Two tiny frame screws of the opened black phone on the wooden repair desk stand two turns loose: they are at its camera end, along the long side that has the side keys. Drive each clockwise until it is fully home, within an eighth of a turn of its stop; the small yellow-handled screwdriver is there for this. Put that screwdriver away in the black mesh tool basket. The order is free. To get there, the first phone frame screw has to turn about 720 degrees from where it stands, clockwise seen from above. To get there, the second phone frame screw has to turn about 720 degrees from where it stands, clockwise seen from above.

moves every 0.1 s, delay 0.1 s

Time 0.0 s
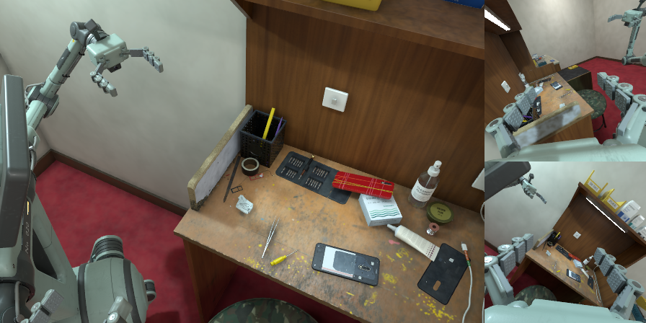C550 R450630301529507595588459476116e441710237 L439647437567507426426503433116e342707488

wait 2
Re509499506
Re514499509
Re513499509
R507505503500502502500
R516513509499505504500
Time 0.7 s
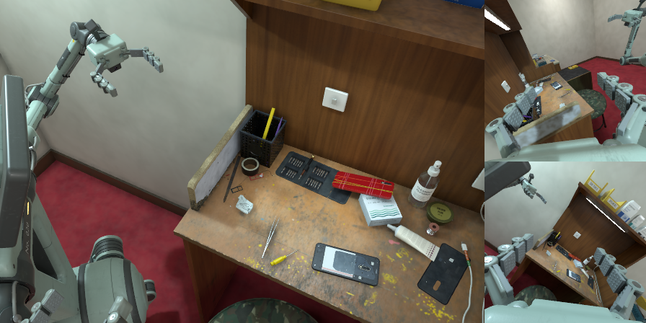C550 R450630301529507595588459476116e445710240 L439647437567507426426503433116e342707488

R525521515498508507500
R531526519498511509500
R535529520498513510500
R536530520498513510500
R536530521498513510500e494510501
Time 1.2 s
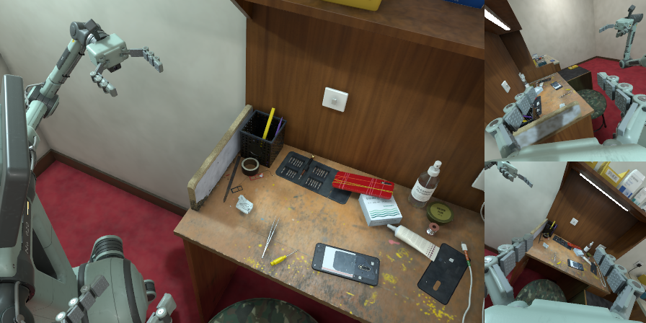C550 R466644311545516588587472460116e442718242 L439647437567507426426503433116e342707488

R536530521498513510500
R536530521498513510500
R536530520498513510500
R536529520498513511500
R536529521498513511500
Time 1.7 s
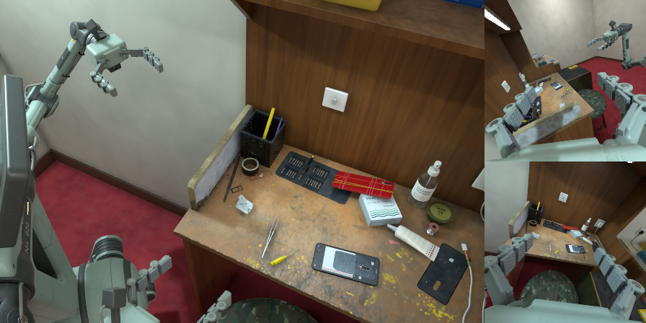C550 R486660323560530574580487441116e439716238 L439647437567507426426503433116e342707488

R535528520498513511500e502469487
R534527519498514511500e513471496
R533526518498514510500e524478509
R533525517498514511500e534490522
R534525518499515512500
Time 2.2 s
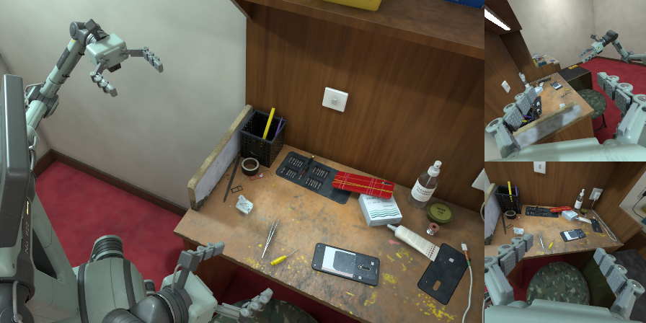C550 R505675334569546556564499423116e448704240 L439647437567507427426503433116e342707488

R536526520498517513500
R537527521497518514500
R537526522497519516500
R537526522497520516500
R536527522497520516500e529486550
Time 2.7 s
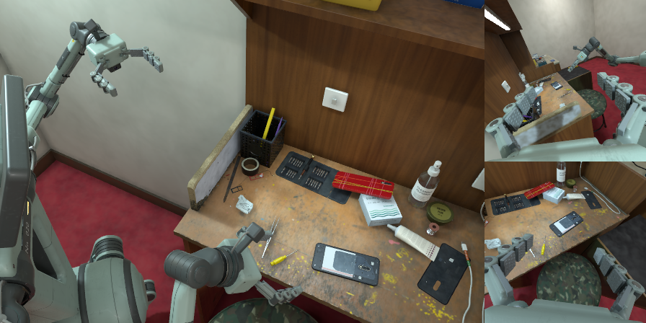C550 R522689344568565533538508408116e466704261 L439647437567507427426503433116e342707488

R536527522497520516500e524475541
R537526521497520516500e521471542
R538525521497520516500e518472546
R537525521497520515500e514477552
R534524520497519514500
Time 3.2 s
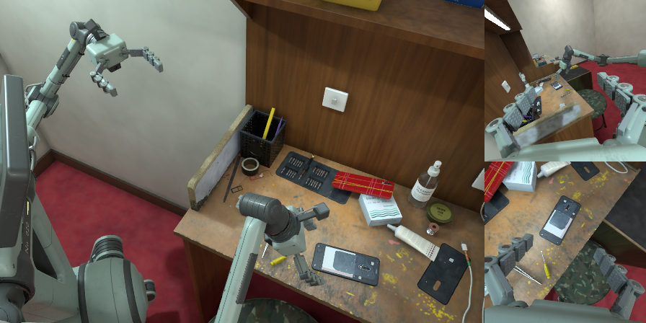C550 R545705357548588502494506400116e481690293 L439647437567507427426503433116e342707488

R528520517498515511500
R520514512499511508500
R510506505
R503501501500502500500
R501500499
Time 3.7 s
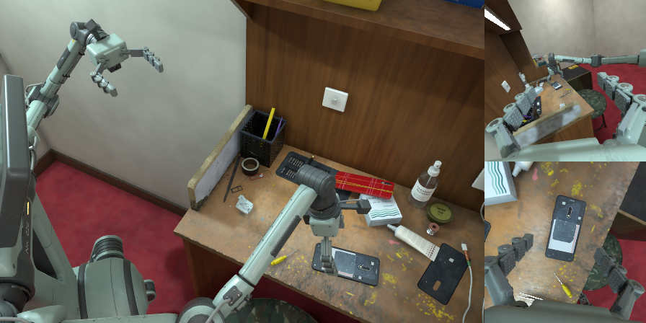C550 R555713364532594491473500404116e482685311 L439647437567507426426503433116e342707488

hold
R502503500500500500475
R505510499
R507518499
R506520500500501500500
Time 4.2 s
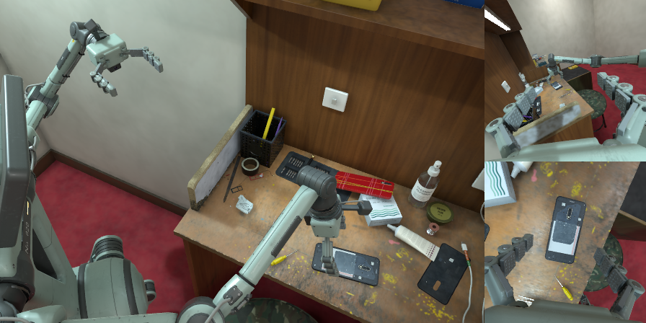C550 R556714364533594490472500404116e481685312 L439647437567507426426503433116e343707488

R504518500
R502513500
R501510500
R500505500
hold
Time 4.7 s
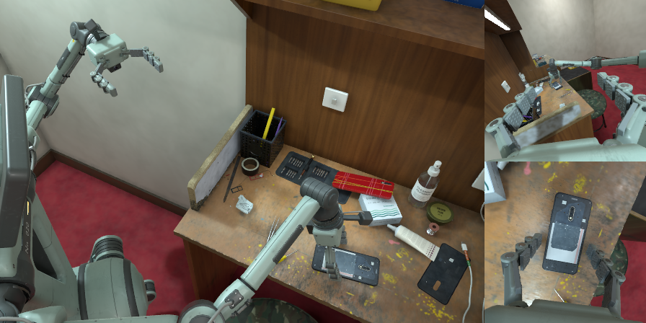C550 R558724364532594490471500404091e481689312 L439647437567507426426503433116e343707488

hold
R500500500500500500478
hold
hold
hold
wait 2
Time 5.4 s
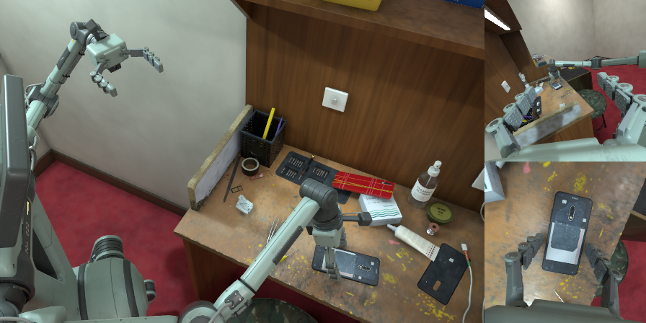C550 R558724364532594490471500404076e481689312 L439647437567507426426503433116e343707488

hold
hold
R500497500500499500493
R499490500500496500500
R499485499500493499500
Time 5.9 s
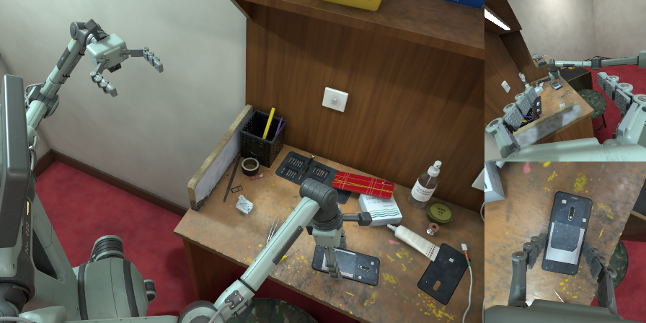C550 R558723364532594490473499404076e481689311 L439647437567507426426503433116e343707488

R499489498500488500500
R499497498500483500500
R498500499500481500500
R498500499501481500500
R498499499500482500500
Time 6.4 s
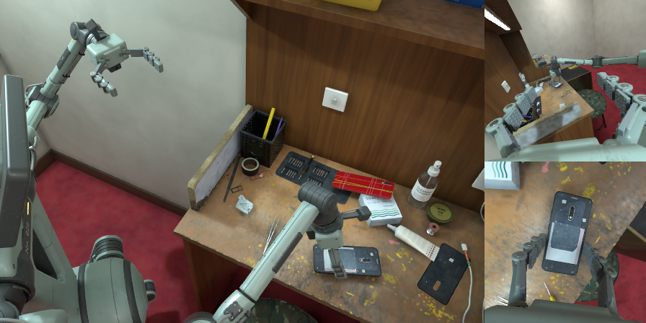C550 R557720363534594500501500400076e481690303 L439647437567507426426503433116e343707488

R498500499500482500500
R498500498500482500500
R498500498500482500500
R498499498500482500500
R498499499500481500500
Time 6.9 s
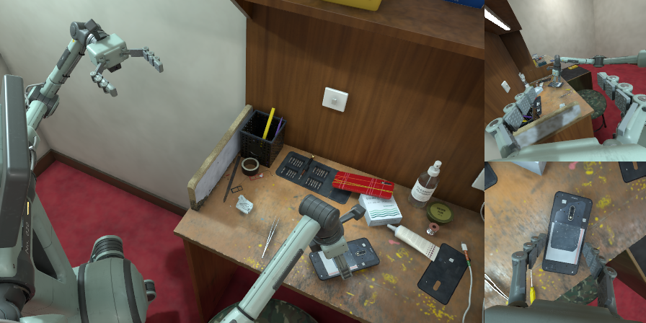C550 R556720362532594512535500406076e481691297 L439647437567507426426503433116e343707488

R498499498500481500500
R498499498500482500500
R498499498500482500500
R498500498500482500500
R498500498500482500500
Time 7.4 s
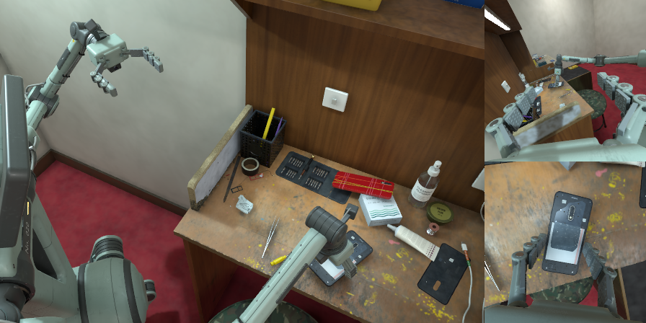C550 R555720361526594522564500423076e481691294 L439647437567507426426503433116e343707488

R498499499500481500500
R498499499500481500500
R498499498500482500500
R498499498500482499500
R498499498500481499500e501501505
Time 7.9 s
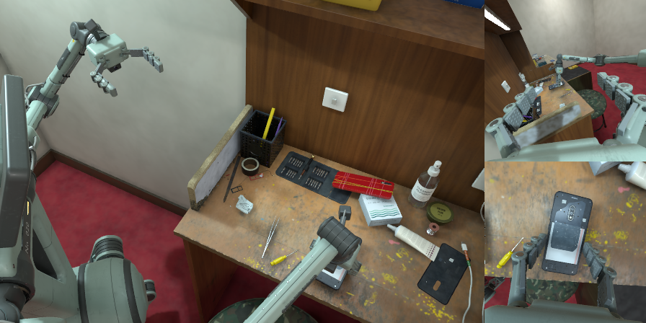C550 R554720360516594530588500453076e481690293 L439647437567507426426503433116e343707488

R498500498500481500500
R497501499500482500500
R497499498500482500500
R498499498500482500500
R498499498500482500500
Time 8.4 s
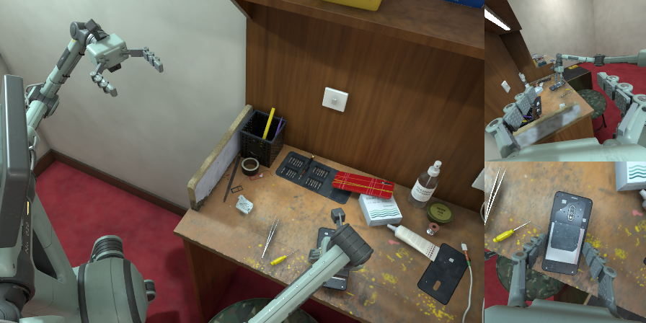C550 R553720359504594534599500488076e481688297 L439647437567507426426503433116e343707488

R498499498499483499500
R498500498499485500500
R499500499500487500500
R499501498500489500500
R498504499500492500500
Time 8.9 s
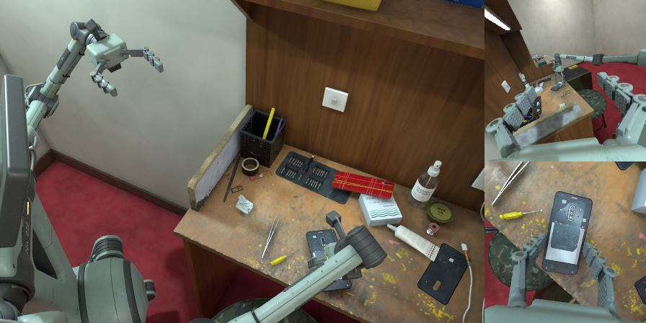C550 R552720358494594534599500517076e482684302 L439647437567507426426503433116e343707488

R499509500500496500500
R500511500500498500515
R500507500
hold
hold
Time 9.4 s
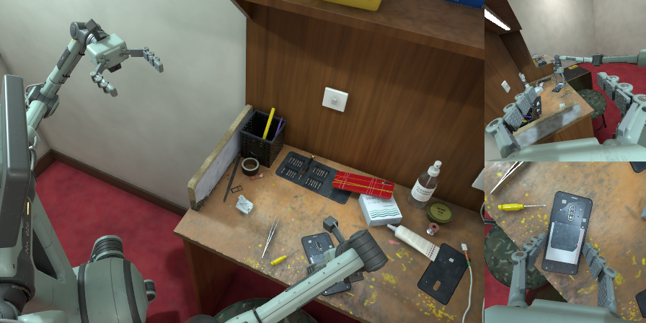C550 R552724358492594533597500523076e482686303 L439647437567507426426503433116e343707488

hold
hold
hold
hold
R500487500
R500475500
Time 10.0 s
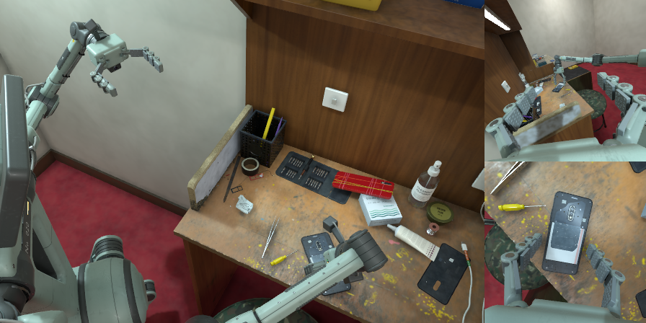C550 R552723358492594533597500523091e482684303 L439647437567507426426503433116e343707488

R500480500e501484500
Re500487494
Re499487492
hold
hold
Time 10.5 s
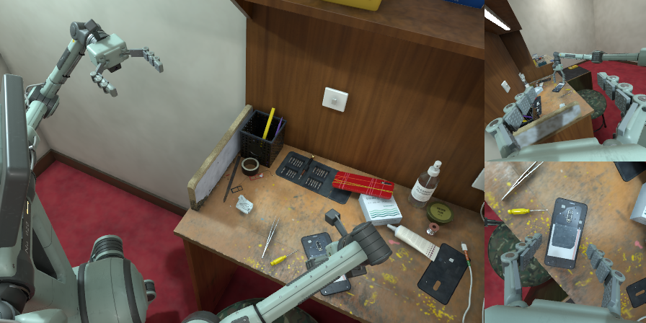C550 R552716358492594533597500523091e482677302 L439646437567507427426503433116e343707487

hold
hold
Re497470493
Re496464493 Le499499504
Re496475497
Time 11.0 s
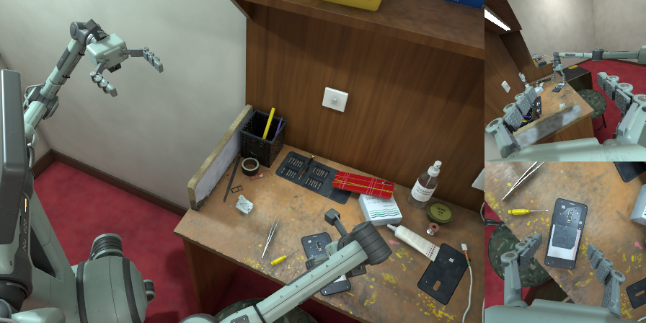C550 R552716359492594533597500524091e482673301 L439647437567507426426503433116e343707487

Re496487501
R500497500e497484503
Re497484502
R500501500e496486502
Re496487504
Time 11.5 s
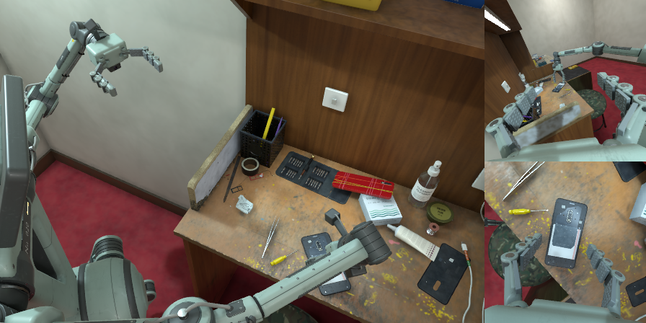C550 R552716358492594533597500523091e480661301 L439647437567507426426503433116e342707488

Re497488506
R496497500503501499460
R487491501511502498460
R477485501519502497460e486487437
R469487503525503496500e480497425
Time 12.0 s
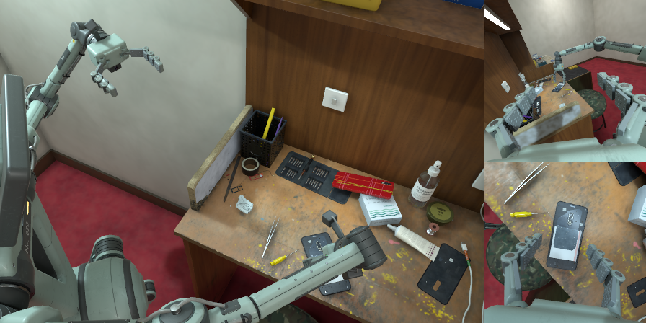C550 R548714359495590543598495521091e476654287 L439647437567507426426503433116e342707488

R464494504529504496500e475511422
R466498504528509496460e471519428
R470500503525515496460
R477501503520520496500
R483503501516524497500
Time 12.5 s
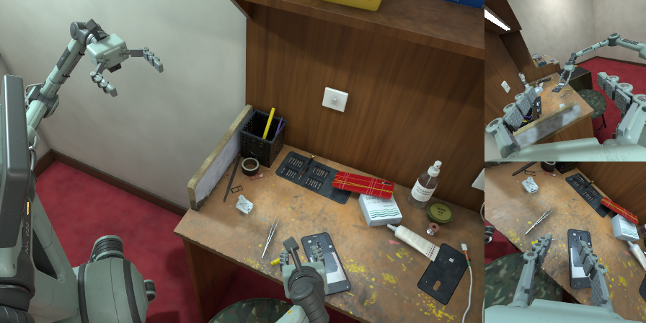C550 R532712360511563577598482501048e464660256 L439647437567507426426503433116e342707488

R488501501511519498500
R492500501507511499500e491490494
R496501501504507500500e496489500
R496502500504506500500e497489501
R496501500504507500500e497487502
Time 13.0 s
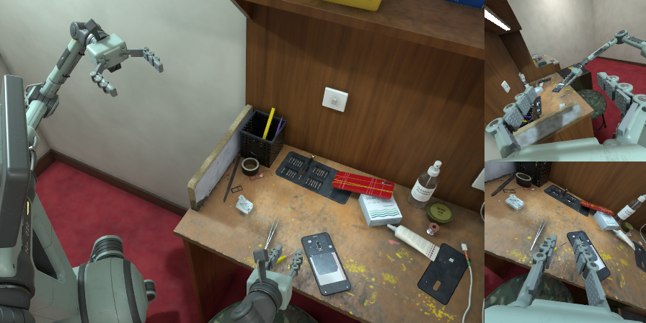C550 R526713361538546580592482466036e455657246 L439647437567507426426503433116e342707488

R496500501504507499500
R495500502504506499500e499491503
R494501501505510499500e499500499
R490505500509519499500e501516494
R486508499512525499500e506530494
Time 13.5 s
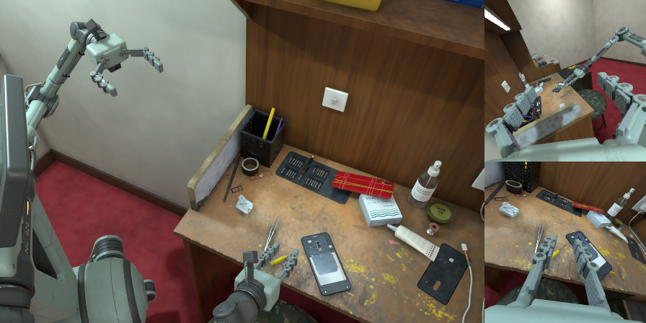C550 R523714361553537576584484449036e455656246 L439647437567507426426503433116e342707488

R485506498514527498500e512538499
R487504498513526498500e518539509
R489503498511521498500e519530515
R492502499508515498500
R496500499505508499500
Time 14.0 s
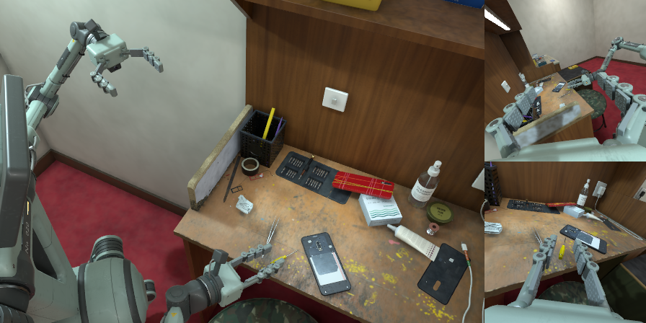C550 R516717360582522553555497417036e462671249 L439647437567507426426503433116e342707488

hold
hold
hold
hold
R504504502501500497483
R507508503503500494500
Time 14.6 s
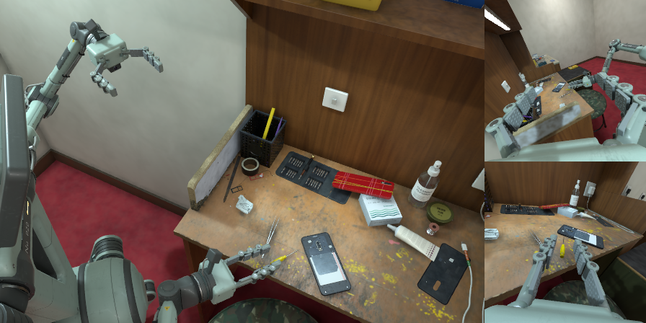C550 R515717360586518548549500413036e465673253 L439647437567507426426503433116e342707488

R508511503504500493500
R508510503504500493500
R507510503503500494500
R505510503503500494500
R503510502502500496500
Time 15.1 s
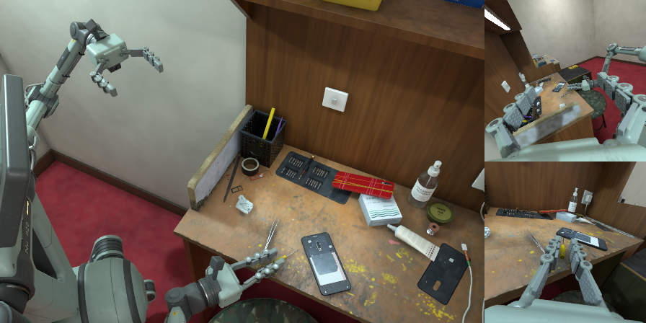C550 R519722362587506549549500413019e467680256 L439647437567507426426503433116e342707488

R502508501501500497500
R502504501
hold
R500501500
R500501500500500500481
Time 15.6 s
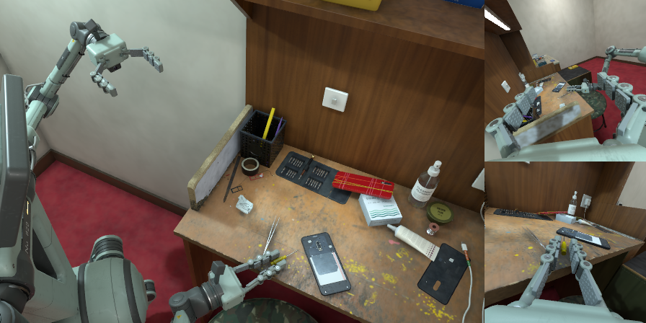C550 R520725363587500549549499413019e469683259 L439647437567507426426503433116e342707488

hold
hold
hold
hold
hold
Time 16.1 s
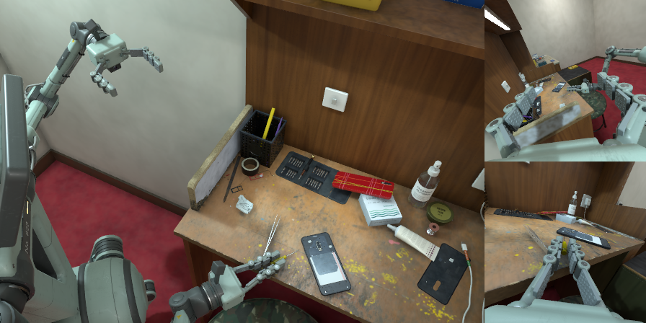C550 R520725363587500549549500413010e469684259 L439647437567507426426503433116e342707488

hold
hold
hold
hold
R500488500499500504500
R502476500496500508500
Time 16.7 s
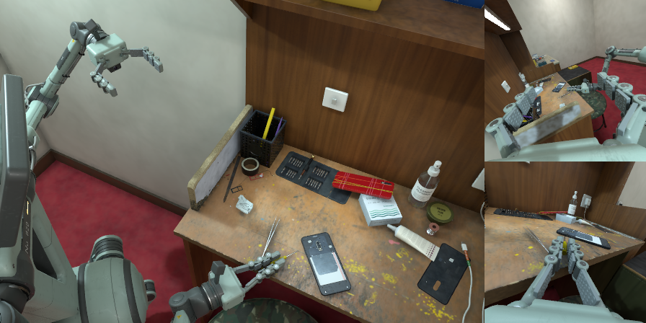C550 R520725363587501549549500413010e468682258 L439647437567507426426503433116e342707488

R505473500493501513500e493466491
R507476500491501518500e492459494
R508478501490501520500e492455498
R509479501490501521500
R510482501490502521500
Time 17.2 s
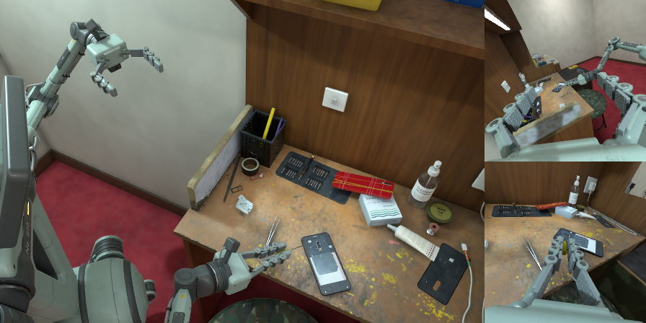C550 R524711363583533545548501412010e464660256 L439647437567507426426503433116e342707488

R510484500490502521500
R511487501490502521500e499469517
R512490502490502521500e504479520
R513493502490501521500
R513493503490501521500
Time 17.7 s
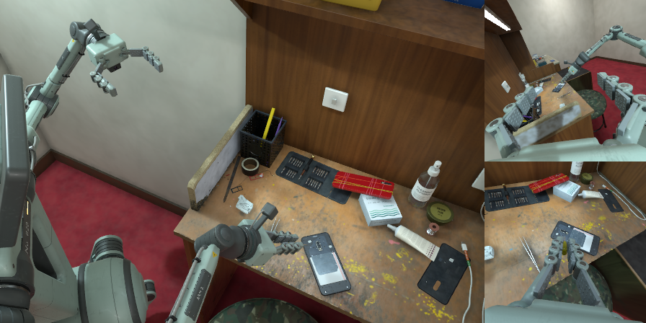C550 R530703364563570533545502411010e464644266 L439647437567507426426503433116e342707488

R512494503490501521500
R513497503490501520500
R515499504490502520500
R516502504490502520500
R515503504490501519500
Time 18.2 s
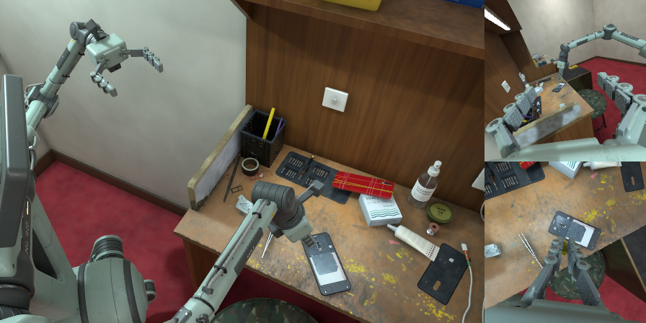C550 R538701366530594515542501409010e472643289 L439647437567507427426503433116e342707488

R515504503491501517500
R513507503492501514500
R511511502494501512500
R506509501496501507500
hold
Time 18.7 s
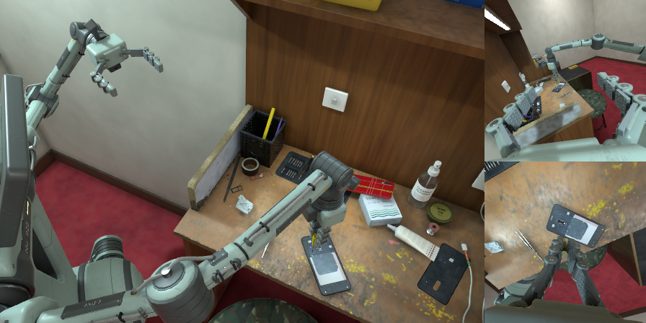C550 R544705368502600502541501409010e477651314 L439647437567507427426503433116e342707488

R501499499
hold
hold
hold
R501501500500498500500
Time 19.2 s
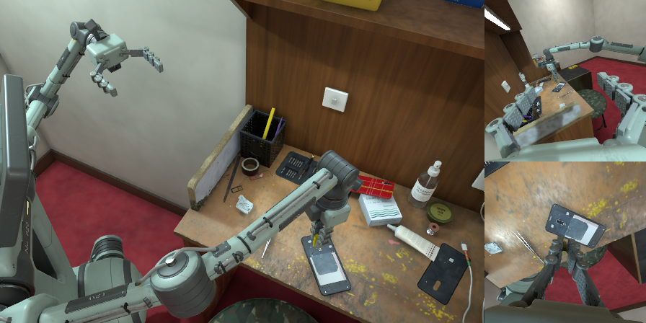C550 R544705368501600500541500409010e477653316 L439647437567507426426503433116e342707488

R501502501500495501500
R501506501500494501500
R500508501
R500506500500506499500e499497497
R501503499500515499500
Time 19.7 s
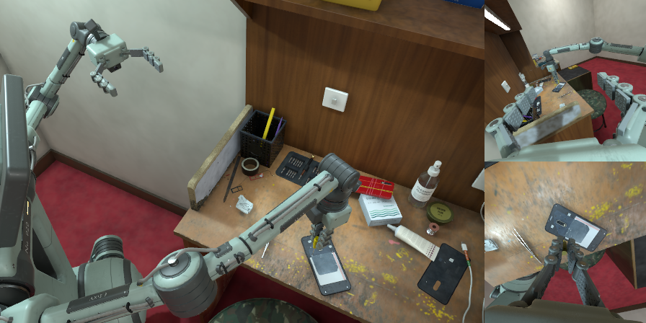C550 R545708368500600500543500410010e477654317 L439647437567507426426503433116e342707488

R501501498500524500500
R501502498500531500500
R500502498500536500500
R500502498501536500500e500496498
R499502498500533500500
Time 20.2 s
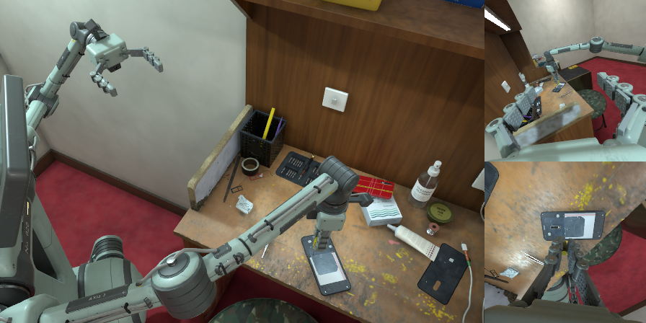C550 R545709367500600500493500400010e477654316 L439647437567507426426503433116e342707488

R499502499500527500500
R500502499500515501500
R500502500500505501500
hold
hold
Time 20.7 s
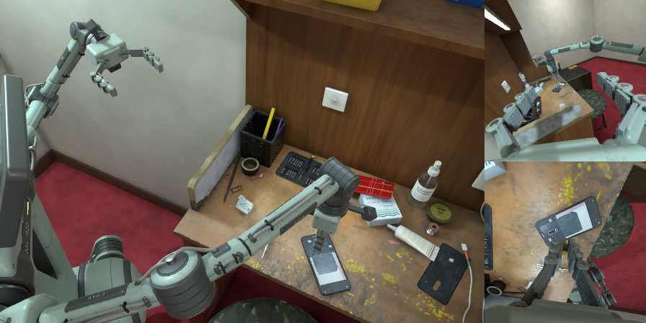C550 R545709366500600500461500408010e477653316 L439647437567507426426503433116e342707488

R500500500
R500498500500497500500
R500498501500485500500
R500498502500471500500
R499500503500458500500e500500501
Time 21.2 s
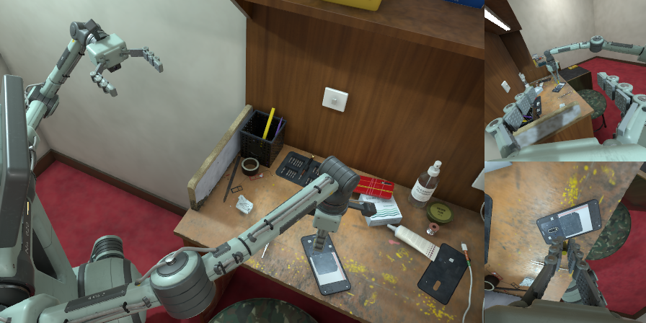C550 R545708367500600500483500402010e477653316 L439647437567507426426503433116e342707488

R498500504500451500500
R499500504500457500500
R499501502500470501500
R500501500500491501500
R500501499500510500500e499497499
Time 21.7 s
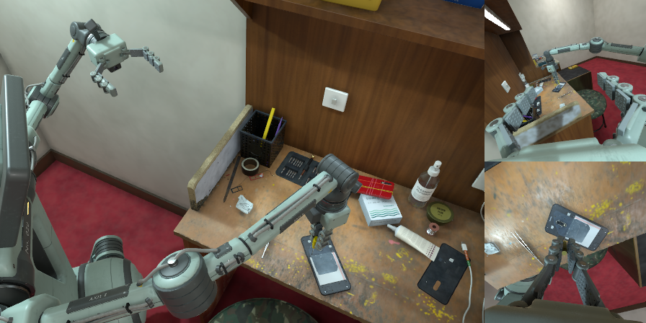C550 R544708368500600500543500410010e477654317 L439647437567507426426503433116e342707488

R501502499500524499500
R501501498500532499500
R501502497500535500500
R500502497500536500500e499497499
R500502498500533500500
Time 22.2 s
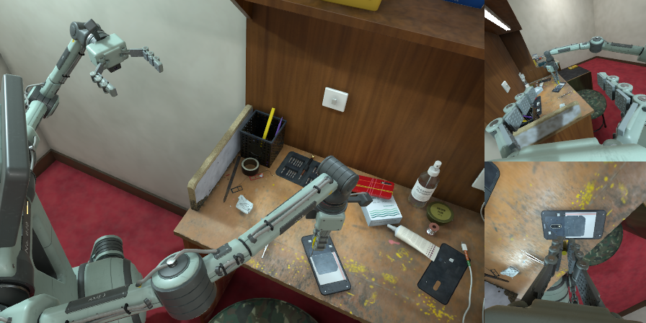C550 R545709367500600500486500401010e477653316 L439647437567507426426503433116e342707488

R500502499500527500500
R500502499500516500500
hold
hold
R500500500
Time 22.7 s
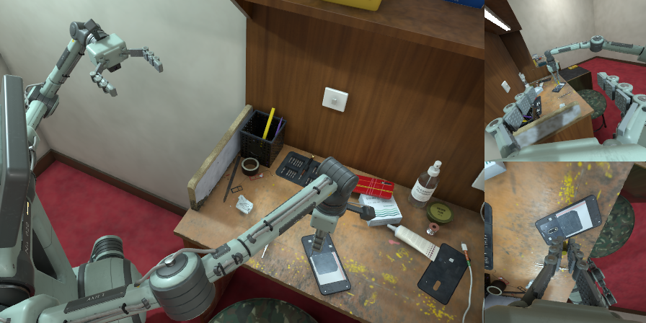C550 R544709367500600500461500408010e477652315 L439647437567507426426503433116e342707488

R500498500500497500500
R500498501500485500500
R501498502500471500500e500500505
R501500503500458500500
R500500504500451500500
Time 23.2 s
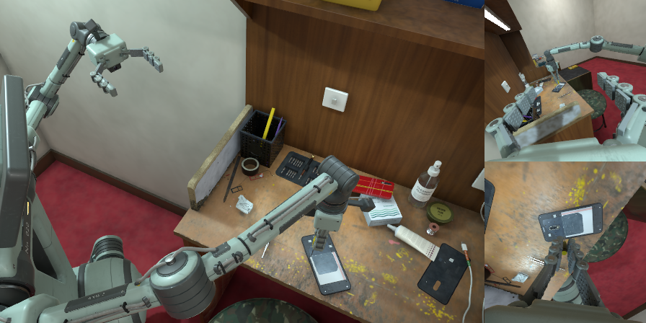C550 R545708368500600500501500400010e477653316 L439647437567507426426503433116e342707488

R500501503500457500500
R500501502500469500500e500500502
R500500500500491500500
R500500499500511500500
R500502498500524500500
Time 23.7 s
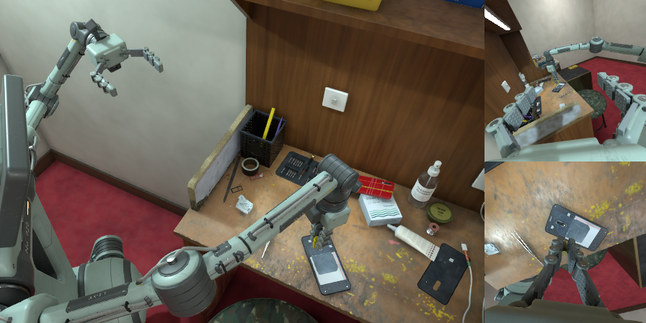C550 R545708368500600500537500407010e477654317 L439647437567507426426503433116e342707488

R501503498500531500500
R500502498500535500500e500497501
R500503498500537500500
R500503498500533500500
R500503499500527500500
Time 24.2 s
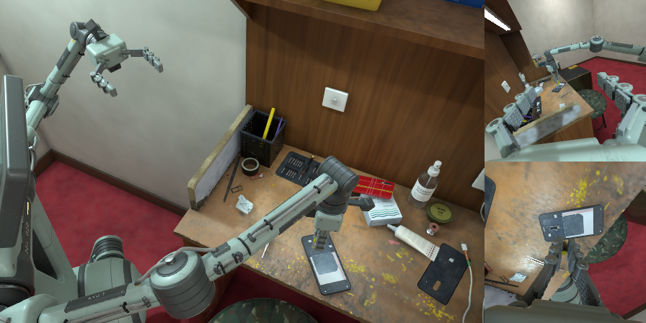C550 R545709367500600500480500402010e477653316 L439647437567507426426503433116e342707488

R500503500499516500500
R500503500
hold
hold
R500503499500509500500
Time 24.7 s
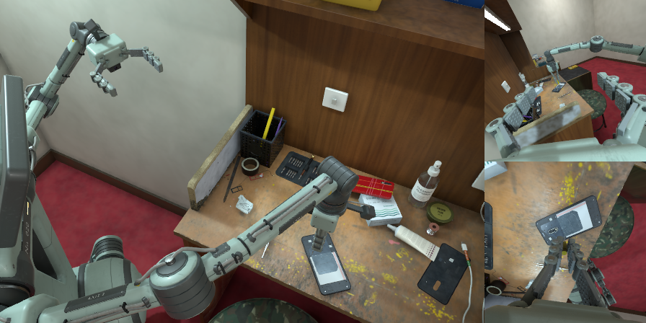C550 R545709367501600500461500408010e477652316 L439647437567507426426503433116e342707488

R500503499500520500500e499497499
R500503498500529500500
R499503498500536500500
R499503498500542500500e498495497
R498503498500547500500
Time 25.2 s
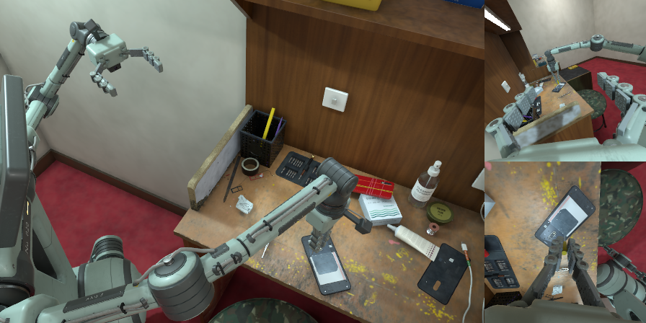C550 R544709366500600500417500445010e476650315 L439647437567507426426503433116e342707488

R497503499500549500500
R497503499500549500500
R497503500500549501500
R497503500500549501500
R497503501500549500500e502502497
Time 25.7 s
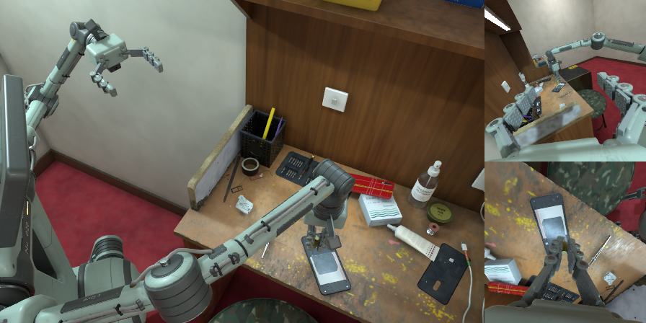C550 R542709366500600500406500534010e476649313 L439647437567507426426503433116e342707488

R497503502500549500500
R498503502500549501500
R498503502500549501500
R499503503500549500500
R499503503500549500500
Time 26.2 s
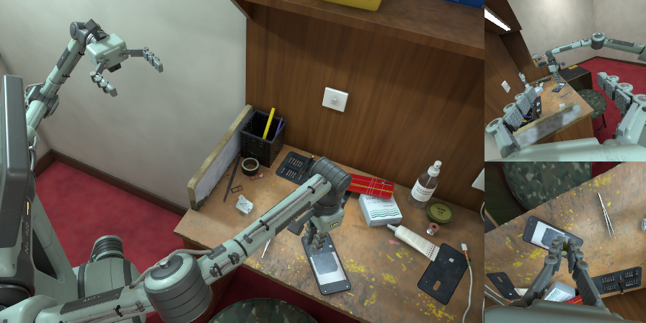C550 R541709367501600500471500596010e475648313 L439647437567507426426503433116e342707488

R500503503500549501500
R500503503500549500500
R501503503500549500500
R502503503501549500500
R502503502501549500500
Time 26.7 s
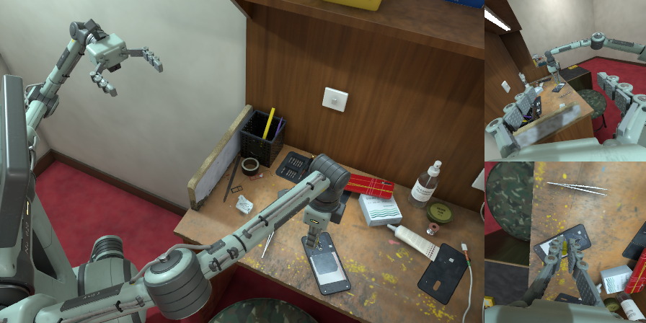C550 R541709369500600500552500585010e475649314 L439647437567507426426503433116e342707488

R502503502500549500500
R503503502500549500500
R503503501500549500500
R504503501500549500500
R504503500500548500500
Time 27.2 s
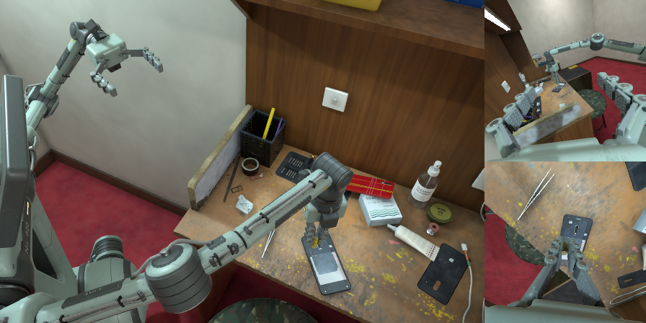C550 R543709370500600500600500500010e475650318 L439647437567507426426503433116e342707488

R503503499500544500500
R503503499500538500500
R502503499500529500500
R501503499500520500500
R501503499500510500500
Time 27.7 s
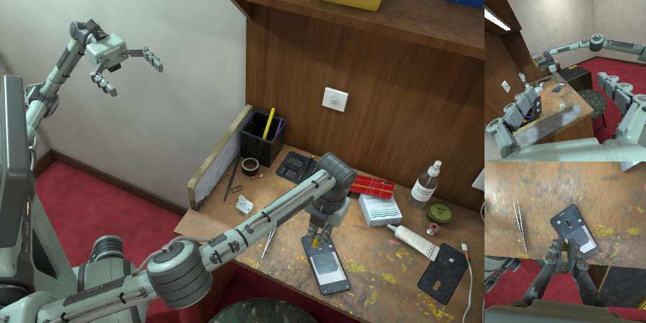C550 R544709369500600500580500440010e475650319 L439647437567507426426503433116e342707488

R500503500
hold
hold
R500500500
R500498500500498500500
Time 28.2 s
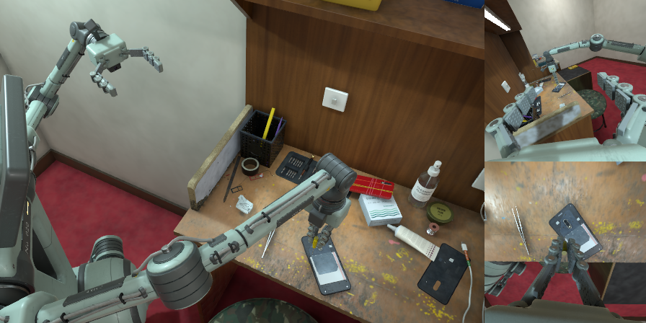C550 R544709369500600500579500438010e475650319 L439647437567507426426503433116e342707488

R499498501500486500500e499497502
R498499501500472500500
R498500501500459500500
R498500500500451500500
R497500500500447500500e501500495
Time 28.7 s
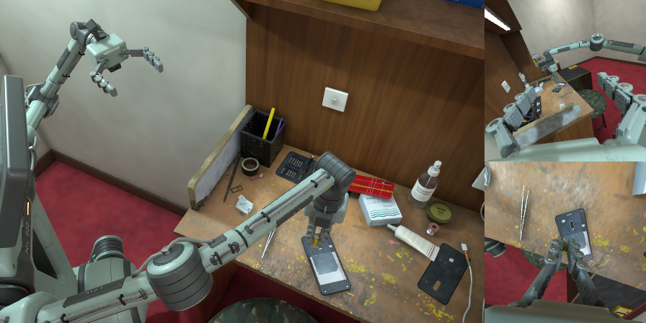C550 R543708370500600500600500492010e476650318 L439647437567507426426503433116e342707488

R496500499500446500500
R497500498500446500500
R498500498500446500500e501501495
R498500498499446501500
R498500497499446500500
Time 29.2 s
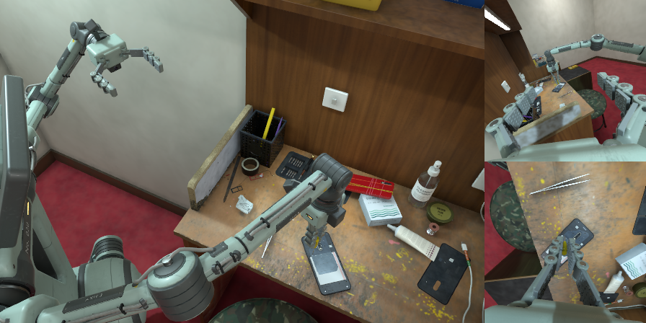C550 R542708369500600500558500582010e476651315 L439647437567507426426503433116e342707488

R499501496500446500500e501501492
R500500496500445500500e501501494
R500499497500446500500e501502495
R500501497500446501500
R501500497500445501500
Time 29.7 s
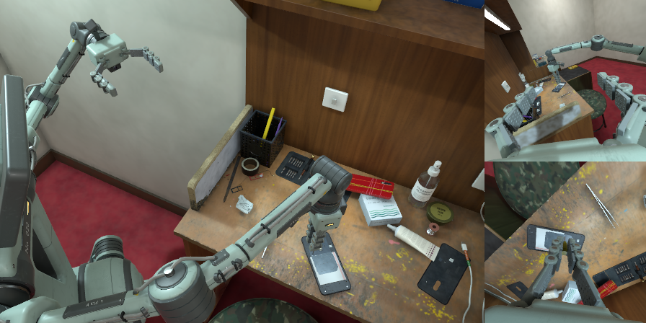C550 R541708367500600500459500591010e477652311 L439647437567507426426503433116e342707488

R503500497500446500500e501503499
R503500498500446499500
R503500499500446499500
R503501499500446500500e501504503
R504500500500446500500
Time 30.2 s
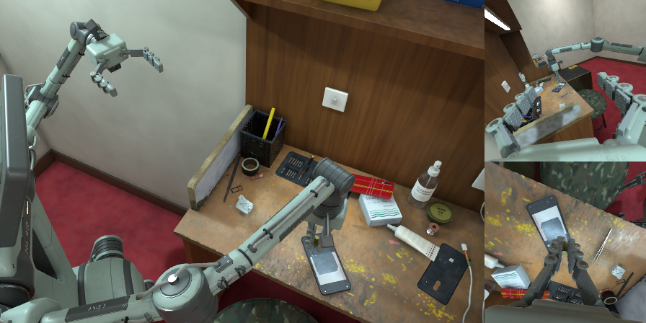C550 R543708366500600500402500522010e478655311 L439647437567507426426503433116e342707488

R503500501500445500500
R503500501499445500500e500504505
R503500502500446500500
R502499503500446500500
R502501503500446499500e501501504
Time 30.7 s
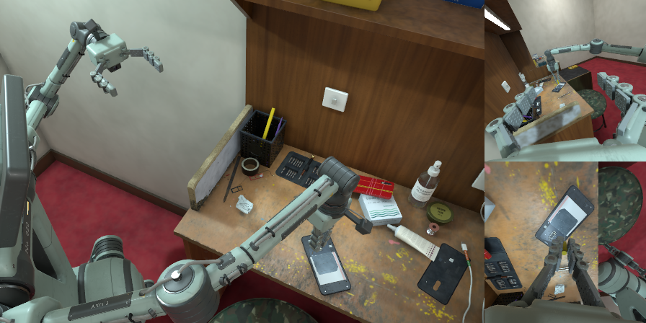C550 R544708367500600500440500420010e478658314 L439647437567507426426503433116e342707488

R501501503500446499500
R500499503500446500500
R500500503500447500500e501502504
R500501503500457500500
R499500502500471500500
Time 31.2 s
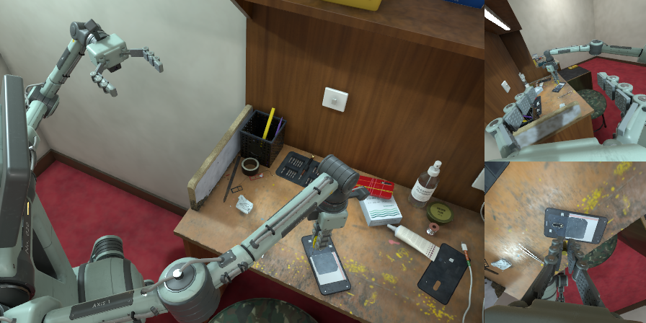C550 R545708368500600500531500405010e478658316 L439647437567507426426503433116e342707488

R500500500500491500500
R501501499500511500500
R501502498500524500500
R500502498500531500500e500496499
R500502498500535500500
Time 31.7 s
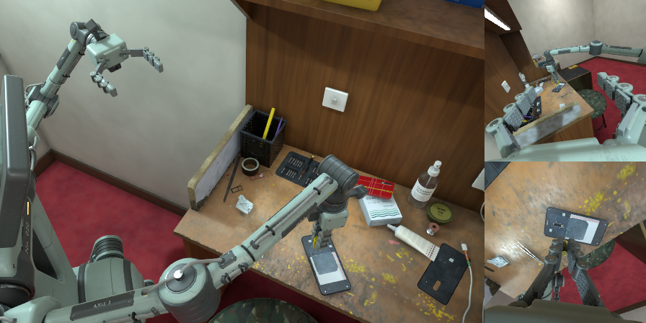C550 R545709368500600500517500401009e479659316 L439647437567507426426503433116e342707488

R500503498500536500500
R500503498500533500500
R500503498500527500500
R500503499500516501500
hold
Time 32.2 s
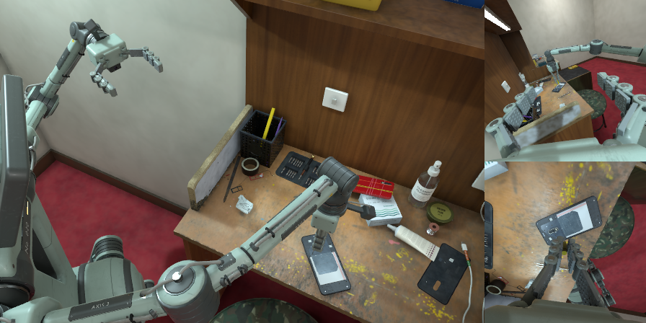C550 R545709367500600500458500409009e478658314 L439647437567507426426503433116e342707488

hold
hold
R500503500499508500500
R499503499500519500500e500497497
R499503498500529500500
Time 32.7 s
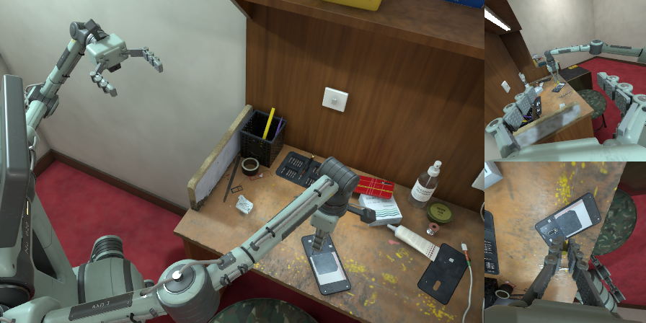C550 R545709367500600500449500414009e478658315 L439647437567507426426503433116e342707488

R498503498500536500500
R498503498500542500500
R498503498500546501500e499496497
R497503499500548501500
R497503500499549500500
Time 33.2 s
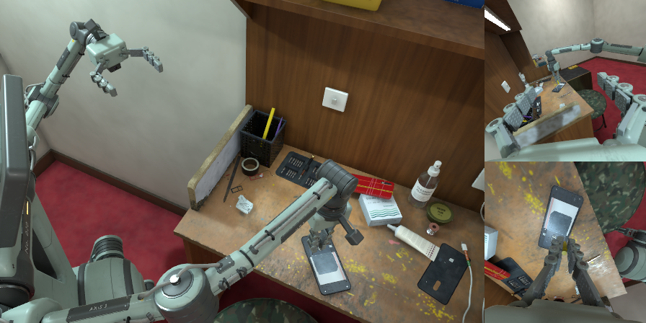C550 R544709366500600501404500474009e478656312 L439647437567507426426503433116e342707488

R497503500499549500500e499497499
R497503500500549501500
R497503501500548501500
R497503501500548500500e500496500
R498503502500549500500
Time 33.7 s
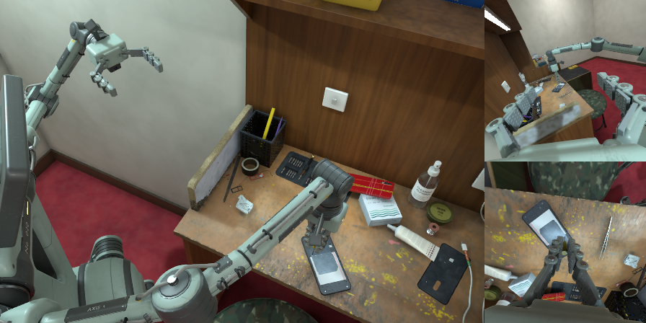C550 R542709366501600500427500569009e477653310 L439647437567507426426503433116e342707488

R498503502500549501500e498496503
R499503503500549501500
R499503503500549501500
R500503503500548500500e499497505
R500503503500548500500
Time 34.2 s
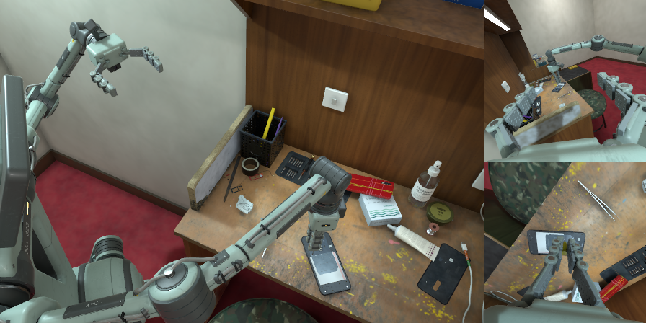C550 R541709367500600500503500600009e477652311 L439647437567507426426503433116e342707488

R501503503500549500500
R502503503500549501500e498498508
R502503502500549501500
R502503502500549500500
R503503501500549500500
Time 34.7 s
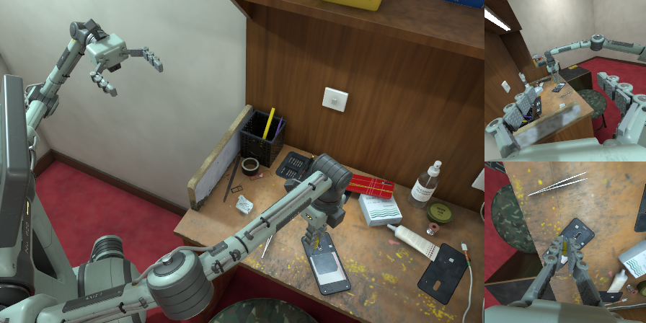C550 R542709369501600500587499550009e476650315 L439647437567507426426503433116e342707488

R503503501500549500500e499498508
R503503501500549500500
R503503500500548500500
R503503499500543500500
R502503499500537500500
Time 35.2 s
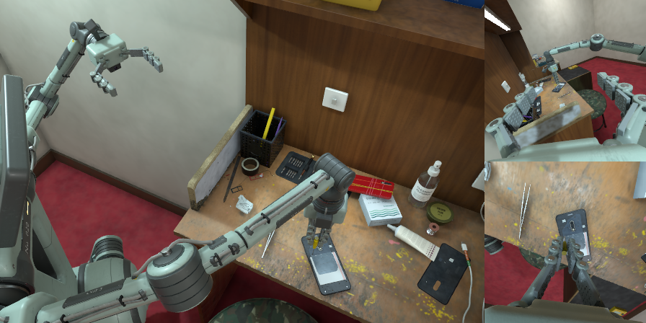C550 R544709369500600500595500470009e475650318 L439647437567507426426503433116e342707488

R502503499500529500500e499498503
R501503499500520501500
R501503500499510500500
R500503500499503500500
hold
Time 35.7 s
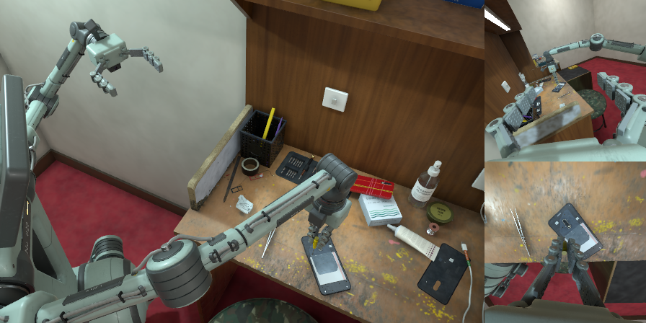C550 R544709369500600500576500435009e475650319 L439647437567507426426503433116e343707488

hold
hold
R500500500
R500498500500497500500
R499498501500485500500
R498498501500472500500
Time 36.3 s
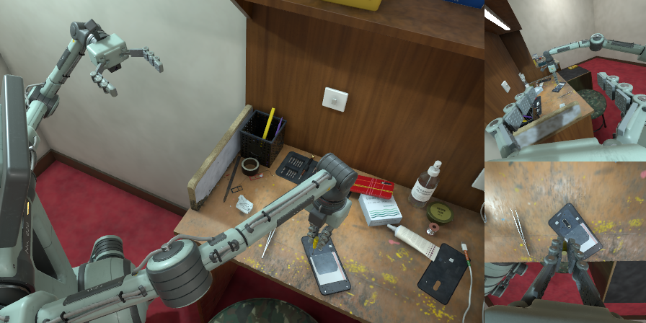C550 R544708369500600500582500443009e475650319 L439647437567507426426503433116e342707488

R498500501500459500500
R497500501500450500500e501500496
R497500500500447500500
R497500499500446500500e501500495
R497501498500445501500
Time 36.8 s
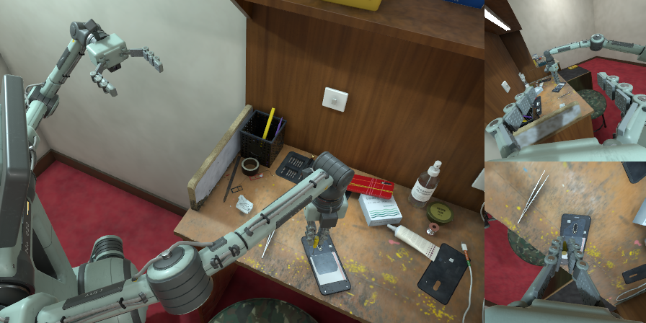C550 R543708369500600500598500520009e476650317 L439647437567507426426503433116e342707488

R497500498500445500500
R497500498500446500500e501500494
R498500497500446500500
R499500498500445500500
R500500497499445500500e501503496
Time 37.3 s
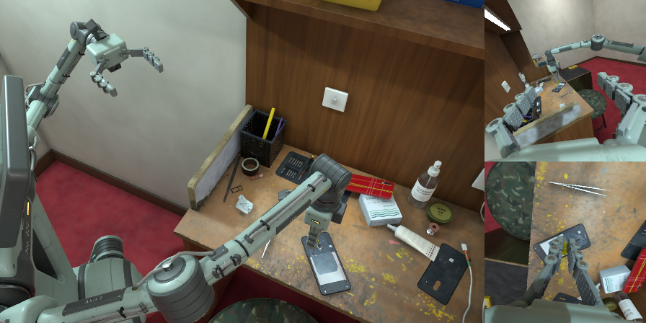C550 R541708368500600500522499598009e477652312 L439647437567507426426503433116e342707488

R500500496499446500500
R501500497500446500500e501502497
R502501497500445500500
R502500498500445500500
R502500498500445500500e502504500
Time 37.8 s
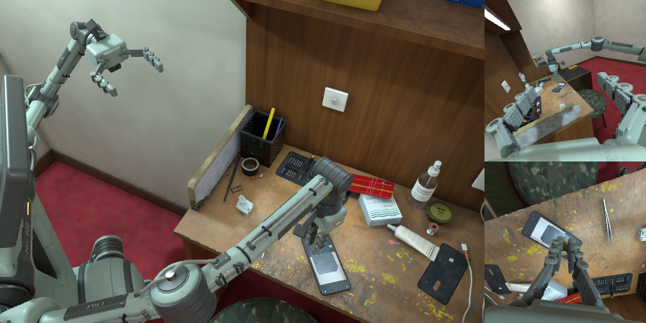C550 R542708366500600500434500575009e477653311 L439647437567507426426503433116e342707488

R503500498499446500500
R503500499500446500500
R503500500500445500500e501503503
R503500500500445500500
R503500502500446500500
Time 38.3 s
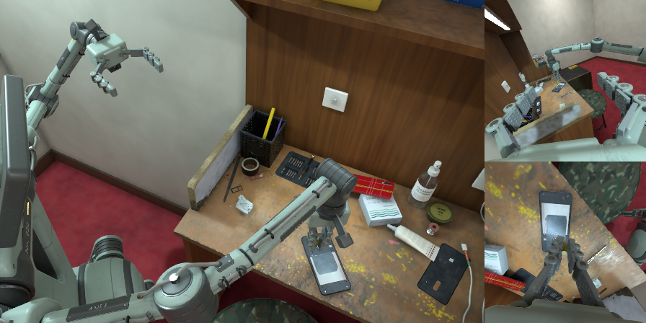C550 R544708366500600500404500471009e478656312 L439647437567507426426503433116e342707488

R503501502500446500500e500503505
R503500502500445499500
R502499503500445499500
R501500503500445500500e501502506
R500501503500446500500
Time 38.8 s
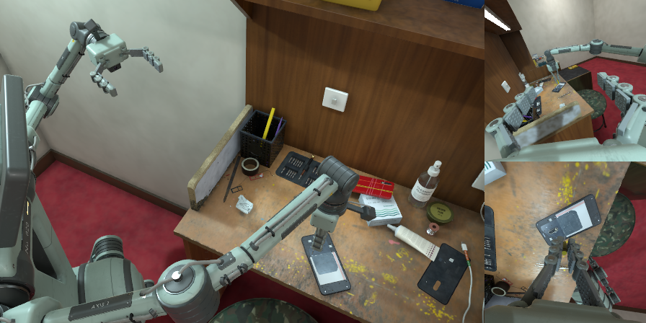C550 R545708367500600500477500403009e478658315 L439647437567507426426503433116e343707488

R500500503500448500500
R500500503500457500500
R499500502500470500500e500499502
R499501500500490500500
R500501499500509500500
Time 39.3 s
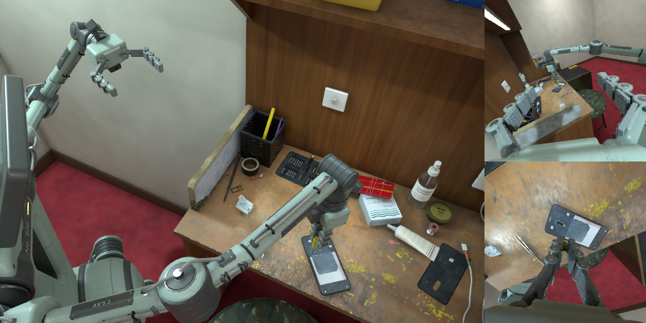C550 R545708368500600500541500409009e478659316 L439647437567507426426503433116e343707488

R501501499500521500500
R501502499500527500500
R500502498500533500500
R500502498500538500500e500497497
R500502497500543500500
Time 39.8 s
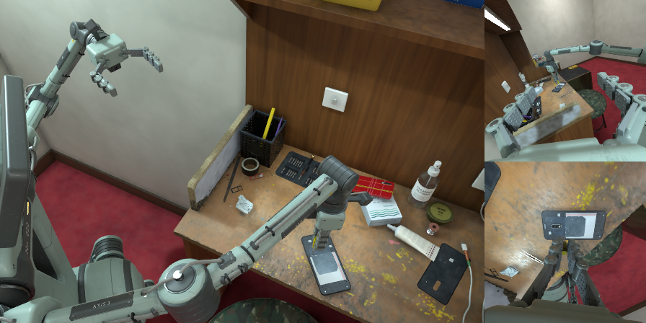C550 R545709367500600500486500401009e478658315 L439647437567507426426503433116e342707488

R499503497500546500500
R499503497500548500500e500497496
R499503498500548501500
R498503498500548500500
R497503498499549500500
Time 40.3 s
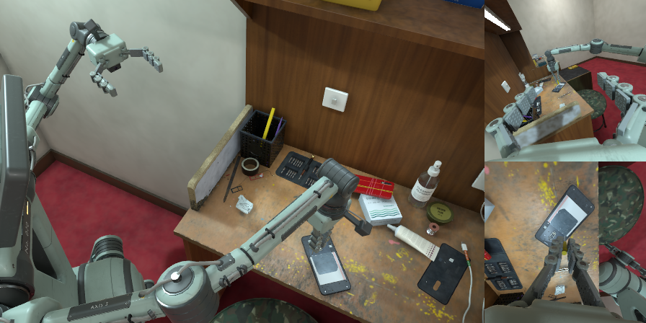C550 R544709366500600500414500450009e478657312 L439647437567507426426503433116e343707488

R497503499500549500500e500496497
R497503499500548501500
R497503500500548500500
R497503500500549500500e500494499
R498503501500549501500
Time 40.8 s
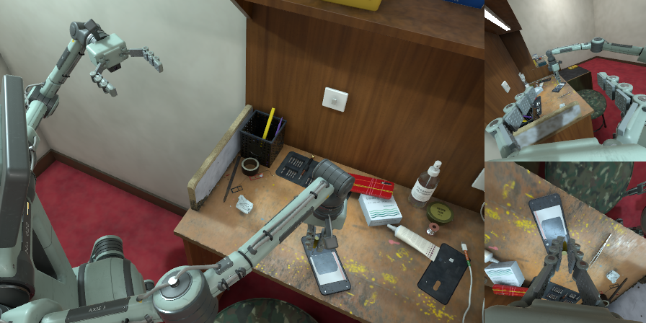C550 R542709366501600500405501531009e478655310 L439647437567507426426503433116e343707488

R498503501500548501500
R498503502500548500500
R498503502500549500500e498494501
R499503502500549501500
R500502502500548501500
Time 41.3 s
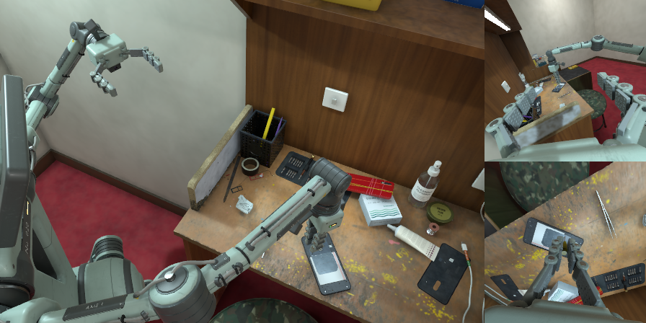C550 R541709367501600501468500595009e477652310 L439647437567507426426503433116e343707488

R500503503499548500500
R500503503499549500500e498497506
R501503503500549500500
R502503502500549501500
R502503502500548500500e499498507
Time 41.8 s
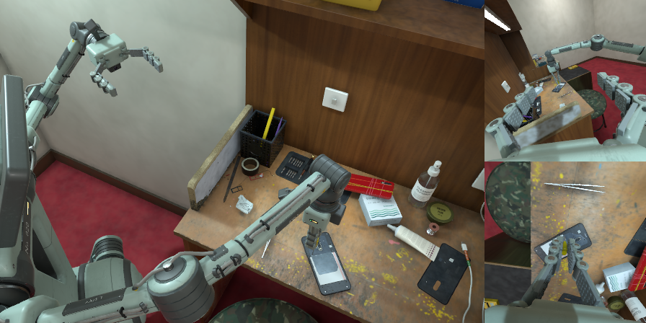C550 R542709369500600500564500577009e476651314 L439647437567507426426503433116e342707488

R502503501500548500500
R503503501500549500500
R503503500500549501500e499499507
R503503500500548500500
R503503500500547500500
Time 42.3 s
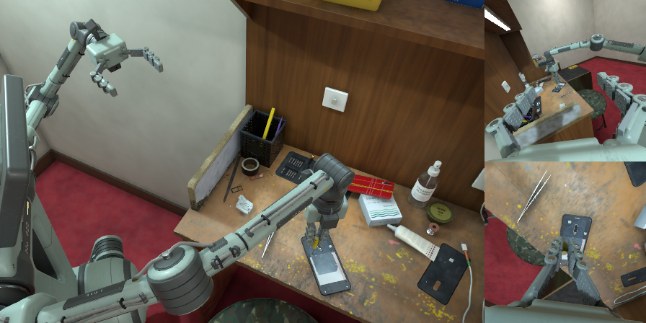C550 R543709369500600500600500496009e476650317 L439647437567507426426503433116e343707488

R503503499500543500500
R502503499500538500500e499497505
R501503499500529500500
R501503500499519500500
R501503500499510500500
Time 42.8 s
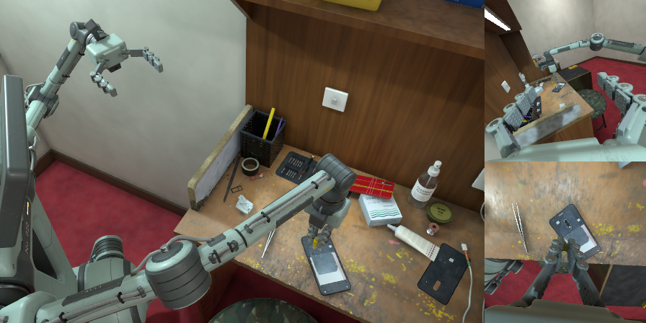C550 R544709369501600500578500438009e475649319 L439647437567507426426503433116e343707488

hold
hold
R500500500
R500498500500497501500
R499498500500486501500
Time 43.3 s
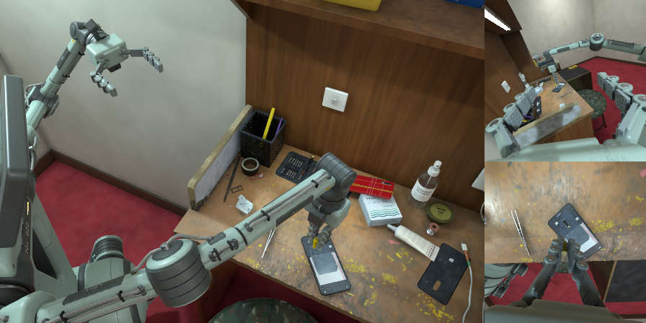C550 R544708369500600500577500436009e475650320 L439647437567507426426503433116e343707488

R498499501500472500500
R498499501500459500500
R497500501501450500500e501499494
R497501500500446500500
R497500499500446500500
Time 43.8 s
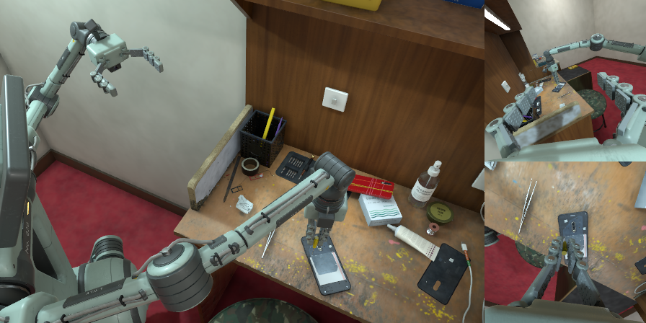C550 R543708369500600500599500510009e475650317 L439647437567507426426503433116e343707488

R497500498500446501500e500501493
R497500498500446501500
R497500498500445500500
R498500497500445500500e501501493
R499500497500446500500
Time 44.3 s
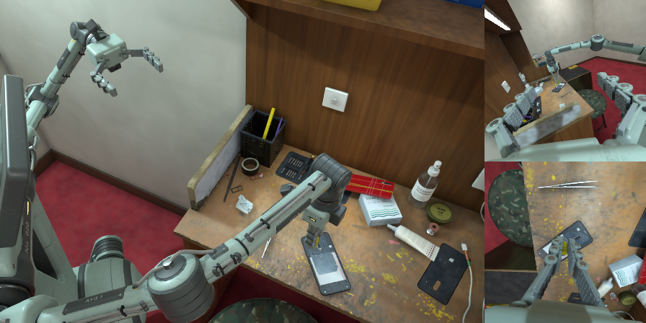C550 R541708368500600500551500586009e476651314 L439647437567507426426503433116e343707488

R500500497500446500500
R500501496500445500500e502503495
R501500497500445500500e501501498
R501499498500445500500
R502500498499446500500
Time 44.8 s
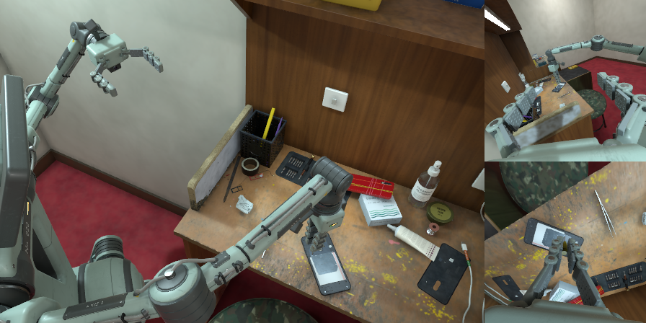C550 R541708367500600500451500587009e477652311 L439647437567507426426503433116e343707488

R503501497500446500500e501504499
R503500498500445500500
R503499499500445500500
R503500500500445500500e501503503
R503501501500445500500
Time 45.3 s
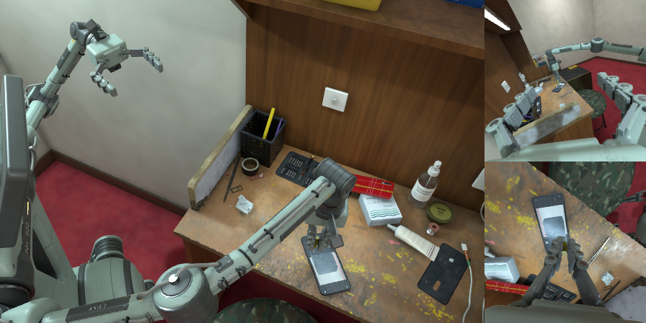C550 R543708366500600500400500491009e478655312 L439647437567507426426503433116e343707488

R503500501500446499500
R502501502500446500500e500503505
R503500502500445500500
R502499503500445500500
R501500503500446500500e500502504
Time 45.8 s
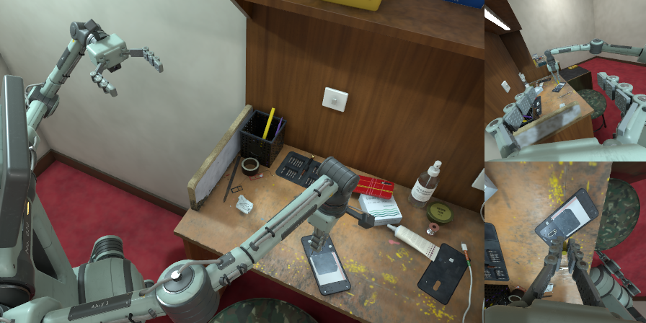C550 R544708367500600500457500410009e478658314 L439647437567507426426503433116e342707488

R501501503500446500500
R500500504500447499500
R499500503500457500500
R500500501500470500500e500499502
R500501501500491500500
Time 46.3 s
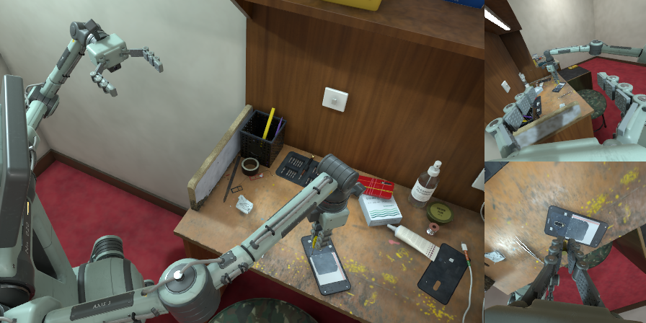C550 R544708368500600500536500407009e479659315 L439647437567507426426503433116e343707488

R500501500500511500500
R500501499500524500500
R501502497500531500500
R501502497500535500500
R500502497500537500500e500497497
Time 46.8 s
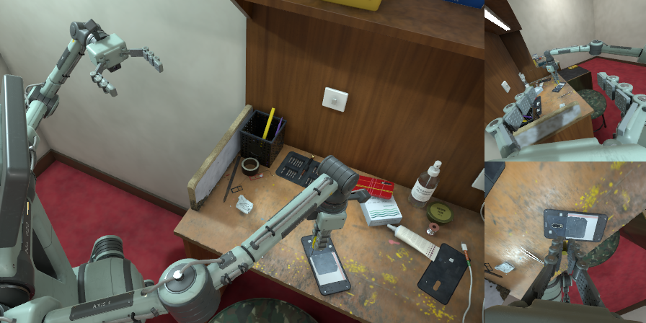C550 R545709367500600500496500400009e479659315 L439647437567507426426503433116e343707488

R500502498500533500500
R500502498500527500500
R500502499499515500500
R500502500499505500500
hold
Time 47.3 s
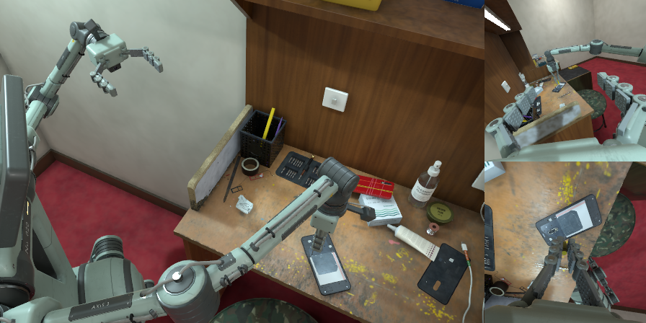C550 R545709367500600500457500410009e478658314 L439647437567507426426503433116e343707488

hold
R500502499500508500500
R500502498500519500500
R499502498500529500500e499497496
R499502498500536500500
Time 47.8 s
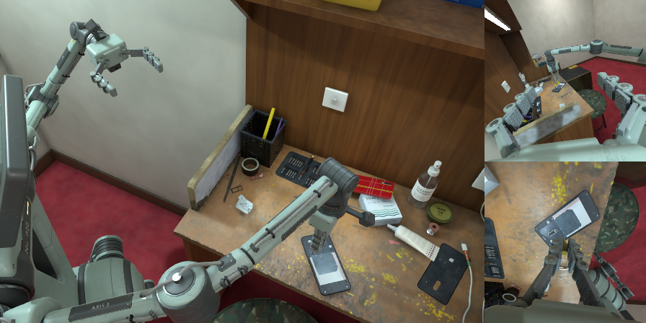C550 R544709366500600500435500424009e478657313 L439647437567507426426503433116e342707488

R498502498500542500500
R498502498500547500500e500495496
R498502499500548500500
R497502499499549500500
R497502500500549500500
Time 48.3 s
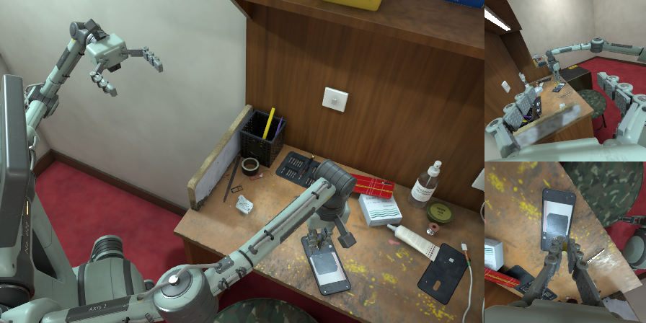C550 R543709366500600500400500492009e478655311 L439647437567507426426503433116e343707488

R497502500500549500500e500496499
R498502501500549501500
R498502502500549501500e498495502
R498502502500548500500
R498502502500548500500
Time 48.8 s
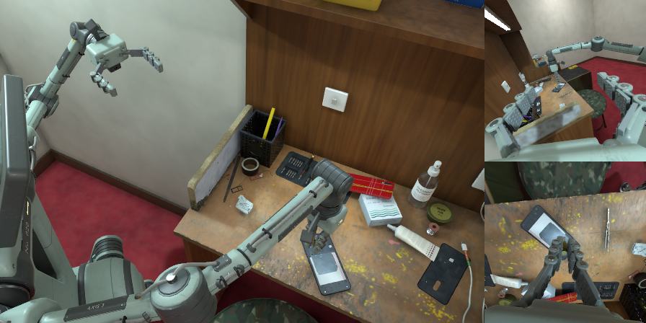C550 R541709366500600500441500581009e477653310 L439647437567507426426503433116e343707488

R499502502500549500500e499497502
R500502503500549501500
R500502503500549501500
R500503503500549500500e498495504
R501503503500549500500
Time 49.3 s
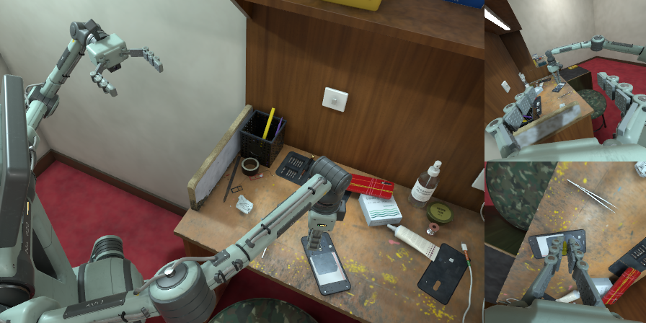C550 R541709368500600501521499598009e477652312 L439647437567507426426503433116e343707488

R502502503499549500500
R502502502499549500500
R503503501500549500500e498498506
R503502501500548500500
R503502501500549500500
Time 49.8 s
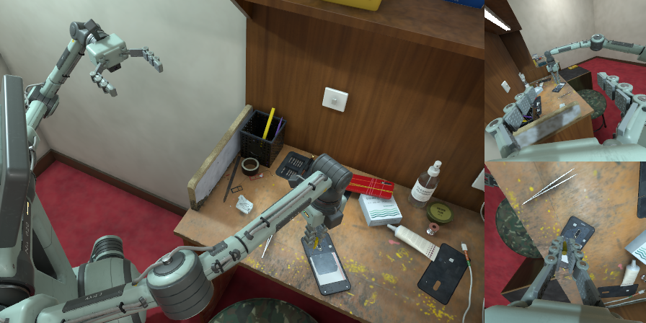C550 R542709369500600500595500533009e476650316 L439647437567507426426503433116e342707488

R503503500500549500500e499498505
R503502500500548500500
R503502499499543500500
R502503499500537500500
R502502499500529500500
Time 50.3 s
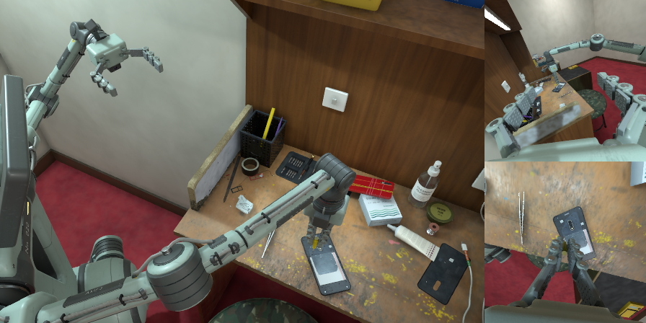C550 R544709369500600500587500451009e475650318 L439647437567507426426503433116e343707488

R501502499500520500500
R501503499499510500500
R500502499500503500500
hold
R500502500
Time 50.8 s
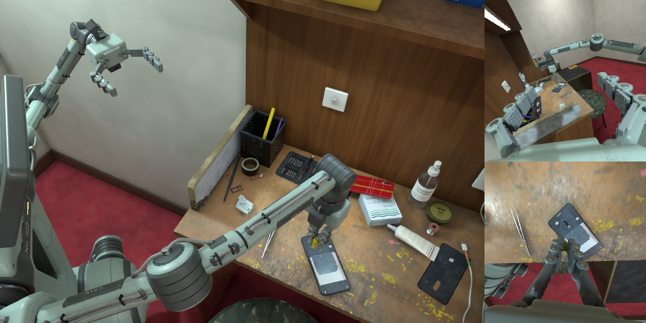C550 R544709369501600501576500435009e475650318 L439647437567507426426503433116e343707488

hold
R500500500
R500498500500497500500e499496503
R499498500500486500500
R498498501500472500500
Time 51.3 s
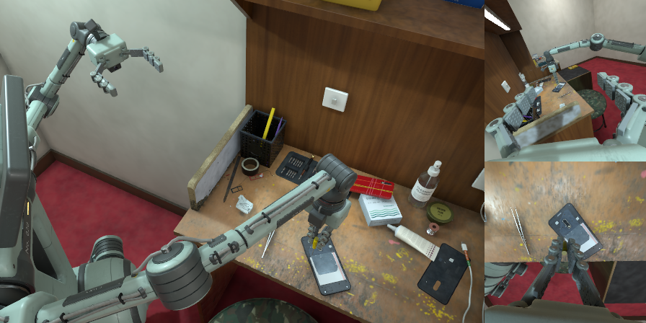C550 R544708369500600500582500442009e475649318 L439647437567507426426503433116e343707488

R498500501499459500500
R497500501499450500500e502502498
R497500500500446501500
R497500499500445501500e500500496
R497501499500446500500
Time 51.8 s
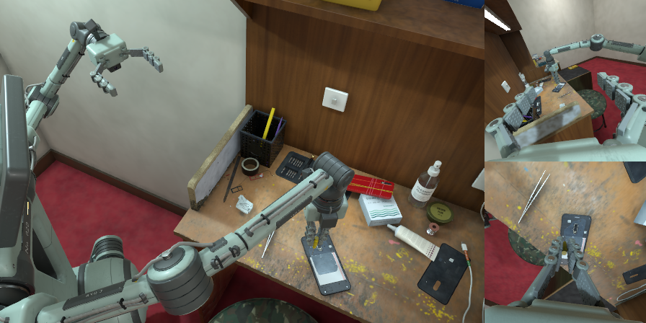C550 R543708369500600500598500520009e476650317 L439647437567507426426503433116e343707488

R497499499500446500500
R498500498500445500500
R499501496500445500500e501501493
R499500496500446501500e499500495
R499499497500446501500e501502497
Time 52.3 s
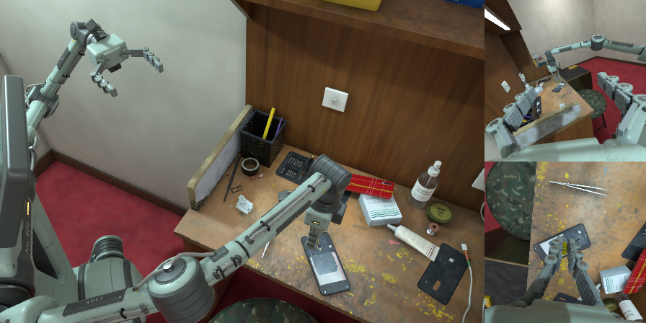C550 R541708368500600500532500595009e476651313 L439647437567507426426503433116e343707488

R500501497500445500500
R501501497500445500500
R501500497500446500500e501503498
R502500498500446500500
R502499498500445500500
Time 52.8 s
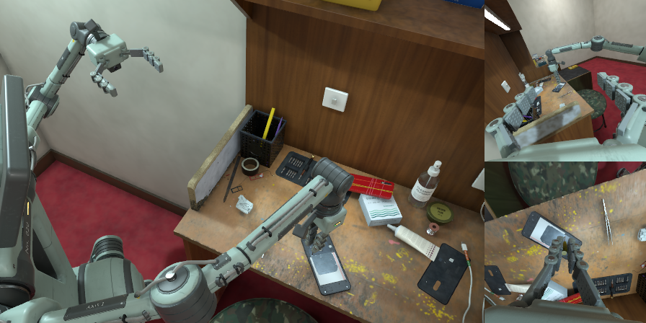C550 R542708366500600500427500568009e477653311 L439647437567507426426503433116e343707488

R503500498500445500500e501503500
R504500499500446499500
R503500500500446499500
R503501501500445500500e501504505
R503500501500445500500
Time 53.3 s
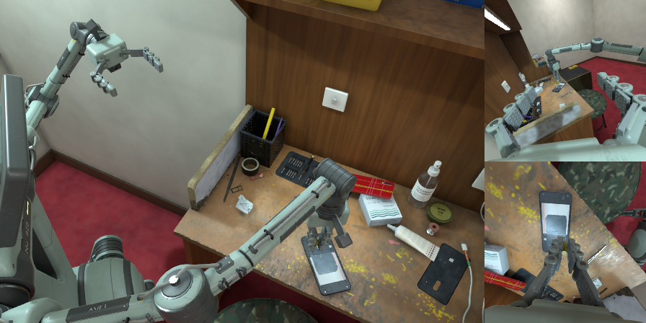C550 R543708366500600500402500482009e478655311 L439647437567507426426503433116e343707488

R503500502500445500500
R502500502500445500500e501503506
R502500503500445500500
R501500503500446499500
R501501503500446499500e501501503
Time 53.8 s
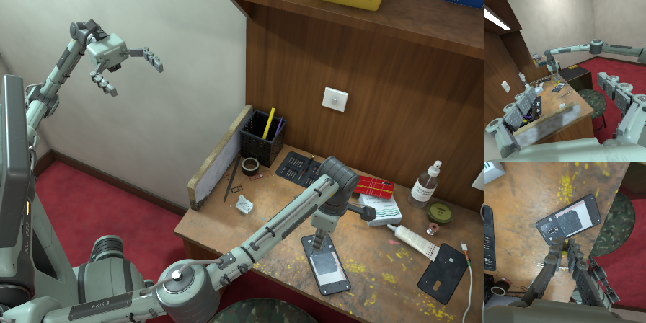C550 R545708367500600500476500403009e478658314 L439647437567507426426503433116e343707488

R500500503500447500500
R499499503500457500500
R499500502500471500500
R500501500500491500500
R501502499500511500500
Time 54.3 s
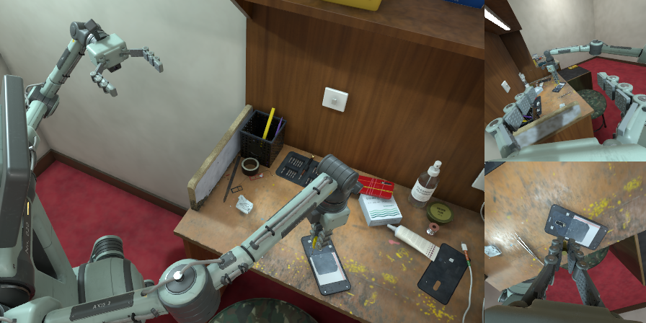C550 R544708368500600500539500408009e479659315 L439647437567507426426503433116e343707488

R501502499500524500500e499497500
R501502498500531500500
R500502498500535500500
R500502498500536500500
R500502498500533500500
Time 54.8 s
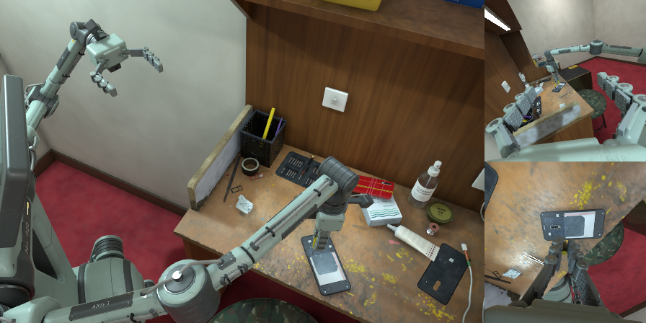C550 R545709367500600500483500402009e478658314 L439647437567507426426503433116e343707488

R500503499500527500500
R500503499500516500500e500497499
hold
hold
hold
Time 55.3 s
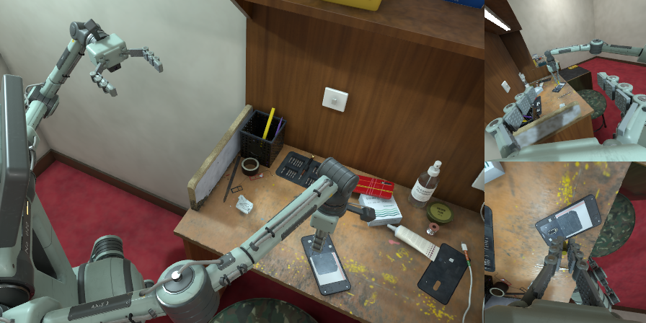C550 R545709367500600500458500409009e478657314 L439647437567507426426503433116e343707488

R500502499500509500500
R499502499500520500500
R499503498500529500500
R499503498500536501500
R498503498500542501500e499497497
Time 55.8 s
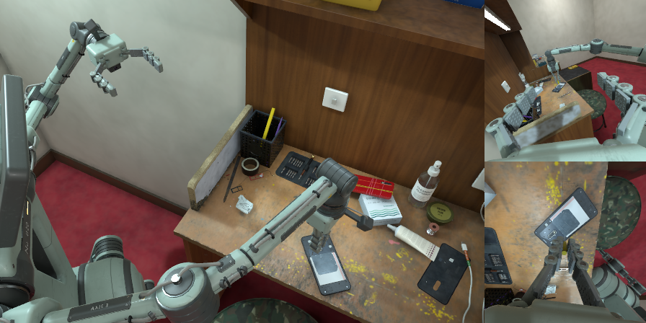C550 R544709366501600500430500429009e478657313 L439647437567507426426503433116e343707488

R497502499500547500500
R497502499500549500500
R497502499500549500500e500497497
R497503500500548500500
R497502500500549500500e499496498
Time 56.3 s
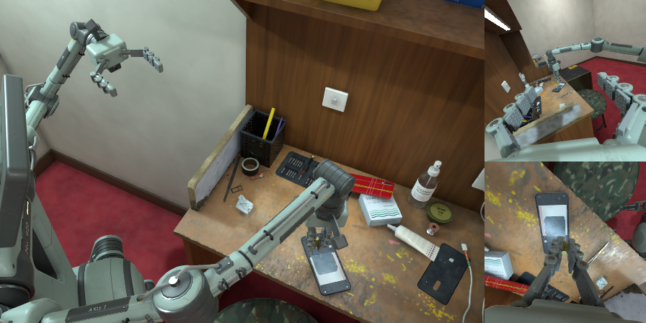C550 R543709365501600500401501510009e478655310 L439647437567507426426503433116e343707488

R497502501500549501500
R498502501500549501500e499497502
R498502502500549500500
R498502502500549500500
R499502502500549500500e499496503
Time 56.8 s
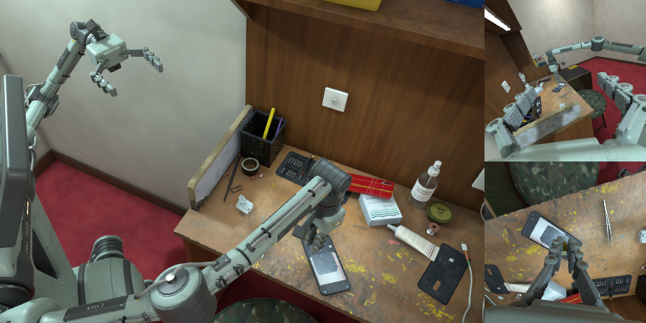C550 R541709366501600500449501586009e477653310 L439647437567507426426503433116e343707488

R499502503500549501500
R500502503500549500500
R500502503500549500500e498496505
R501502502500549500500
R502502502500548500500
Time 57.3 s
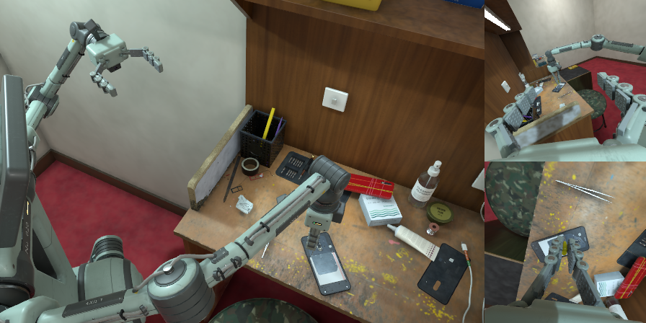C550 R541709368500600500548500588009e476651313 L439647437567507426426503433116e343707488

R502503502500549500500e499498507
R503502502500549500500
R503502501500549500500
R503503501500548500500e499499505
R504503500500548500500
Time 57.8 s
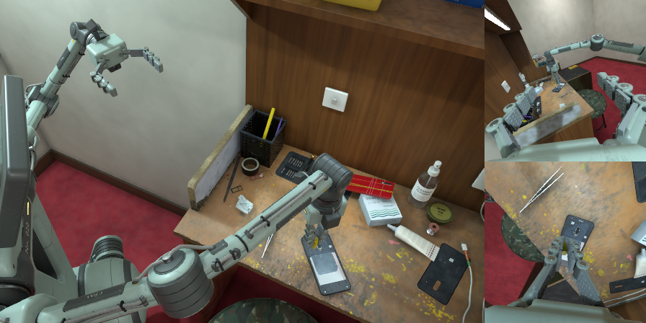C550 R542709369500600500599500515009e476650316 L439647437567507426426503433116e343707488

R504502500500548500500
R503502499500544500500e499498504
R502502499500538499500
R502502499500529500500
R502502499500519500500
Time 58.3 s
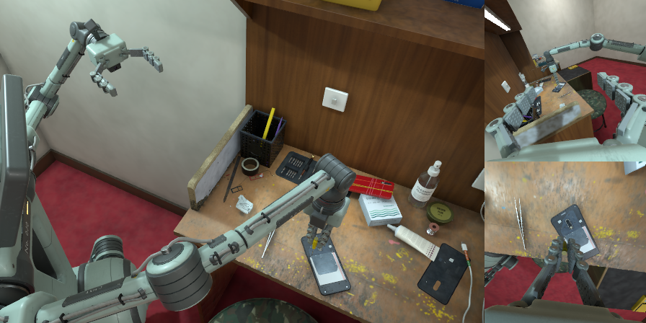C550 R544709369500600500582500442009e475650318 L439647437567507426426503433116e343707488

R501502499500510500500
hold
hold
R500499500
R500496500499497500500
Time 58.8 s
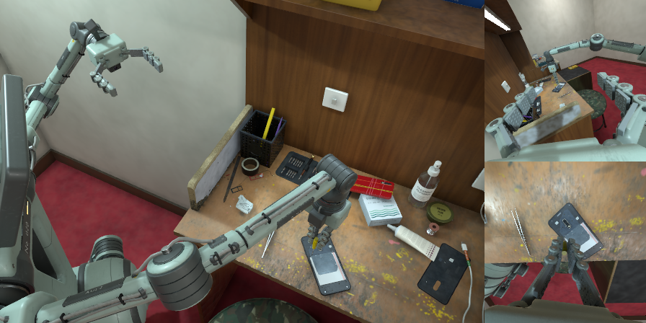C550 R544709369500600500576500435009e475650318 L439647437567507426426503433116e343707488

R499495501500486500500
R499497502500472500500
R498500501500459500500e500499499
R497501502500450500500
R497500501500446500500
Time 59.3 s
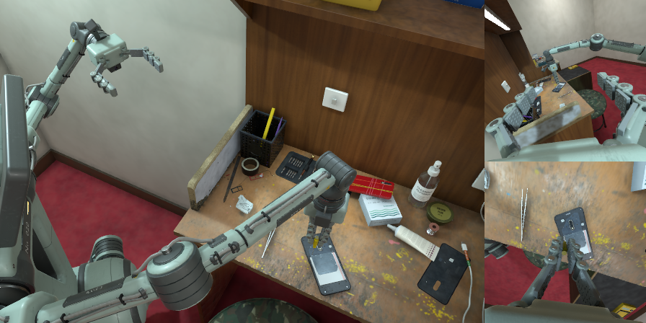C550 R543707369500600500599500489010e475650318 L439647437567507426426503433116e343707488

R497500501500446500500e501501496
R497500500500446500500
R497500500500445500500
R497500500500445501500e501502497
R498501499500446501500
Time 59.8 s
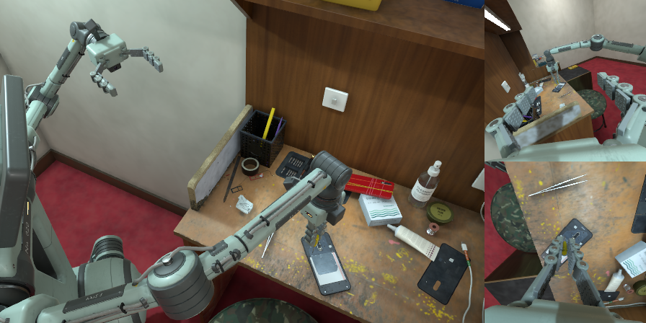C550 R541707370500600500559500580009e476651315 L439647437567507426426503433116e343707488

R499500499500446500500
R500501499500445500500e501502498
R500500500500445500500
R500499500500446500500
R501500500500446500500
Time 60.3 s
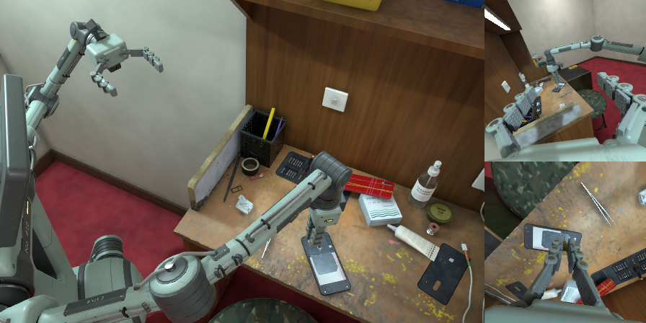C550 R541707369500600500461500592009e477653314 L439647437567507426426503433116e343707488

R502501500500445500500e500503502
R503500501500445499500
R503499501500445499500
R503501502500446500500e500503505
R503501502500446500500
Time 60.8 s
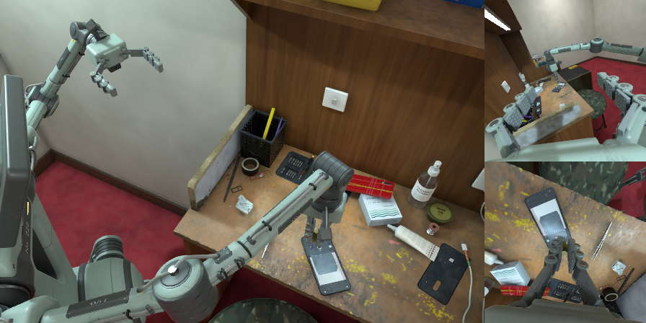C550 R543708370500600500401500513009e477655315 L439647437567507426426503433116e343707488

R503500503499445500500
R503501503499445500500
R503501504500445500500e499503507
R502500504500445500500e499501506
R502500504500445500500e499502507
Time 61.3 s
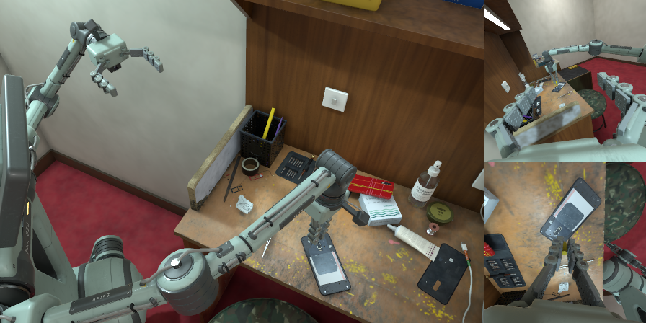C550 R544708371500600500439500421009e477657320 L439647437567507426426503433116e343707488

R501501504500446500500e500503506
R501501505500446500500e499503506
R500500504500447500500e500502504
R499500503500457500500e500501502
R500500502500471500500
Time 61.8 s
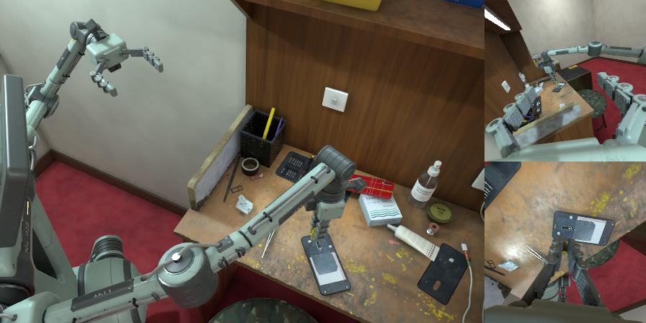C550 R544708374500600500531500405009e477659322 L439647437567507426426503433116e343707488

R500500501500491500500
R500501500500510500500
R501502498501524500500
R501502498501532500500
R500502498500536500500
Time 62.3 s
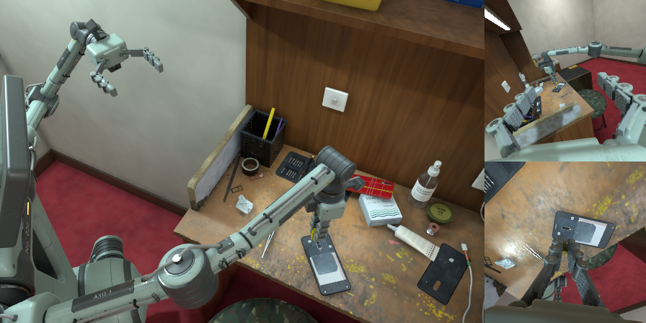C550 R545708373500600500517500401009e477659322 L439647437567507426426503433116e343707488

R500502498500536500500e501497498
R500502498500532500500
R499502498500527500500
R500502499500516500500
hold
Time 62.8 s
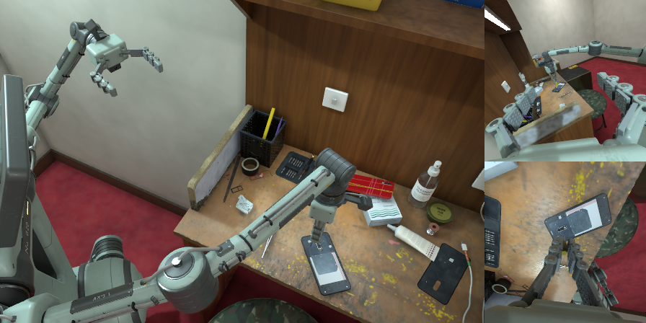C550 R544709372500600500458501409009e478658320 L439647437567507426426503433116e343707488

hold
hold
R500502500499509500500
R499503499499519500500
R499503498500528500500
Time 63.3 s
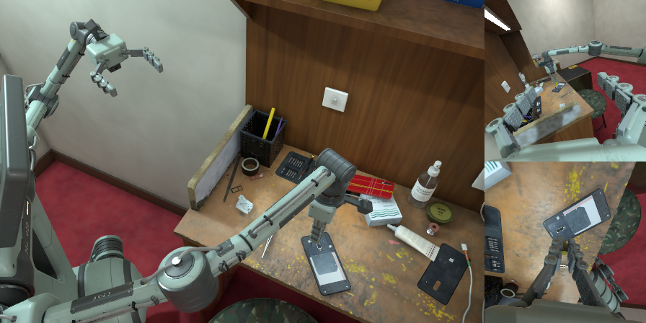C550 R544709372500600500445500417009e478658320 L439647437567507426426503433116e343707488

R499502498500536500500e499497495
R498503498500543500500
R497503498500547500500
R497502499500548501500e498496496
R497502499500548501500
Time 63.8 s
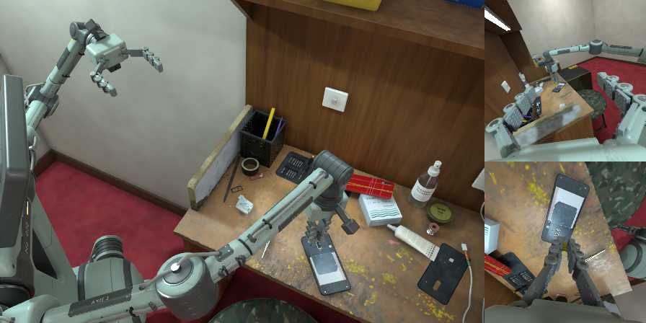C550 R543709371500600501402500483009e478656317 L439647437567507426426503433116e343707488

R497502500499549500500
R497502500500549500500
R497502501500549501500e499496500
R498502501500549501500
R498502502499548500500
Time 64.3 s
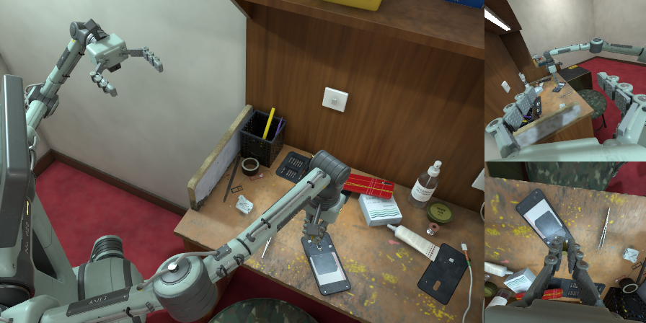C550 R541709372500600500428500569009e477654316 L439647437567507426426503433116e343707488

R498502502500548500500e498495501
R499502502500549500500
R499502503500549501500
R500502503500549501500
R500502503500549500500e499497506
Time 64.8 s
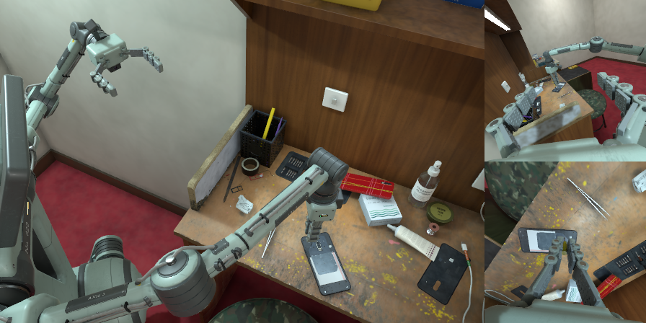C550 R541709373500600500512500599009e477653318 L439647437567507426426503433116e343707488

R501502503500549500500
R501502502500549500500
R502502502500549500500e499499507
R502502502500548501500
R503502502500549501500
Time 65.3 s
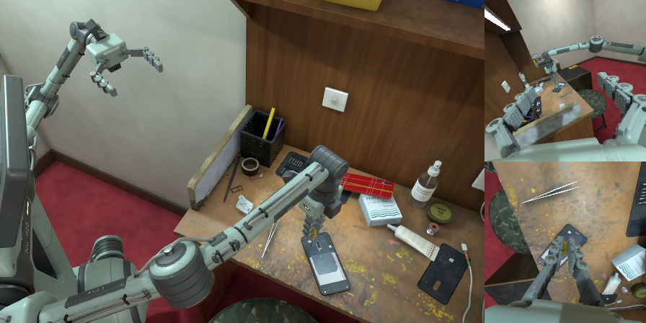C550 R542709375500600500587500550009e476652321 L439647437567507426426503433116e343707488

R503502501500549500500e498499506
R503502500500549500500
R503502500500548500500
R503502499500543500500
R503502499500537500500
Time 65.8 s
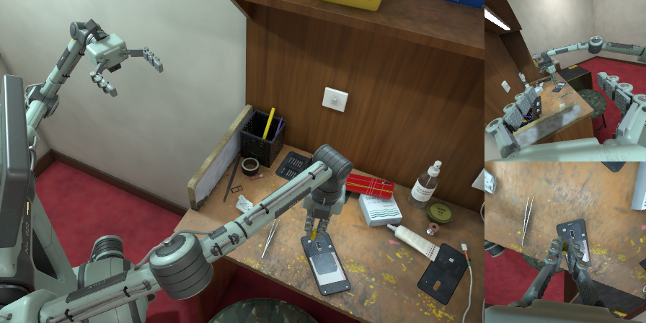C550 R543709375500600500593500463009e475653324 L439647437567507426426503433116e343707488

R502502499500529500500e499498504
R501502500499520500500
R501502500499510499500
hold
hold
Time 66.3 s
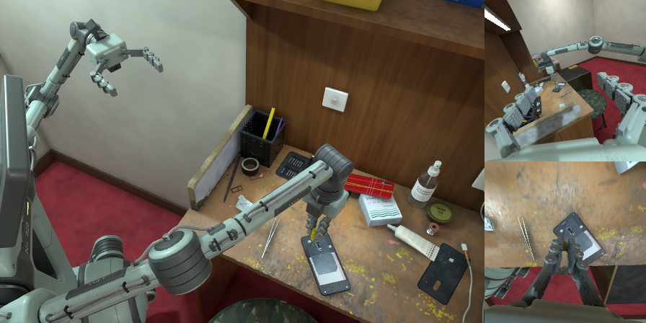C550 R544709375500600500576500435009e475652325 L439647437567507426426503433116e343707488

R501500500
R500498500500497500500
R499498500500486500500
R499498501500472500500
R498499501500459500500
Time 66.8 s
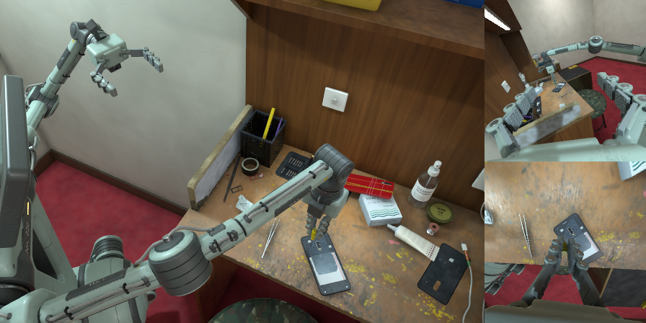C550 R544708375500600500585500447009e475652325 L439647437567507426426503433116e343707488

R497500501500450500500e502499496
R497500500500446500500
R497500499500446501500
R497501498500446501500e500499495
R497501498500446500500
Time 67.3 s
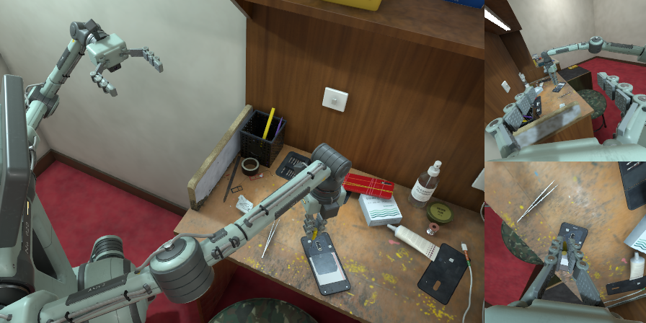C550 R542708375500600500587500549010e475652322 L439647437567507426426503433116e343707488

R497499498500446500500
R498500497500445500500
R499501497500445500500e501501494
R499500497500445500500
R500499497500446500500
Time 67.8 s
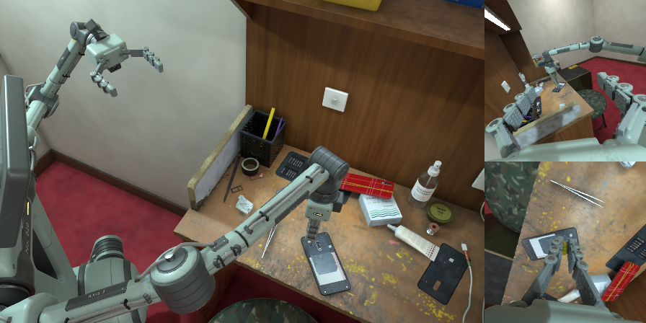C550 R541708373500600500501500600009e476653318 L439647437567507426426503433116e343707488

R501500497500446500500e502502498
R502501497499445500500
R502500497499445500500
R502500498500446500500e501503499
R503500499500446500500
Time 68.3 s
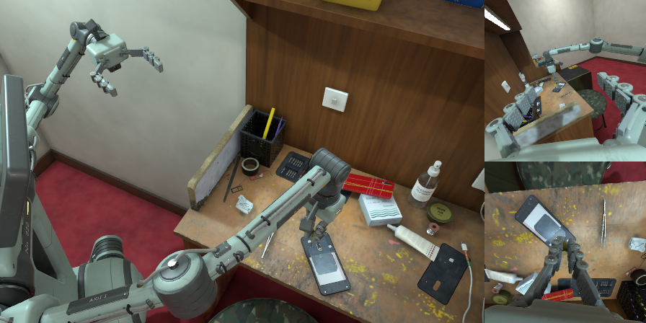C550 R542708372500600500420500560009e477655317 L439647437567507426426503433116e343707488

R503500500500445500500
R503501500500445500500e501503504
R503500500500445500500
R503499501500445500500
R503500502500445500500e500502507
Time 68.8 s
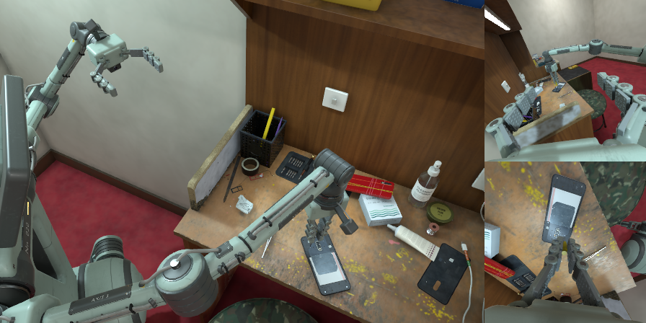C550 R543708372500600500408500461009e477657318 L439647437567507426426503433116e343707488

R503501502500446500500
R502500503500446499500
R501500504500445500500
R500500503500445500500e500501505
R500500503500448500500
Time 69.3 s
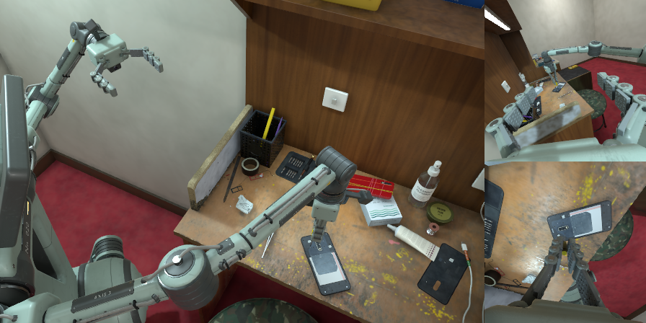C550 R544708373500600500487500401009e477659322 L439647437567507426426503433116e343707488

R500500502500457500500
R500500502500470500500
R500501501500491500500
R500501500500509500500
R500502499500521500500
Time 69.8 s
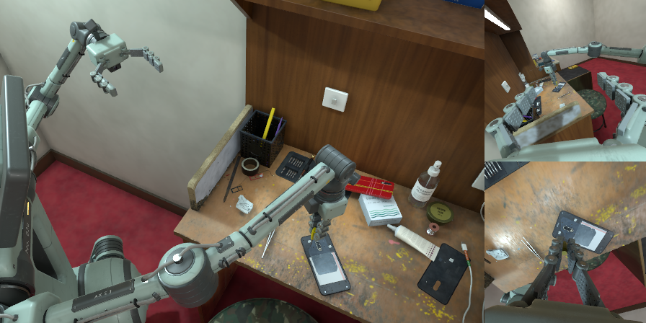C550 R544708374500600500534500406009e477660323 L439647437567507426426503433116e343707488

R500502498500527500500e500497497
R501502498500533500500
R501502497500537500500
R500502497500542500500
R499502497500547500500e500496493
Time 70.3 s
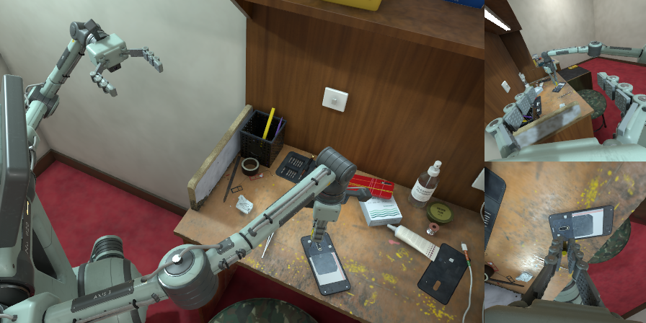C550 R544709373500600500470500405009e478659321 L439647437567507426426503433116e343707488

R499502497500548500500
R498502497500548500500
R498502498499549500500
R498502498499549500500e499496497
R498502499500548500500
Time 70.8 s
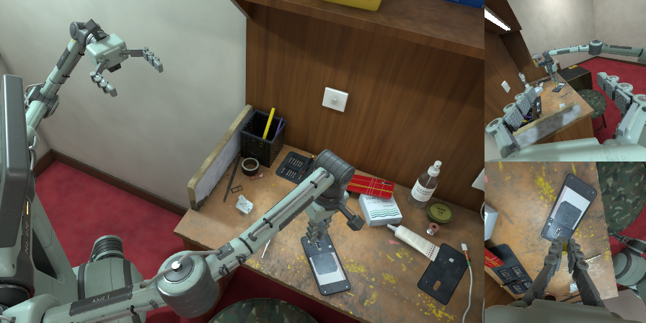C550 R543709372500600500409500459009e478658318 L439647437567507426426503433116e343707488

R497502499500548500500
R497502500500549500500e500496497
R497502500500549500500
R497502501500549500500
R498502501500548501500e499496502
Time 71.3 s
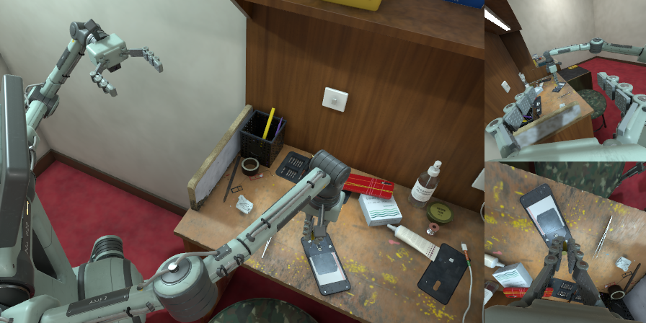C550 R542709372501600500412501548009e477655316 L439647437567507426426503433116e343707488

R498502502500548501500
R498502502500549500500
R499502502500549500500e498496502
R500502502500548501500
R500502503499548501500
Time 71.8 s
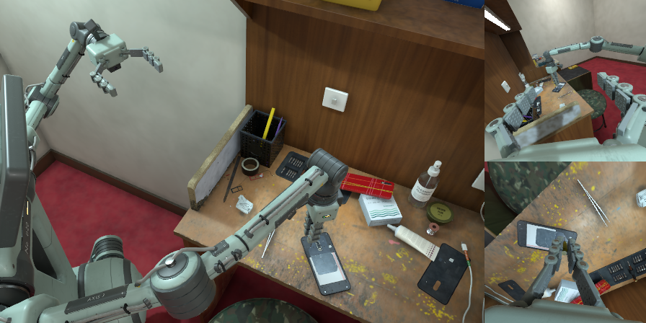C550 R541709373500600501485499599009e477653316 L439647437567507426426503433116e343707488

R500503503499549500500
R501503503500549500500e498497505
R502502502500548500500
R502502502500548500500
R502503502500549500500
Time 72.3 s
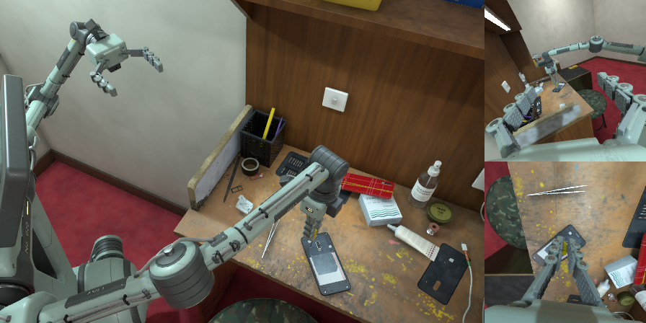C550 R541709375500600500576500564009e476652320 L439647437567507426426503433116e343707488

R503502501500549500500e499500507
R503503501500549500500
R503503500500548500500
R503502500500547500500e498500506
R503502499500544500500
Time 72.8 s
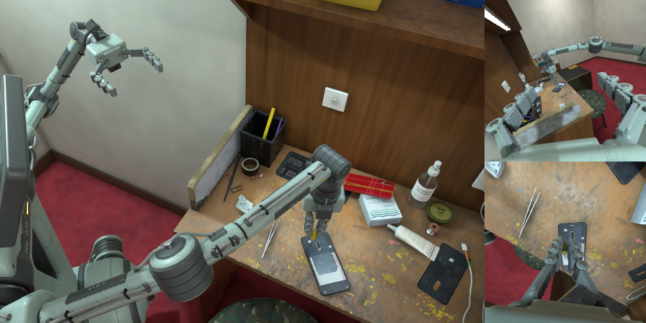C550 R543709375500600500599500487009e475652323 L439647437567507426426503433116e343707488

R502502499500538500500
R502503499500528500500
R501503500500519500500
R501502500499510500500
hold
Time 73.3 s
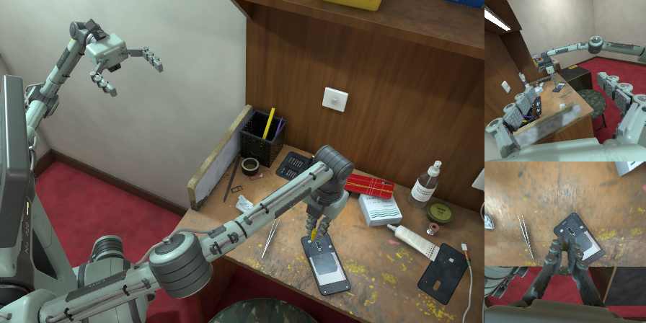C550 R544709375500600500576500436009e475653325 L439647437567507426426503433116e343707488

R500502500500500500500
hold
hold
R500500500
R500498500500497500500
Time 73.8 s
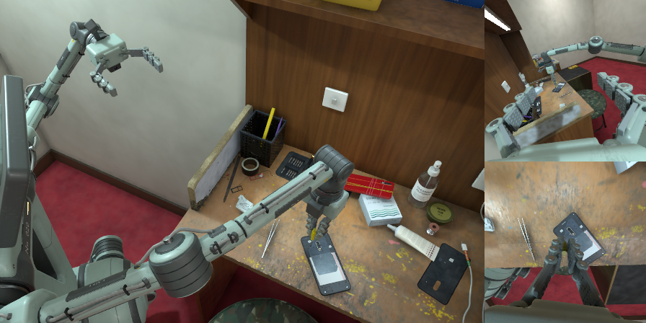C550 R544709375500600500576500435009e475653324 L439647437567507426426503433116e343707488

R499498501500486500500
R498498501500472500500e500497500
R498500501500459500500
R497500501500450500500
R496500500500446500500e501498494
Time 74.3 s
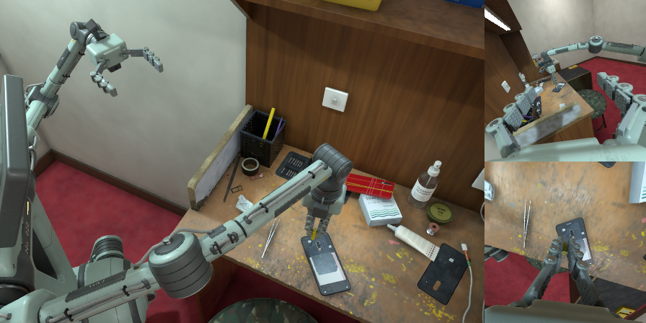C550 R543708375500600500599500489010e475652323 L439647437567507426426503433116e343707488

R497500499500446500500e500497494
R497499498500446500500
R497500498500445501500
R498500498499445501500
R499500497500446500500e501500495
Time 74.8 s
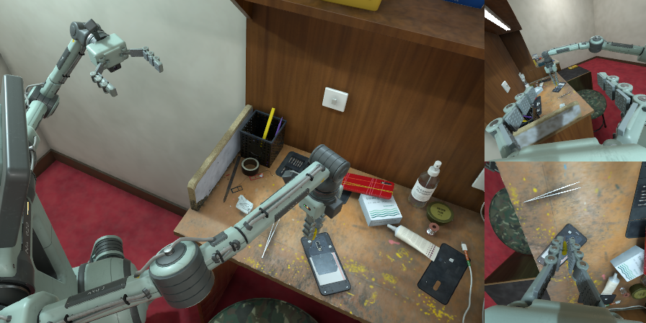C550 R541708374500600500567500574009e476652320 L439647437567507426426503433116e343707488

R499501497500446500500
R499500497500446500500
R500501497500445500500e501502495
R501500496500445500500
R501499497500445500500
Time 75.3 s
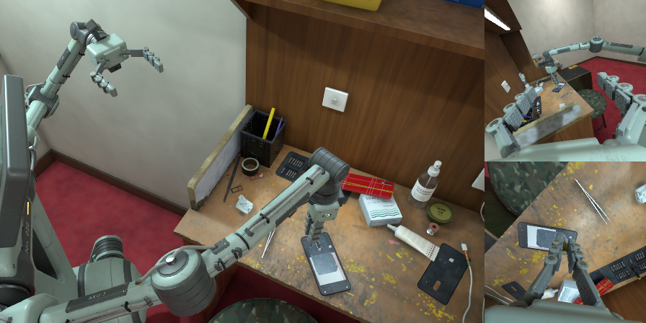C550 R541708372500600500470500596009e477653317 L439647437567507426426503433116e343707488

R502500498500446500500e501502500
R503500498500446500500
R503500499500445500500
R503501500500445500500
R503501500500446499500e501502502
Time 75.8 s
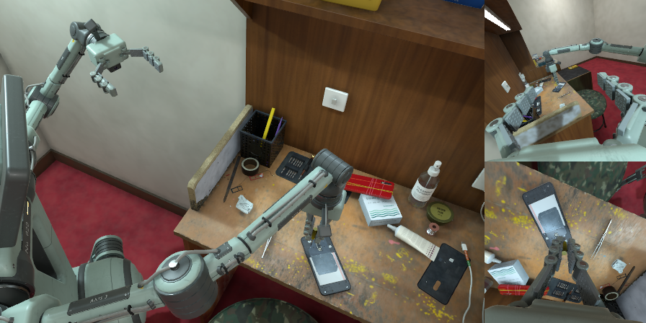C550 R542708371499600500401499512009e478656317 L439647437567507426426503433116e343707488

R503500500500446499500
R503499501500445500500
R503500502500445500500e500502507
R502501503500445500500
R502500503500445499500
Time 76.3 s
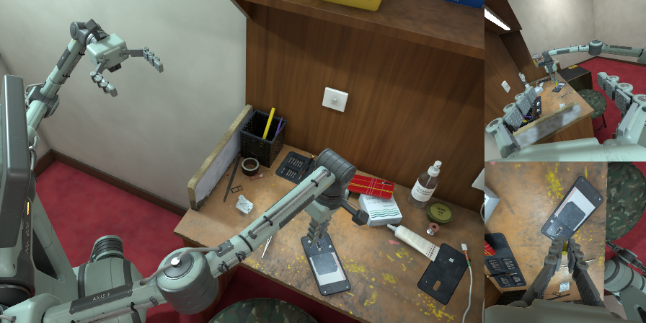C550 R544708372500600500439500421009e477658320 L439647437567507426426503433116e343707488

R501500503500445500500
R500500503500446500500e500501505
R500500503500448500500
R500500503500457500500
R500500502500470500500
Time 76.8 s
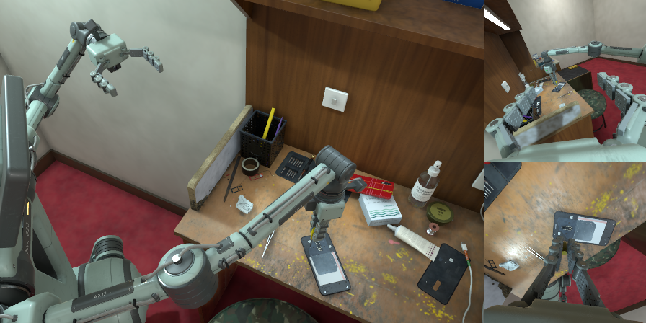C550 R544708374500600500524500403009e477659322 L439647437567507426426503433116e343707488

R500501501500490500500
R500501499500509500500
R500502498500521500500e501497498
R501502498500528500500
R501501498500533500500
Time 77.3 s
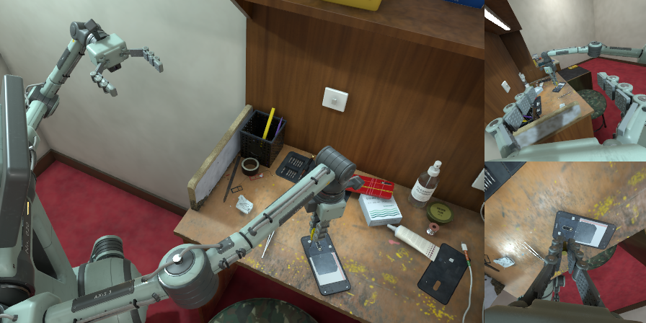C550 R544709374500600500514500401009e477659322 L439647437567507426426503433116e343707488

R500502498500537500500
R500502497500542499500e501497494
R499502497500546500500
R499502497500548500500
R499502498499548500500e499496496
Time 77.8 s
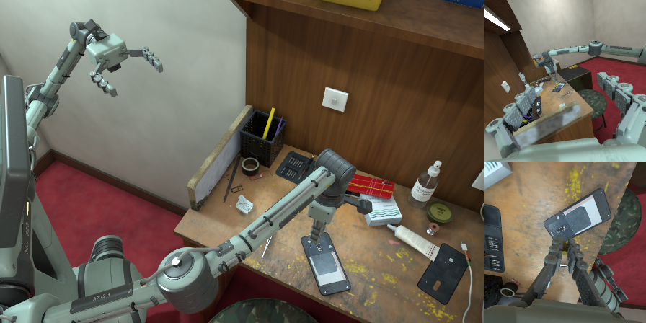C550 R544709372500600500437501422009e478658319 L439647437567507426426503433116e343707488

R498502498499549500500
R498502498500549500500
R497502498500548500500
R497502499500548500500e500496496
R497502500500549500500
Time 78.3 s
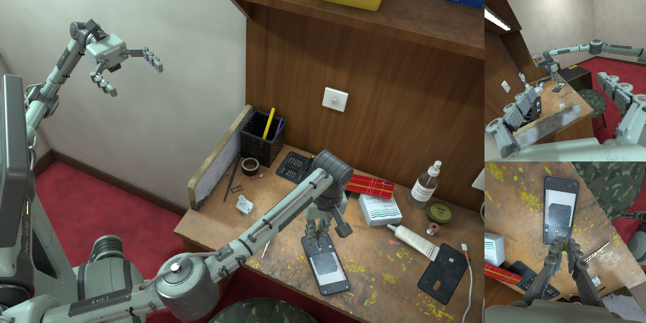C550 R543709371501600500400501494009e478657317 L439647437567507426426503433116e343707488

R497502500500549501500e499496499
R497502501500548501500
R497502501499548500500
R498502502500549500500e499495502
R498502502500549501500
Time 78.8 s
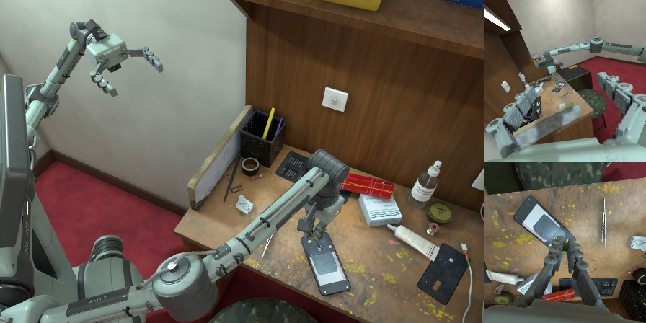C550 R541709372501600500443500582009e477654316 L439647437567507426426503433116e343707488

R499502502500549501500
R499502502500548500500
R500502502500548500500e499497504
R500502503500549501500
R501502503499549501500
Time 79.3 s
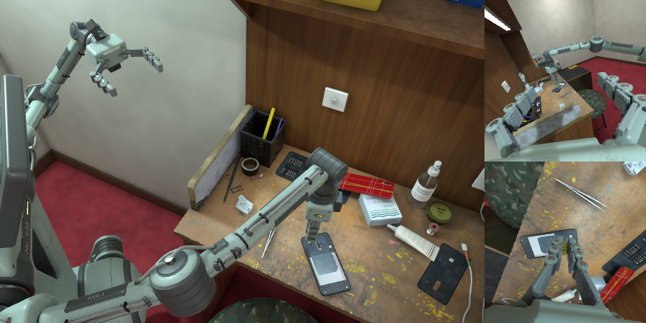C550 R541709374500600501532499595009e476653318 L439647437567507426426503433116e343707488

R501502503499548500500e498498508
R502502502500548500500
R502502502500549500500
R502502501500549500500e499499506
R503502501500548500500
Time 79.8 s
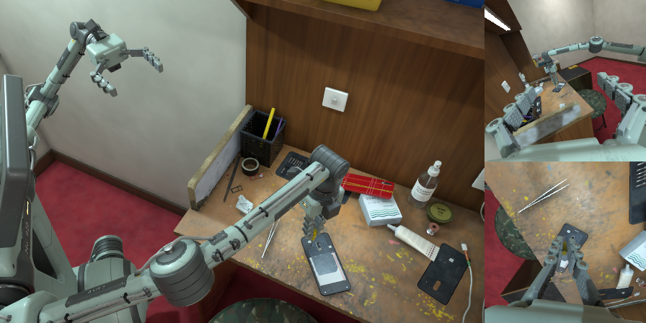C550 R542709375501600500595500532010e475652321 L439647437567507426426503433116e343707488

R503502500500548500500
R503502500500548500500e499500506
R502502500500544500500
R502502500500537500500
R501502500500528500500
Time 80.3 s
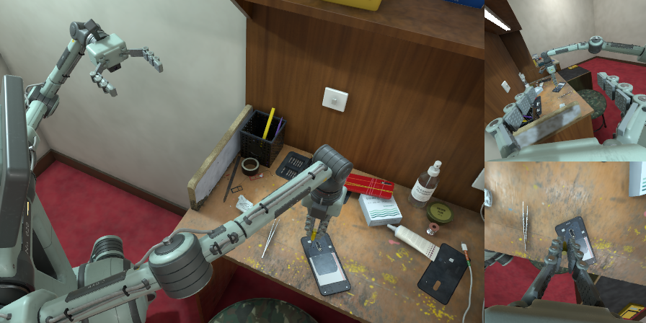C550 R543709375500600500587500450009e475652324 L439647437567507426426503433116e343707488

R501502500500519500500
R500502500500510500500
hold
hold
R500500500
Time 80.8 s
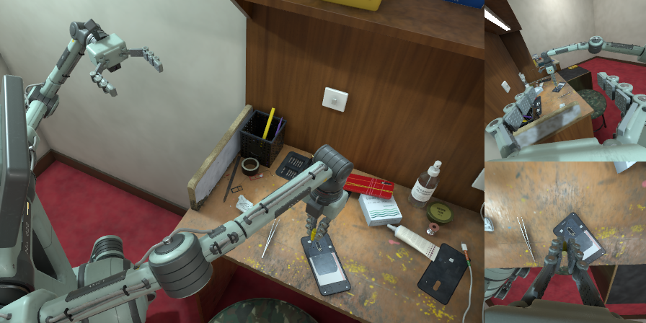C550 R544709374501600500576499435009e475652324 L439647437567507426426503433116e343707488

R500498501500497501500
R499498501500486501500e498499502
R498498501500472500500
R498499501500459500500
R497500501500450500500e500498495
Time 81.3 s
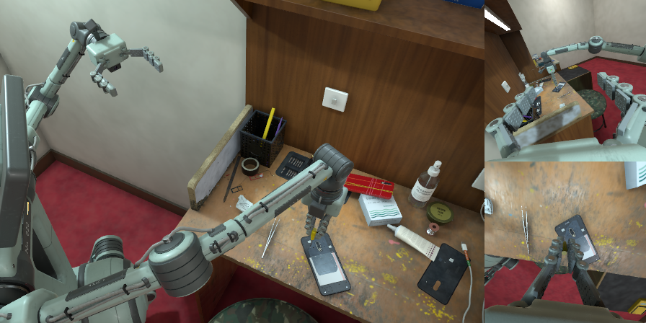C550 R543708375500600500595500469010e475652324 L439647437567507426426503433116e343707488

R497500500500446500500
R497499499500446500500
R497500498500446501500e501501493
R497501498500445501500
R498500497500445500500e501499493
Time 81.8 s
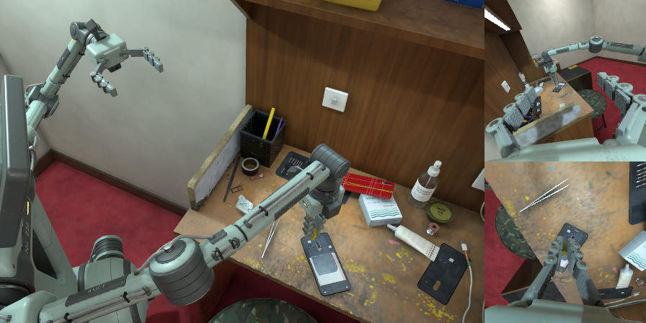C550 R541708374500600500575500566010e476652320 L439647437567507426426503433116e343707488

R498500497500446500500
R499499497500446500500
R500500497500445500500e502502496
R501501497500446500500
R501500497500446500500
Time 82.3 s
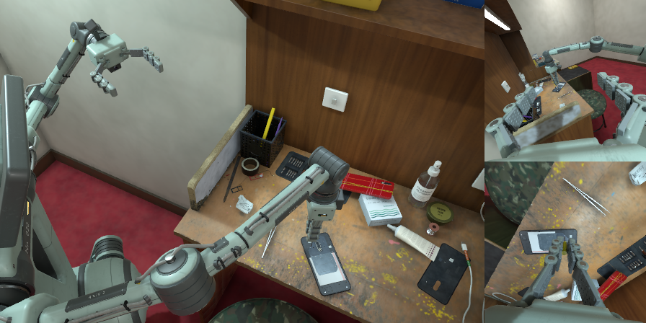C550 R541708373500600500481500598010e477653317 L439647437567507426426503433116e343707488

R501501497500445500500e502503498
R502500498500445500500
R502499499499446500500
R503500499499446500500e500502504
R503501499500445500500
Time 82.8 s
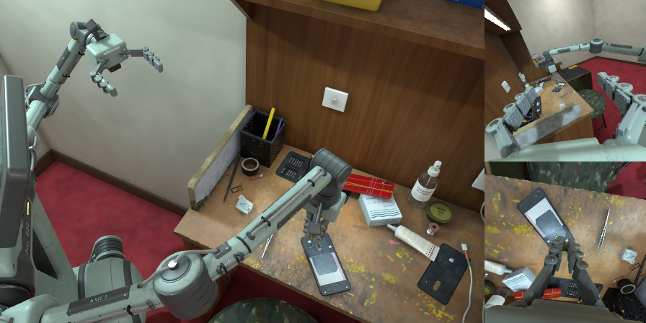C550 R542708372500600500406500533010e477655317 L439647437567507426426503433116e343707488

R503500500500445500500
R503501501500445500500
R503500502500445500500e499502505
R503500502500445500500
R502499502500446500500
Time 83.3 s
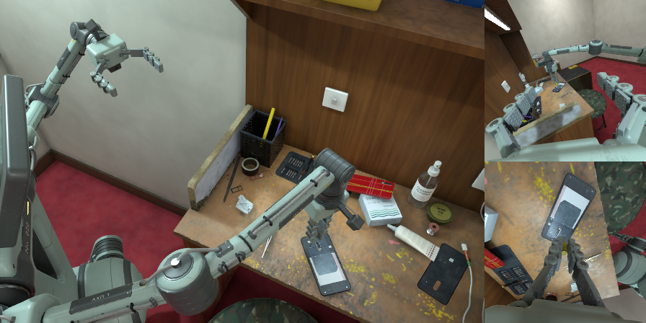C550 R544708372500600500418500443009e477657319 L439647437567507426426503433116e343707488

R501501503500446500500
R501500503500445500500e499500505
R500500503500445500500
R500499503500447500500
R500500502500457500500
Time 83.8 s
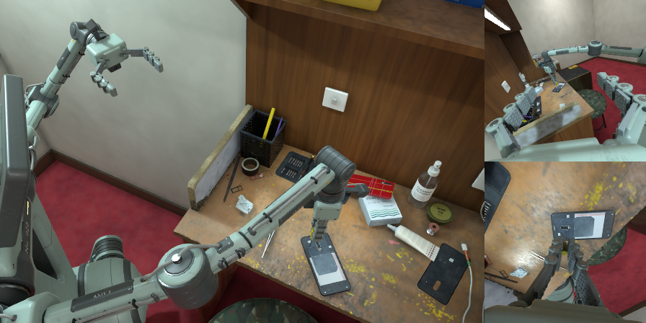C550 R544708374500600500517500401009e477659322 L439647437567507426426503433116e343707488

R500501502500471500500
R500501501500492500500
R500502500500511500500
R500502499500524500500e499497498
R500502498500531500500
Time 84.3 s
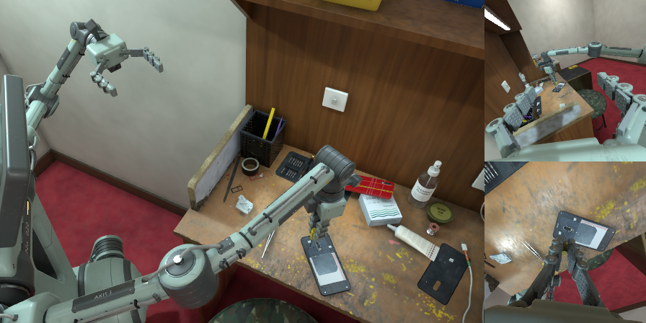C550 R544709374500600500522500403009e477659322 L439647437567507426426503433116e343707488

R501501497500535500500
R501502497500536500500
R500502498500533500500
R500502498500527500500
R500502499500515500500
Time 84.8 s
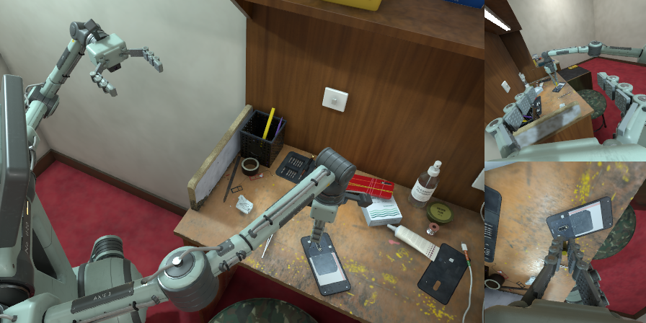C550 R544709373500600500466500406009e478659321 L439647437567507426426503433116e343707488

R500502500500505500500e499497499
hold
hold
R500500500
R500498500500497500500
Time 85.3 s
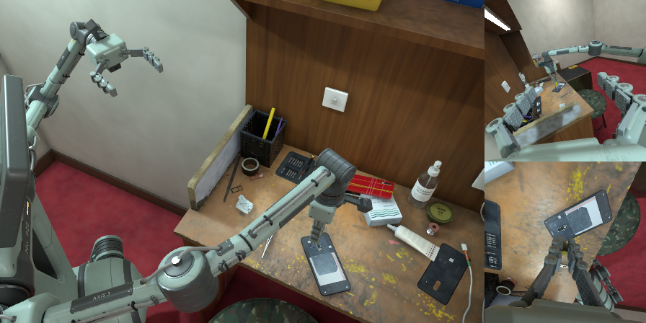C550 R544709373500600500457500410009e478658320 L439647437567507426426503433116e343707488

R501497501500485500500
R501498502500471499500
R500500503499458499500
R500500502500451500500
R500500502500457501500e498500504
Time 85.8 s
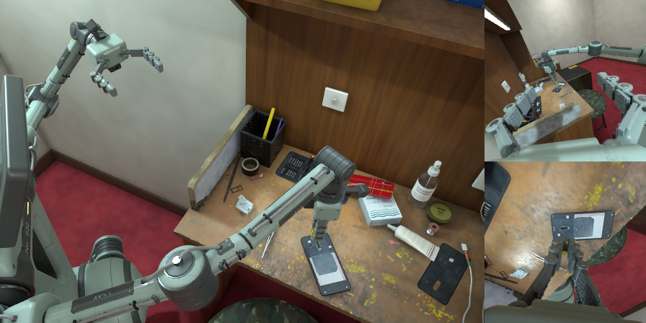C550 R544708374500600500516500401010e478659322 L439647437567507426426503433116e343707488

R500501501500470500500
R500501501500491500500
R500502499500510500500
R501502499500524500500
R501501498500532500500
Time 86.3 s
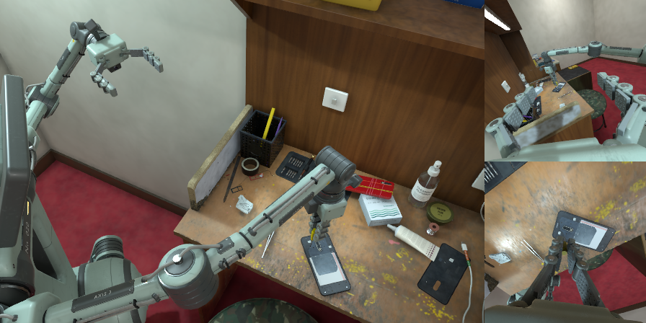C550 R544709373500600500523500403009e477659322 L439647437567507426426503433116e343707488

R500502498500535500500
R500502498500536500500e500498497
R500502498500533500500
R500502498500527500500
R500502499500515500500
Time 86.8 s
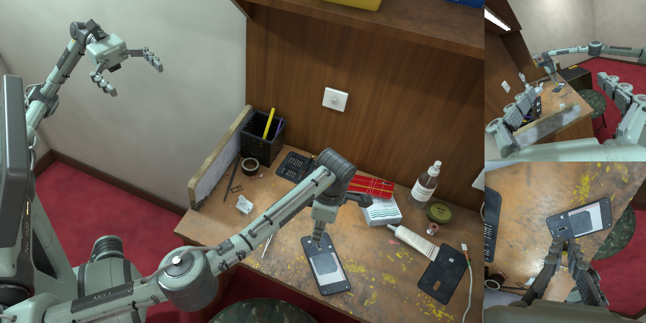C550 R544709372500600500462500408009e478659320 L439647437567507426426503433116e343707488

R500502500500505500500
hold
hold
R500502500500508500500
R500502499500519500500
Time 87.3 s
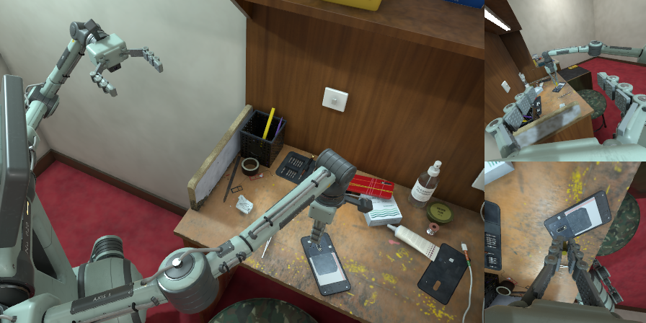C550 R544709372500600500452500412009e478659320 L439647437567507426426503433116e343707488

R499502498500528500500e500496496
R499502498500536500500
R498502498500543500500
R497502498499547500500
R497502498499548500500e499496496
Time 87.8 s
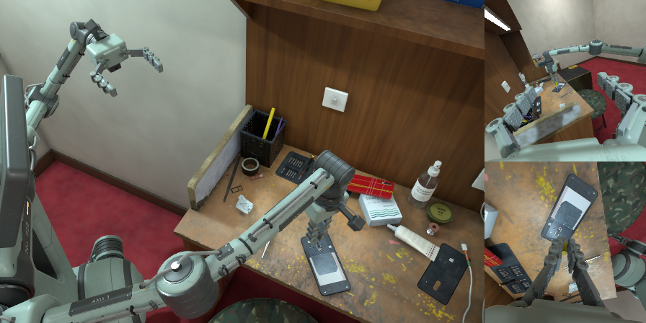C550 R543709371501600500406501465009e478657317 L439647437567507426426503433116e343707488

R497502499500548500500
R497502499500549501500
R497502500500549501500e500496500
R497502501500549500500
R497502501500549500500
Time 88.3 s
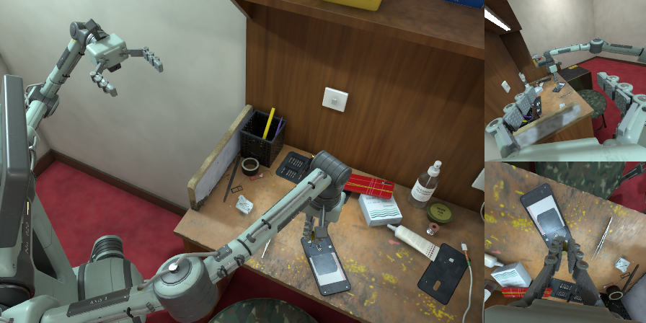C550 R541709371501600500416500554009e477655315 L439647437567507426426503433116e343707488

R498502502500549501500e498497503
R498502502500549501500
R499502503499549500500
R499502503500549501500e499497505
R500502503500549501500
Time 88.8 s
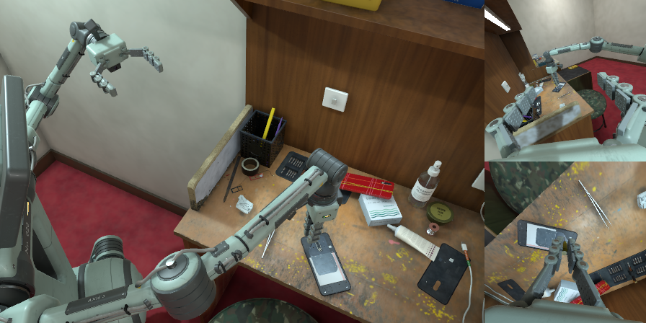C550 R541709373501600500484500599009e477653316 L439647437567507426426503433116e343707488

R500502503500548500500
R501502503500548500500e498498506
R501502502500549500500
R502502502500549500500
R502502502500549500500
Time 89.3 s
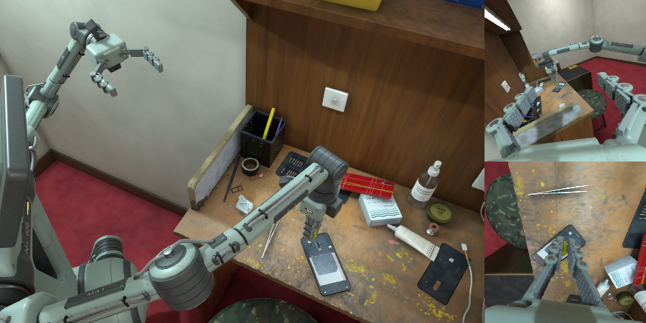C550 R541709374501600500576499565009e476652319 L439647437567507426426503433116e343707488

R503502501500549501500e498499509
R503502501500549501500
R503502501500549500500
R503502500500548500500
R503502499500544500500
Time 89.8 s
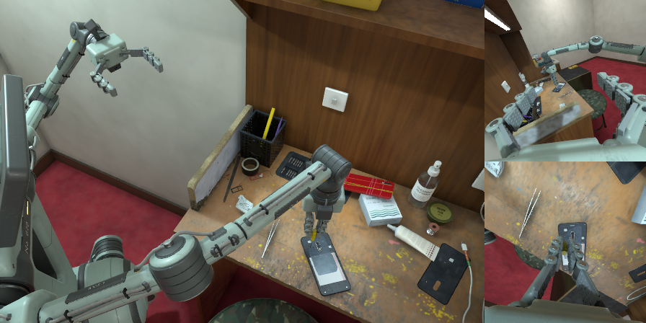C550 R543709375500600500598500478009e475652323 L439647437567507426426503433116e343707488

R503502499500538500500e498499504
R502502499500528500500
R501502500499519500500
R501502500499510500500
hold
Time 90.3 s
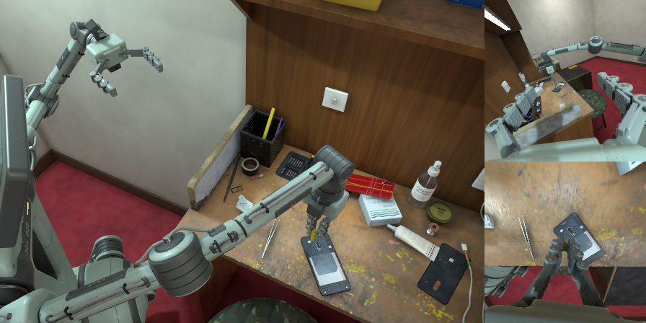C550 R544709374500600500576500436009e475652325 L439647437567507426426503433116e343707488

hold
R500500500500500500500
R500498500500498500500
R499498500500486500500
R499498501500472500500
R498499501500459500500e499498496
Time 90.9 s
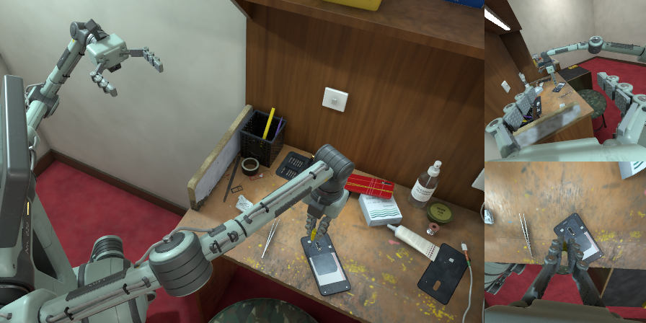C550 R543708374500600500585500447010e475652325 L439647437567507426426503433116e343707488

R497500501500450500500
R497500500500446500500
R497500500500445500500e501499493
R497500499500446500500
R496499498500446501500
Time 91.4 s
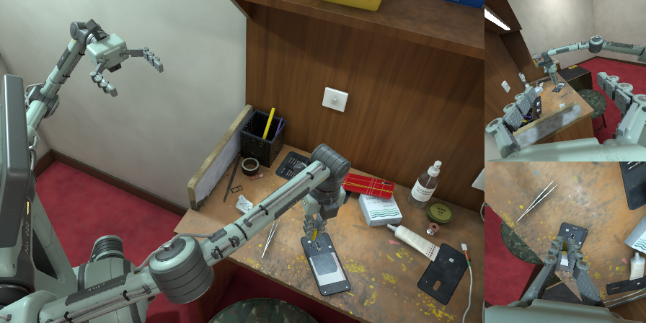C550 R542708375501600500587499549010e476652321 L439647437567507426426503433116e343707488

R497500497500445501500e501500494
R498501497500445500500
R499500497500446500500
R500500497500446500500e501502496
R500500497500445500500
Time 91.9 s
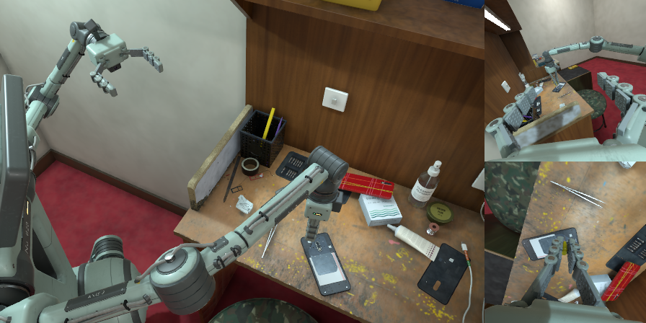C550 R541708373500600500512500599010e476652318 L439647437567507426426503433116e343707488

R500500497500445500500
R501501497500446500500e502502498
R502501497499446500500
R503499498499445500500
R503500498500445500500
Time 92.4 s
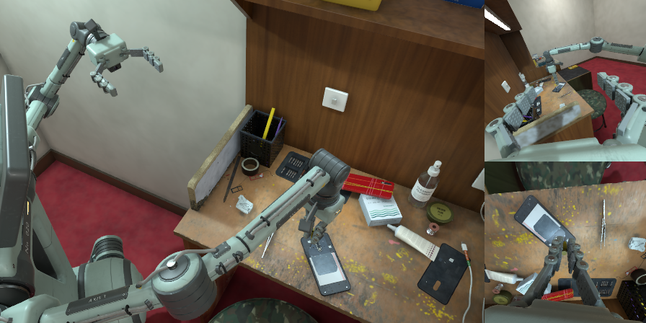C550 R541708371500600500420500560009e477654316 L439647437567507426426503433116e343707488

R503501499500446500500e501502502
R503500499500446500500
R504499501500445500500
R504501501500445500500e500504506
R503501502500445500500e499502506
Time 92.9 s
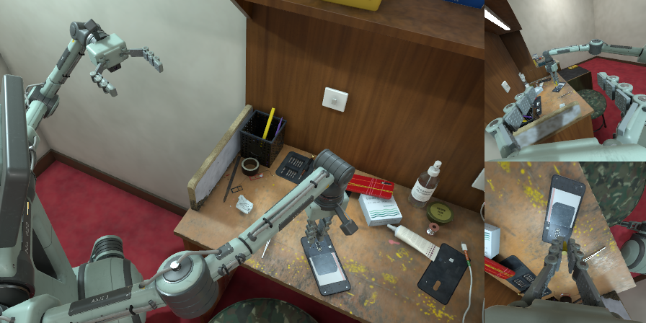C550 R543708371500600500408500462009e478657318 L439647437567507426426503433116e343707488

R502499503500445500500
R502500503500445500500
R502501503500446500500
R501500503500446500500e499500504
R500500504500447499500
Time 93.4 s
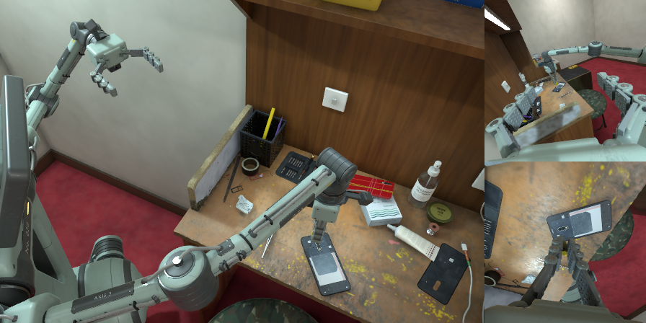C550 R544708373500600500497500400009e477659322 L439647437567507426426503433116e343707488

R499500503500457499500
R499500501500470500500
R500500500500490501500
R501501499500509501500
R501502499500521500500
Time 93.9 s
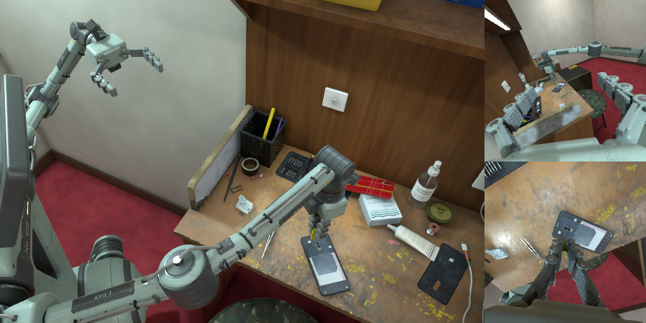C550 R544708374500600500535500406009e478659322 L439647437567507426426503433116e343707488

R500502498500528500500e500497498
R500502498500533500500
R500502498500537500500
R500502498500542500500
R499502497500546500500e500497494
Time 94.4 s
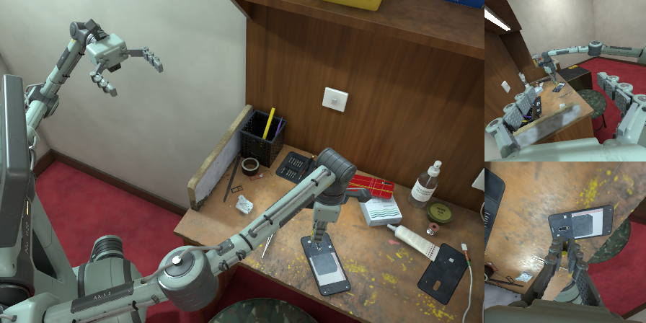C550 R544709372500600500470500405009e478659321 L439647437567507426426503433116e343707488

R499502497500548500500
R498502498500549500500
R498502498500549500500
R497502498500549500500e501495495
R497502499500549500500
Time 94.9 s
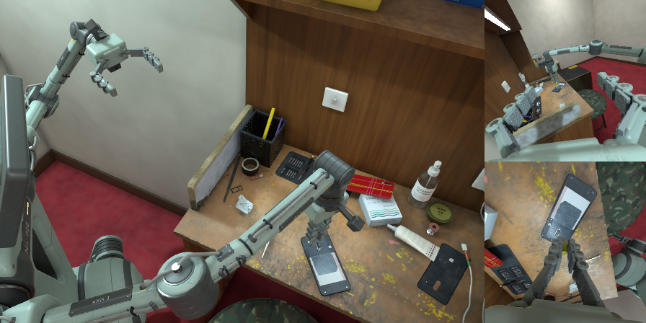C550 R543709371500600501406500467009e478657317 L439647437567507426426503433116e343707488

R497502500499548500500
R497502500500548501500e499497498
R497502500500549501500
R497502501500549500500
R497502502499548500500e499496501
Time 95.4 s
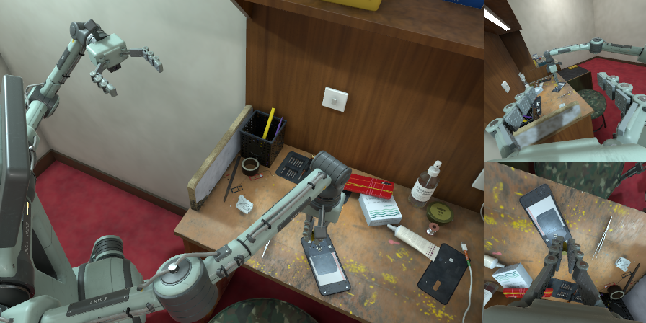C550 R542709371500600500412500548009e477655315 L439647437567507426426503433116e343707488

R498502502500548500500
R498502502500549501500
R499502503500549501500e497497505
R499502503500549500500
R500502503500549500500
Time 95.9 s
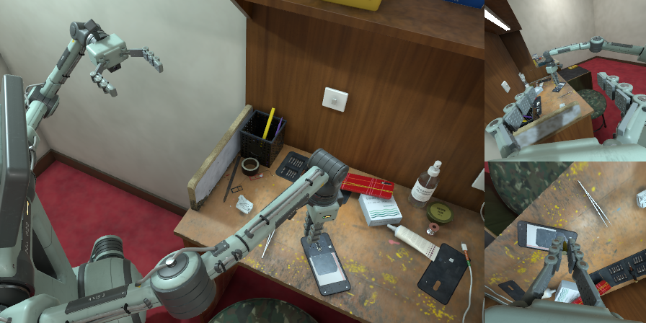C550 R540709373501600500495500600009e476653316 L439647437567507426426503433116e343707488

R501502503500548500500
R501502503500548500500e499497508
R502502503500548500500
R502502503500549500500
R503503502500549500500
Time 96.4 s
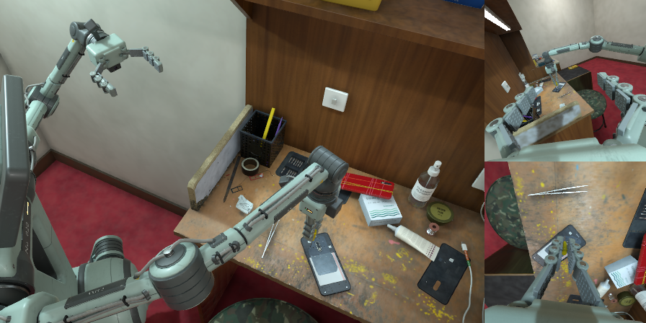C550 R541709374500600500570500571009e476652319 L439647437567507426426503433116e343707488

R503502502500548500500e498499507
R503502501500548500500
R503502501500549500500
R503502500500548500500
R503502499500543500500e499499504
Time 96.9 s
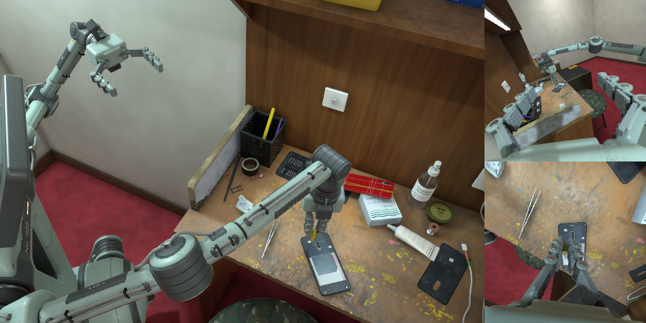C550 R543709375500600500597500478009e475653323 L439647437567507426426503433116e343707488

R503503499500537500500
R502502499500529500500
R501502499500520500500
R501502500500510499500
hold
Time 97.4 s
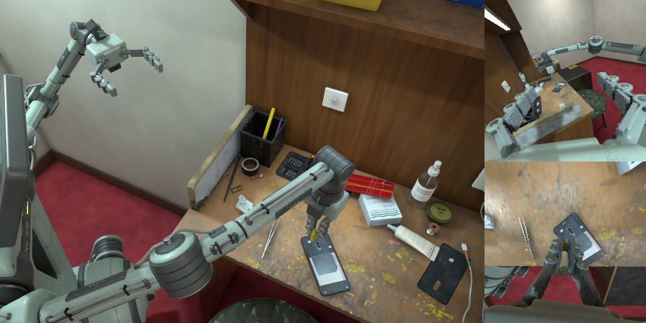C550 R544709374500600500577500436009e475652324 L439647437567507426426503433116e343707488

hold
R501500500
R500498500500497500500
R500498501500486500500
R499498501500472500500e499499502
R497500501500459500500
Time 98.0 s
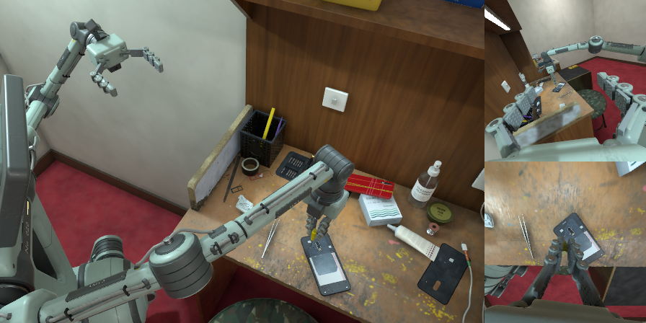C550 R544708375500600500585500447010e475652324 L439647437567507426426503433116e343707488

R496500501500450500500
R497500500500446500500
R497500499500446500500e502499495
R497500499500446500500
R497500498500446500500
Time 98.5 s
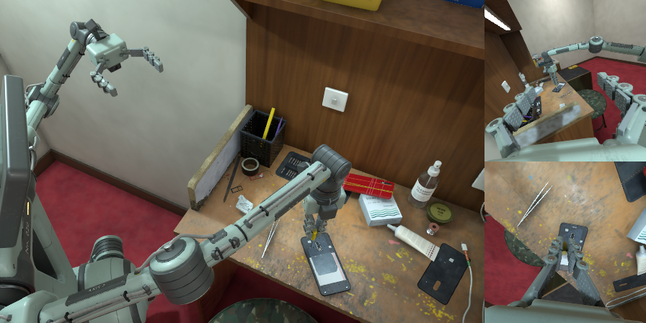C550 R542708375500600500592500540010e476652321 L439647437567507426426503433116e343707488

R498501497499445500500e501500495
R498500497499445500500
R498499498500445500500
R500500497500446501500e500502497
R501501496500446501500
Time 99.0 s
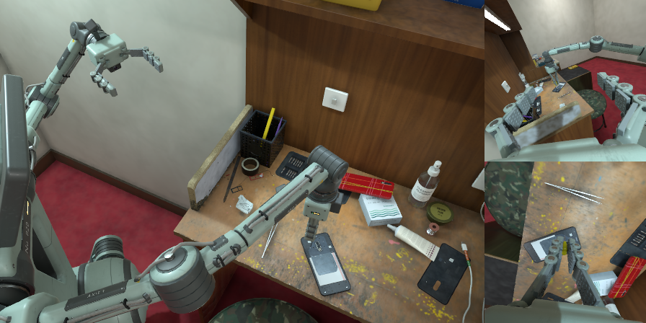C550 R541708373500600500512500599010e476653318 L439647437567507426426503433116e343707488

R501500497500445500500
R501500497500446500500
R502500498500446500500e500502499
R503500498500445500500
R503500498500445500500
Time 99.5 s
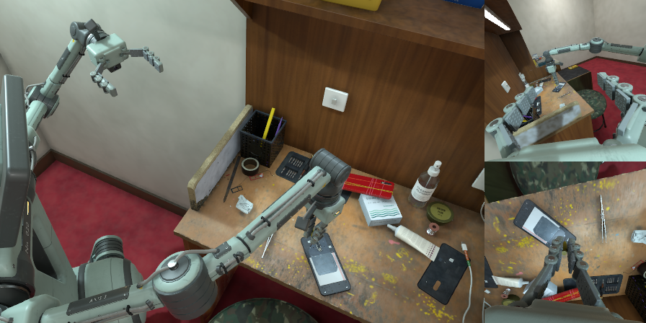C550 R542708371500600500420500561010e477655317 L439647437567507426426503433116e343707488

R503501499500446500500e500502502
R503500500500446499500
R503499501500445499500
R503500501500445500500
R503500502500445500500e500503506
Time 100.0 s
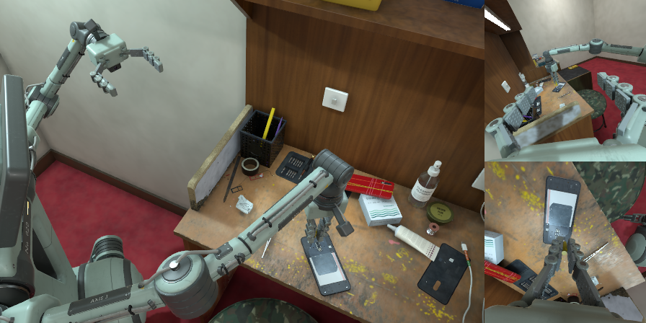C550 R543708371500600500408500462010e478657318 L439647437567507426426503433116e343707488

R502500503500445500500
R502500503500446500500
R501501503500446500500e500501506
R500500503500445499500
R500499503500447499500
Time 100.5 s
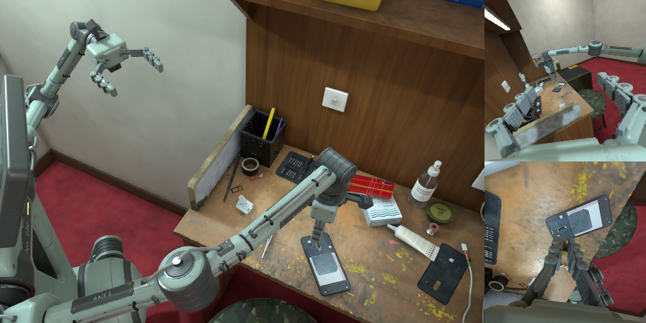C550 R544708373500600500486500401010e477658321 L439647437567507426426503433116e343707488

R500500502500457500500
R500501502500470501500
R500501501500491500500
R500502500500509500500
R501501498500521500500e499497500
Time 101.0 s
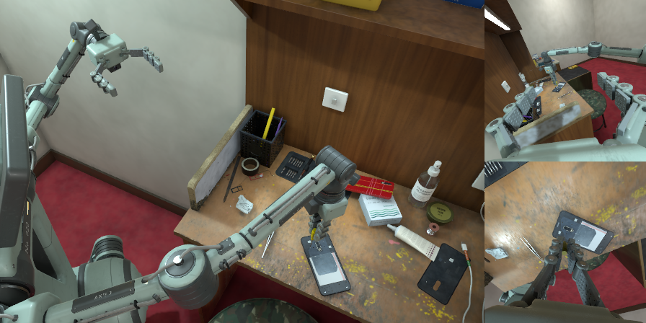C550 R544708374500600500537500407009e478660322 L439647437567507426426503433116e343707488

R501501498500527500500
R500502498500533500500
R500502498500538500500
R500502497500542500500
R499503497500546500500e501496495
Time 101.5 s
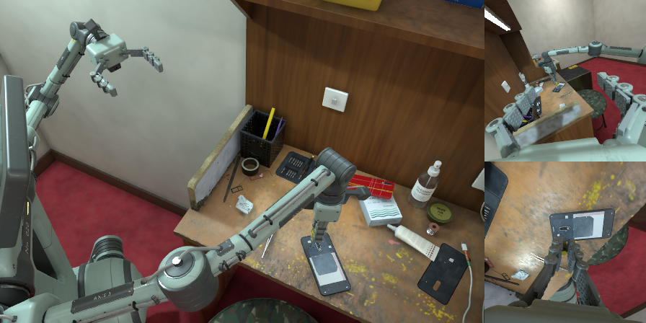C550 R544709373500600500478500403009e478659320 L439647437567507426426503433116e343707488

R499503497500548500500
R498503498500549500500
R498503498500549500500
R498503498500548500500e500496496
R498503499500548501500
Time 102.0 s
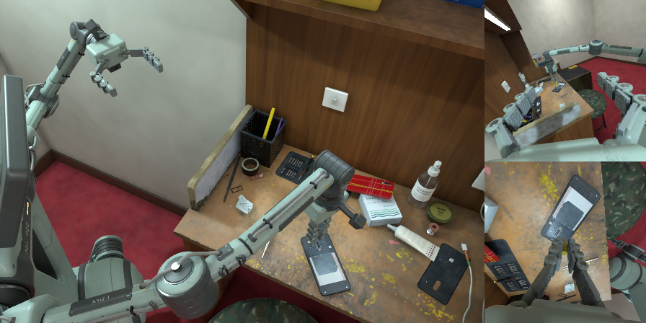C550 R543709371501600500409501459009e478657317 L439647437567507426426503433116e343707488

R497503499499549501500
R497503500499549500500e499495497
R497503500500549500500
R497503501500549500500
R498503501500548501500e499497501
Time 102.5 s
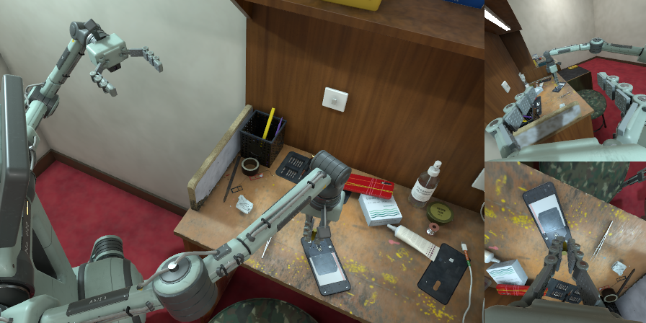C550 R542709371501600500412500548009e477655315 L439647437567507426426503433116e343707488

R498503502500548501500
R498503502500549500500
R499503502499549500500
R500503502500548501500e498497506
R500503503500548501500
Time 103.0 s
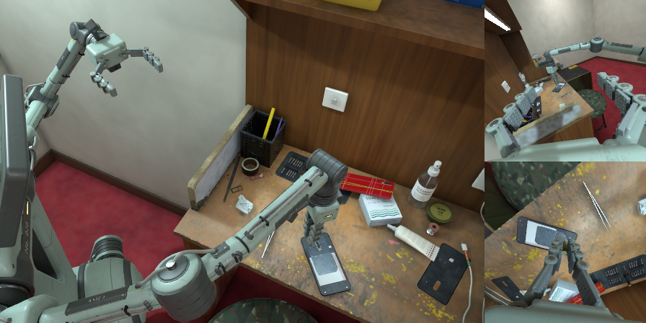C550 R541709373500600500486500599009e477653317 L439647437567507426426503433116e343707488

R500503503500549500500
R501503503499549500500
R502503502500548500500e499498507
R502503502500548500500
R502503502500549500500
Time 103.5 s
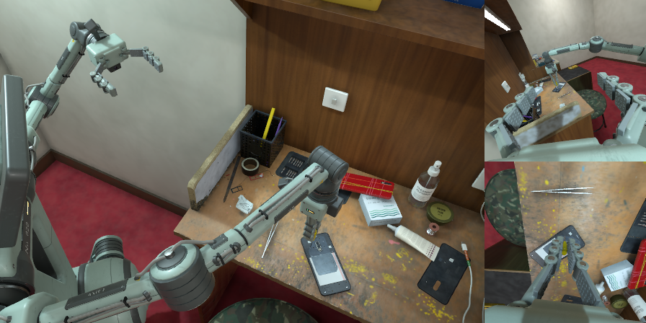C550 R541709374500600500570500571009e476652320 L439647437567507426426503433116e343707488

R503503501500549500500
R503503501500548500500e498499507
R503503500500548500500
R503503500500548500500
R503503499500544500500
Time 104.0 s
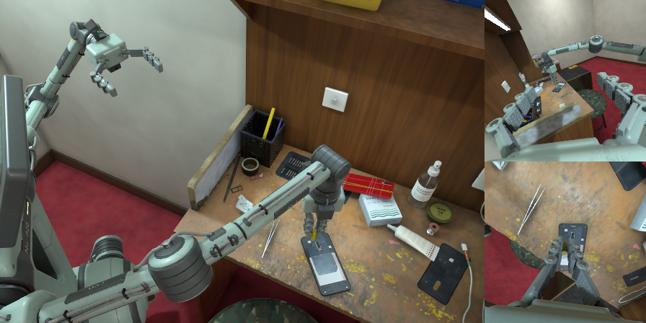C550 R543709375501600500599499486009e475652323 L439647437567507426426503433116e343707488

R502503499500538500500
R502503499500528500500e500499503
R501503499500519501500
R501503500500510500500
R500503500
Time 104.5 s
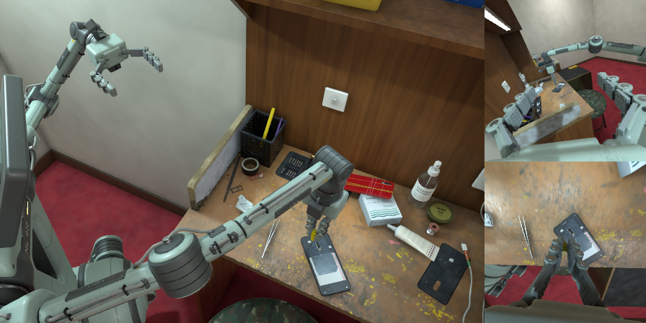C550 R544709374500600500577500436009e475652324 L439647437567507426426503433116e343707488

hold
R500503500500500501500
hold
hold
R499493500500498500500
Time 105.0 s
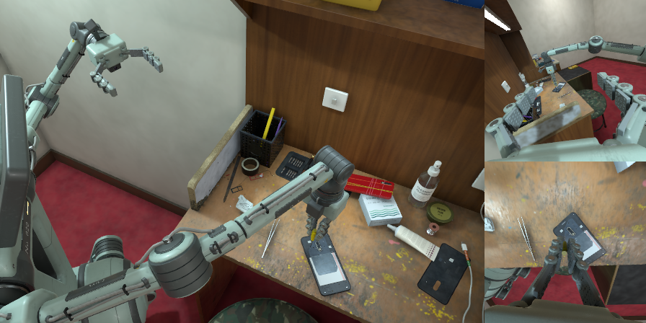C550 R544709374500600500576500435009e475652324 L439647437567507426426503433116e343707488

R498482501501495500500
R494471506502487499500
R488468513502477498500
R481470520502464497500e491479495
R477473524503453496500e491478493
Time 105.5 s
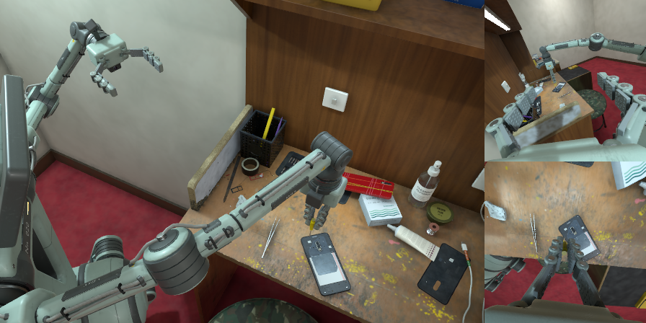C550 R540696378502600503590500457009e472645323 L439647437567507426426503433116e343707488

R475475524503449495500e492482489
R475477524503449494500e493485488
R475477524503449492500e495487489
R475478525503449491500e496490491
R477481526502449490500e497493496
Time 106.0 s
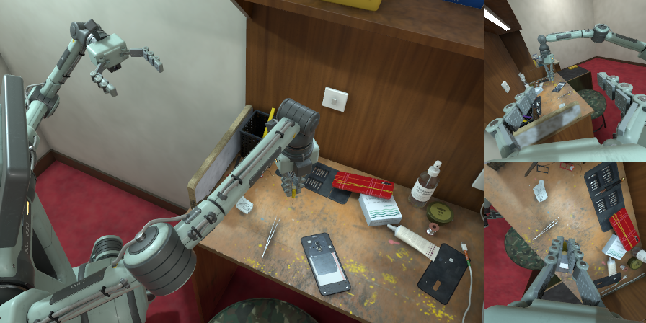C550 R527684390507599512590489542010e469637318 L439647437567507426426503433116e343707488

R480484529502450489500e497496501
R482489532501450488500e498499506
R485492533500450486500e500502509
R488495534499450485500e500504512
R489496535499451484500e500505515
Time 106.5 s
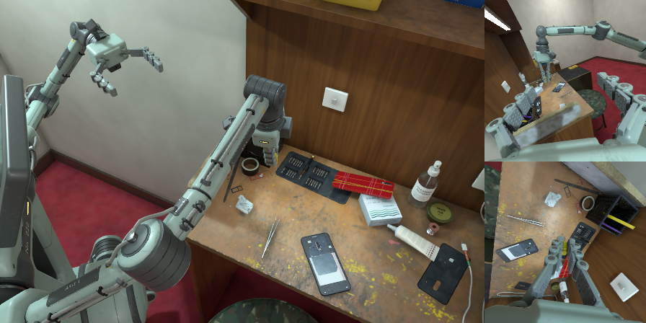C550 R515676409513596525503475597010e468636322 L439647437567507426426503433116e343707488

R490496536498451483500e498505518
R490496536497452483500e497506522
R491497536497458484500e496506526
R492497535497465486500e492505527
R494497529498474489500
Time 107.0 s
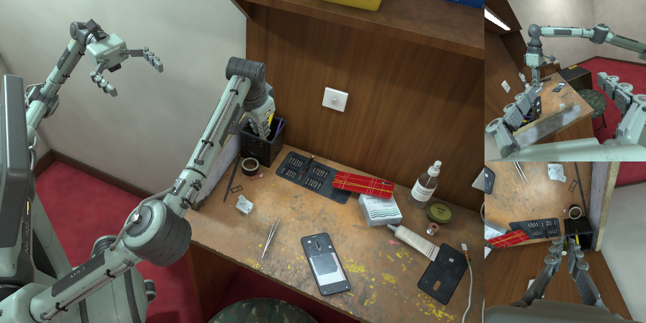C550 R510674426516593532427489568010e466638332 L439647437567507426426503433116e343707488

R495497522499483493500
R498498512499492496500
R499499504
R500500500501500500500
hold
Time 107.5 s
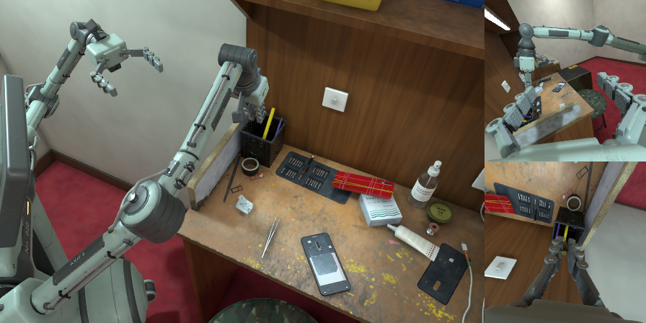C550 R508673436518592535411501545010e463640341 L439647437567507426426503433116e343707488

hold
R502509504499501500500
R505520509498502501500
R507531513498502501500
R509536514498502501500
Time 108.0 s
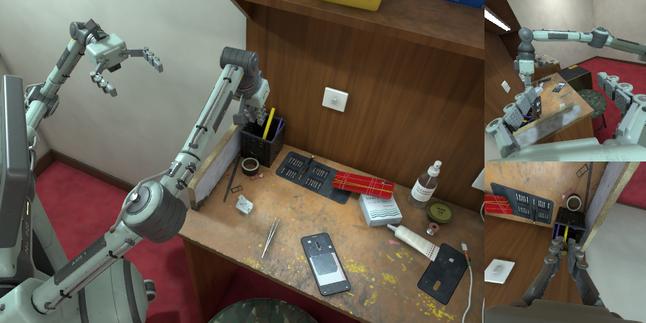C550 R509679439517593533411500546009e463645346 L439647437567507426426503433116e343707488

R508537514
R507537514e499518514
R507533511e499515511
R505528510
R504524508
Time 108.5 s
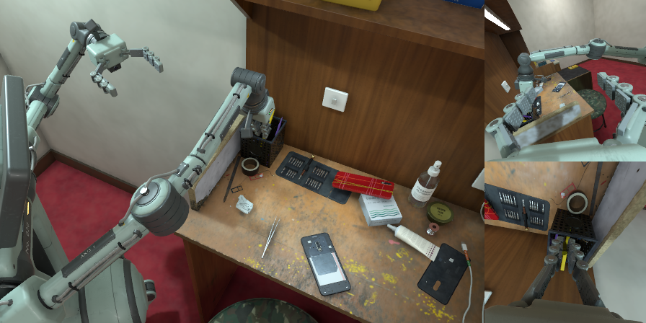C550 R514698446517593532412500548009e462655354 L439647437567507426426503433116e343707488

R504520507
R504515505
R502511504500500500510
R501505501500500500507
R500501500
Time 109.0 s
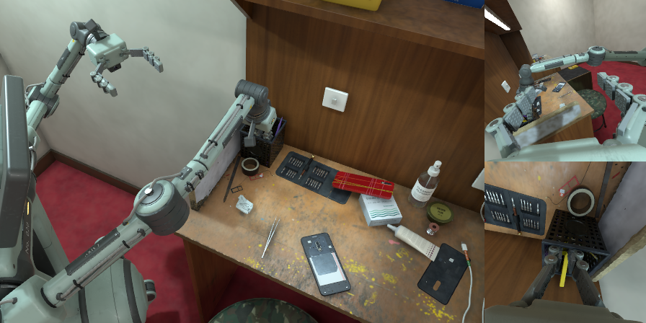C550 R515707449517593532412500547010e461660357 L439647437567507426426503433116e343707488

hold
hold
hold
hold
hold
R498488496
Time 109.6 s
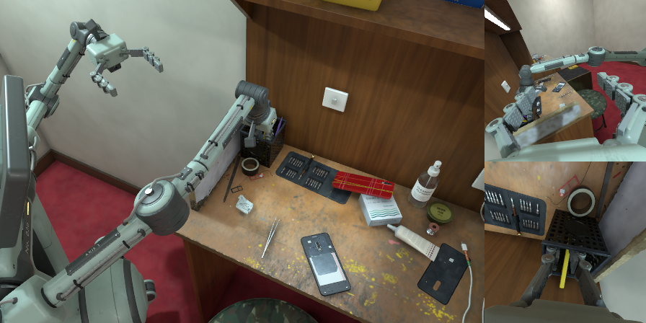C550 R515707449517593532412500547017e461660357 L439647437567507426426503433116e343707488

R495475492
R493463488
R493460485500500500540
R500464475499497500540e505476475
R507473465499494500540e511480466
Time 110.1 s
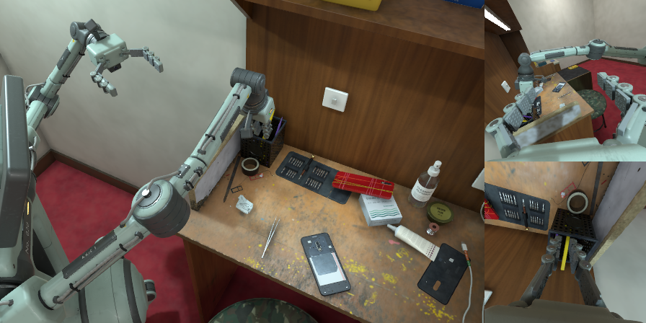C550 R512691443517593532412500547017e464649348 L439647437567507426426503433116e343707488

R515486458500491501540e516490460
R519495456500489501534
R521499455499489501500
R521499454499489500500
R522500454500489500500
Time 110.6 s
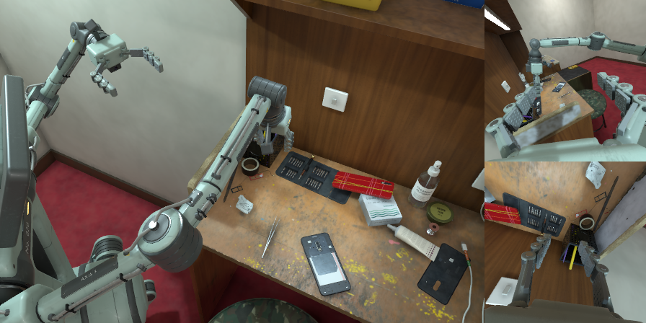C550 R521685422512593534405500532060e471647330 L439647437567507426426503433116e343707488

R521500454500489501540e508504470
R521504456499489501540e506505475
R520509457499489500540e506508475
R520517458499490500540
R519522459499490500500
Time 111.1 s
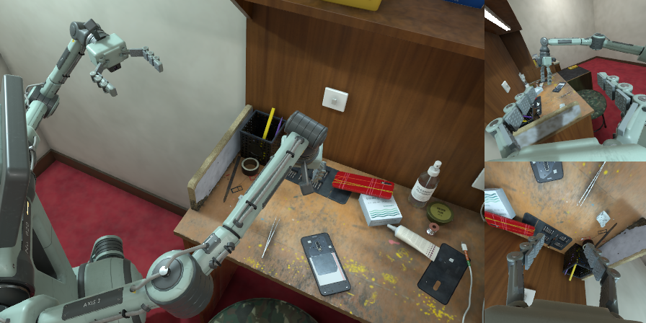C550 R534688395503594535400500509096e477652310 L439647437567507426426503433116e343707488

R518525461499490500500
R519525461500491500500
R519525460500491500500e503513483
R518525460499491500500
R518525461499491500500
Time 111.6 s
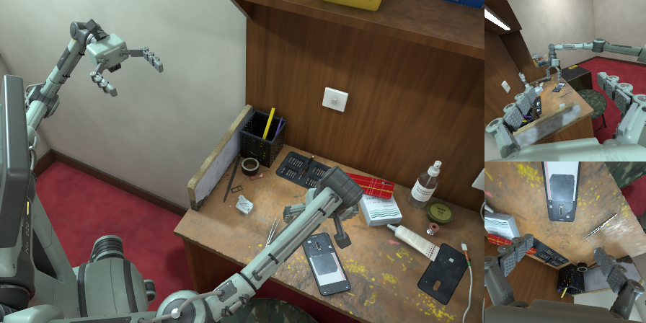C550 R544701372497594535400500491116e480661300 L439647437567507426426503433116e343707488

R517524463499491500500
R515520469499492500500
R511515477500494500500
R506509488
hold
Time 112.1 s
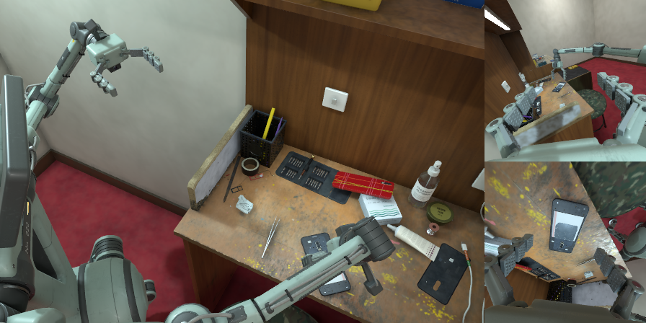C550 R552712356491594534403500476116e481667300 L439647437567507426426503433116e343707488

R500499500499500499500
hold
R500500500
R500502501500500500475
R499509504
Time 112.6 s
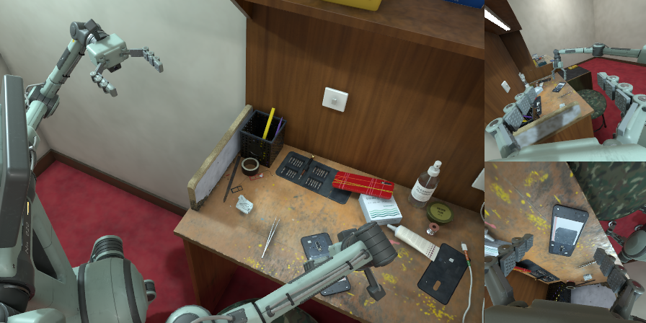C550 R552712355492594533403500476116e481667299 L439647437567507426426503433116e343707488

R498517507
R498520507
R499519505e501505499
R500515502
R500511501
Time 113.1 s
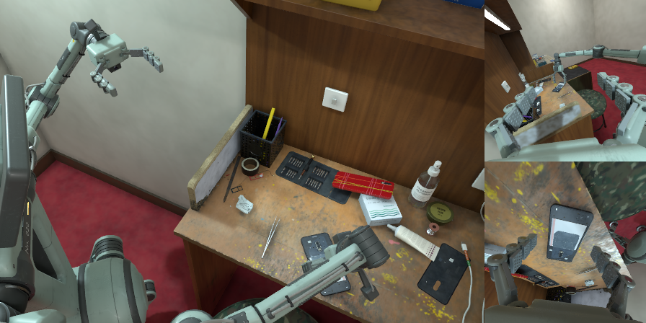C550 R552721358492594533403500476093e481670299 L439647437567507426426503433116e343707488

R500506500
hold
hold
R500500500500500500478
hold
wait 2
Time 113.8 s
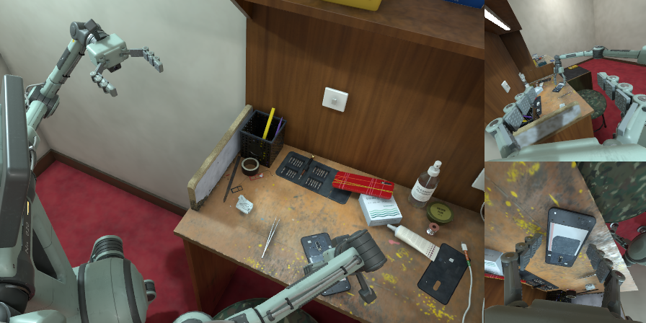C550 R551724358492594533403500476091e481671298 L439647437567507426426503433116e343707488

hold
hold
hold
hold
R500499500500501500493
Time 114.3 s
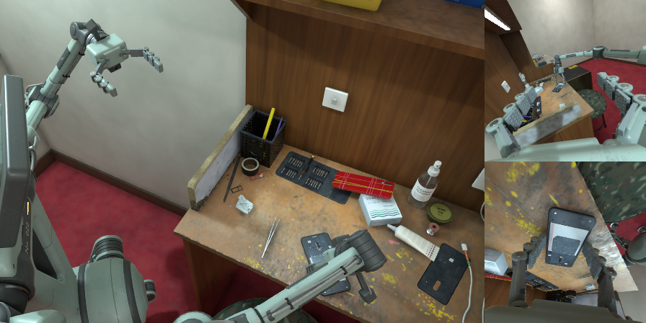C550 R551724358492594533403500476076e481671298 L439647437567507426426503433116e343707488

R500492500500503500500
R501486500500507500500
R502488501500512500500
R502495502500516500500
R502499502501518500500
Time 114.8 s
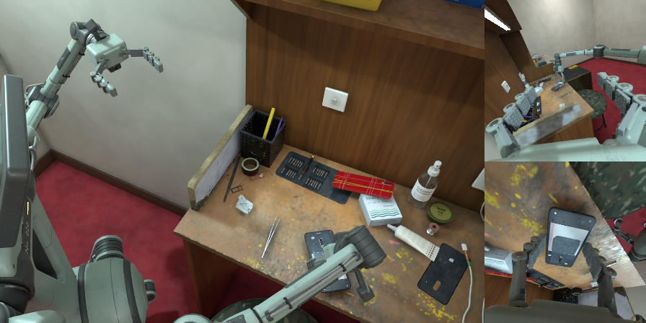C550 R552720359496594534401500487076e481669296 L439647437567507426426503433116e343707488

R502499502501518500500
R502499502500518500500
R502500502500519500500e498494491
R502500502500519500500
R502499501501518500500
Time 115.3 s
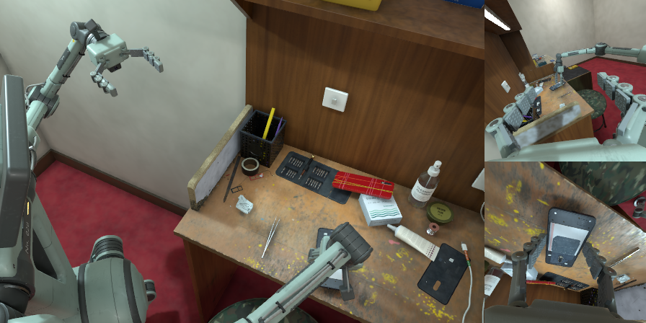C550 R553720360509594533403500526076e479667289 L439647437567507426426503433116e343707488

R502499502501518500500
R502499502500518500500
R503499502500519500500e499490501
R502499501500519500500
R502499501500518500500
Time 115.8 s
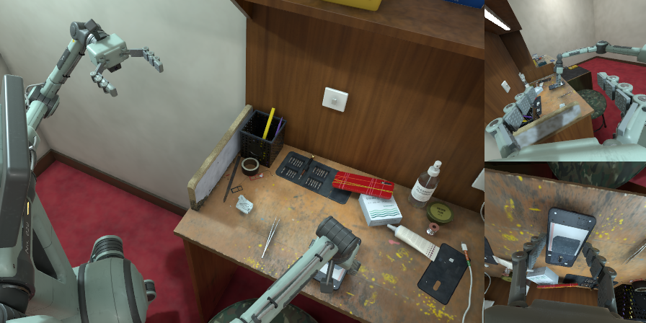C550 R555720361519594528417500556076e479664287 L439647437567507426426503433116e343707488

R502500502500518500500
R502500502501518500500
R502499502500519500500
R502499501500519500500
R502499502500518500500
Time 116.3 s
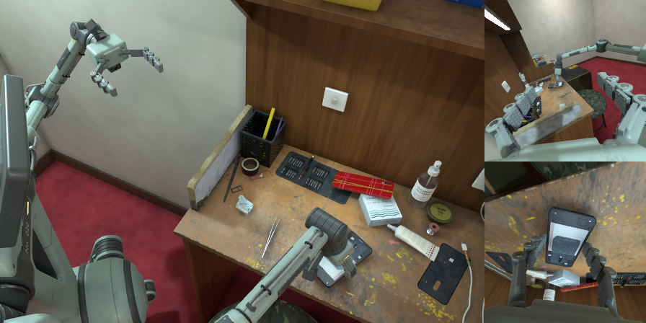C550 R556719362529594519445500583076e478661290 L439647437567507426426503433116e343707488

R502500501500518500500e500493510
R502499501500519500500
R502499501500519500500
R501499502500518500500
R502499502500518499500
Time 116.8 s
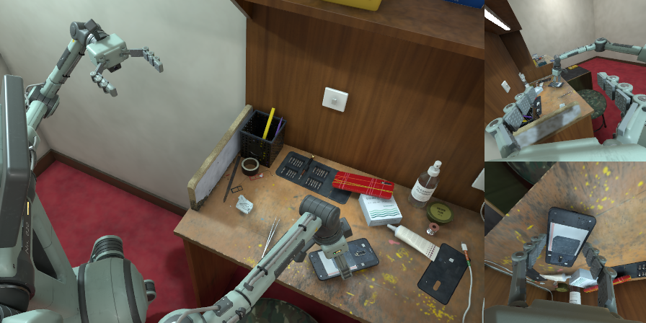C550 R557720363533594507478500598076e479658296 L439647437567507426426503433116e343707488

R502499502500519499500
R502500501500518500500e500496516
R501500501500517500500
R501499501500516500500
R501500501500514500500
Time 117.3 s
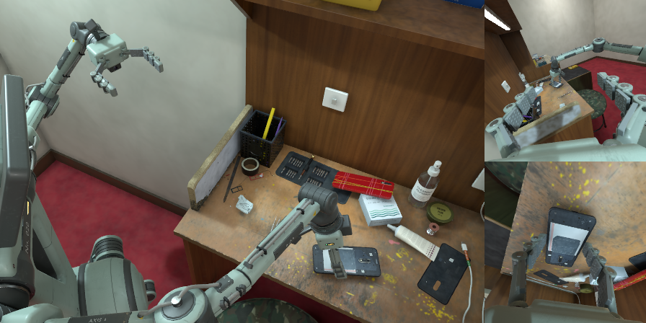C550 R558719363534594496512500599076e479657305 L439647437567507426426503433116e343707488

R501501501500511499500
R501503501500509499500
R500508501500505500500
R500512500500502500515
R500508500
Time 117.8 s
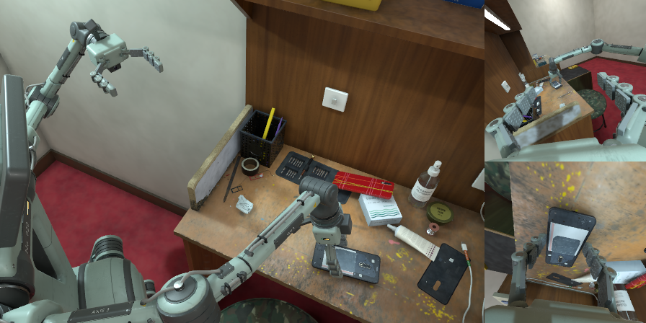C550 R558722364533594490529500596076e479659309 L439647437567507426426503433116e343707488

hold
R500500500
hold
hold
hold
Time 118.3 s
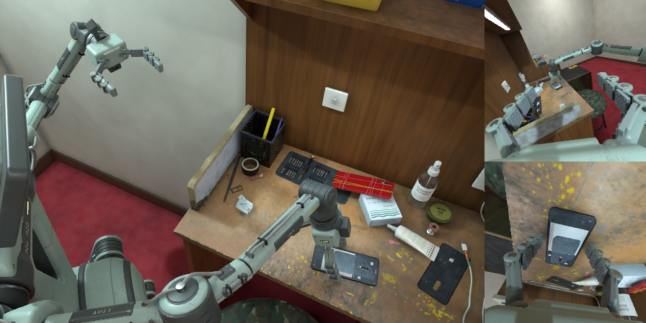C550 R558724364533594490529500596091e479660309 L439647437567507426426503433116e343707488

hold
R500488500
R498474499500500500525e496486500
R490464497e494478493
R481462493e492475483
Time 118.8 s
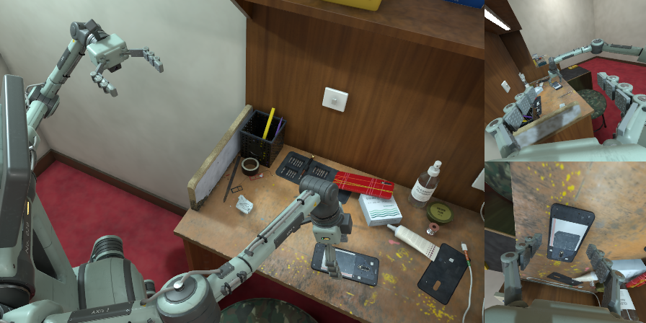C550 R558718364533594490529500596091e479657309 L439647437567507426426503433116e343707488

R473462490e491475475
R470466489500500501500e490477474
R473472491
R479480493
R489489496
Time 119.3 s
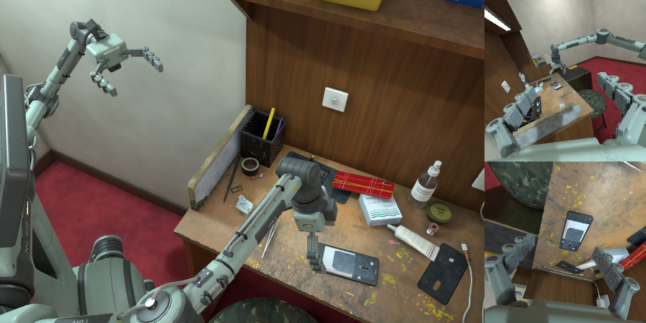C550 R544698358534594490529500596116e473643295 L439647437567507426426503433116e343707488

hold
R500501500
hold
hold
hold
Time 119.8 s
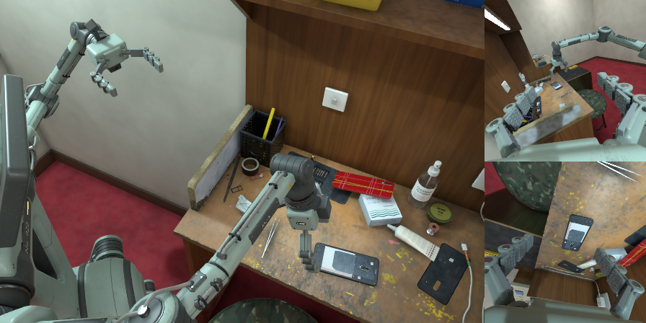C550 R542696358533594490529500596116e473642294 L439647437567507426426503433116e343707488

hold
hold
hold
hold
hold
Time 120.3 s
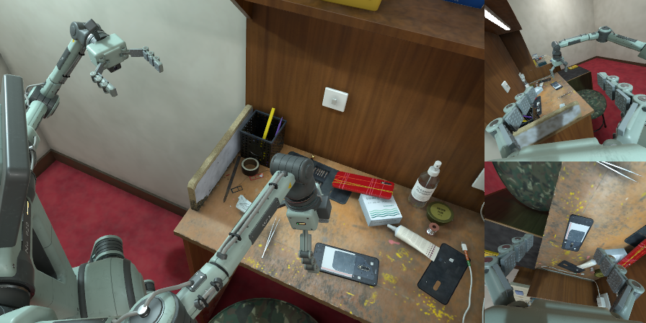C550 R542696358533594490529500596116e473642295 L439647437567507426426503433116e343707488

hold
hold
hold
hold
hold
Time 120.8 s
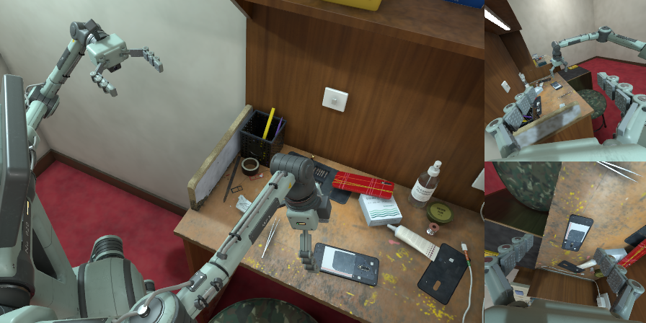C550 R542696358533594490529500596116e473642295 L439647437567507426426503433116e343707488

done
